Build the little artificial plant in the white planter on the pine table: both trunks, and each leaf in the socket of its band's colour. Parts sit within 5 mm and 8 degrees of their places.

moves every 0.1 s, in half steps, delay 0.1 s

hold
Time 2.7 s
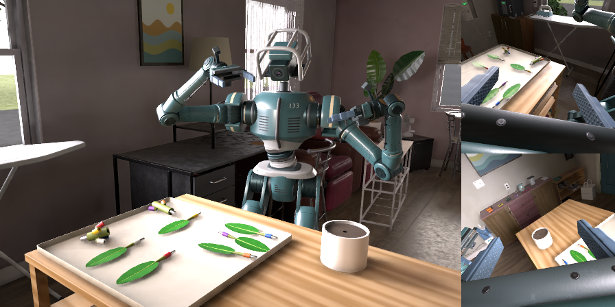C513 R507519600546523414411513456110e431557671 L586550593404526508514521597110e654602622

hold
R500500500500500500462
hold
hold
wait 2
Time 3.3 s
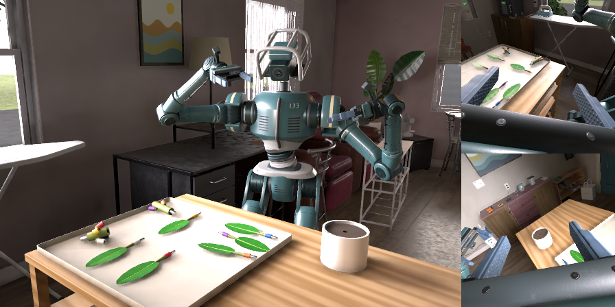C513 R507519600546523414411513456083e431557671 L586550593404526508514522597110e654602622

hold
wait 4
B501500501
B505502510
B511504524
B519508541
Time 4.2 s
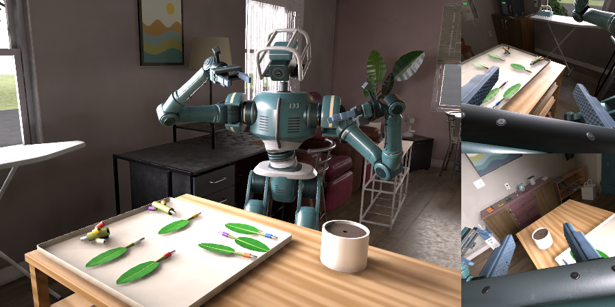C513 R507519599547523415412513455072e431557669 L587550593404526507513522597110e655602622

B525511554
B530513563
B532514569
B533514572
B531513569
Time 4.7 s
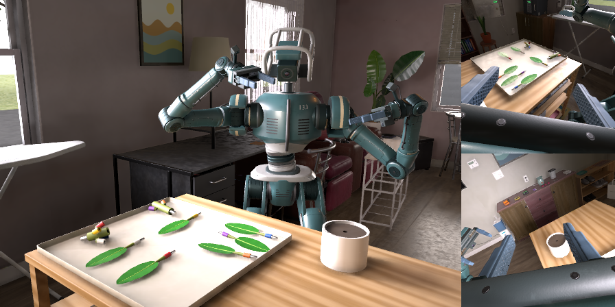C513 R531519576563523426423513438072e442557629 L610550586404526488493522597110e670602629

B528512560
B523510550
B517507537
B509504521
hold
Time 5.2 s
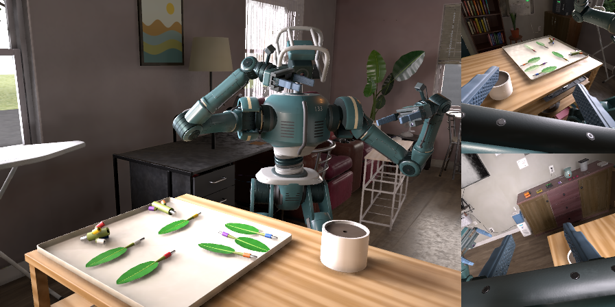C513 R560519557577523441437513423072e462557591 L635550584409526468473521594110e685602638

hold
hold
hold
hold
hold
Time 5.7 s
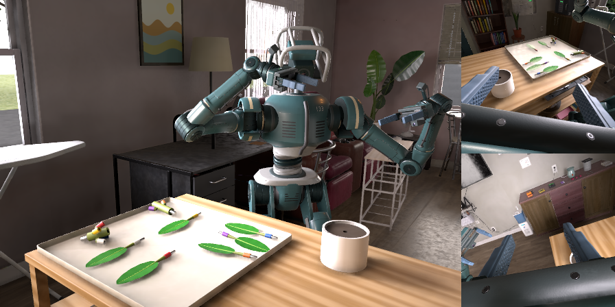C513 R561519557578523442438513423072e463557590 L636550585409526467472521594110e686602639

hold
R493504498500504500500
R482512495503510500500
R463522491506522500500
R445532483508534500500
R427540476511544500500
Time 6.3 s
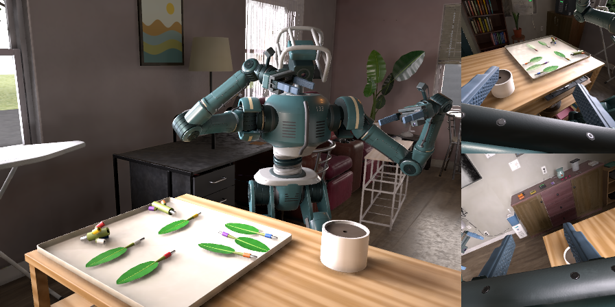C513 R556522556571524434430515431072e460558592 L636550585409526467472522594110e686602639

R413544467511552500500
R405544461511550500500
R402544458511548500500
R399546458511544500500
R400550460510540502500
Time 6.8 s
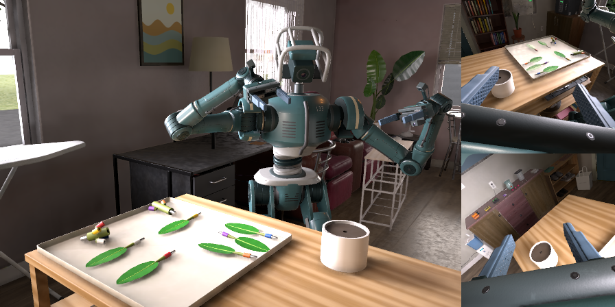C513 R532534546536532412407521470072e452559601 L636550585409526467472522594110e686602639

R400552465508538500500
R403554471508536500500
R403560477508534500500
R404564481508532500500
R405566488507532502500
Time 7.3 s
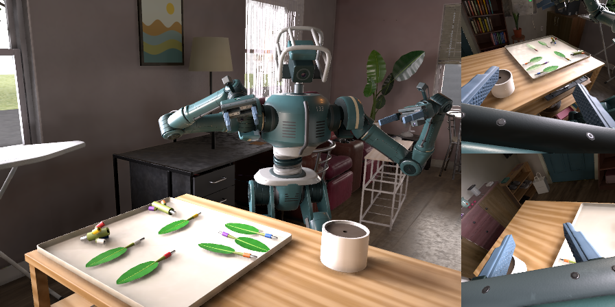C513 R505549538506540408403522504072e443561616 L636550585409526467472521594110e686602639

R410566492507530502500
R411568500507530499500
R412570507507532499500
R411574514507532502500
R413572517507532502500
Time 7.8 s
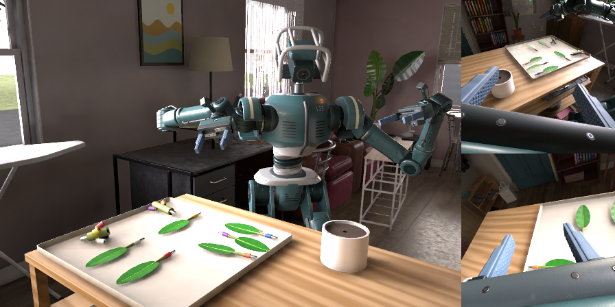C513 R481567537480546413408521532072e437558632 L636550585409526467472522594110e686602639

R412572518508534500500
R413570514508534500500
R408568508508536500500
R409566501508534500500
R407566498508536500500
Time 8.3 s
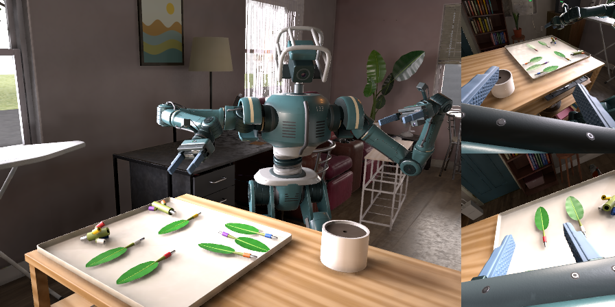C513 R457586540454551427423518561072e436554640 L636550585409526467472522594110e686602639

R410564495508536500500
R408564494508536500500
R408564494510538499500
R408564497510542499500
R412564498511544500500
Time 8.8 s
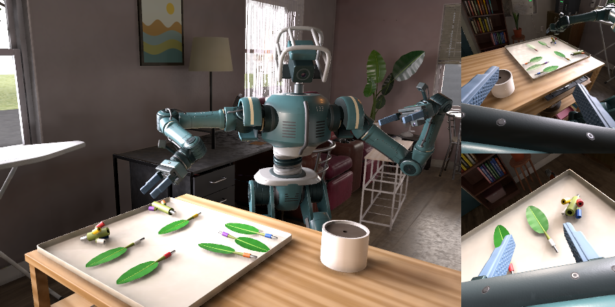C513 R432603538434557451448512585072e437559634 L636550585409526467472522594110e686602639

R414564500511546500500e518542444
R417564500511548500500
R425558500510546502500
R442552503508538500500
R460536502506528500500
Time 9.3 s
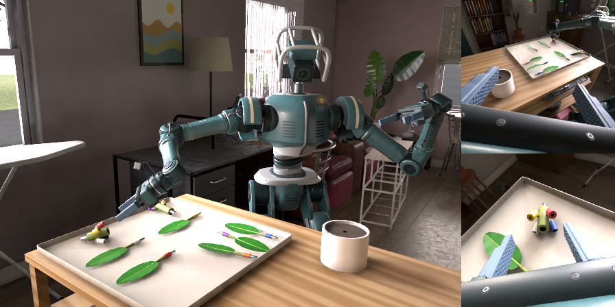C513 R410620538421560488487502599072e442571619 L636550585409526467472522594110e686602639

R476522501503516500500
R492510500
hold
hold
hold
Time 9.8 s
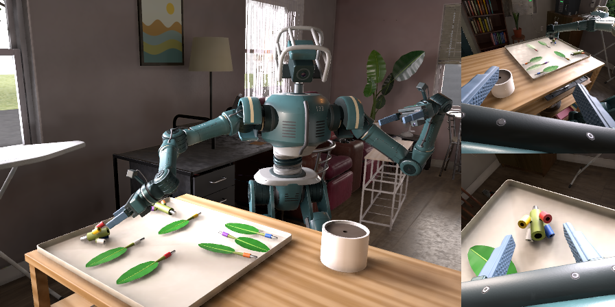C513 R406624539420560498497500600072e446575613 L636550585409526467472522594110e686602639

R494510497500500500473
R490520496
R485534495
R479540495501500501500
R476536495
R476524498
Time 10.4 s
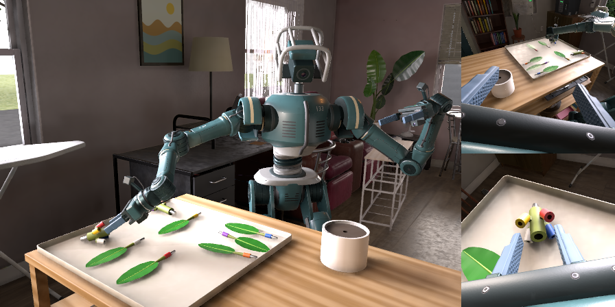C513 R403631538420560498498500600045e448578611 L636550585409526467472522594110e686602639

R483514500
R489508500
R494506500
hold
hold
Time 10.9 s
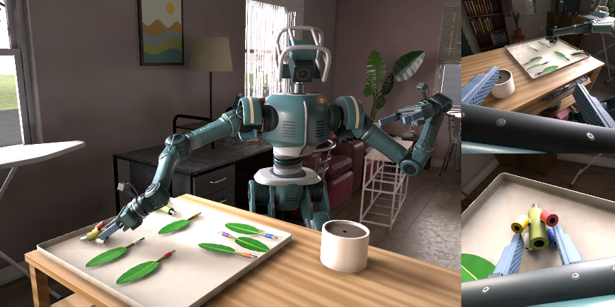C513 R398635537420560498498500600045e450580610 L636550585409526467472522594110e686602639

R500498500500498500460
R500500500500500500460
R500500500500500500460
R501500499500500500465
R500500500
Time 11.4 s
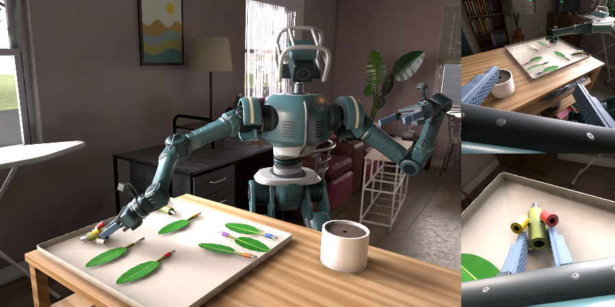C513 R399635537420560498497500600026e449580610 L636550585409526467472522594110e686602639

hold
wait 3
R506490500
R516480499
R530462496500500497500
R545448495500502494500
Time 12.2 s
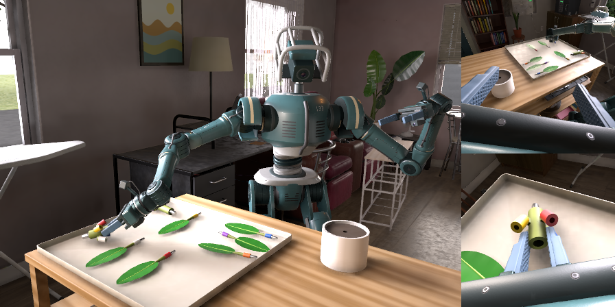C513 R401632537420560498497500600025e449579610 L636550585409526467472521594110e686602639

R561438494497504489500
R575436494497504486500
R584440492498504480500
R589448489498506477500
R594454488498506477500
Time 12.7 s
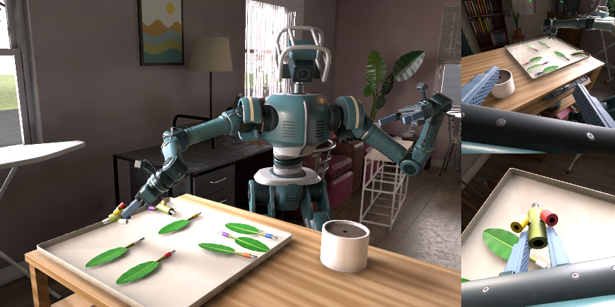C513 R420616535429570499500502600025e447574611 L636550585409526467472522594110e686602639

R598456486498504480500
R599460485498504480500e519490468
R599464485498504480500e519480465
R601466484498504480500e522474462
R602468485498504480500e525474462
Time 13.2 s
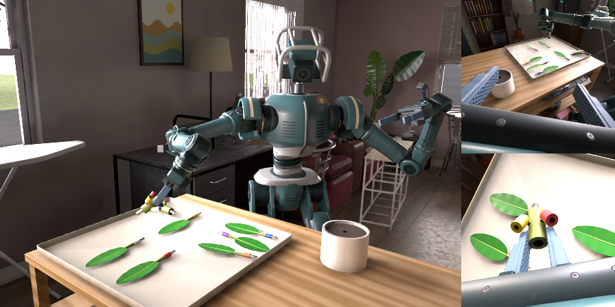C513 R446605532443582499504504600025e451571603 L636550585409526467472522594110e686602639

R604472484498504480500e526470464
R604474484496504482500e529464461
R604476484498506483500e530462465
R604478484499504482500e535458461
R604480484498504480500e536458465 Le500502500
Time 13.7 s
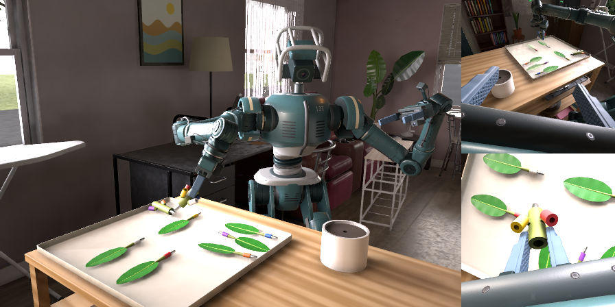C513 R474598528457590500509505599025e459563593 L636550585409526467472521594110e686602639

R606480481496504482500e542458466
R606480481496504482500e543454470
R605484482498504483500e546454473
R605484482498504483500e550464471
R609486481498504480500e553478471
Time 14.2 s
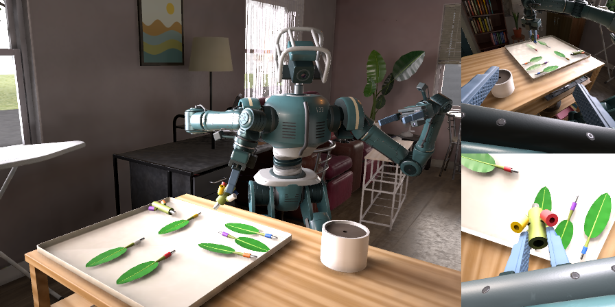C513 R502593524472596499514505599025e470551585 L636550584409526467472521594110e686602639

R609490481498504480500e556492471
R608490480498504480500
R606492481498504480500
R608494480496504479500
R608496480496504479500
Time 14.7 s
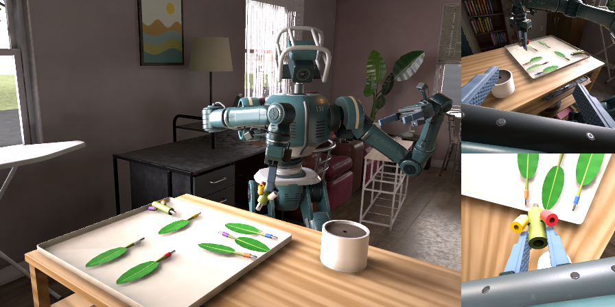C513 R531590519490599498519504598025e486548577 L636550585409526467472522594110e686602639

R608496480496504479500
R609498481495504477500
R608502480493506476500
R608508477496506473500
R605512477496506473500
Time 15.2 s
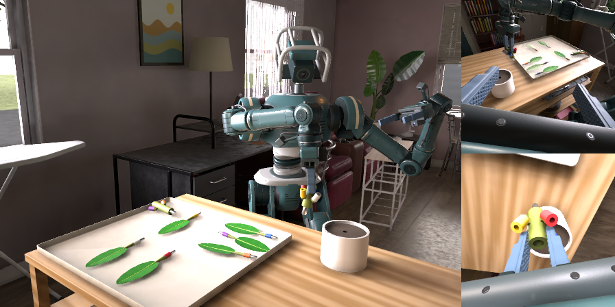C513 R560590513511599494524503597025e503550572 L636550585409526467472522594110e686602639

R597516479495506474500
R580518482495504477500
R554514487496502484500
R533512491499502490500
R513506496
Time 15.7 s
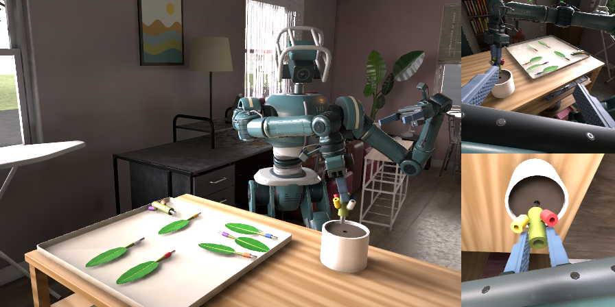C513 R581594509529595490528501596025e517554571 L636550584409526467472521594110e686602639

hold
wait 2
R500500500
R500502500
R501510501
R503518500
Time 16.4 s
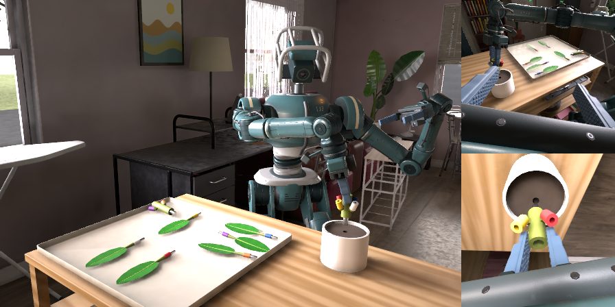C513 R582595509531595490528501596025e518555571 L636550585409526467472521594110e686602639

R503524500
R503524503
R501520501
R500514500
R500510500
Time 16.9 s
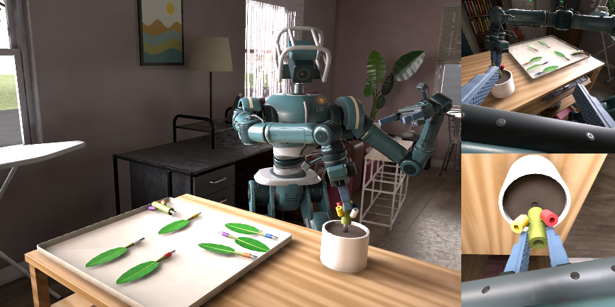C513 R582600509531595490528501596025e517558571 L636550585409526467472521594110e686602639

R500508500
hold
hold
hold
R500510500
R500514500501500501500
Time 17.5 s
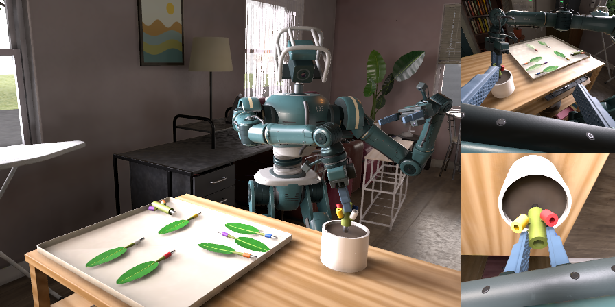C513 R582601509531595490528501596025e517558571 L636550585409526467472522594110e686602639

R497520500
R497526500503500503500
R497532500
R497534500
R497530500
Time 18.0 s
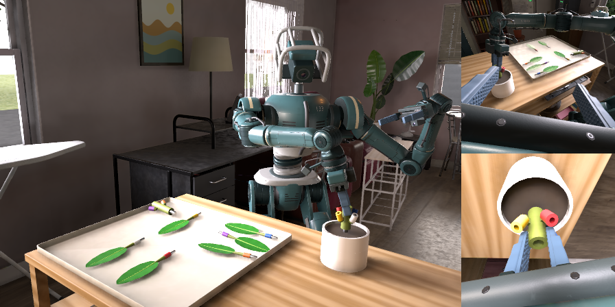C513 R582604509530595491528500596025e518559571 L636550585409526467472522594110e686602639

R497524500503500503500
R496518501
hold
hold
R497520500
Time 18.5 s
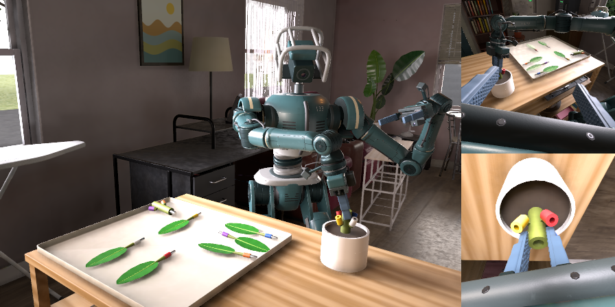C513 R582606509530595491528500596025e518561571 L636550585409526467472522594110e686602639

hold
R499518501501500501500
R499514501500500500500
R499506501500500500500
R500500500
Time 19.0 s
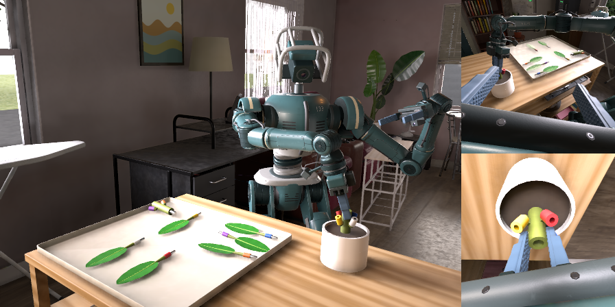C513 R582606509531595490528501596025e517561571 L636550585409526467472522594110e686602639

R500500500500500500500
hold
hold
R500500500500500500521
hold
hold
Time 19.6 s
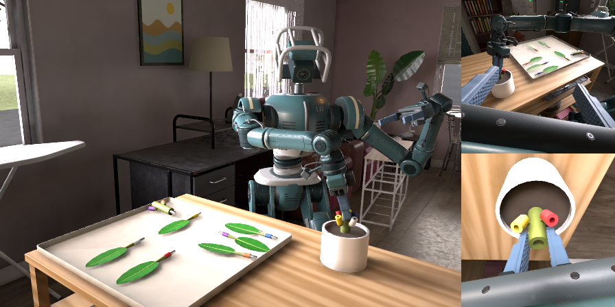C513 R582606509531595490528501596030e517561571 L636550585409526467472522594110e686602639

hold
hold
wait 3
R496492501499498501500
R487482504496496501500
R473474507491488503500
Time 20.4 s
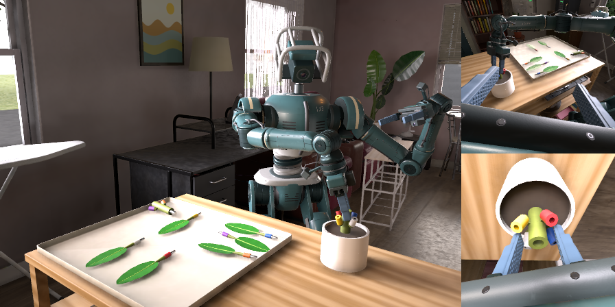C513 R582606509530595490528501596046e516560571 L636550585409526467472521594110e686602639

R459470509489480505500
R446470510479468509500
R437474513473458512500
R430484517471452514500
R423490518469450513500
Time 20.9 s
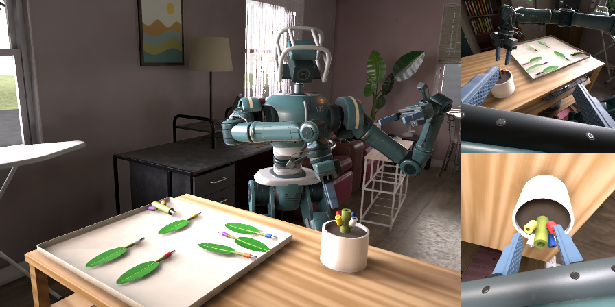C513 R570598511527594482505518598046e501557572 L636550585409526467472521594110e686602639

R416498519469452513500
R410504522469452513500
R408508522469452513500
R403512523469452513500
R402514525470452515500
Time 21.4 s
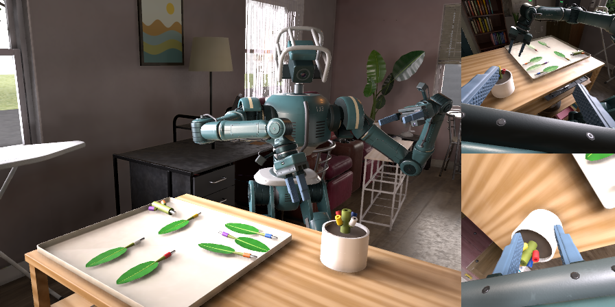C513 R548598517528590466459543581046e474559582 L636550585409526467472521594110e686602639

R400518526470452515500
R402520525469454513500
R400524526471454514526
R403524526471454514500
R405524525471454514500
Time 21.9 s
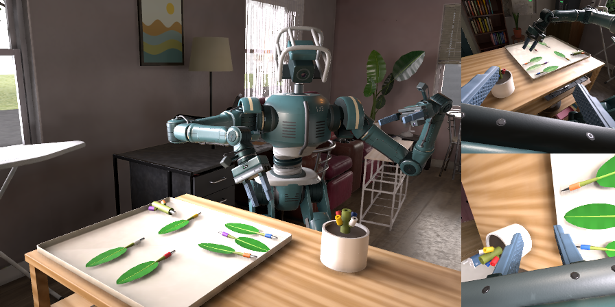C513 R521603524534582455426553541049e451563603 L636550585409526467472521594110e686602639

R403528526470454512500
R406528526470454512500
R409528526470456515500
R415526524470456515500
R417528524470454515500
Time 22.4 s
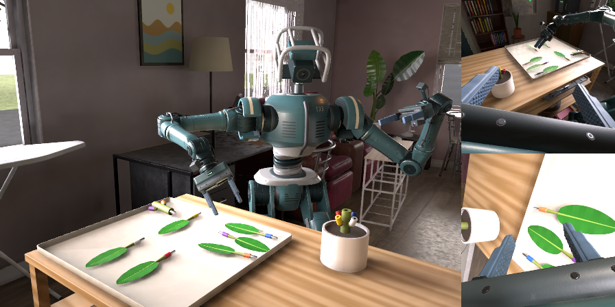C513 R496610530545573449413549492072e439562626 L636550585409526467472522594110e686602639

R420528524470454515500
R427526523470452515500
R433524523469450513500
R437524521467448515500
R446520519467450515500
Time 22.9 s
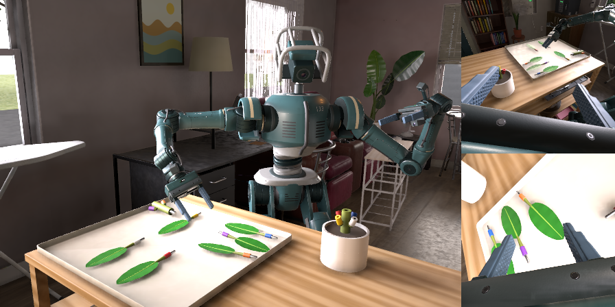C513 R475617536558566452422529445072e437560635 L636550585409526467472522594110e686602639

R457516516469454513500
R466514513473458512500
R477512511480468508500
R486508505487480507500
R491504503493490504500
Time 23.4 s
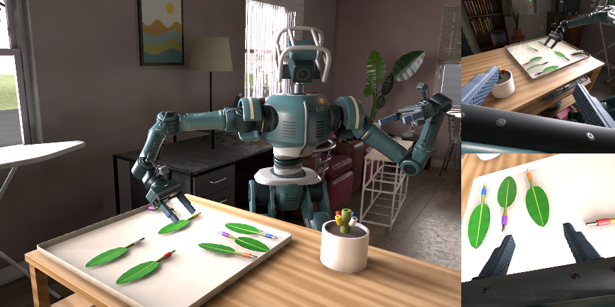C513 R464621540569561460448504415072e437561632 L636550585409526467472522594110e686602639

hold
hold
hold
B495500494
B485501480
B471502462
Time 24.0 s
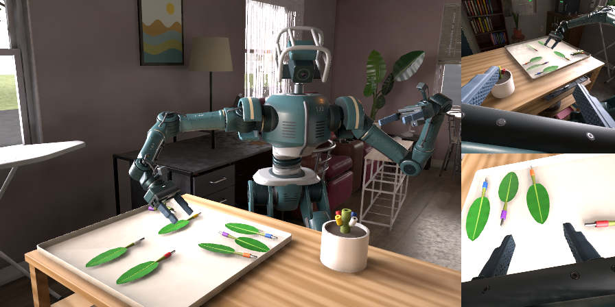C513 R463622542569561461451500413072e437562632 L636550584409526468473521594110e686602639

B459504448
R498498504 B453504440
B452505439
B458504445
B469503460
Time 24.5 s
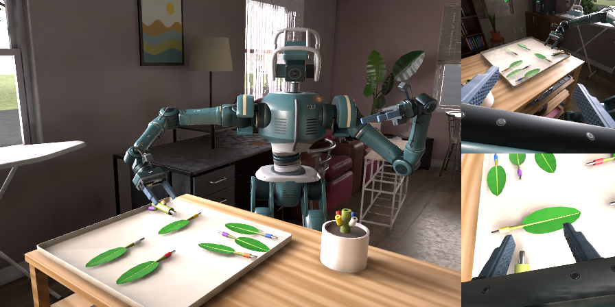C513 R440622585561561449435500424072e433562678 L619550594405526485491521597110e678602638

B483501477
hold
hold
hold
hold
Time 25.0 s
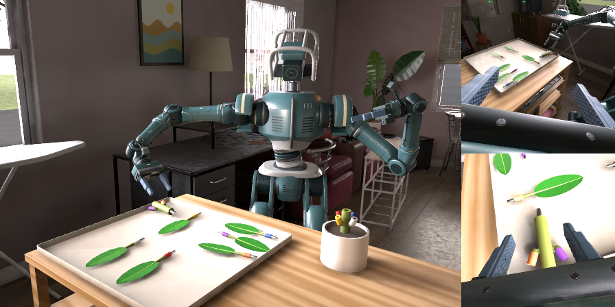C513 R434622603556561444430500429072e433562698 L612550599404526492498521598110e675602639

hold
hold
R504508496500500500474
R510518490
R519534482
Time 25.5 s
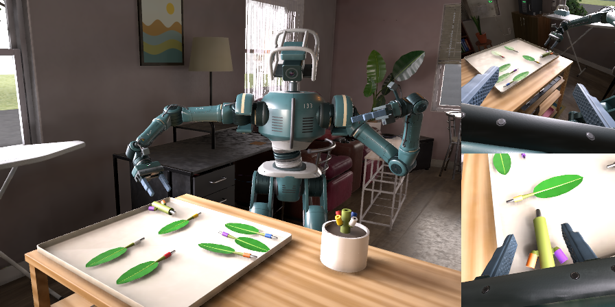C513 R434623603557561444430500429062e433562697 L613550599404526492498522598110e675602638

R523544475
R526548472500498500500
R525544476
R519538482
R514530486
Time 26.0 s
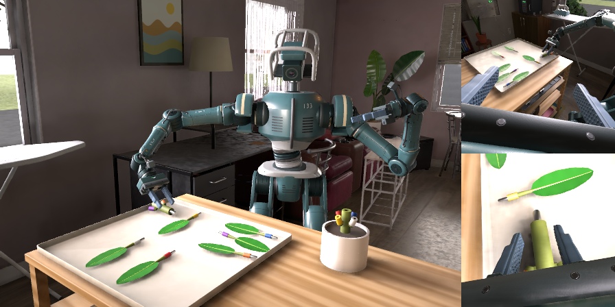C513 R441634597557561445430500428046e434567690 L612550599404526492498521598110e675602639

R510522490
R506514494
hold
hold
R500500500500500500460
R500500500500500500460
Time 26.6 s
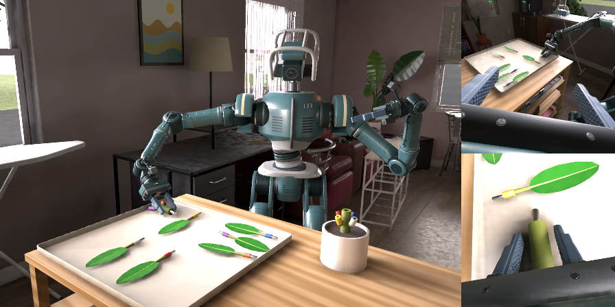C513 R442638595557561445430500428046e434569687 L612550599404526492498522598110e675602639

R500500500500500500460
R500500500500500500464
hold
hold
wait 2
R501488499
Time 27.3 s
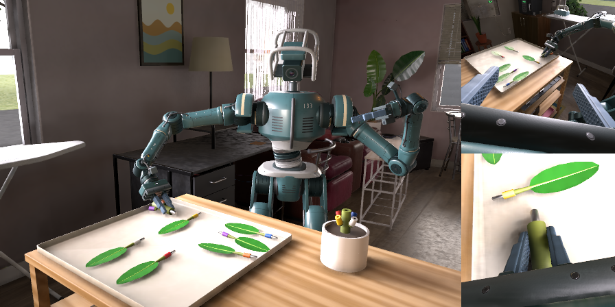C513 R442638595557561445430500428026e434569687 L612550599404526492498522598110e675602639

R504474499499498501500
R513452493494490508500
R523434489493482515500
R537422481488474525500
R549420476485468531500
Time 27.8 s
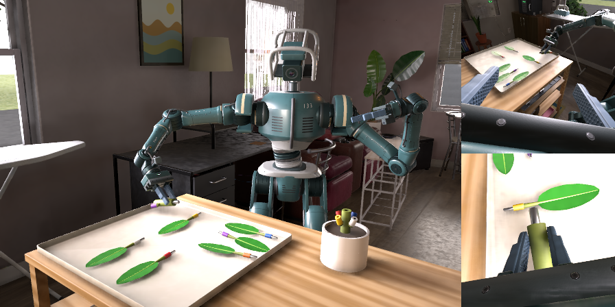C513 R446627593557563447438491422027e434566690 L612550599404526492498521598110e675602639

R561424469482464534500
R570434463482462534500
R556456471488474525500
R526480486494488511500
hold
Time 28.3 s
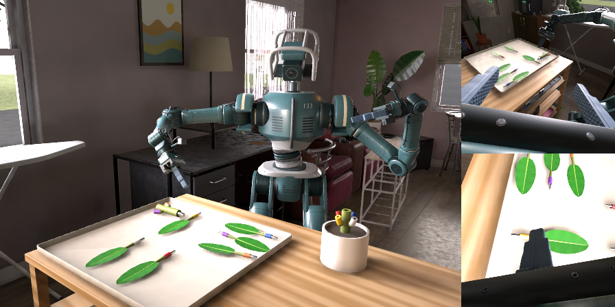C513 R461611586552571454467467412000e434564686 L613550599404526492498521598110e675602639

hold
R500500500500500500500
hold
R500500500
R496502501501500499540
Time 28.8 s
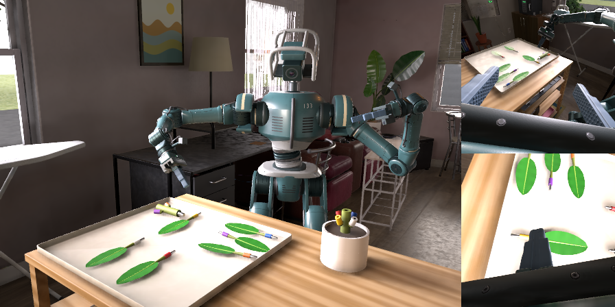C513 R461610586552571454467467412000e434564686 L613550599404526492498522598110e675602639

R489506505501502499540
R477512514504506493540
R460522522509510486540
R449532527512514478540
R443544530516520471540
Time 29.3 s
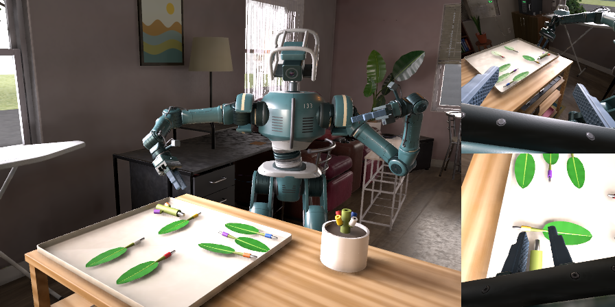C513 R454614589555569454460473412035e434564688 L613550599404526492498522598110e675602639

R447550529518522469533
R460552519518520472500
R477544508513514479500
R491532503509510486500
R499520501506506492500
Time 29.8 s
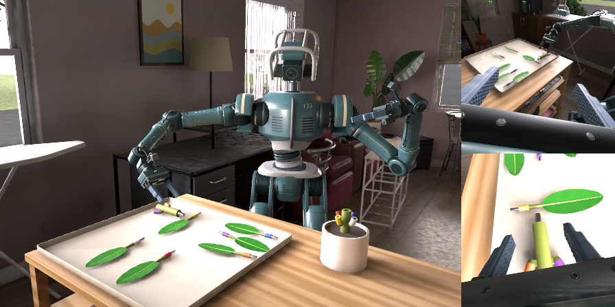C513 R444626594564561453443497418072e434567687 L612550599404526492498521598110e675602639

hold
hold
R500500500
hold
R501504499500500500473
R507512496
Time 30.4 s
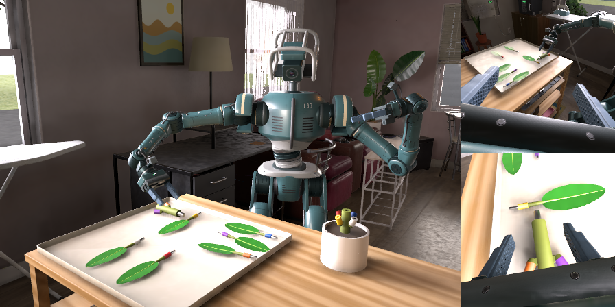C513 R444628594564561453441500419072e434569686 L612550599404526492498522598110e675602639

R513522490
R520532486
R523536484500498500500
R519532488
R513524490
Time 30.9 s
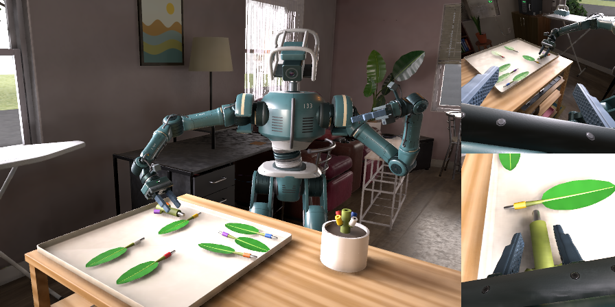C513 R448635591565561454442500419045e435572682 L612550599404526492498521598110e675602639

R509516495
R504510496
R501504499
hold
R500500500499500501460
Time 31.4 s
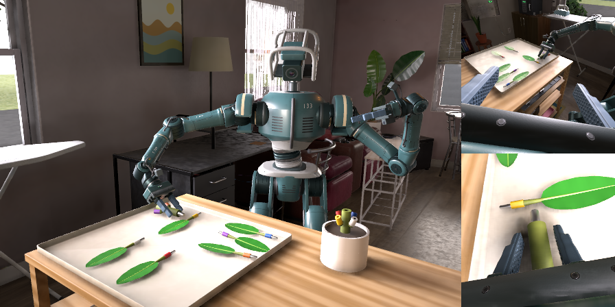C513 R450638590565561454442500419045e436574680 L612550599404526492498522598110e675602639

R500500500499500501460
R500500500500500500460
R500500500500500500466
hold
hold
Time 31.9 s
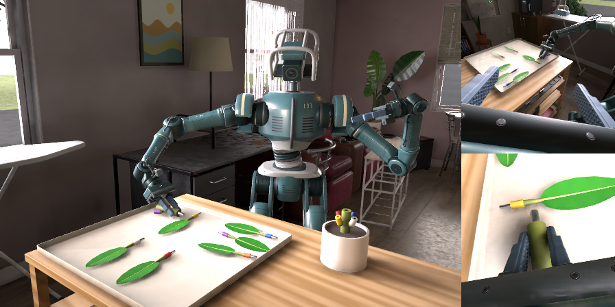C513 R450638590564561454442500419026e436574680 L612550599404526492498522598110e675602639

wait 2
R500488500
R503474497499498501500
R510454493494492508500
R517438489493484515500
R530426479487474524500
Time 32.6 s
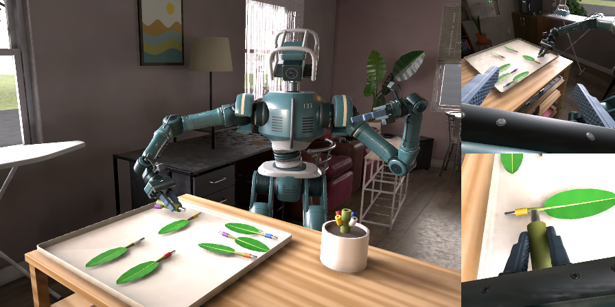C513 R451631589564562454445495417026e435572682 L612550599404526492498521598110e675602639

R544426471482468531500
R556440463479464534500
R565456457478462535500e506488461
R569474453479462536500e509488452
R569484453481464535500
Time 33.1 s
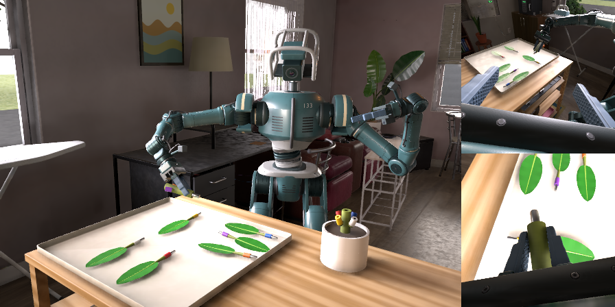C513 R465616580557573462479468408026e436567677 L612550599404526492498521598110e675602639

R563494456482470528500
R556498463487478521500
R539502474493488513500
R526502484
R511502492
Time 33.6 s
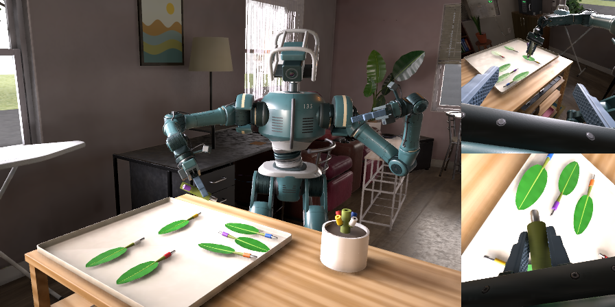C513 R479615571549579464506456410026e439566665 L613550599404526492498521598110e675602638

hold
hold
hold
B504500505
B514500518
B529500536
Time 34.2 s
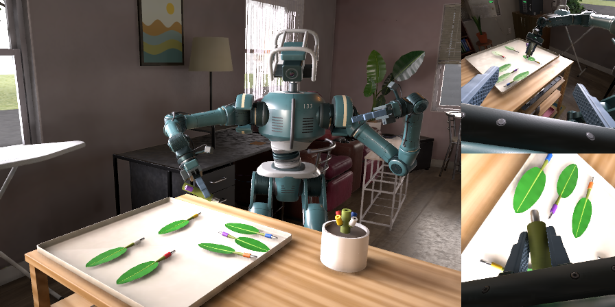C513 R481615568549579464506455411026e440567663 L613550599404526491497522598110e675602638

B542500551
B550500560
B549500560
B544500554
B533500541
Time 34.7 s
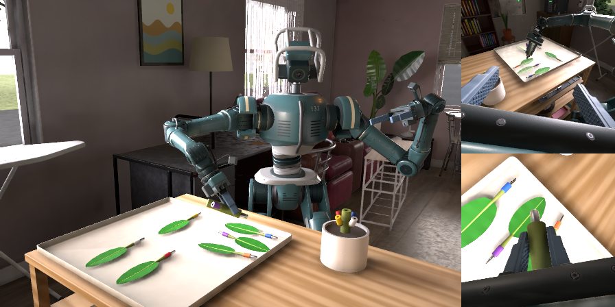C513 R507615530555579475524456413026e447567619 L630550586407526473478521595110e682602637

B519500524
hold
hold
hold
hold
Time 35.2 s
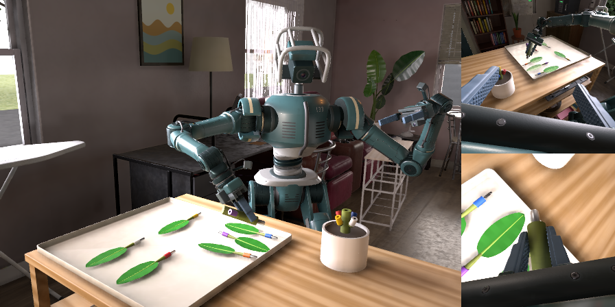C513 R516615521557579478529456415026e452567600 L636550584409526467473522594110e686602637

hold
hold
hold
R506496500497496503500
R511492500493492507500
R523484500486482514500
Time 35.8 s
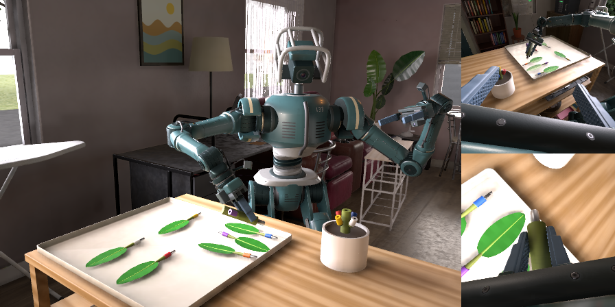C513 R516615520556580478530455416026e452567600 L636550583409526467473521594110e686602637

R537478501480474519500
R552470500475466526500
R565462499471462531500
R576454499467460532500
R585450499468460530500
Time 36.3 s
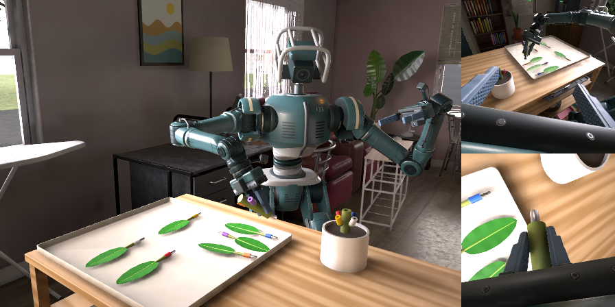C513 R527608520546585475558449436026e457563595 L636550583409526467472521594110e686602637

R591448496470462529500
R591450493470462529500
R595450492470462529500e570460452
R594454491470464529500
R594456485468462530500
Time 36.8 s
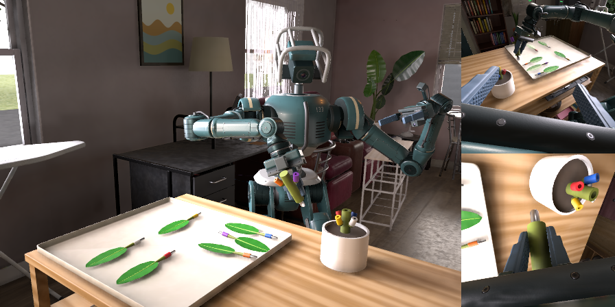C513 R551595519533587464588457477026e471555582 L636550583409526467472521594110e686602637

R591464482470460532500
R585472476468460530500
R576484472468462530500
R563496470473464526500
R547506471478472521500
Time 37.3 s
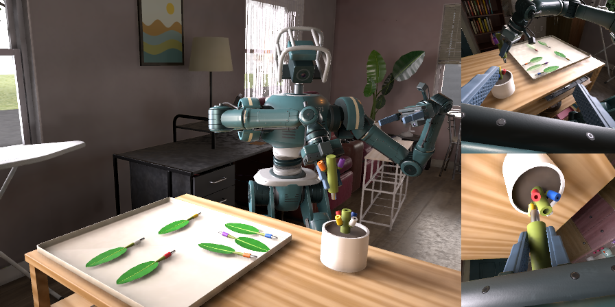C513 R574587514524583449597484520026e493548574 L636550583409526467472522594110e686602637

R530508477484482512500
R516508485491490508500
R506506492496494504500
hold
R500500500
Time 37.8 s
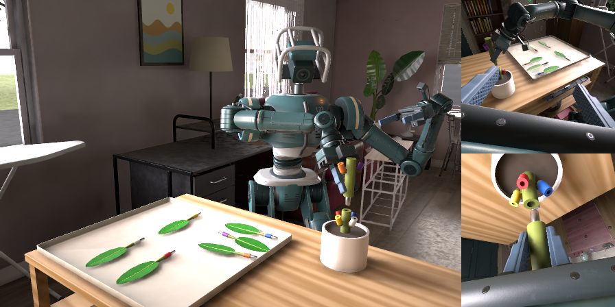C513 R582588509523579443593500537026e501548572 L636550583409526467472522594110e686602637

hold
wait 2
R499506499
R497512500
R496516498500502497500
R497516500
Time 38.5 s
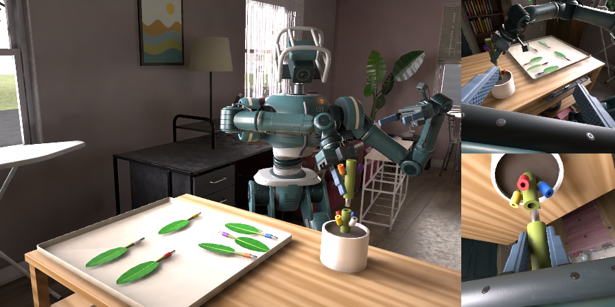C513 R582590509523579443593500537026e501548572 L636550583409526467472521594110e686602638

R497516500
R497514500
R499510499501500501500
R500510500
hold
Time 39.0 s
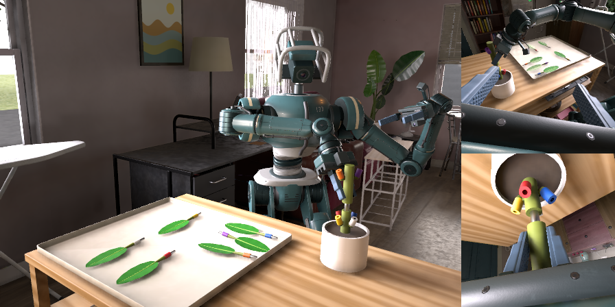C513 R581593508524578443593499536026e500550572 L636550583409526467472522594110e686602637

hold
hold
R500502497
R502500493
R502502493
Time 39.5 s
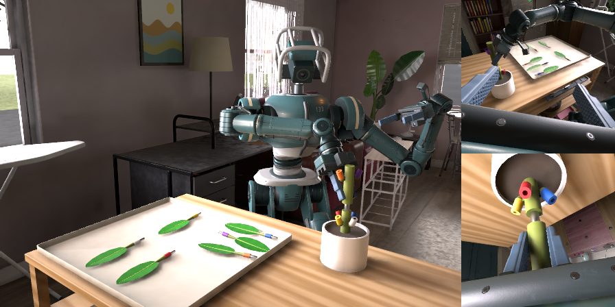C513 R581593508523579443593499536026e500550572 L636550583409526467472522594110e686602638

R500506494
R500510497
R500512497
hold
hold
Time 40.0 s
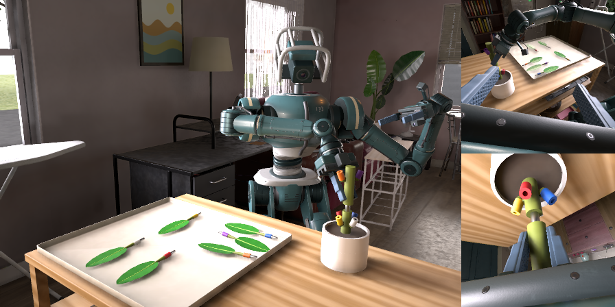C513 R582593507523578443593499536026e501550572 L636550584409526467472522594110e686602637

R502504496504500502500
R503500492
R502502490504500502500
R502506493
R500510497
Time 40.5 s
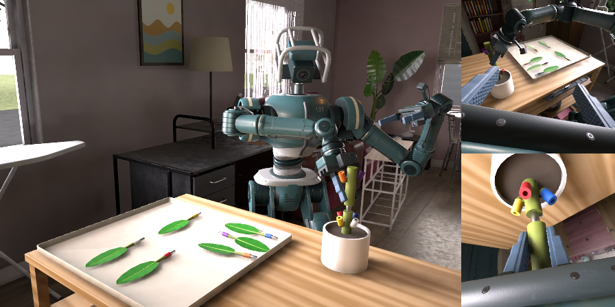C513 R582593506523580445593498536026e503550572 L636550583409526467472522594110e686602637

R500512497
hold
hold
hold
R502506496504500502500
R503500492
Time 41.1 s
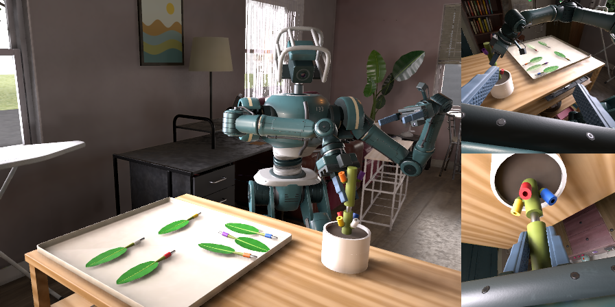C513 R582594506523580445593498536026e503551571 L636550584409526467472522594110e686602638

R503504489
R502506493
R500510497501500501500
R499512499
hold
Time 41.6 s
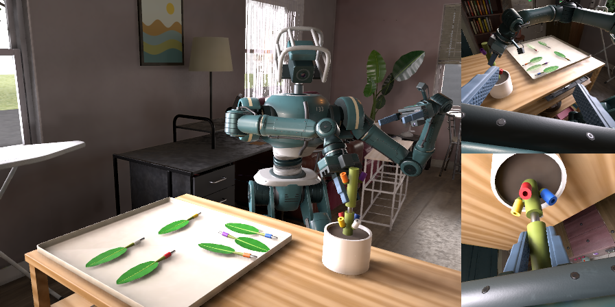C513 R582594504522581446593499536026e505551571 L636550584409526467473522594110e686602637

hold
R499514501500500500500
R499516501497500500500
R498520504497500500500
R498524504499500501500
R498530504
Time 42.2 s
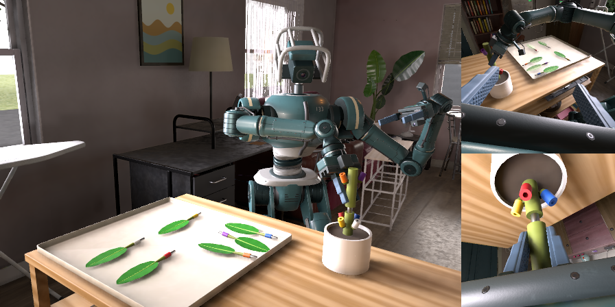C513 R582594505523579443593499536026e504551571 L636550584409526467472522594110e686602638

R499534501
R499538501
R499538501
R499538501
R499532501507500502500
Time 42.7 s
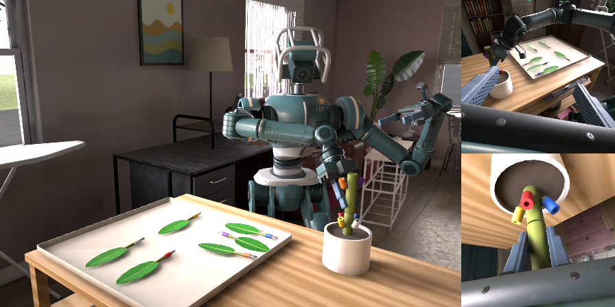C513 R582598505523579443593499536026e503553571 L636550584409526467472522594110e686602638

R499520501504500502500
R499514501
R500506500503500500500
R500500500501500499500
R500498500
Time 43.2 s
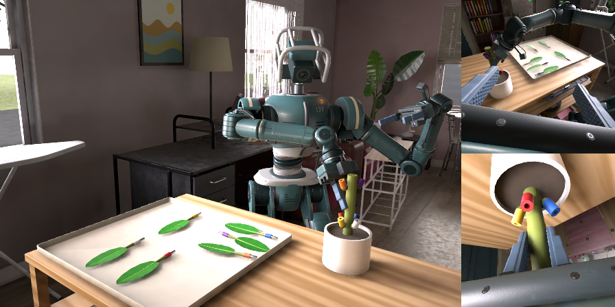C513 R582599505523579443593499537026e503553571 L636550583409526467472522594110e686602637

hold
R500498500500500500500
hold
R500498500500500500520
hold
hold
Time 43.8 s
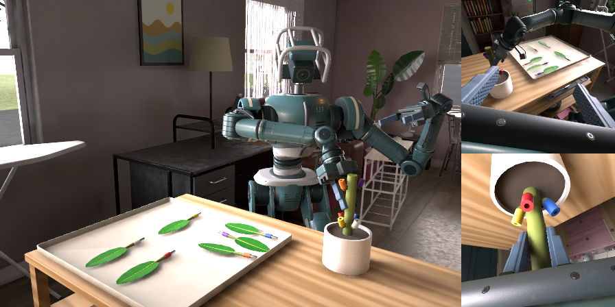C513 R582598505523579443593499537030e503553571 L636550583409526467472521594110e686602637

hold
hold
hold
R496498510
R488494520501502499500
R477488531507508493500
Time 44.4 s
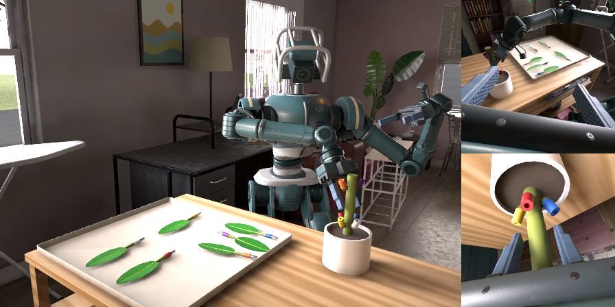C513 R582598506523579443593499537046e502553571 L636550583409526467472521594110e686602637

R468486539512516486500
R458488543519524479500
R450492543526530472500
R444500537528534468500
R440506533529538467500
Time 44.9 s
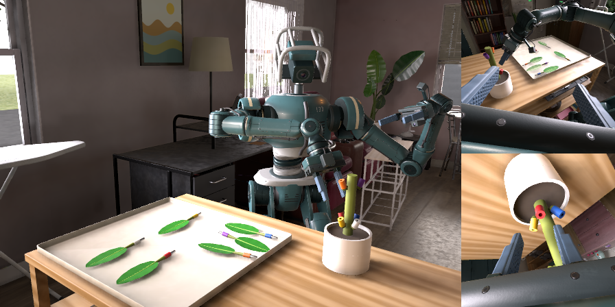C513 R573595515526582450596481519046e490552574 L636550583409526467473521594110e686602637

R437512527532538467500
R433514523532538467500
R429518518530538465500e428520541
R428522514529538467500e431518544
R426524510529536467500
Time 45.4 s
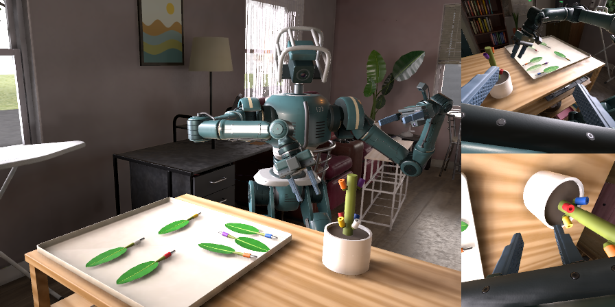C513 R555598522537585462585452477046e471558583 L636550583409526467472521594110e686602638

R426528507530536468497
R425530503529538467500
R425532500529538467500
R428532497529536467500
R431534494529536467500
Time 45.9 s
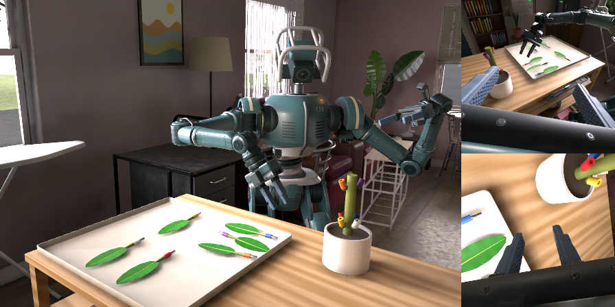C513 R535605524551580470553443437043e456564596 L636550583409526467473522594110e686602638

R432536493529538467500
R435536490530538465500
R439536489530538465500
R447536488530536468500
R452534488529536469500
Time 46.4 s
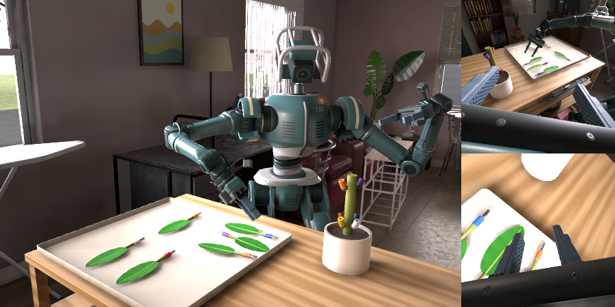C513 R518615522565570470509454411043e449569605 L636550583409526467472522594110e686602638

R459534486529538467500
R466534485529538467500
R472534485528536468500
R483530486525532471500
R490528487522528476500
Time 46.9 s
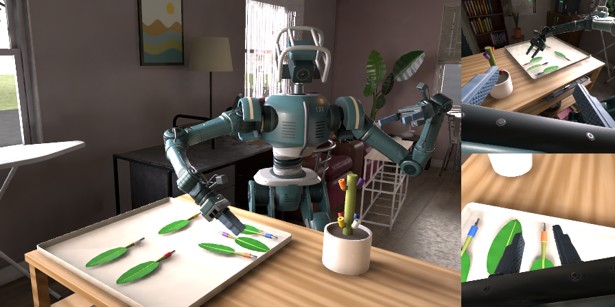C513 R507624518574558464467484407043e448574608 L636550583409526467472522594110e686602638

R499522490513518485500
R502516493509510492500
hold
R499502499500502500500
hold
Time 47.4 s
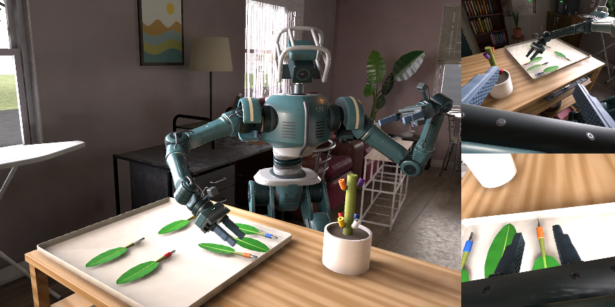C513 R506629515575552460452501412043e449578608 L636550583409526467472521594110e686602638

hold
R507508499500500500485
R514516495
R521526491e515510481
R527532488500498500500
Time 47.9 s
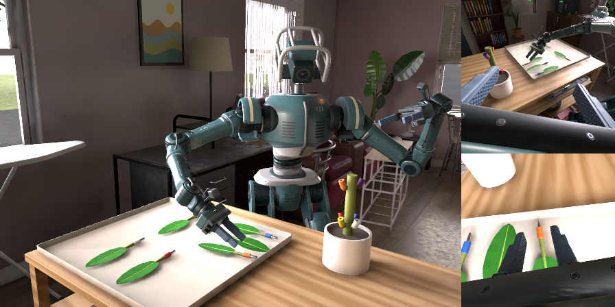C513 R508630515575552459452500412032e450579607 L636550583409526467472522594110e686602638

R524530488
R517526492
R510518493
R507510496
R504506499
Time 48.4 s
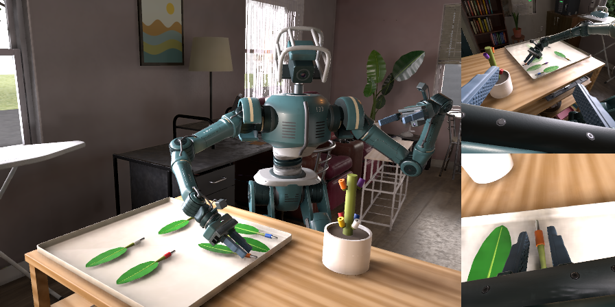C513 R513637512575552460453500412028e454582603 L636550583409526467472521594110e686602638

hold
hold
R500500500500500500472
hold
hold
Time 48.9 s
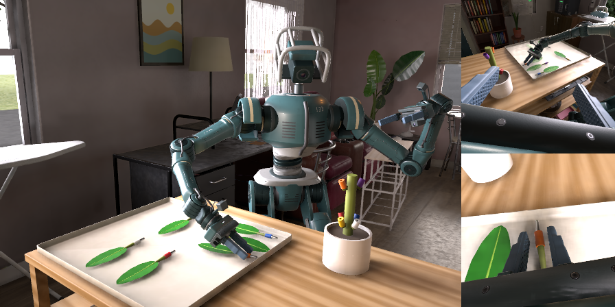C513 R514638512575552460453500412024e455583602 L636550583409526467472522594110e686602638

hold
hold
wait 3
R500488500
R503476500499498501500
R507456499493494504500
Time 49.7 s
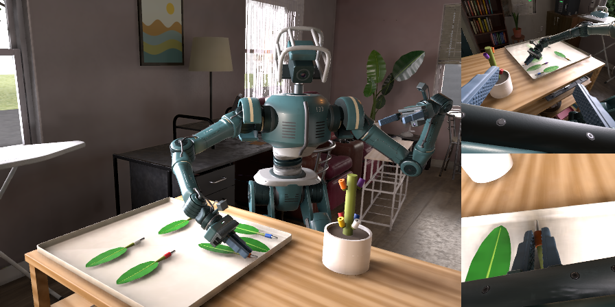C513 R514637512575552460453500412012e455582602 L636550583409526467472521594110e686602638

R513440499487488510500
R518424496477478516500
R524418496471472522500
R530418494467468526500
R535416494463466528500
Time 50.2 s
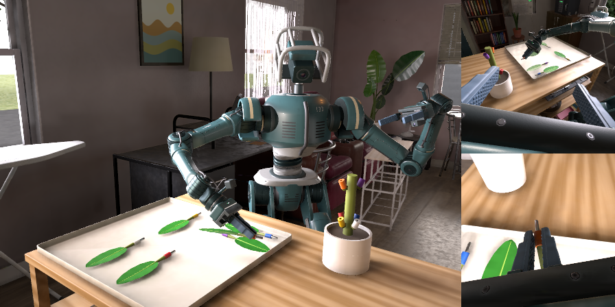C513 R517621512575555462467481407012e453575602 L636550583409526467472522594110e686602638

R543416492463464528500
R545420492464466526500e515466475
R550420491463466528500e519462471
R553424491463466528500
R555424491463464528500
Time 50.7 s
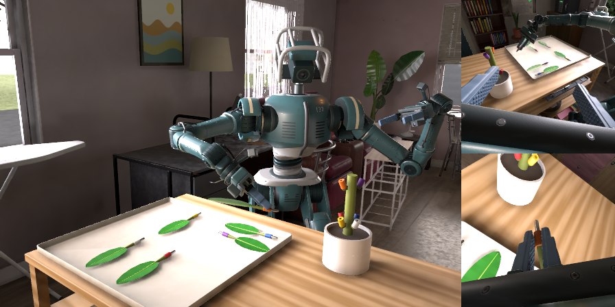C513 R528599510571561466505446416012e456566596 L636550583409526467473522594110e686602637

R555430488463466528500
R558432488463466528500
R558438491463466528500
R557442490463466528500
R557446490463466528500
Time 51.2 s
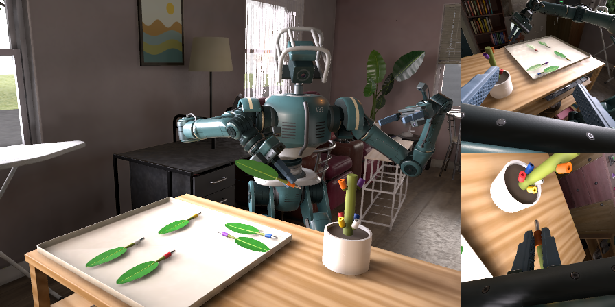C513 R543580507566567465545428447012e465558587 L636550583409526467472521594110e686602637

R557452490463466528500
R553460491463466528500
R550468491461466529500
R548476493463466528500
R544484494463466528500
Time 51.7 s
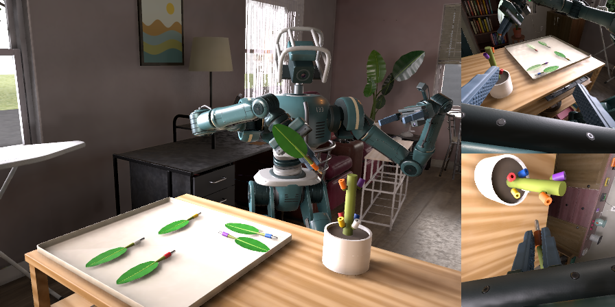C513 R558569505559570461574433491012e477551580 L636550583409526467472522594110e686602637

R540492495464466529500
R535502496468470525500
R531508498474476519500
R521512499481484512500
R511510500490492507500
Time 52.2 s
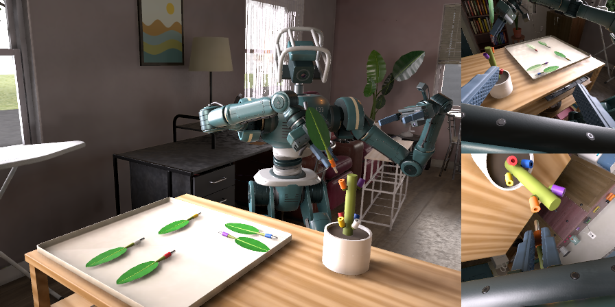C513 R568567504555571456584455532012e484549577 L636550583409526467472521594110e686602637

R506506500497496503500e503494500
hold
R500500500500500500500
hold
hold
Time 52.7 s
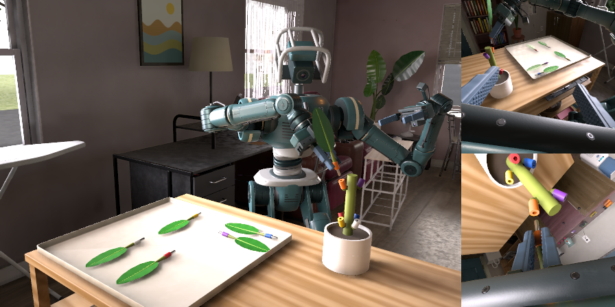C513 R570569504554571455584460537012e485548576 L636550583409526467473521594110e686602637

R501504501
R504508502
R506512500
R506512500
R503510500
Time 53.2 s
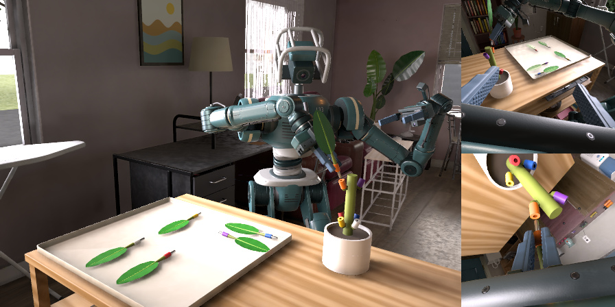C513 R571570504554571455584460537012e485549576 L636550583409526467472522594110e686602637

R504510502
R504510502
R506510500
R506510500
R504512502
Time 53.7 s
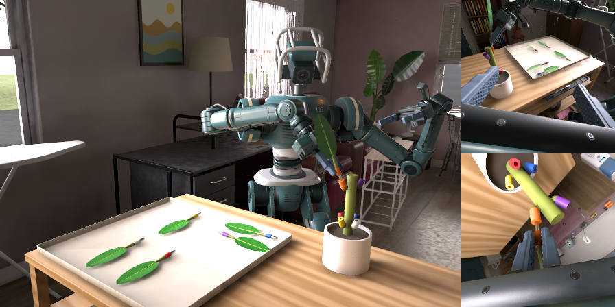C513 R572573504554571455584460537012e485550576 L636550583409526467472522594110e686602637

R504512502
R504510502501500499500
R504510502
R504510502
R504510502
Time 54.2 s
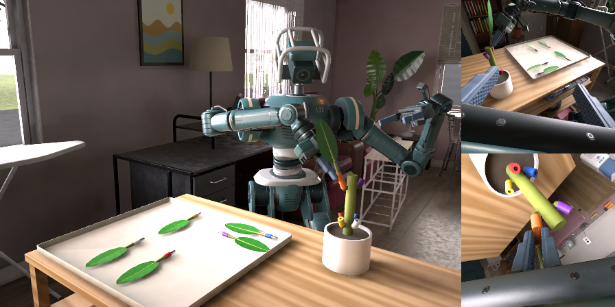C513 R573576504555571455583459537012e486551576 L636550583409526467472521594110e686602637

R504510502
R503506500
hold
hold
R500506500501498501516
hold
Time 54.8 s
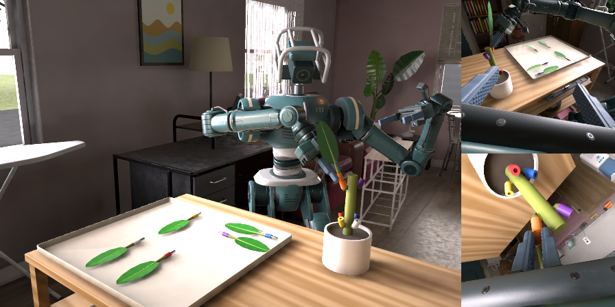C513 R574577505555570455583459537012e486552576 L636550583409526467472522594110e686602637

R501504499
hold
hold
hold
R493494504500502500500
R483488508501504499500
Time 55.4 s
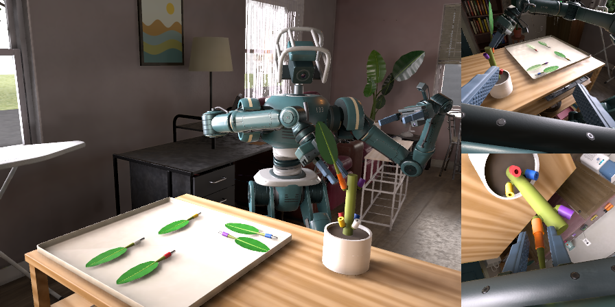C513 R574578505555571456583459537028e486552576 L636550583409526467472521594110e686602637

R470484512507512496500
R463482516513520493500
R454484516521532491500
R450490515527540488500
R447496512530546485500
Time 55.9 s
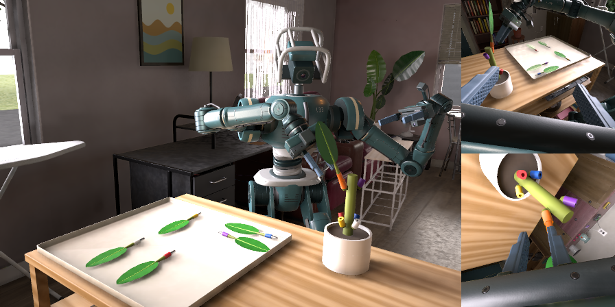C513 R564574508550573454586451516028e480550579 L636550583409526467473522594110e686602637

R445500509529548484500
R442506509529550484500
R440508507529550484500
R438510507527550485500
R433514506527550485500
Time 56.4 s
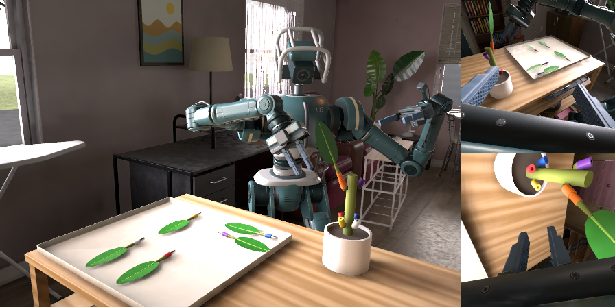C513 R549574511541579454573441464028e472549583 L636550583409526467472521594110e686602637

R432518504526550484500e468498522
R432520504524552485500
R429522504524552485500
R426524504524552485500
R425526503523552486500
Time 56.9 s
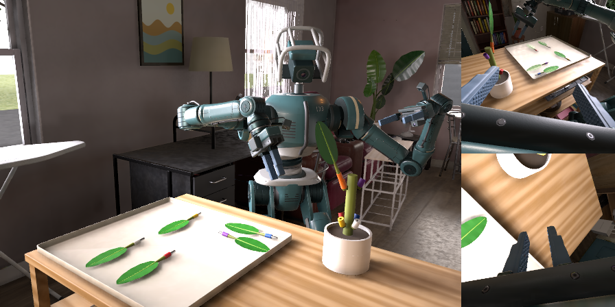C513 R530580512531584456537447424028e464549589 L636550583409526467472522594110e685602638

R425528503522554485500
R426530501520554486500
R426532501520554486516
R426534501520554486500
R426534501519554488500
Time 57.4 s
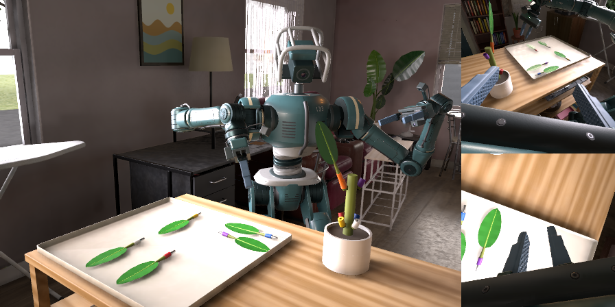C513 R511587512521589460488462408032e457552594 L636550583409526467472521594110e686602638

R425534500517554489500
R428536500517554489500
R428538500517556489500
R431538500514556489500e491500511
R432538499514556489500e496502504
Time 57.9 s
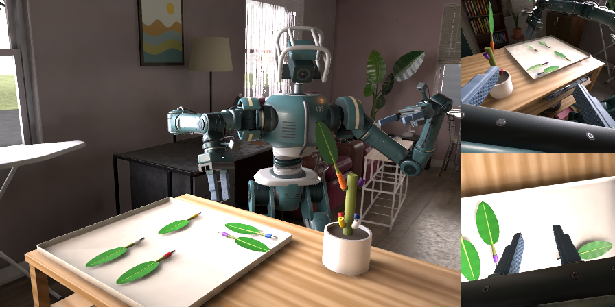C513 R491597512513593466440480422044e453554598 L636550583409526467472522594110e686602638

R432536499516558490500e499506501
R438538499514556492500
R441538499513556493500
R443538499513558493500
R446534499511558492500
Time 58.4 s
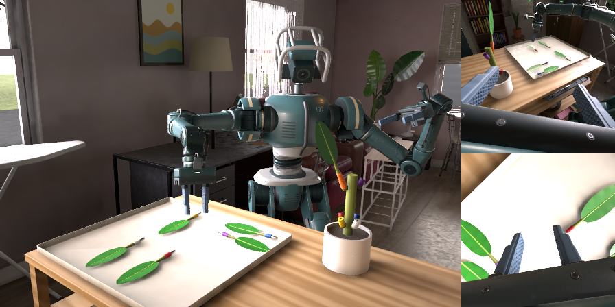C513 R474607512505597475408495462044e453556599 L636550583409526467472522594110e686602638

R448536500511558495500
R453534500510556496500
R459534501510556496500
R462534501510558496500
R466532499510558496500
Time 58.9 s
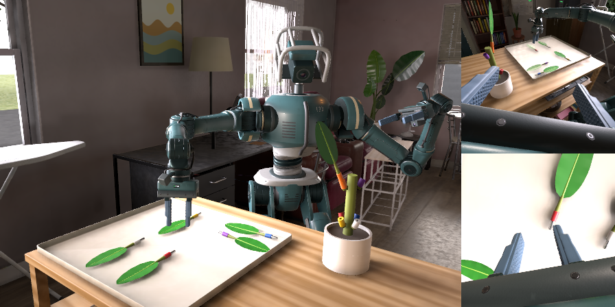C513 R461616511499599484401502514044e455559596 L636550583409526467472522594110e686602638

R469532499510558499500
R475530499508550500500
R480530500506542500500
R486524500503528500500
R492516500503514500500
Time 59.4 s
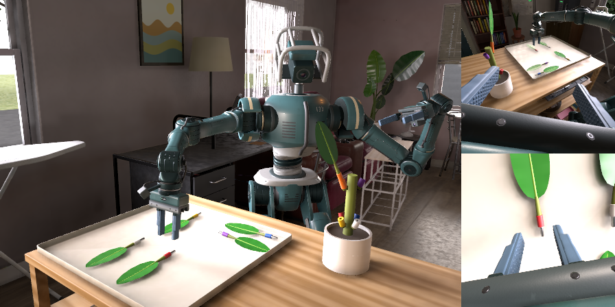C513 R454625511495600493418501557044e461562590 L636550583409526467472522594110e686602638

R496508501500506500500
R500502500500502500500
hold
hold
R501510499500498500484
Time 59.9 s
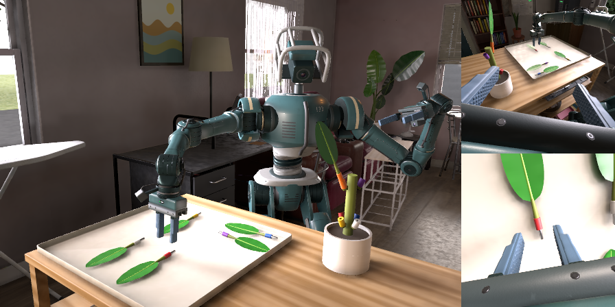C513 R454626511495600494421500561044e462563589 L636550583409526467472522594110e686602638

R501524499
R500540500
R499548499
R499546499
R500536497
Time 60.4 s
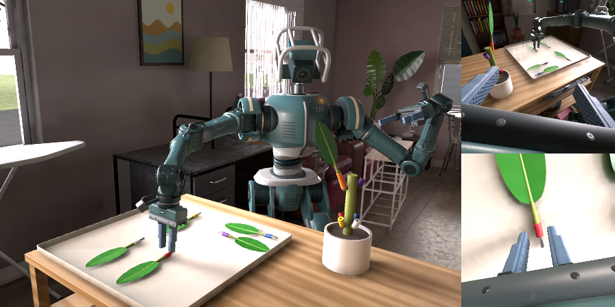C513 R454635511495600494420500560028e464566588 L636550583409526467472522594110e686602638

R500526500
R500516500
hold
R500502500
R499500501499500501472
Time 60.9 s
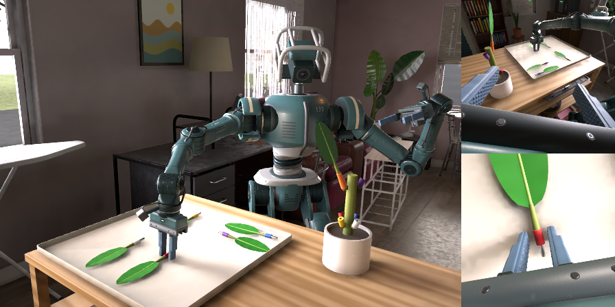C513 R454640511495600494420500560028e466569587 L636550583409526467472522594110e686602638

hold
R500500500500500500500
hold
hold
R500500500
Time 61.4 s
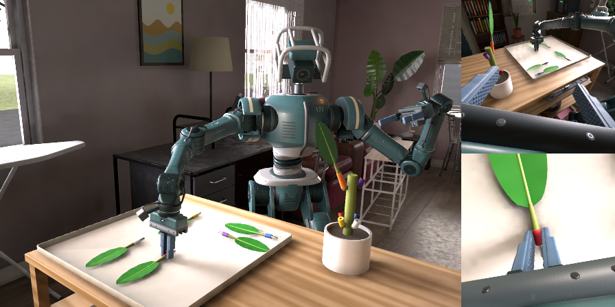C513 R454640511495600493420500560012e465569588 L636550583409526467472522594110e686602638

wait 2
R503490500500498500500
R506478500499496499500
R510464502497488494500
R517454503496478487500
R527454502493466481500
R534456504491458479500
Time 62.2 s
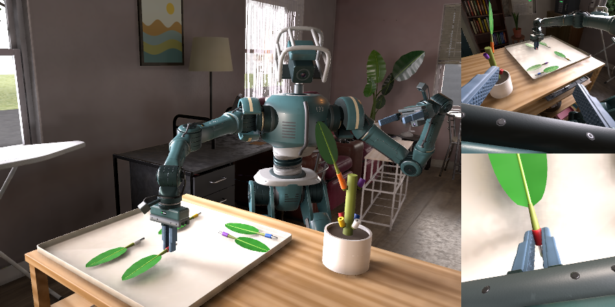C513 R456633511500600491415505552012e462566590 L636550583409526467473522594110e686602638

R538460505488450476500
R542462507486448474500
R547466508485448473500
R552468508482448473500e487498512
R556468510479448473500e487496515
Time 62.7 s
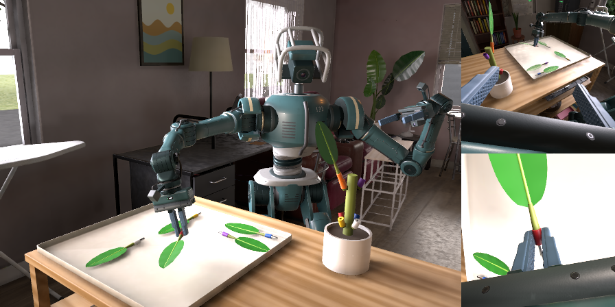C513 R466622513527595486405528510012e456565595 L636550583409526467473521594110e686602638

R559468510477452473500
R565468510475454471500
R568468513472454471500
R575470514471454470500
R577470514468458470500
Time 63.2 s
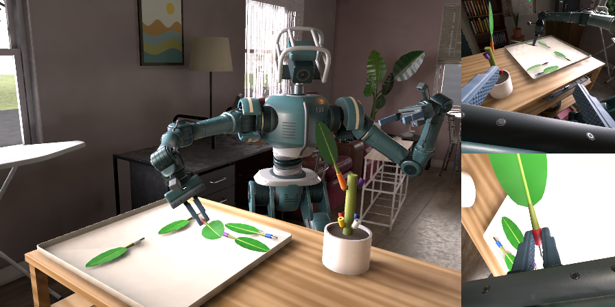C513 R483614516557581485422548460012e453566599 L636550583409526467473521594110e686602637

R580472514467460468500
R582472516465462467500
R589474517463466467500
R592474517461470465500
R594474518458474462500
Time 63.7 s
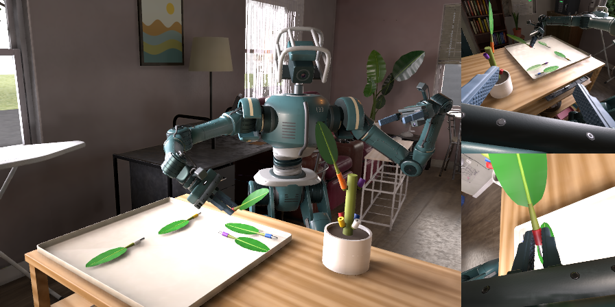C513 R505606520582556489458546422012e452571601 L636550583409526467472521594110e686602637

R597476515458476462500
R597478515457482461500
R603480515456486459500
R604482513456492459500
R606482512456496459500e535558494
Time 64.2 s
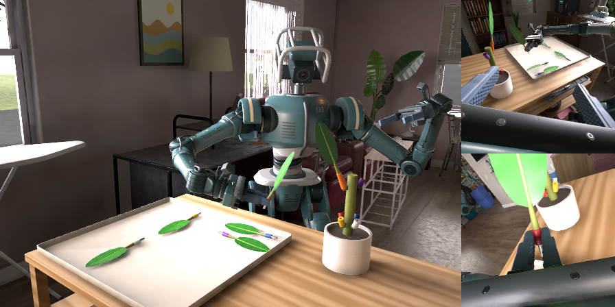C513 R531600525598519491487520403012e456583601 L636550583409526467473521594110e686602637

R604486511456504459500
R602488508457512461500
R600492504460518461500
R596496496463524464500
R586502492468526470500
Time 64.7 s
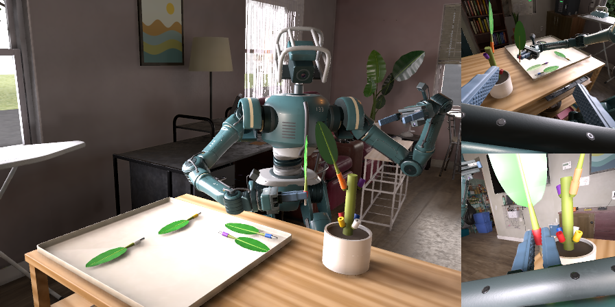C513 R559596527597478486483486402012e469602600 L636550583409526467472522594110e686602637

R572504489478524477500
R551506490486516486500
R531506492493510493500
R513504496
hold
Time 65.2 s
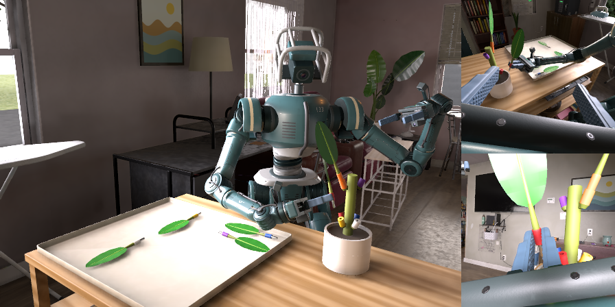C513 R575597525587457476462474411012e488617602 L636550583409526467472521594110e686602637

R500500500500500500500
hold
hold
R502498493
R502496484
R503494472499500499500
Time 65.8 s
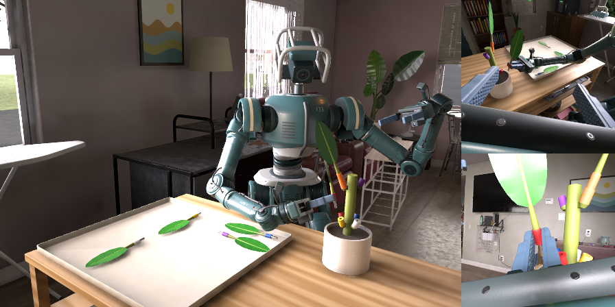C513 R576597523587457475462474411012e489617602 L636550583409526467472522594110e686602637

R506492463
R505492468
R503494477
hold
hold
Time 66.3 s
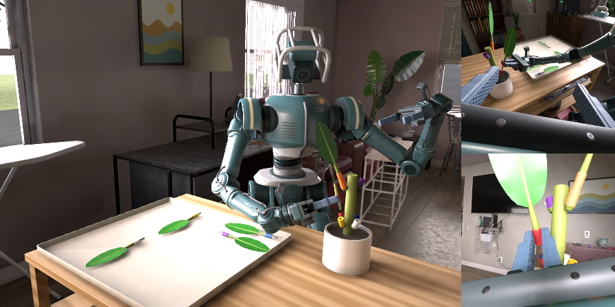C513 R577595516586456476461473412012e494614596 L636550583409526467472522594110e686602637

R500500500
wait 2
R499504499
R499508499
R500510497
R502510496
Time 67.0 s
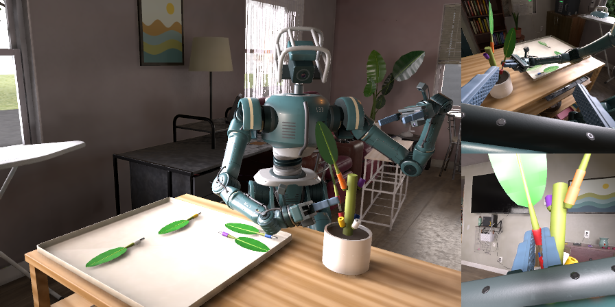C513 R577596516586456476461473412012e495614596 L636550583409526467472521594110e686602637

R502510496
R502510496
R502510496
R502510496
R502510496
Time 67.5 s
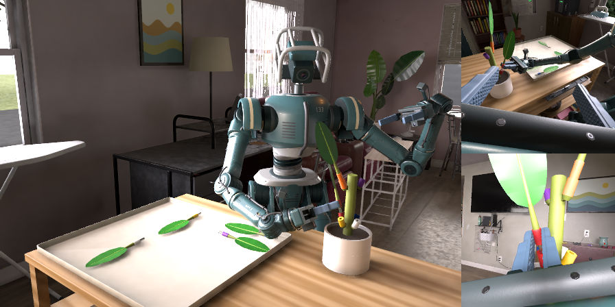C513 R577599515586456476461473412012e497614596 L636550583409526467472522594110e686602637

R502510496
R503510497
R502510496
R502510496
R502510496
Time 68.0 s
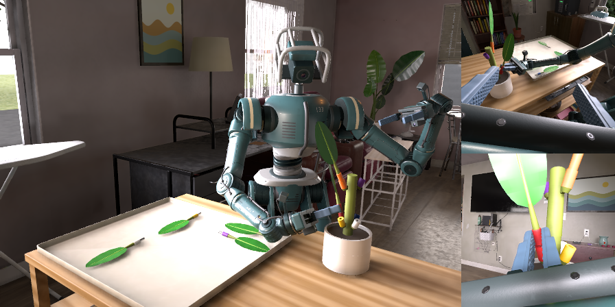C513 R578601514586456476461473412012e499614595 L636550583409526467472522594110e686602637

hold
hold
hold
R501504499501500501516
hold
hold
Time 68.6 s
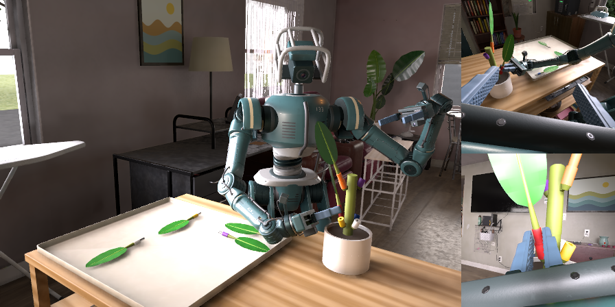C513 R578602513586456476462473412019e500614594 L636550583409526467472522594110e686602637

hold
hold
hold
R490496504
R477488508499500501500
R459480515498496504500
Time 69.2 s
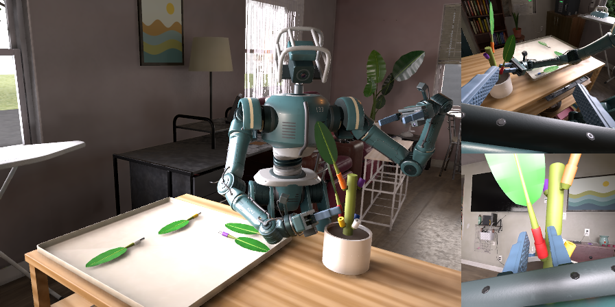C513 R578602514586456476462474412028e499614595 L636550583409526467472521594110e686602637

R442474523498492510500e423480510
R423472532498488521500e399464511
R413474539498482530500e392448512
R409482546495478535500e399436511
R407490550496474540500
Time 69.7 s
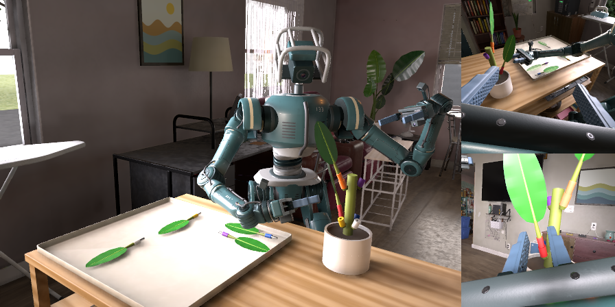C513 R561596520594469484473467409028e478607598 L636550583409526467473522594110e686602637

R407496553496474540500
R407500553495474541500
R406506555495474541500
R404510556496474540500
R405516557496474540500
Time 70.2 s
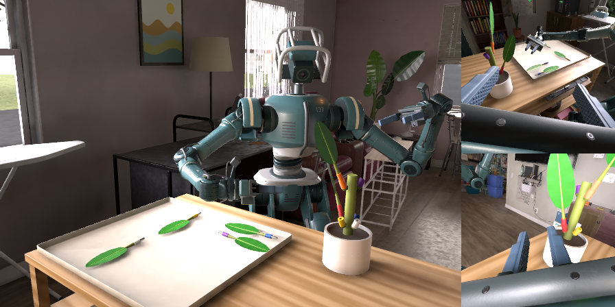C513 R536595534600505506508460409028e458589602 L636550583409526467472522594110e686602637

R404520559496474540500
R404522559496474540500
R403526560495474541516
R404530562496472542500
R405532560496472542500
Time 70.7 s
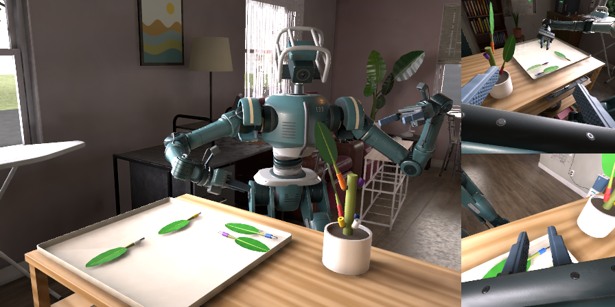C513 R510600550587541527542466416033e448578609 L636550583409526467473521594110e686602637

R405534560495472544500
R405538560496472545500
R407542562496470545500
R408544560496472542500
R415548559498478535500
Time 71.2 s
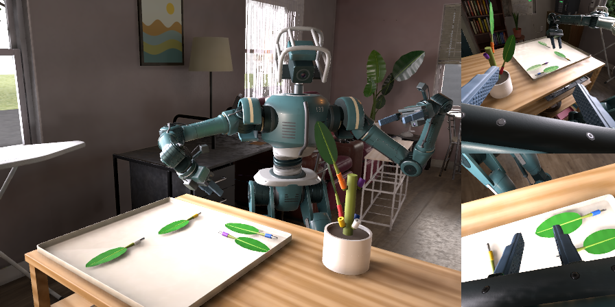C513 R485610566555572542571486431044e443571617 L636550583409526467473522594110e686602637

R424550559498486524500
R439552552498492513500
R454548544500496506500
R474538531
R487526518
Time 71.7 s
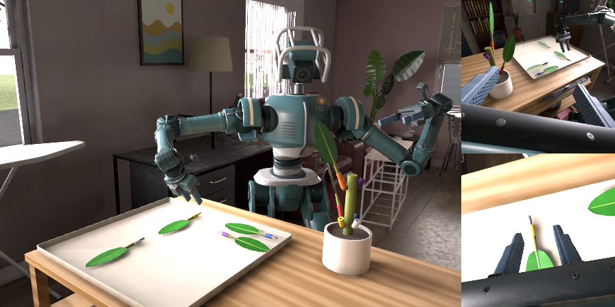C513 R467623580535581546580500440044e438564628 L636550583409526467473522594110e686602637

R496512507
hold
hold
R503510503500500500484
R505522509
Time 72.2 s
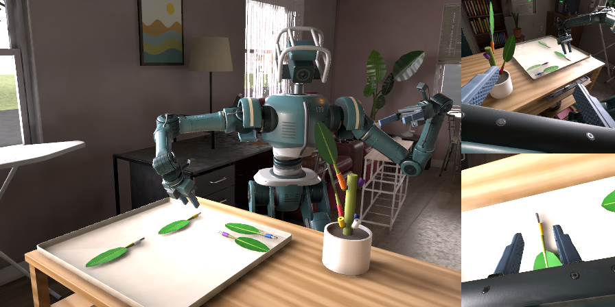C513 R465627583535581546580500440044e438564630 L636550583409526467472522594110e686602637

R510536513
R511544514
R510542513
R507532510
R506522506
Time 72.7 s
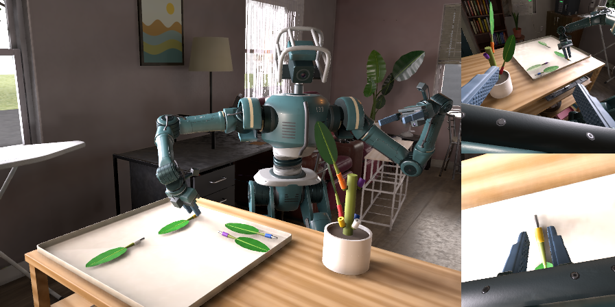C513 R467637586535581547580500440028e438565630 L636550583409526467472521594110e686602637

R504514504
hold
hold
R499500501500500500472
hold
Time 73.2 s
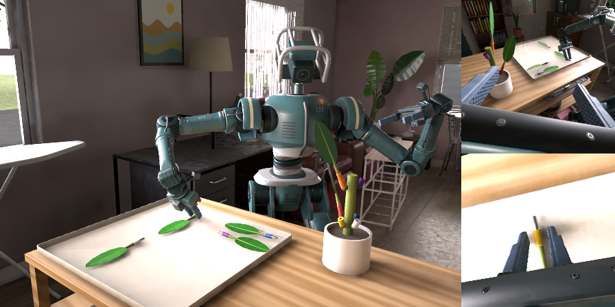C513 R468639587535581546580500440028e438565630 L636550583409526467472522594110e686602637

hold
hold
hold
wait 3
R503490497
R504478496501502501500
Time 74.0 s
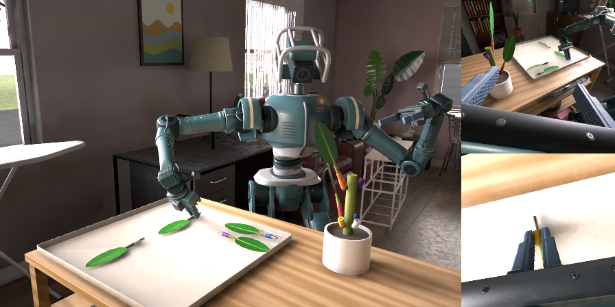C513 R468639587535581546580500440012e438565630 L636550583409526467472522594110e686602637

R510464490504512502500
R517452486506522500500
R524448479511536500500
R529448475518548502500
R535452470523552500500
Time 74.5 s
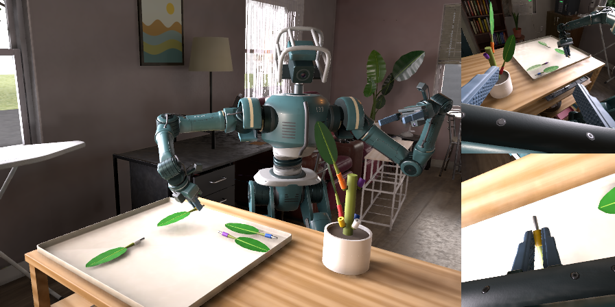C513 R471629584541580544570504428012e437563631 L636550583409526467472522594110e686602637

R540456467524554502500
R543458461527556502500
R546460459531554501500
R550460454533552499500
R553462454535550499500e508508473
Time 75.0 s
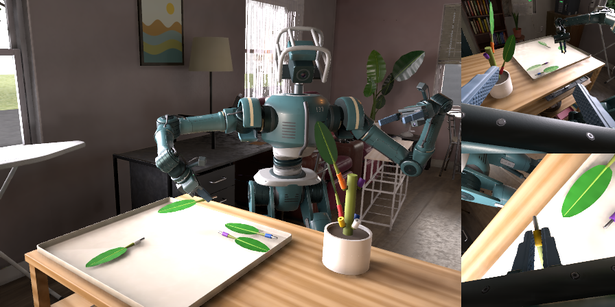C513 R482617575560570537528525407012e438565628 L636550583409526467472522594110e686602637

R556464452538550499500e511510471
R558464447538548499500
R559466446541546499500
R561466445544544500500
R562470443545542498500
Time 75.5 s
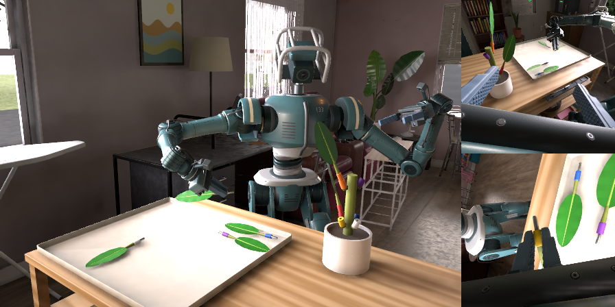C513 R497607561575559530488557419012e442569619 L636550583409526467472521594110e686602637

R563472442545540498500
R565472443548538498500
R563474442550538500500
R563476442550536500500
R566478442552534500500
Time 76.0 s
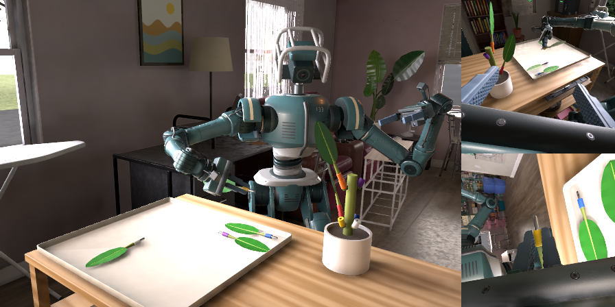C513 R514599546586546523465585459012e449574606 L636550583409526467472522594110e686602637

R566478442554534498500
R563480442552532500500
R563484442552532500500
R563484445554530498500
R562486446555528500500
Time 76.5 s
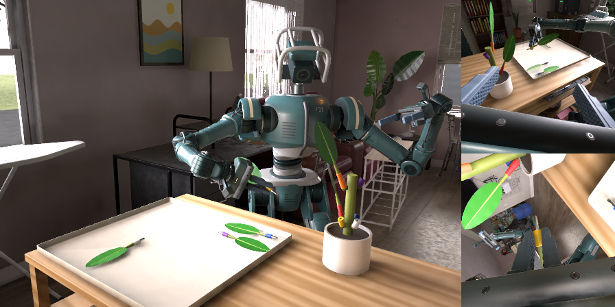C513 R532594531592536517461591514012e460576594 L636550583409526467472522594110e686602637

R561488448555528500500
R558490447555528500500
R556492449557526498500
R555496453557526498500
R552498456557526498500
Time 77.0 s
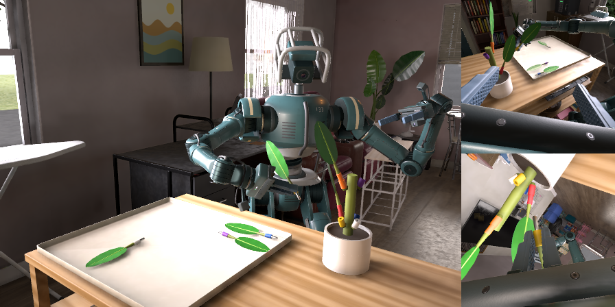C513 R548591517595529511472570566012e473575583 L636550583409526467472522594110e686602637

R549498459555526497500
R546500461554524498500
R545502466557524498500
R542506468557524498500
R536508471555524497500
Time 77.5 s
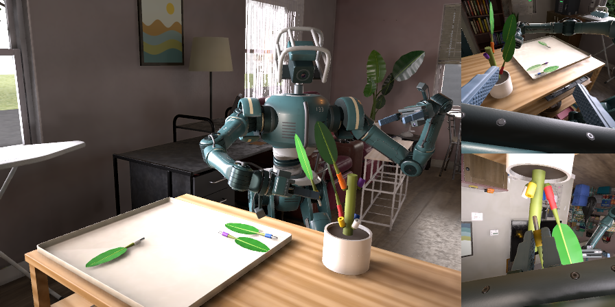C513 R561590506597524502491526596012e486574577 L636550583409526467472521594110e686602637

R533510477554524495500
R529514481548522495500
R526518486541518497500
R519516490527512496500e510500499
R513512496514508497500
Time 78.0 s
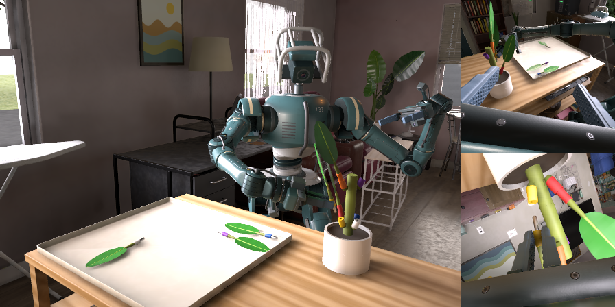C513 R569594500597522493511480597012e492575575 L636550583409526467472522594110e686602637

R504506499
R500504500501500501500
hold
hold
hold
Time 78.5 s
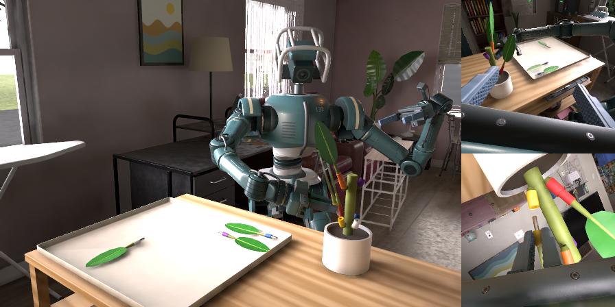C513 R571595500597522492514474595012e493575575 L636550583409526467472522594110e686602637

R504502502
R506506503
R507508504
R506508503
R506510503
R506510503
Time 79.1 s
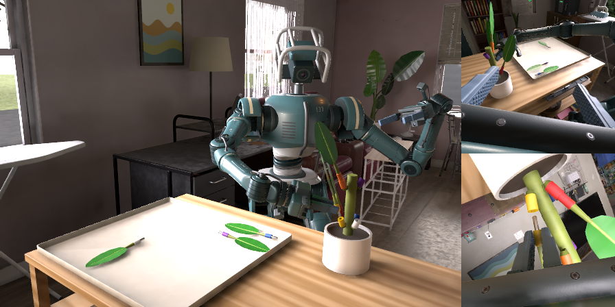C513 R572597500597522492514474596012e493576575 L636550583409526467472522594110e686602637

R506510503
R504510502
R504512502
R503510503
R503510503
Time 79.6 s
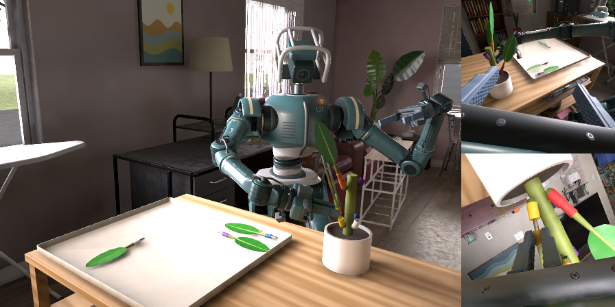C513 R574600501597522492514474596012e493577575 L636550583409526467472522594110e686602637

R504510502
R506512503
R506510503
R504510502
R504510502
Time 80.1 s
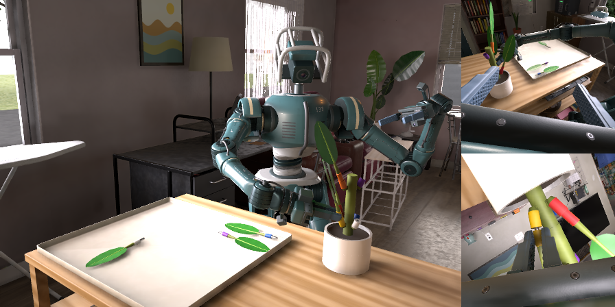C513 R575602502597522492514474595012e494579575 L636550583409526467472521594110e686602637

R503508503
hold
hold
hold
R501510501501500504500
R503514503
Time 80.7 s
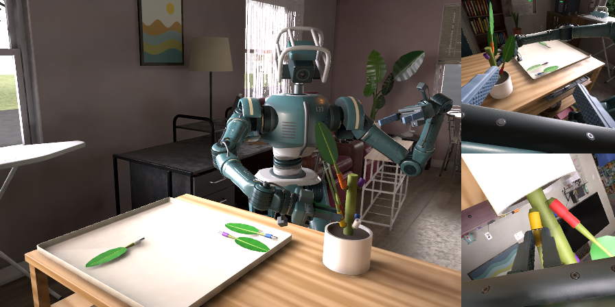C513 R575603502597521492514474596012e494579575 L636550583409526467472522594110e686602638

R503516503501498504500
R503516503
R501512501
R499508499500500503500
R497504497
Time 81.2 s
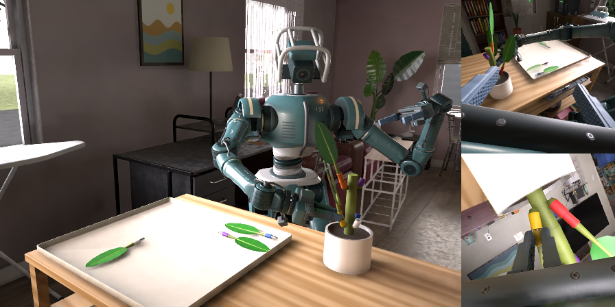C513 R576603502597522492514474596012e494579575 L636550584409526467472522594110e686602638

R494500497500502500500
hold
hold
hold
hold
hold
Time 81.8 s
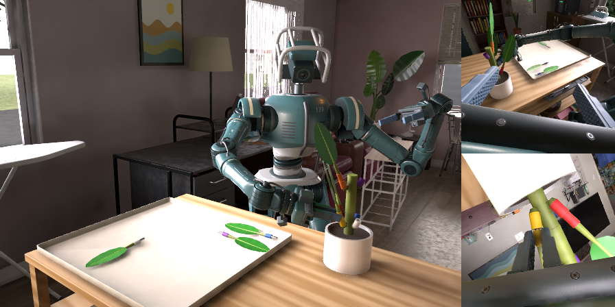C513 R575603502597522492514474595012e494579575 L636550583409526467472522594110e686602637

R501502499
R501502501
R503504503
R503506503500498503500
hold
hold
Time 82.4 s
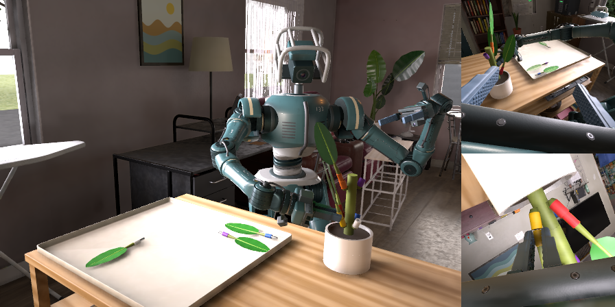C513 R575603502597522491514474595012e494579576 L636550583409526467473522594110e686602637

R500500500500500500500
hold
hold
hold
R500500500500500500516
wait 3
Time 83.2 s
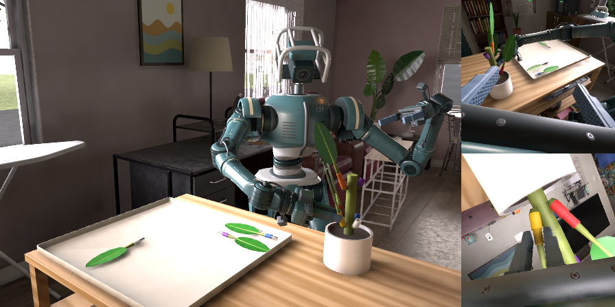C513 R575603502597522492514474596022e494579575 L636550583409526467472521594110e686602637

hold
hold
R493500504 L496508496
R481496510 L489520491501500501500
R461486518 L478538483501498504500
R446472527 L469554474503498506500
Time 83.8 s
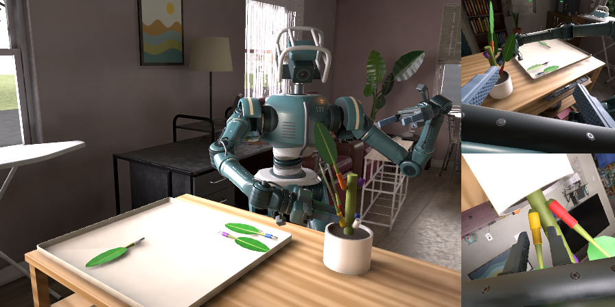C513 R573603503597522491514474596028e491579576 L635552582409526468472521594110e685603638

R436458540 L463568467503498506500
R435450551 L457578461503498506500
R442446561 L456580459503496506500
R449442565 L456582459503496506500
R455438571 L456584459501498504500e450542509
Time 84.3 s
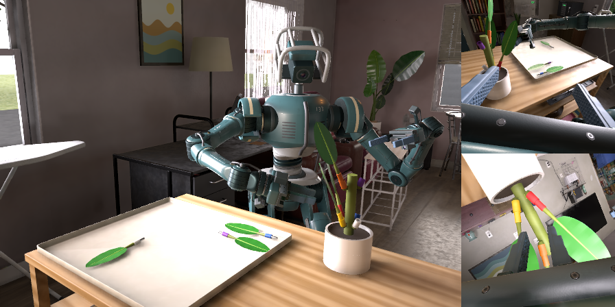C513 R558592514597522491515474595028e469573585 L625570573408521466469517594110e675615641

R462438573 L456582459501498504460
R467438573 L456580459501498504460
R470436576 L456582459503498503460
R473436579 L456582459503498503460
R476438576 L457582461501498504460
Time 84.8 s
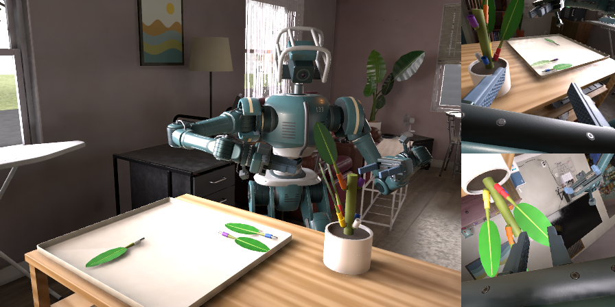C513 R547575534597523491515474595028e451565601 L613592562408517465467514593087e663625643

R479436576 L456582459503496506465e449522499
R480436577 L457580461503496506500e449520496
R481438579 L460572464503498506500e456514492
R484438579 L465562470504498504500e465510492
R487444570 L476542478503498503500
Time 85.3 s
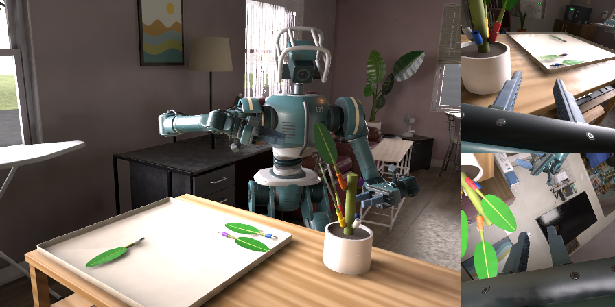C513 R541559555597523491515474595028e441559618 L602613551408512463464510593043e650630643

R490452562 L488528487501498501500
R495466544 L494512494
R497478525
R497490511
L500500500
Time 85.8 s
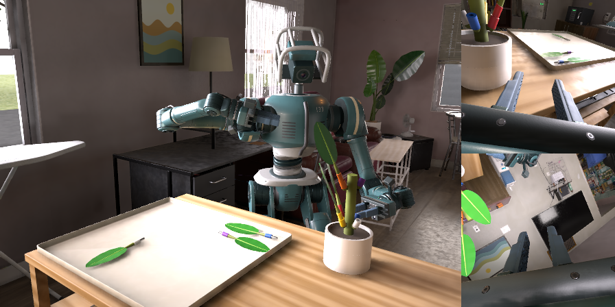C513 R539547569597523491515474595028e438557628 L598620548408511462463508593043e647631641

hold
R501500499
B500500499
B499498492
B498496480
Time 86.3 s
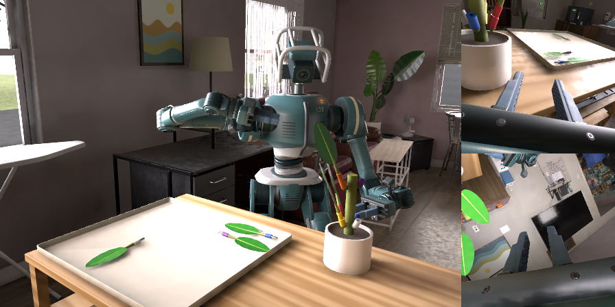C513 R538547569597523491515474595028e438557628 L598620548408511463463508593043e647631641

B496493465
B494491451
B492489440
B491487433
L500500500 B490486428
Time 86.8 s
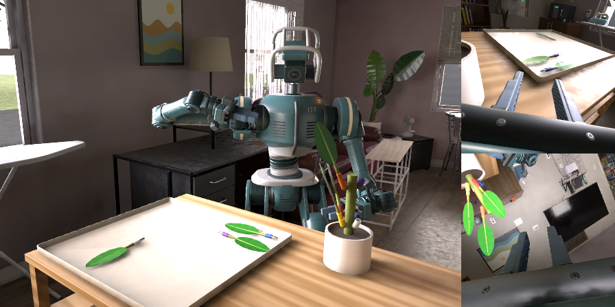C513 R518547578594523476530474592028e430557649 L573620547403511478479508597043e638631633

B490486426
B491486427
B492487432
B493489440
B494491451
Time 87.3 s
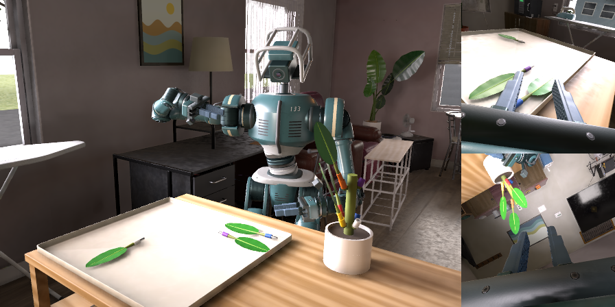C513 R488547599585523452553474581028e422557690 L533620554401512504505508600043e619631620

B495493464
B497496479
hold
hold
hold
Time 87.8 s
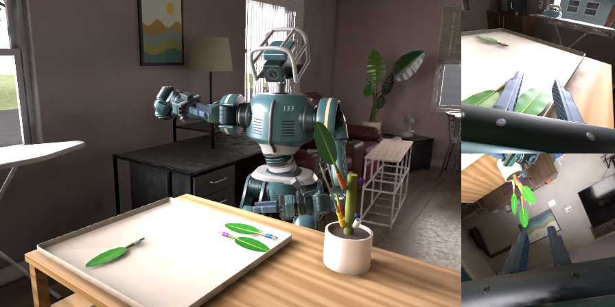C513 R480547608580523444560474576028e422557709 L520620559402511513514508599043e609631616

hold
hold
hold
L496502496499504496500
L489504488499508490500
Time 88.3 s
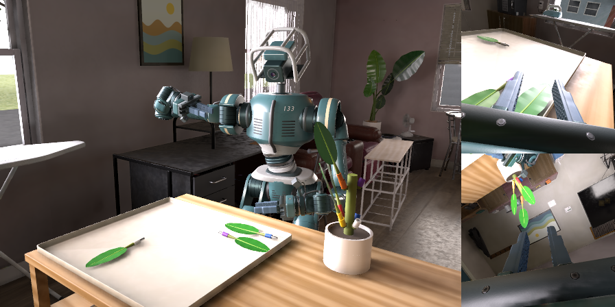C513 R480547608580523444560474576028e422557709 L520620559402512514515508599043e610631616

L475506477498514480500
L464510465496520473500
L450516454495524466500
L443524449494528462500
L444528456494526465500
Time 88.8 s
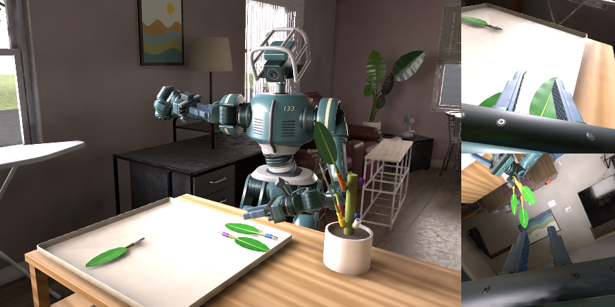C513 R480547608580523444560474576028e422557709 L511623550411534529533506594043e602621599

L453528468495522469500
L468524481495516477500
L480518491497508486500
L492512497499502493500
hold
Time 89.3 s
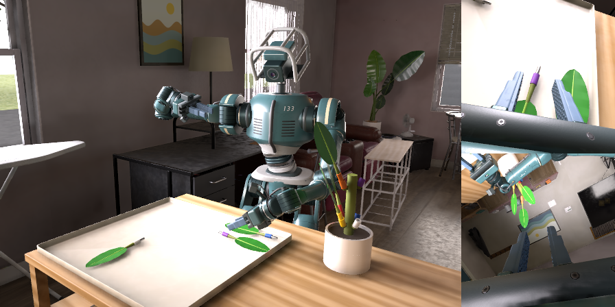C513 R480547608580523444560474576028e422557709 L501628544425552541548500588043e586603584

hold
hold
L496506504500500500484
L490514507
L480524511
L476530512
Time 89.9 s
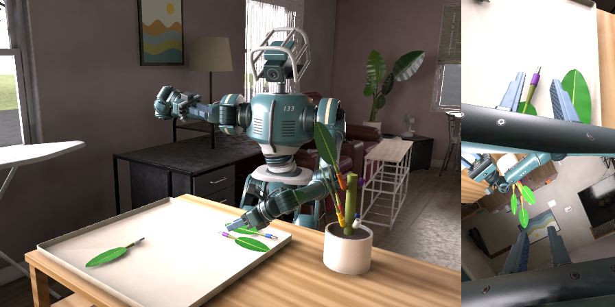C513 R480547608580523444560474576028e422557709 L500630545425553541548500588033e585603584

L477528514
L483522511
L490516507
L494510503
L496506501
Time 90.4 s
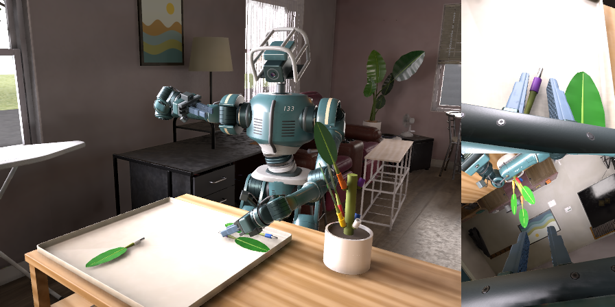C513 R480547608580523444560474576028e422557709 L495636548425552541548500588027e581604586

hold
hold
L501498499500500500472
hold
L500500500
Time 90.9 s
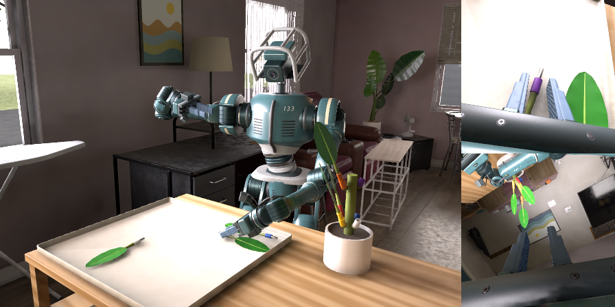C513 R480547608580523444560474576028e422557709 L495637548425552541548500588022e580604586

hold
hold
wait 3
L500490500
L501476501
L503450503
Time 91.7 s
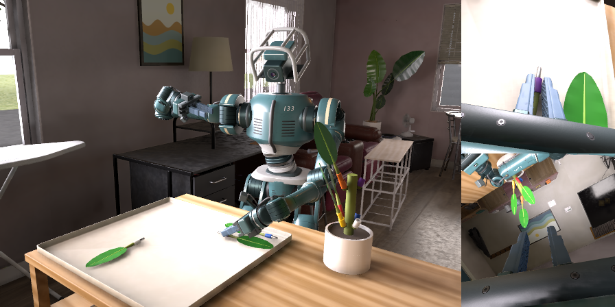C513 R480547608580523444560474576028e422557709 L495636548425552541548500588012e581604586

L504430504e513500496
L508414506494500500500e516498493
L515406507489502497500e520494489
L525402512482506493500
L534406515476508490500
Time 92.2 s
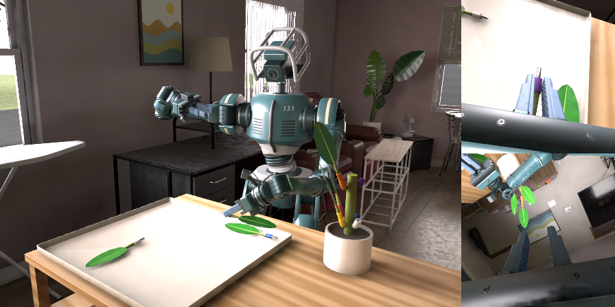C513 R480547608580523444560474576028e422557709 L497618549426555539548503588012e585604584

L543410519471508489500
L552418519469510488500
L560422520468510487500
L566426520468510487500
L573434519468510487500e557454473
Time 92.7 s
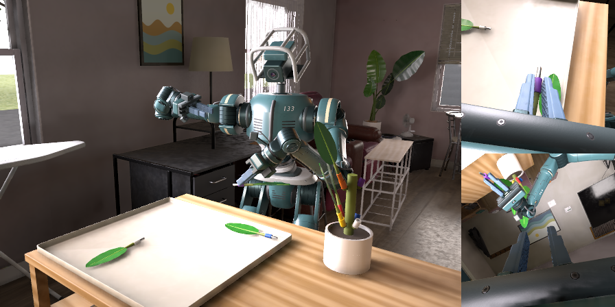C513 R480547608580523444560474576028e422557709 L509594554436572526556521580012e594597578

L580438514466510488500e578436469
L586442509465510487500e591424474
L590448505468510487500e589424483
L595450498468510487500e589428495
L596456491468510487500e592434506
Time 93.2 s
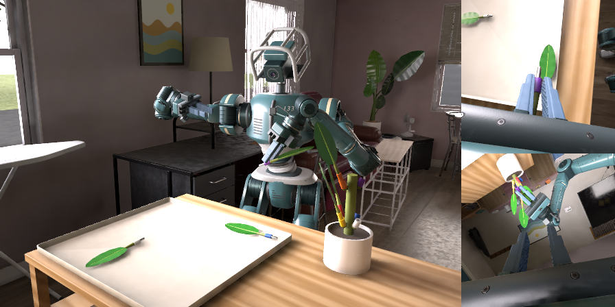C513 R480547608580523444560474576028e422557709 L531578558447585506566536566012e615580571

L598460484466510485500e589440515
L598462478466510485500e586444523
L598466467466510485500e577456528
L597468460466510485500
L594472451464510485500
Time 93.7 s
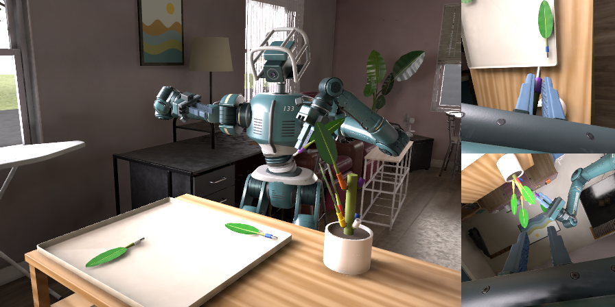C513 R480547608580523444560474576028e422557709 L557568554458589482576545547012e638565576

L592474443462510484500
L585476435462510484500
L582476427459510484500
L575480420459510484500
L568486412459510484500
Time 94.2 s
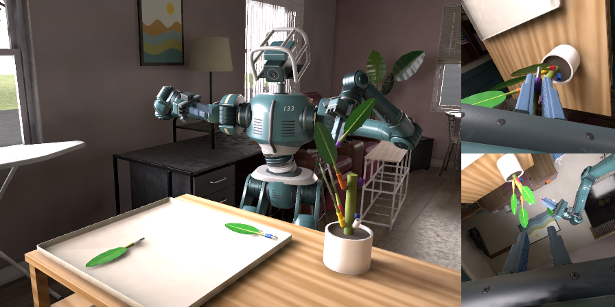C513 R480547608580523444560474576028e422557709 L581561538467584456586546523012e652562585

L556496411464510485500
L546510412472508488500
L530524421483504494500
L515534438492502497500
L504532460
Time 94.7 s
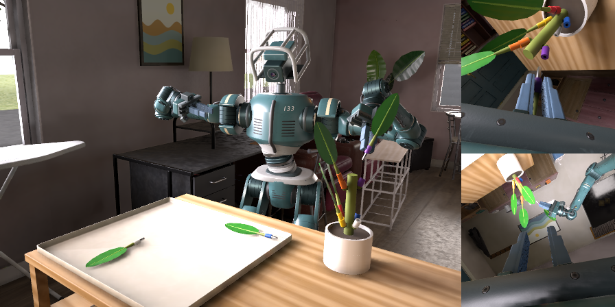C513 R480547608580523444560474576028e422557709 L595561515472572436592540504012e658564590

L498524477
hold
L499504499
L499500501
hold
hold
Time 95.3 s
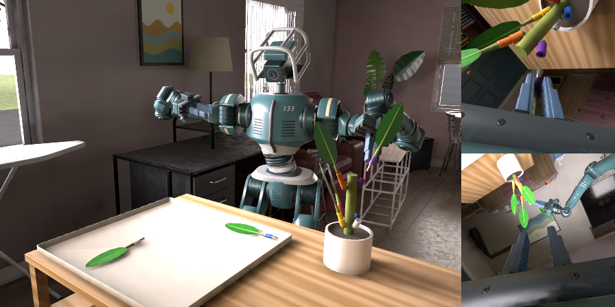C513 R480547608580523444560474576028e422557709 L595567510472571436592539503012e657566590

L497504500
L494508500
L494510500501500499500
L494510500
L494510500
L494510500501500499500
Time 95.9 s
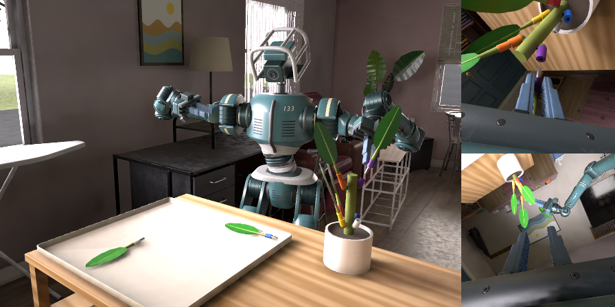C513 R480547608580523444560474576028e422557709 L594569509472572436592539504012e656566589

L496510498
L496510498
L497512500
L496510501
L497510500
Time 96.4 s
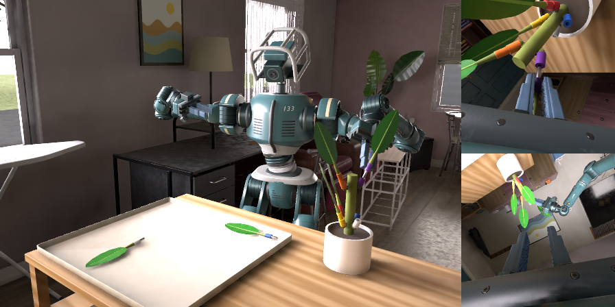C513 R480547608580523444560474576028e422557709 L593572509473572436592538504012e656567589

L494510500
L494510500
L494510500
L496510498
L496512498
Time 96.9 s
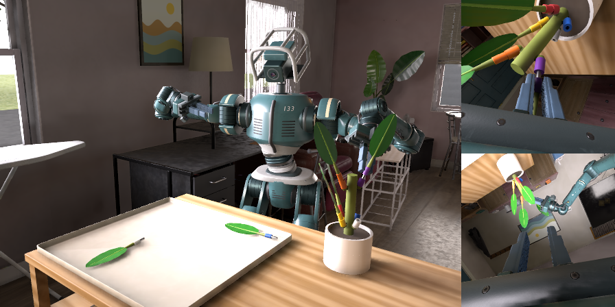C513 R480547608580523444560474576028e422557709 L592574509473572436592538504012e656568589

L496512498
L496510498501502499500
L496508498
L497508500
hold
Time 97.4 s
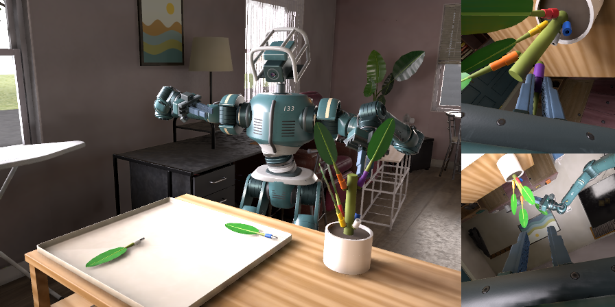C513 R480547608580523444560474576028e422557709 L591576509473573437593538503012e656568589

hold
hold
L500500500500500500500
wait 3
L499500499500500500516
hold
hold
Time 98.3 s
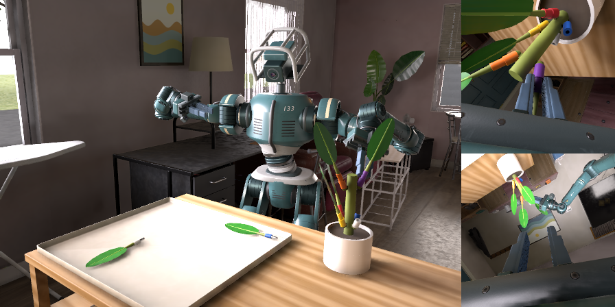C513 R480547608580523444560474576028e422557709 L590577509473572436593538503017e656568589

hold
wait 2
L504498507501498501500
L507496516506496503500
L509490527510488507500
L512488536514480514500
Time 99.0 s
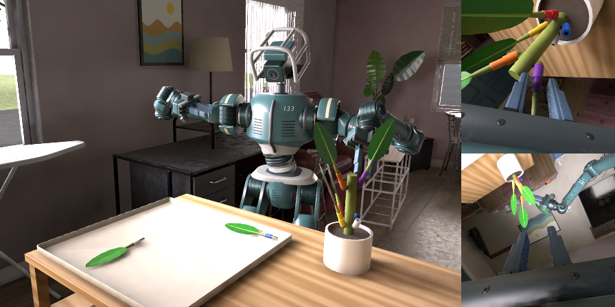C513 R480547608580523444560474576028e422557709 L591576510473573437592538505028e656568590

L512492541519470520500
L510498543525460523500
L506502541528456526500
L505506543528452526500
L505510545526450525500
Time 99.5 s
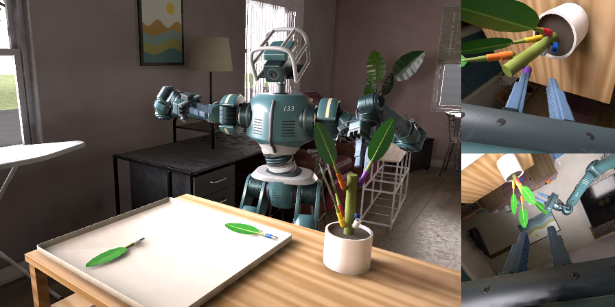C513 R480547608580523444560474576028e422557709 L594575521477580444577550539028e659566592

L503510547525450523500
L500512547525448523500
L498514547524446522500
L493518548522446517500
L490518551521444516500
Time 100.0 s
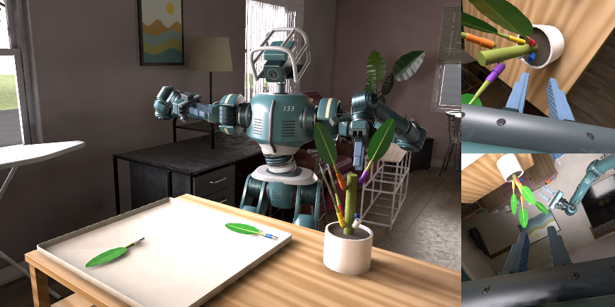C513 R480547608580523444560474576028e422557709 L594578533483587454537549579028e659566592

L486518549518444516500
L485520548517444514500
L482522548515442513500e482500484
L478524549514440512500e485492484
L472522546511440512500e482482481
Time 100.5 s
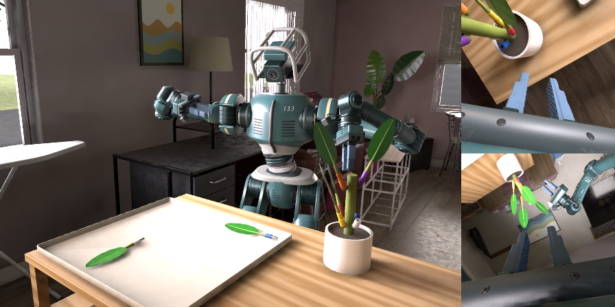C513 R480547608580523444560474576028e422557709 L591583547493592462486537592028e656568590

L471524545510440510500e481476480
L468526542508440509500e474474475
L465526539504438507500e467472471
L461526535501438507500e458470468
Re501496501 L458526532500438506500e451464466
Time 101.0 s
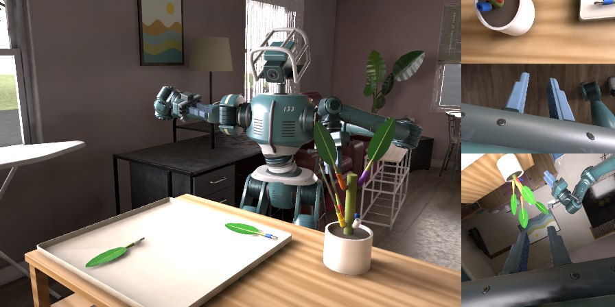C513 R480547608580523444560474576028e422558708 L583590558505595469436527572028e650562583

L456528526496440504500e446460466
L454528522493440504500e438460468
L453526517491438505500e434452472
L452528513490438504500e426448474
L452526507486440503500e421448479
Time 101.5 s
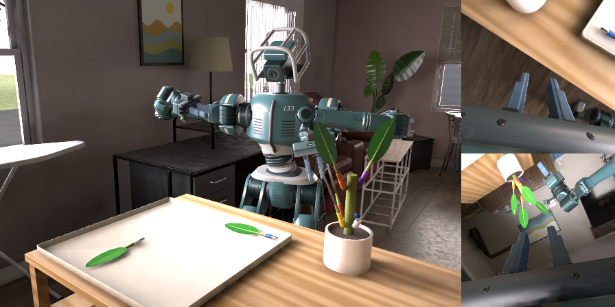C513 R480547608580523444560474576028e422557709 L570597565519594471407526525028e634551575

L450526503483440502500e415448484
L452526499480442505500e415470487
L451526495477444505500e415482490
L452526491476444504500e417486494
L454524486474444505500e418494498
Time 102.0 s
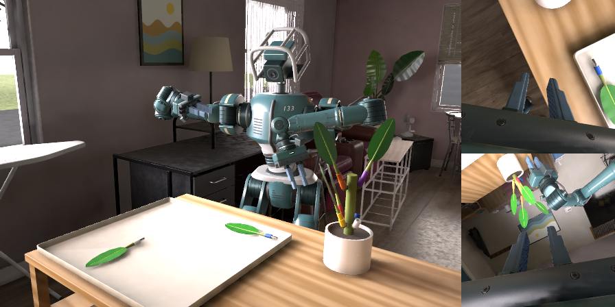C513 R480547608580523444560474576028e422557709 L557604565533590470408523469028e612540570

L455522482470448506500e424500501
L455524479470450506500e421494507
L451528475473458507500e421502510
L444532471477468505500
L437544466484480504500
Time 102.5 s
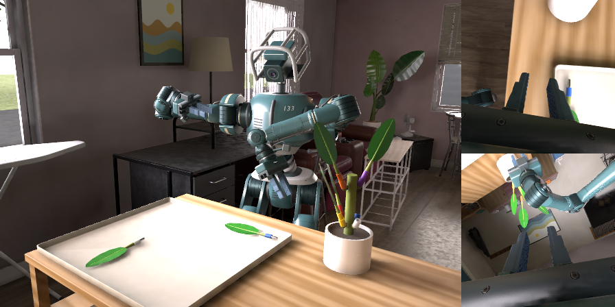C513 R480547608580523444560474576028e422557709 L545611560545583466433506426028e590539571

L433550459491490503500
L441554459
L453552462499500501500
L471540473
L486526483
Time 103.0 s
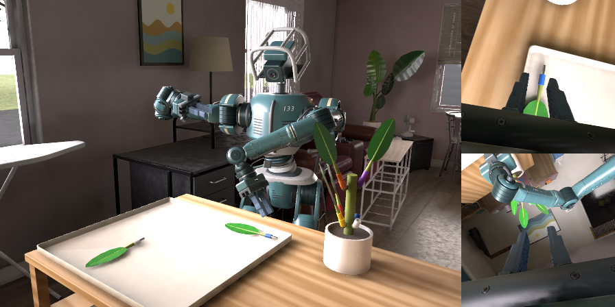C513 R480547608580523444560474576028e422557709 L529624550547581465441500419028e572551574

L495512491
hold
hold
hold
L504510499
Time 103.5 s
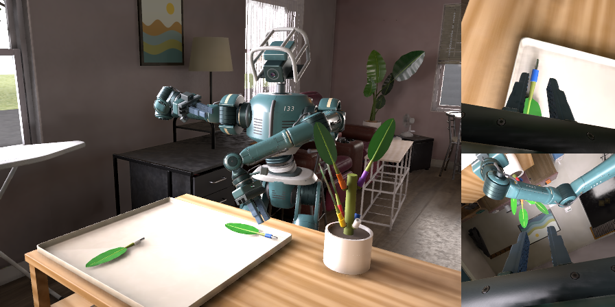C513 R480547608580523444560474576028e422557709 L527627548547581465441499419028e570554575

L509522497
L513536496501500499500
L514540495
L513538493
L510532493501500501500
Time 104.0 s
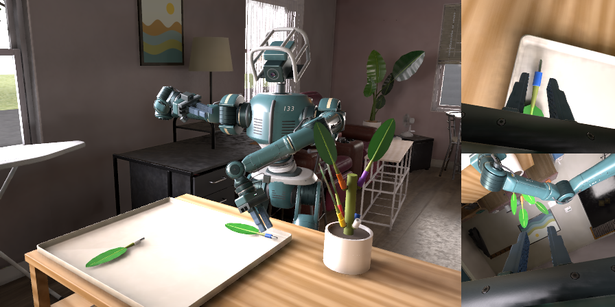C513 R480547608580523444560474576028e422557709 L530635547547581466441500419028e571558574

L509522495
L504514496
L501506499
hold
L500500500500500500472
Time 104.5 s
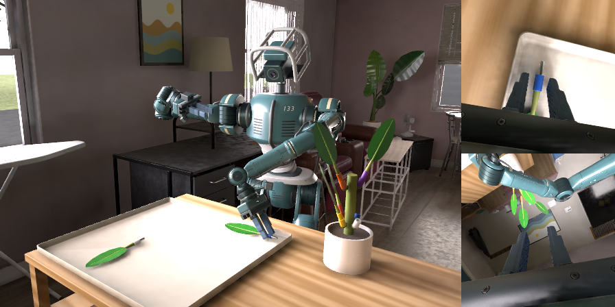C513 R480547608580523444560474576028e422557709 L531639546547582466441500419027e572561574

hold
hold
hold
hold
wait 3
L503490503
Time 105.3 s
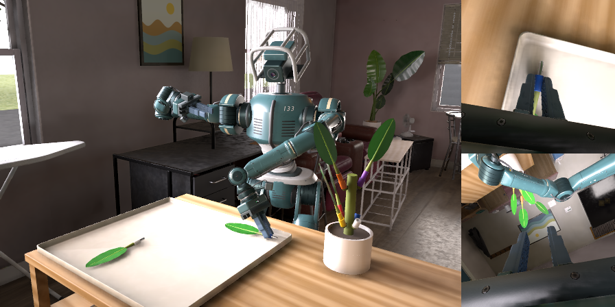C513 R480547608580523444560474576028e422557709 L531639546547582466441500419011e572561574

L505478509500498503500
L511464517501496513500
L516456529502494523500
L526452542504488535500
L536452552505484545500
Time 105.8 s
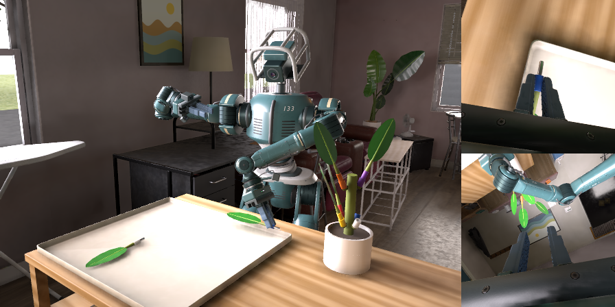C513 R480547608580523444560474576028e422557709 L534631551538587468444493417011e579554571

L550456555506484550500e640460487
L563458554505484551500
L570462550506484550500e668516513
L576466538507484548500e680568532
L583468517505484545500e683568558
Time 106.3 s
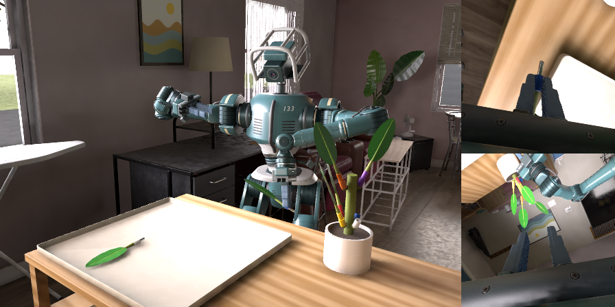C513 R480547608580523444560474576028e422557709 L549619564499596473464475410011e617548570

L591468499503484544500
L589468486503484544500
L588470474503484544500
L588470462503486544500
L583470456503486544500
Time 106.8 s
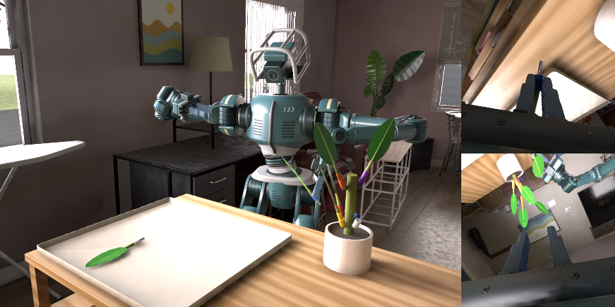C513 R480547608580523444560474576028e422558708 L572611562464589473490468406011e661559594

L576470444503484544500
L569470431502484545500
L555472419502484545500
L547472410503484550500
L533472407503484550500
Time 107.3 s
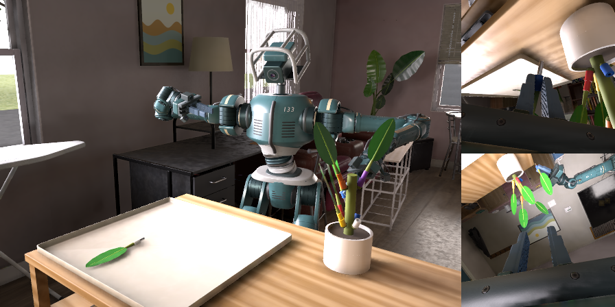C513 R480547608580523444560474576028e422558708 L590602544433567468517472406011e676560618

L523472403503482552500
L510474410503482552500
L504478421503482550500
L497484433502484545500e481498460
L493492443502486542500e478500460
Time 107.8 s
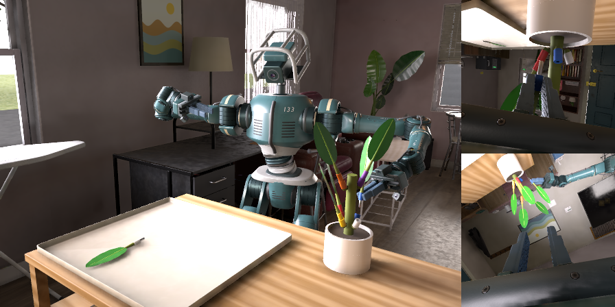C513 R480547608580523444560474576028e422558708 L595595521415532457541488410011e673561611

L492498457502488531500e482502464
L493502473502492520500
L496500487
L497500497498500504500
hold
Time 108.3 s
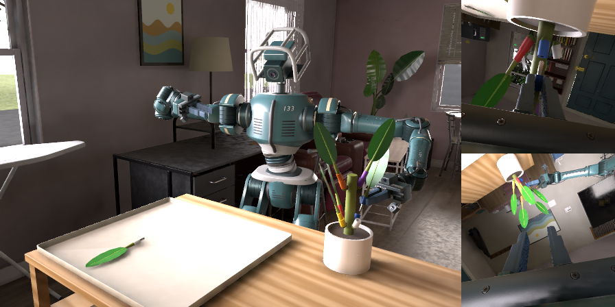C513 R480547608580523444560474576028e422557709 L594595512414515451549499413011e669562604

L499500501500500500500
L500500500
hold
L499500499
L494502497501500501500
L493504496503500500500
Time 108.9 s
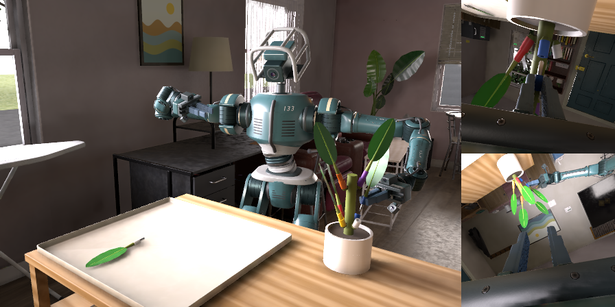C513 R480547608580523444560474576028e422557709 L593595512414514451549498413011e668562604

L493506496
L496506496
L497508497
L497510497
L496510498
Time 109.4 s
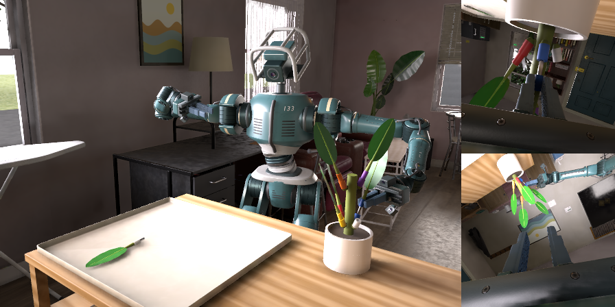C513 R480547608580523444560474576028e422557709 L592596511414515452549500413011e667562602

L496510498
L496508498
L496508498
L496510498
L496510498
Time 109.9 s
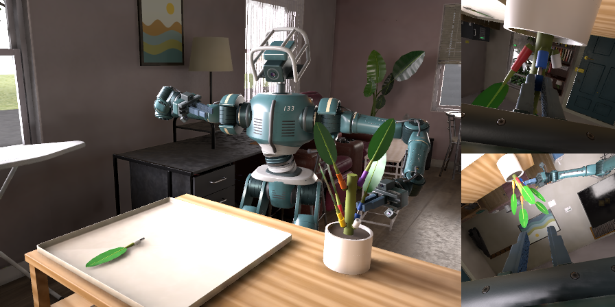C513 R480547608580523444560474576028e422557709 L591599511414515451549500413011e666563601

L497510500501502499500
L497510500
L496510498
hold
hold
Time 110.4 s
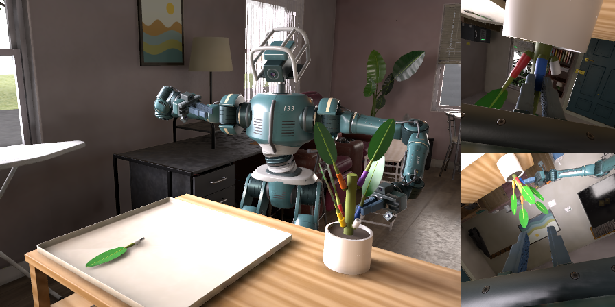C513 R480547608580523444560474576028e422557709 L590601510414515452548500413011e665563599

L499504501500500500516
hold
hold
hold
hold
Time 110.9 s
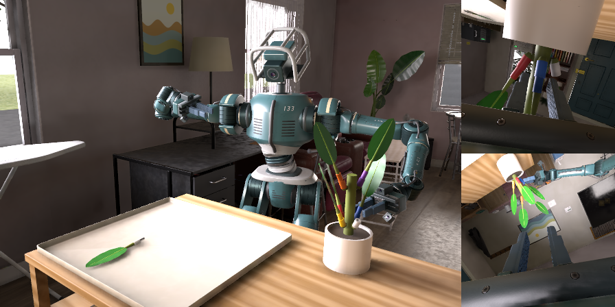C513 R480547608580523444560474576028e422557709 L590602510414515452548500413027e665564599

hold
L507500507499500499500
L514500517497502494500
L518504536493508487500
L517510553489514480500
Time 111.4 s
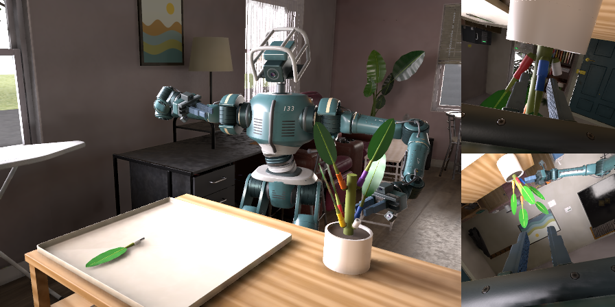C513 R480547608580523444560474576028e422557709 L592602513413517453547497412027e666563601

L503520569484518471500
L486528580479522467516
L464534578477524464500
L452536571478524463500
L449534557481522466500
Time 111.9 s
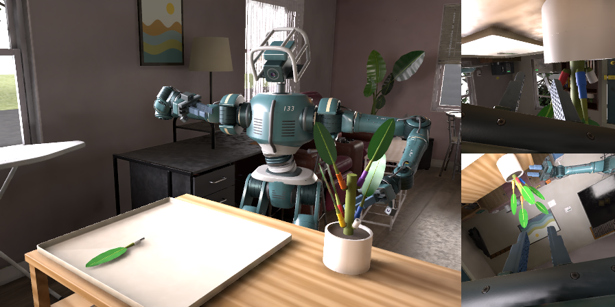C513 R480547608580523444560474576028e422557709 L588609532414535464526470408043e672561610

L458526543482518470500
L471518528485514478500
L484510515490510487500
L494506506
L499502501500502497500
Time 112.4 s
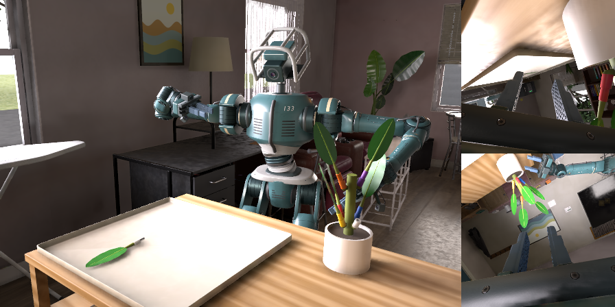C513 R480547608580523444560474576028e422557709 L579615541418549470506455411043e672561609

hold
hold
B500500499
B498497493
B495493480
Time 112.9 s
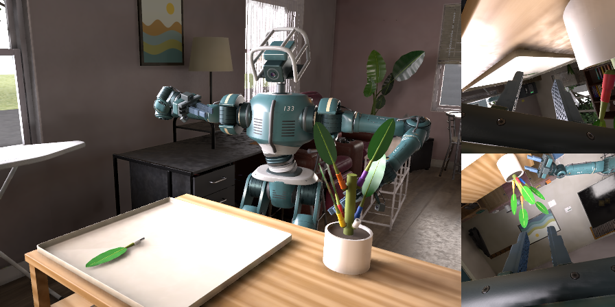C513 R480547608580523444560474575028e422557709 L579615541418549470506456411043e671561609

B492487465
B489483451
B486479440
B483477432
B482475428
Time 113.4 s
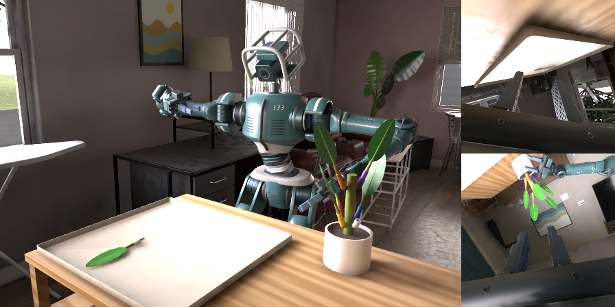C513 R464547629569523432572474564028e423557734 L551615547414549484491456411043e656561600

B482474426
L500500500 B482475427
B483477432
B485480440
B488483450
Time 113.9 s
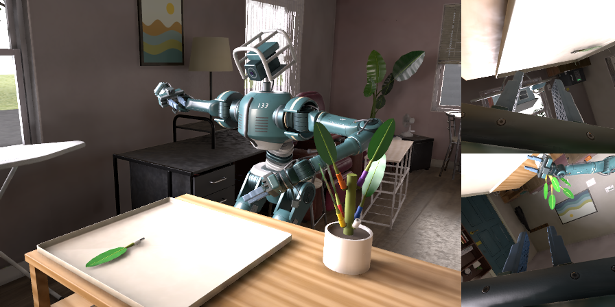C513 R446547670549523416586474543028e435557782 L509615567413549507468456416043e624561590

B492487462
B495492476
B498497489
B501502491
B503505479
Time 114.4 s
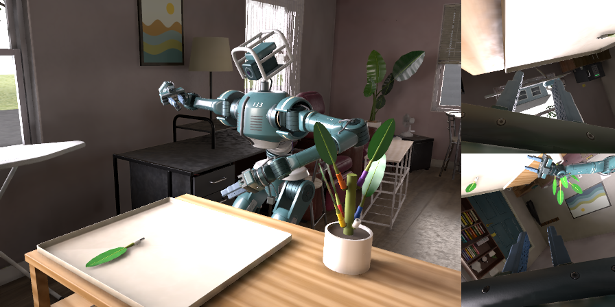C513 R443547686540523411590474534028e445557802 L494615577415549516459456420043e608561589

B505509463
B507512449
B509514439
B510515431
B510516427
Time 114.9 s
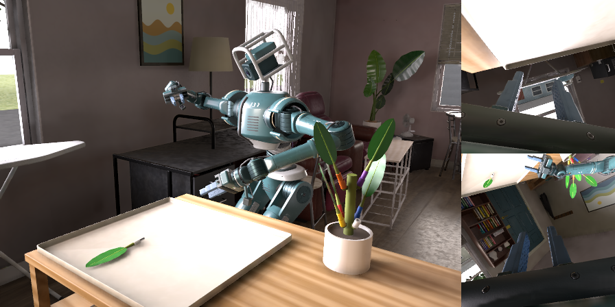C513 R441547696525523406595474519028e460557809 L474615580418549530446456428043e591561575

B510517425
B510516428
B509515435
B507513444
B506511454
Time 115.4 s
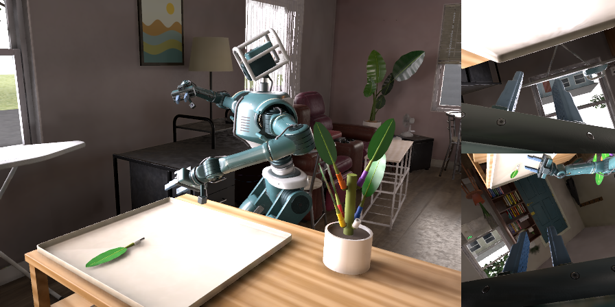C513 R441547713499523403596474493028e490557818 L443615593429550550429456445043e554561557

B504507467
B502504483
hold
hold
hold
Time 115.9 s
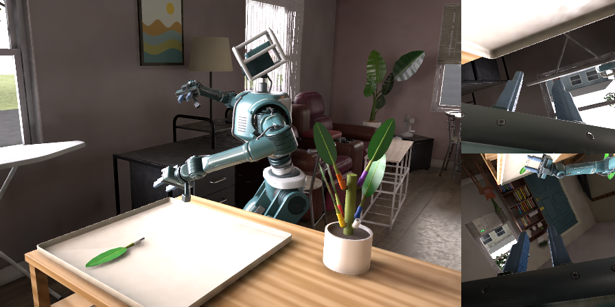C513 R443547718491523403595474485028e502557819 L434615599434549556425456451043e539561552

hold
L500500494496504498500
L499500487492508497500
L495500472480514494500
L492502455471520489500
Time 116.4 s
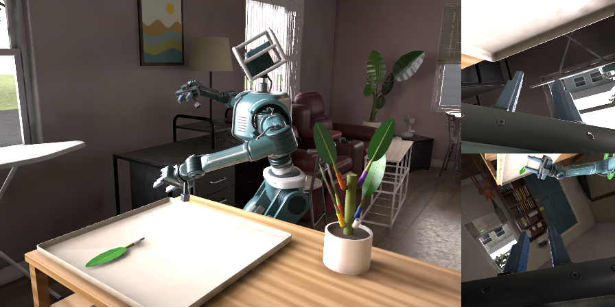C513 R443547718491523403595474486028e502557819 L435615597437553556423455456043e539561552

L493502435464528485500
L490502421459532484500
L488504406456534484500
L485504398456532484500
L485504392458532485500
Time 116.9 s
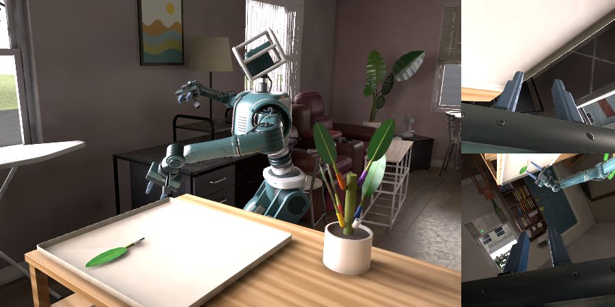C513 R443547718491523403595474485028e502557819 L432616576460579547410457495043e529560553

L485506392458532485500
L487510394458532485500e429486518
L485514395455534485500e429482524
L486520402455534485500e427488525
L488524409454534483500e432500527
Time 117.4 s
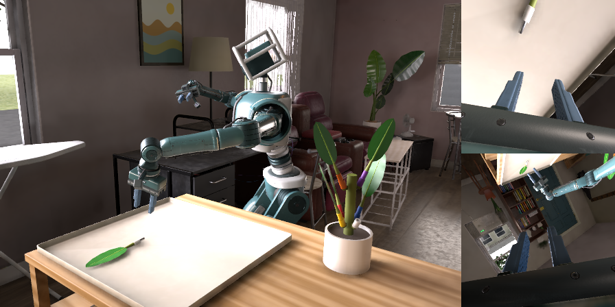C513 R443547718491523403595474485028e502557819 L428618548482596522410475536043e511557557

L490528426459530486500
L491532445466526488500
L494528465476518492500
L496520482486510497500
L499510493493504498500
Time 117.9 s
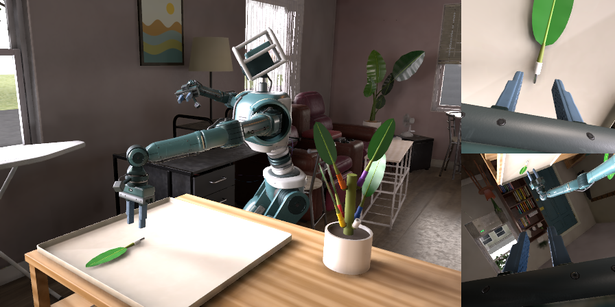C513 R443547718491523403595474485028e502557819 L426625533495600495419499559043e498558563

hold
hold
hold
L500512500501500501484
L499524501
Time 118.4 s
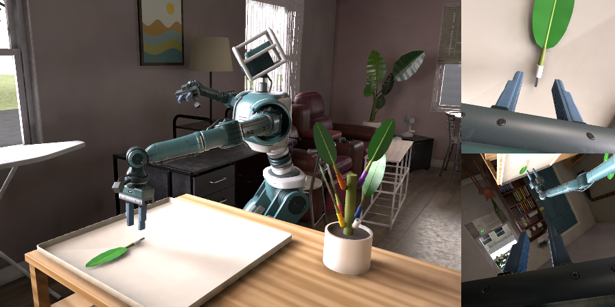C513 R443547718491523403595474486028e502557819 L426626533495600493420500560042e498559563

L497540503
L497548503500498500500
L499546501
L499536501
L497524500
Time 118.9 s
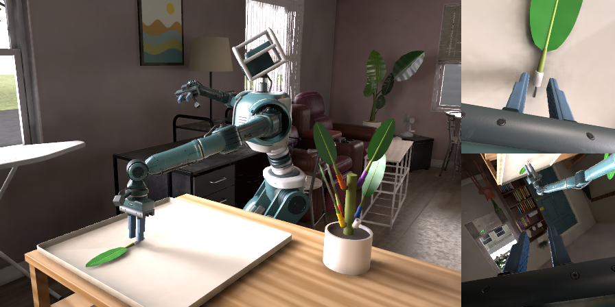C513 R443547718491523403595474485028e502557819 L426637533495600494419500559027e496563564

L499516499
hold
hold
hold
L500500500500500500472
hold
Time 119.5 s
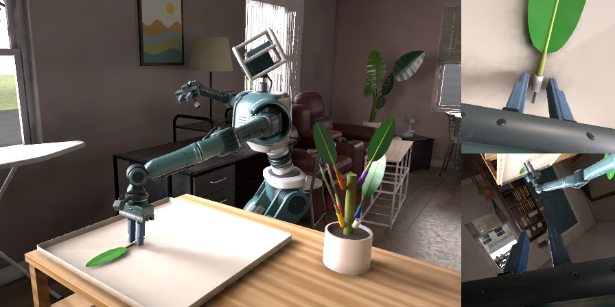C513 R443547718491523403595474486028e502557819 L425640533495600494419500559027e494565565

hold
hold
hold
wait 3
L501490501
L504476504
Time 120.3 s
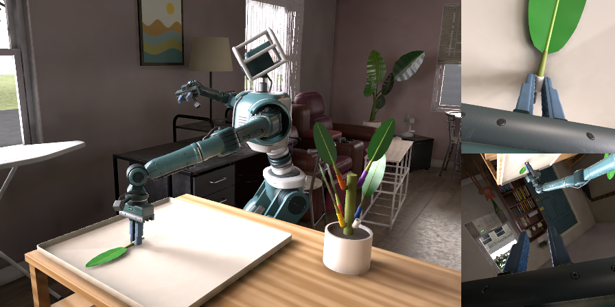C513 R443547718491523403595474486028e502557819 L426640533495600494419500559011e494565565

L510452510
L515434516
L522418526
L529410533501500501500
L536410540500500503500
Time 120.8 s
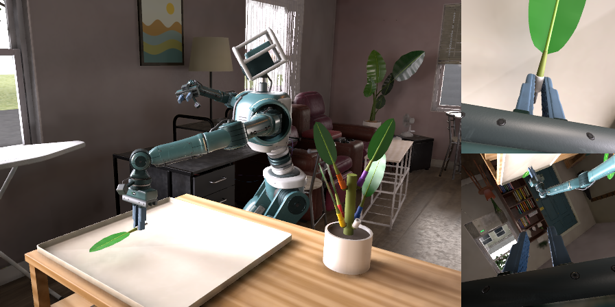C513 R443547718491523403595474486028e502557819 L429626537495600493420500559011e502558561

L539414546500500506500
L540418550500502508500
L543420550498504510500
L544422555498504513500
L546424556498504513500
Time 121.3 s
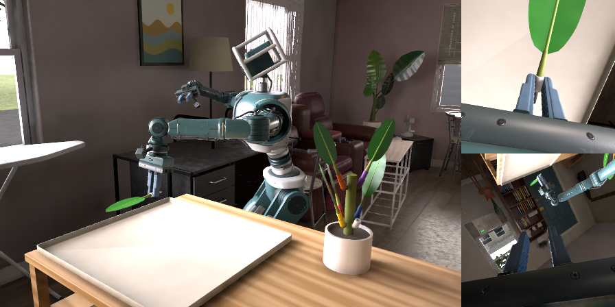C513 R443547718492523403595474486028e502557819 L439603549488599492421495561011e520552554

L546426556498504513500
L547426558500504511500
L547426560500504511500
L547428560498504513500
L547430560498504513500
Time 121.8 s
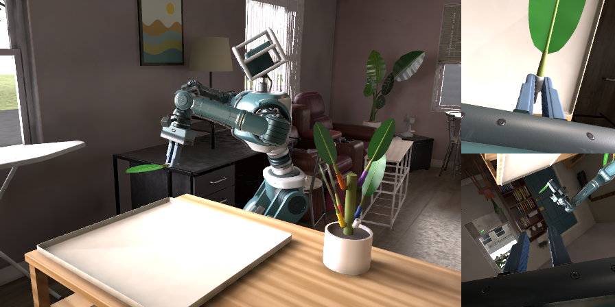C513 R443547718492523403595474486028e502557819 L452583564476596490424488564011e534553553

L550430560498504513500
L552430563498504513500
L551432562498504513500
L550432563498504513500
L551432565498506513500
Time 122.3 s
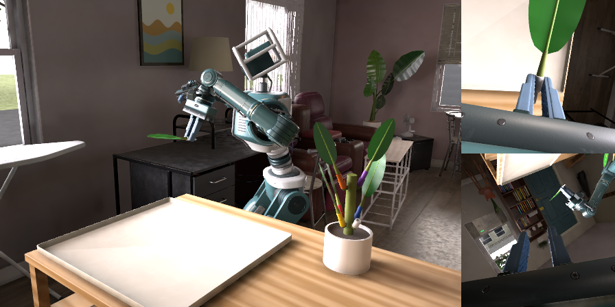C513 R443547718491523403595474486028e502557819 L465565580463592487428480567011e539553553

L551434565498506513500
L552432566498506516500e496464504
L551432568498506518500e494458506
L552432569497506520500
L548440562497508520500
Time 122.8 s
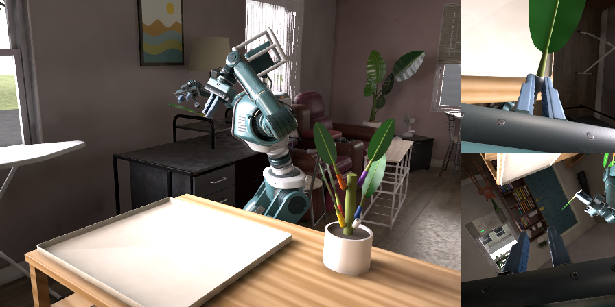C513 R443547718491523403595474486028e502557819 L479547597449585487435472570011e538546554

L539448552497508520500
L528464537497506514500
L518478524498504510500
L507488513
L501496504
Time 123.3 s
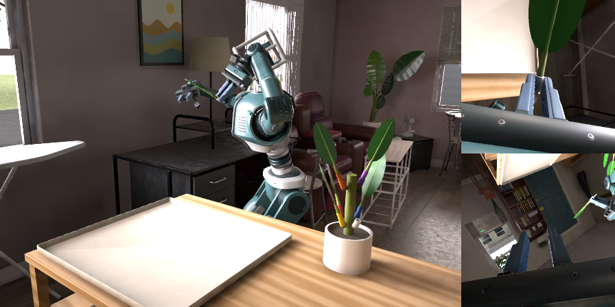C513 R443547718491523403595474486028e502557819 L488536608436575486443465575011e536537556

hold
hold
B498501500
B492503500
B483505499
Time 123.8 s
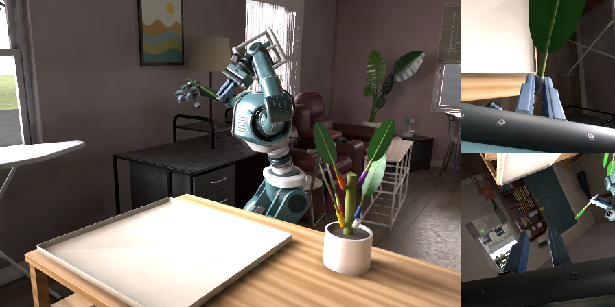C513 R443547718491523403595474486028e502557819 L489535609436575487444465575011e536536556

B474508498
B465511498
B457514497
B451516497
B445519497
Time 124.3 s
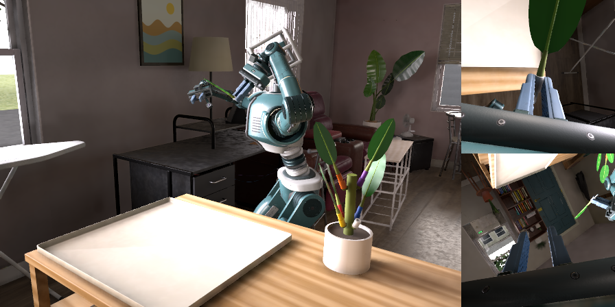C513 R461547715491523403595474485028e518557816 L506535606435575487444465575011e550536553

B441520496
B437521496
B435521496
B434522496
B434522496
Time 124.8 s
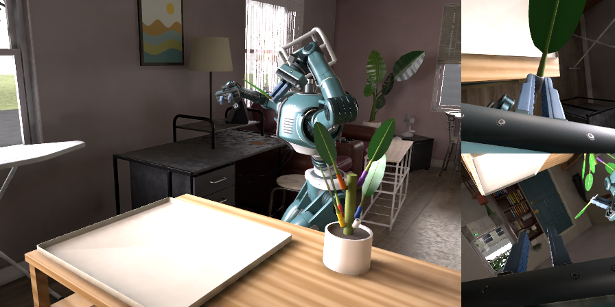C513 R496547710489523403595474483028e553557810 L540535600435575488445465576011e582536546

B435522496
B437521496
B442519496
B446517497
B452516497
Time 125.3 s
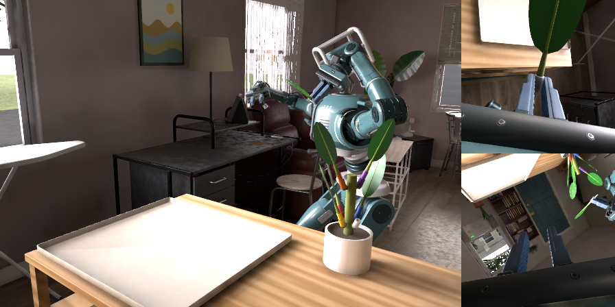C513 R532547704488523403595474482028e591557803 L573535593435575489446465577011e615536539

B458514497
B466511498
B474508499
B483506499
B492503499
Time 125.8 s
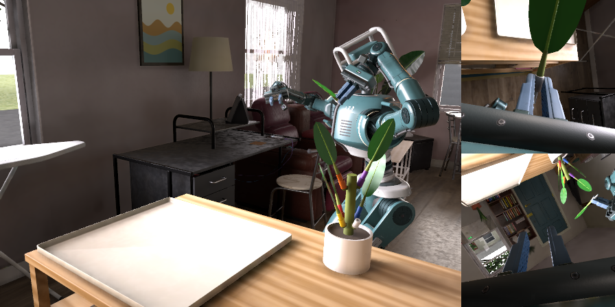C513 R552547700487523403595474481028e614557798 L592535589435575490447465577011e636536534

B498502499
B499503500
B497506500
B495509500
B493512499
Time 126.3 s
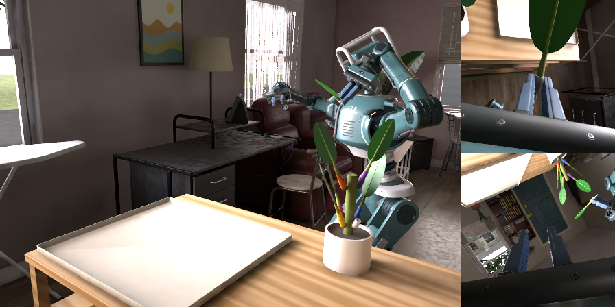C513 R553547698487523403595474481028e616557796 L594535587435575490447465577011e638536532

B491515499
B490518499
B489520499
B488523499
B487525499
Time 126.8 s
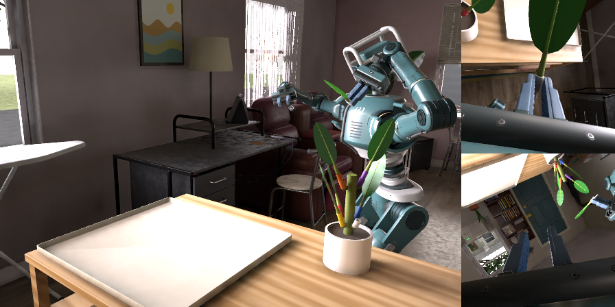C513 R559547690487523404595474481028e622557789 L599535579435575490447465577011e643536524

B486527499
B484529499
B483531499
B482533498
B482535498
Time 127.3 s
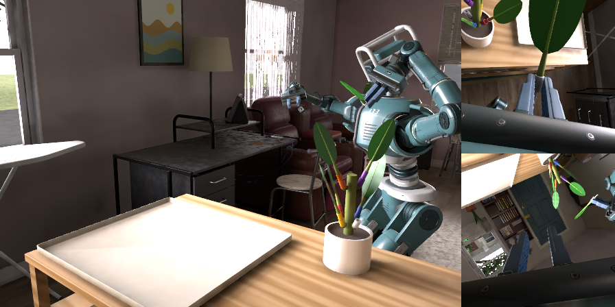C513 R569547676486523404595474480028e632557775 L609535564435575490448465578011e652536510

B481537498
B480538498
B480538498
B480539499
B479540499
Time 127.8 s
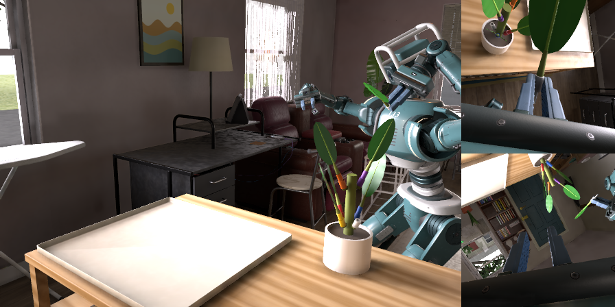C513 R581547657486523404594474480028e645557756 L620535545435575491448465578011e663536492

B479540498
B479540498
B478540498
B478540498
B479540498
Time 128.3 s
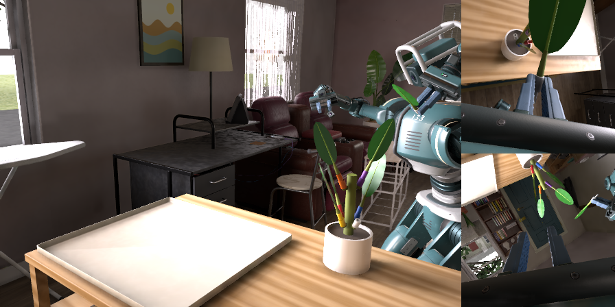C513 R594547637485523404594474479028e658557736 L632535525435575491449465578011e675536471

B480539498
B480538498
B480537498
B481536499
B482535499
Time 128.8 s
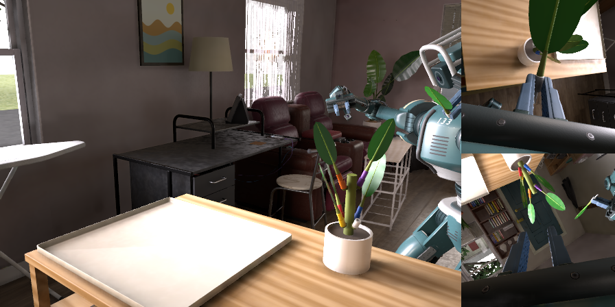C513 R607547618484523404594474478028e672557716 L644535506435575491449465579011e686536451

B483533498
B483531498
B484529499
B486527499
B487525499
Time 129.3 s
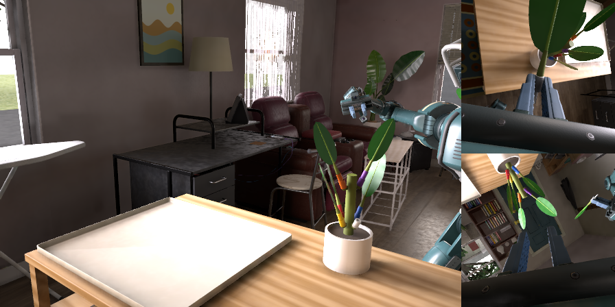C513 R617547602484523404594474478028e682557699 L654535489435575492450465579011e696536434

B488522499
B490519499
B491516499
B493514499
B494512500
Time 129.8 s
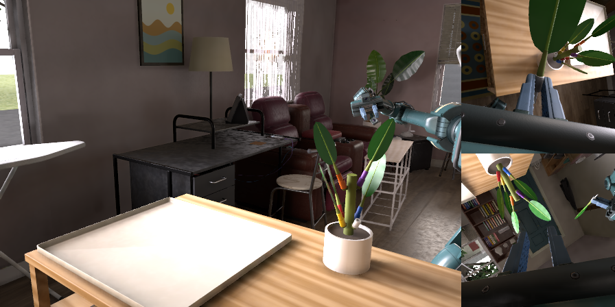C513 R623547592483523404594474478028e690557688 L659535479435575492450465579011e702536423

B496509500
B497505500
B498502499
hold
hold
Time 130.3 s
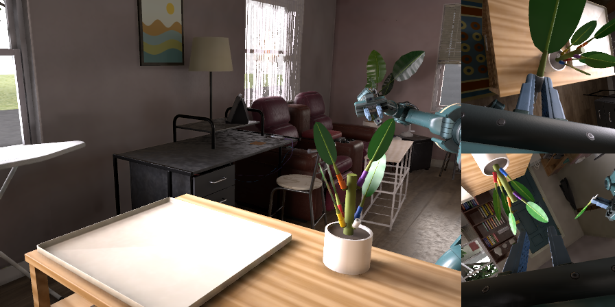C513 R625547589483523404594474477028e692557684 L661535476435575492450465579011e704536419

hold
L494496500501502504500
L490488498505506511500
L483478494512512521500
L476468490516518531500
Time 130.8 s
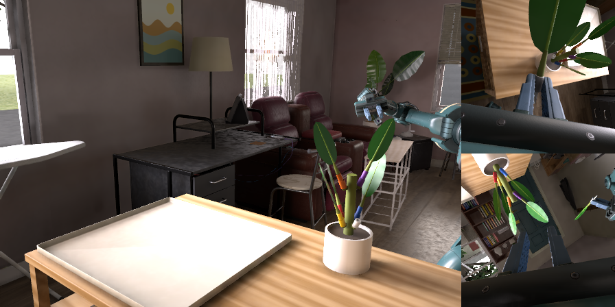C513 R625547589483523404594474477028e692557684 L660533476430572496455460580011e705538419

L469464482519524540500
L465464478519530546500
L462474472516534548500
L460490472512536547500
L452512476505538545500e567618521
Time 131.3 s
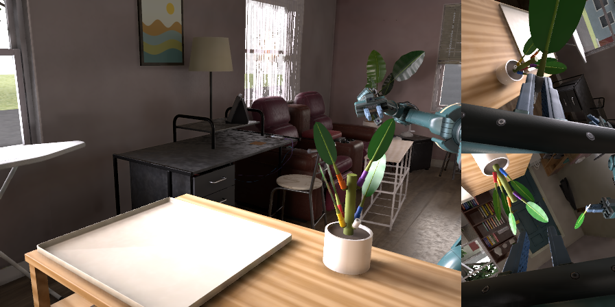C513 R625547589483523404594474477028e692557684 L651526471412539527496437578011e718561416

L448534483499540545500e557612531
L445554497493540545500e545594535
L445568512485536542500e526572530
L446576527477530539500e507548521
L443580538471524536500
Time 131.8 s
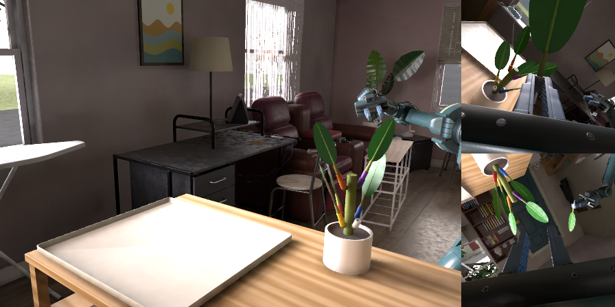C513 R625547589483523404594474477028e692557684 L637538470418507557546450573011e731587423

L440580538468514533500e497500500
L436578537468504530500e495474489
L431576533471492528500e493452479
L430574525478484526500e481446477
L447556520488484520500
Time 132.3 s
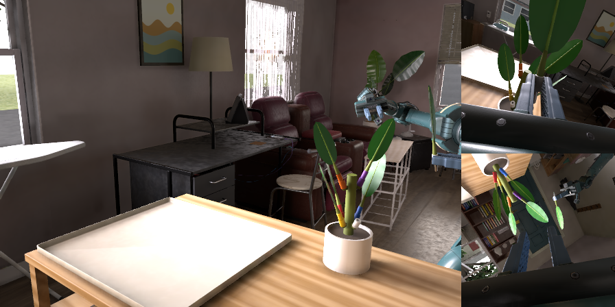C513 R625547589483523404594474477028e692557684 L619558479420499560559485579011e730585423

L466538516495486513500
L477526514501488510500
L478524515503490511500e464426479
L477524514504490510500e454436483
L476528521510486513500
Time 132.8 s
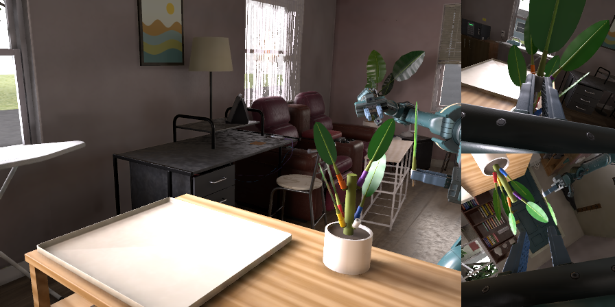C513 R625547589483523404594474477028e692557684 L610567483414489549550493586011e723569417

L477530528519480517500
L478534532526478522500e357462507
Re497506500 L478534535533480523500e341492525
Re499500499 L475536535535484522500e352530539
L465542536528492518500e380552546
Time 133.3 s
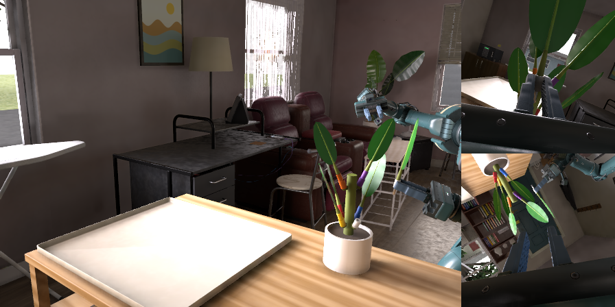C513 R625547589483523404594474477028e692558684 L604576491411466529537481591011e693559418

L454552539518496510500e406562549
L450554537510498504500e424550548
L455550534e438536545
L468534528e458518532
L484520518
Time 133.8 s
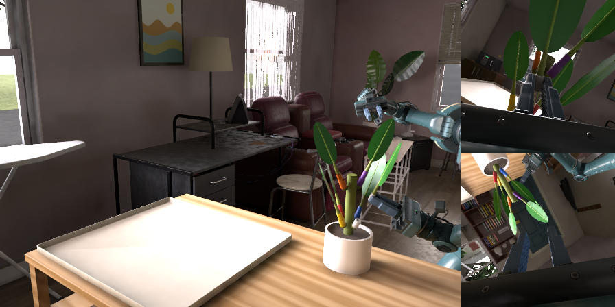C513 R625547589483523404594474477028e692557684 L592589500412457522535473590011e668572430

L494510508
L499502501
hold
hold
L496504493
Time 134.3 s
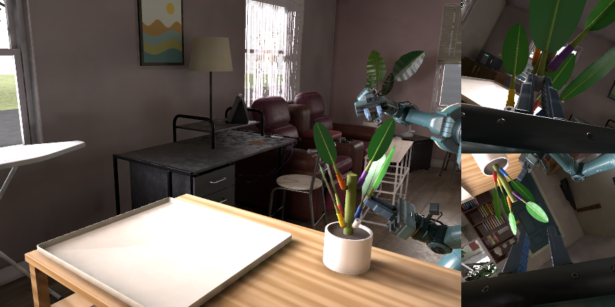C513 R625547589483523404594474477028e692557684 L590591502412457522535473590011e664573433

L490510487
L486518477501502499500
L482522473
L485520476501502499500
L489514483
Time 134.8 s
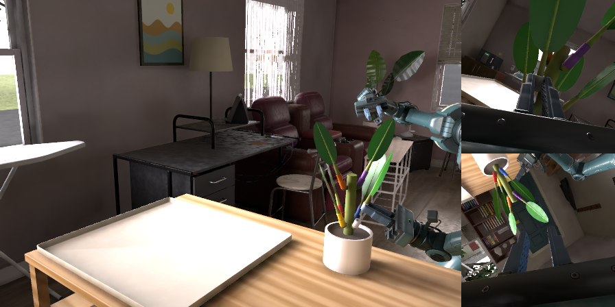C513 R625547589483523404594474477028e692557684 L587594496412457522536472589011e665574432

hold
hold
L500500500
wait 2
L499504501
L497508503
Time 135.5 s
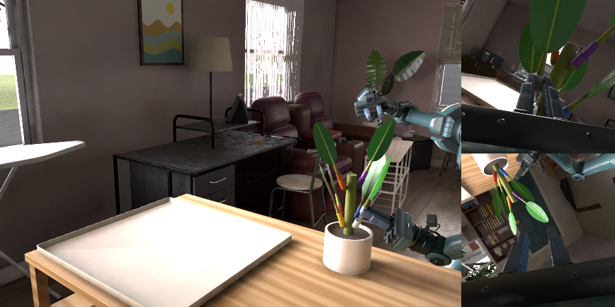C513 R625547589483523404594474477028e692557684 L586596495412458522536472589011e666574432

L496510504
L498508504
L498508504
L498512504
L497516506
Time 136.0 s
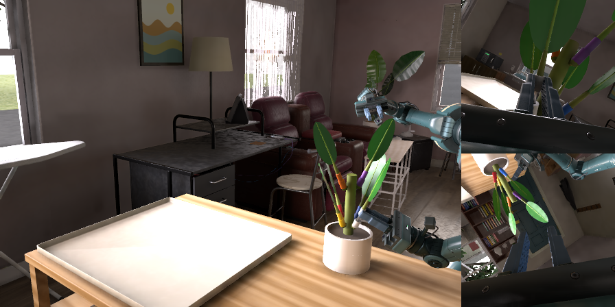C513 R625547589483523404594474477028e692557684 L586597496413457522536472589011e665575433

L497518506499500496500
L497512503
L499510501
L499510501
L498512504
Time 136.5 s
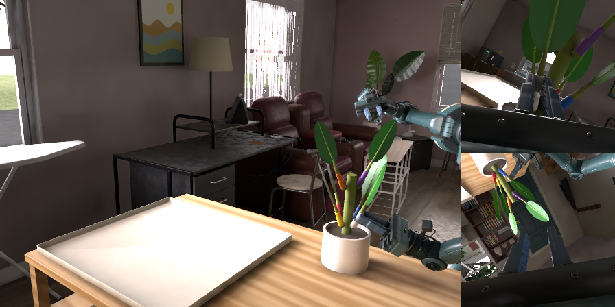C513 R625547589483523404594474477028e692557684 L585601497412458522536472589011e664577435

L498510504
L500510503
hold
hold
L500504500499500499516
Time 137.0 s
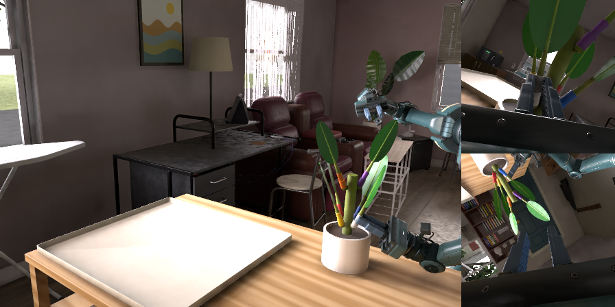C513 R625547589483523404594474477028e692557684 L584602498412458522536472589011e663578436

hold
hold
hold
hold
hold
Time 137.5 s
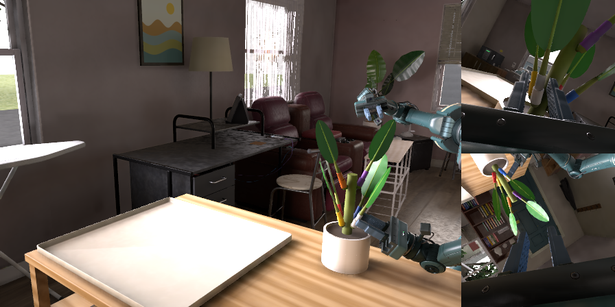C513 R625547589483523404594474477028e692557684 L585603498412459522536472589027e663578436

L510502496e500498500
L524508493e507498493
L546516487e519502485
L566520479e534506475
L585522471e557516464
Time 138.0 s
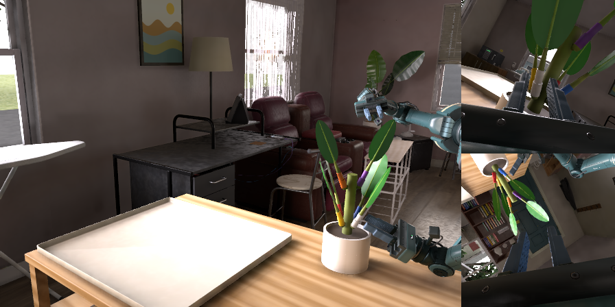C513 R625547589483523404594474477028e692557684 L591605496412459522535472589027e664578434

L597520468
L590518469
L577514473e557506473
L554508481e546506481
L536504488501500501500
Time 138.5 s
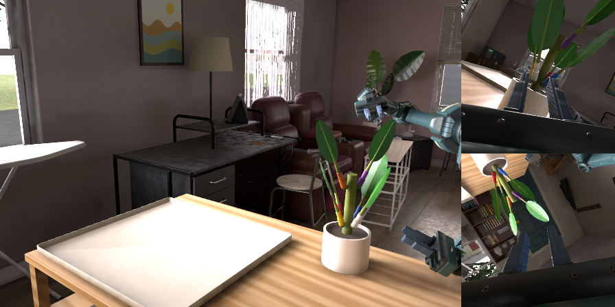C513 R625547589483523404594474477028e692557684 L614610488412459522535472589027e680581426

L514502495
L504500499
L500500500
hold
hold
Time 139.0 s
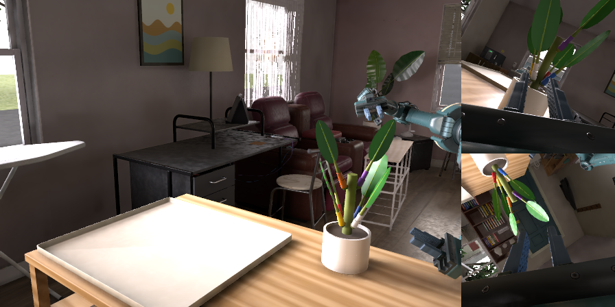C513 R625547589483523404594474477028e692557684 L617610487412458522536472589027e683581424

hold
hold
hold
hold
hold
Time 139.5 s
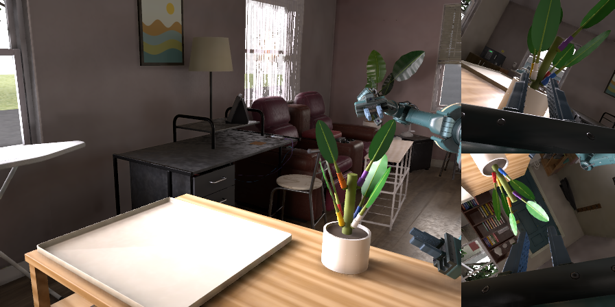C513 R625547589483523404594474477028e692557684 L617610487412458522535472589027e683581424

done
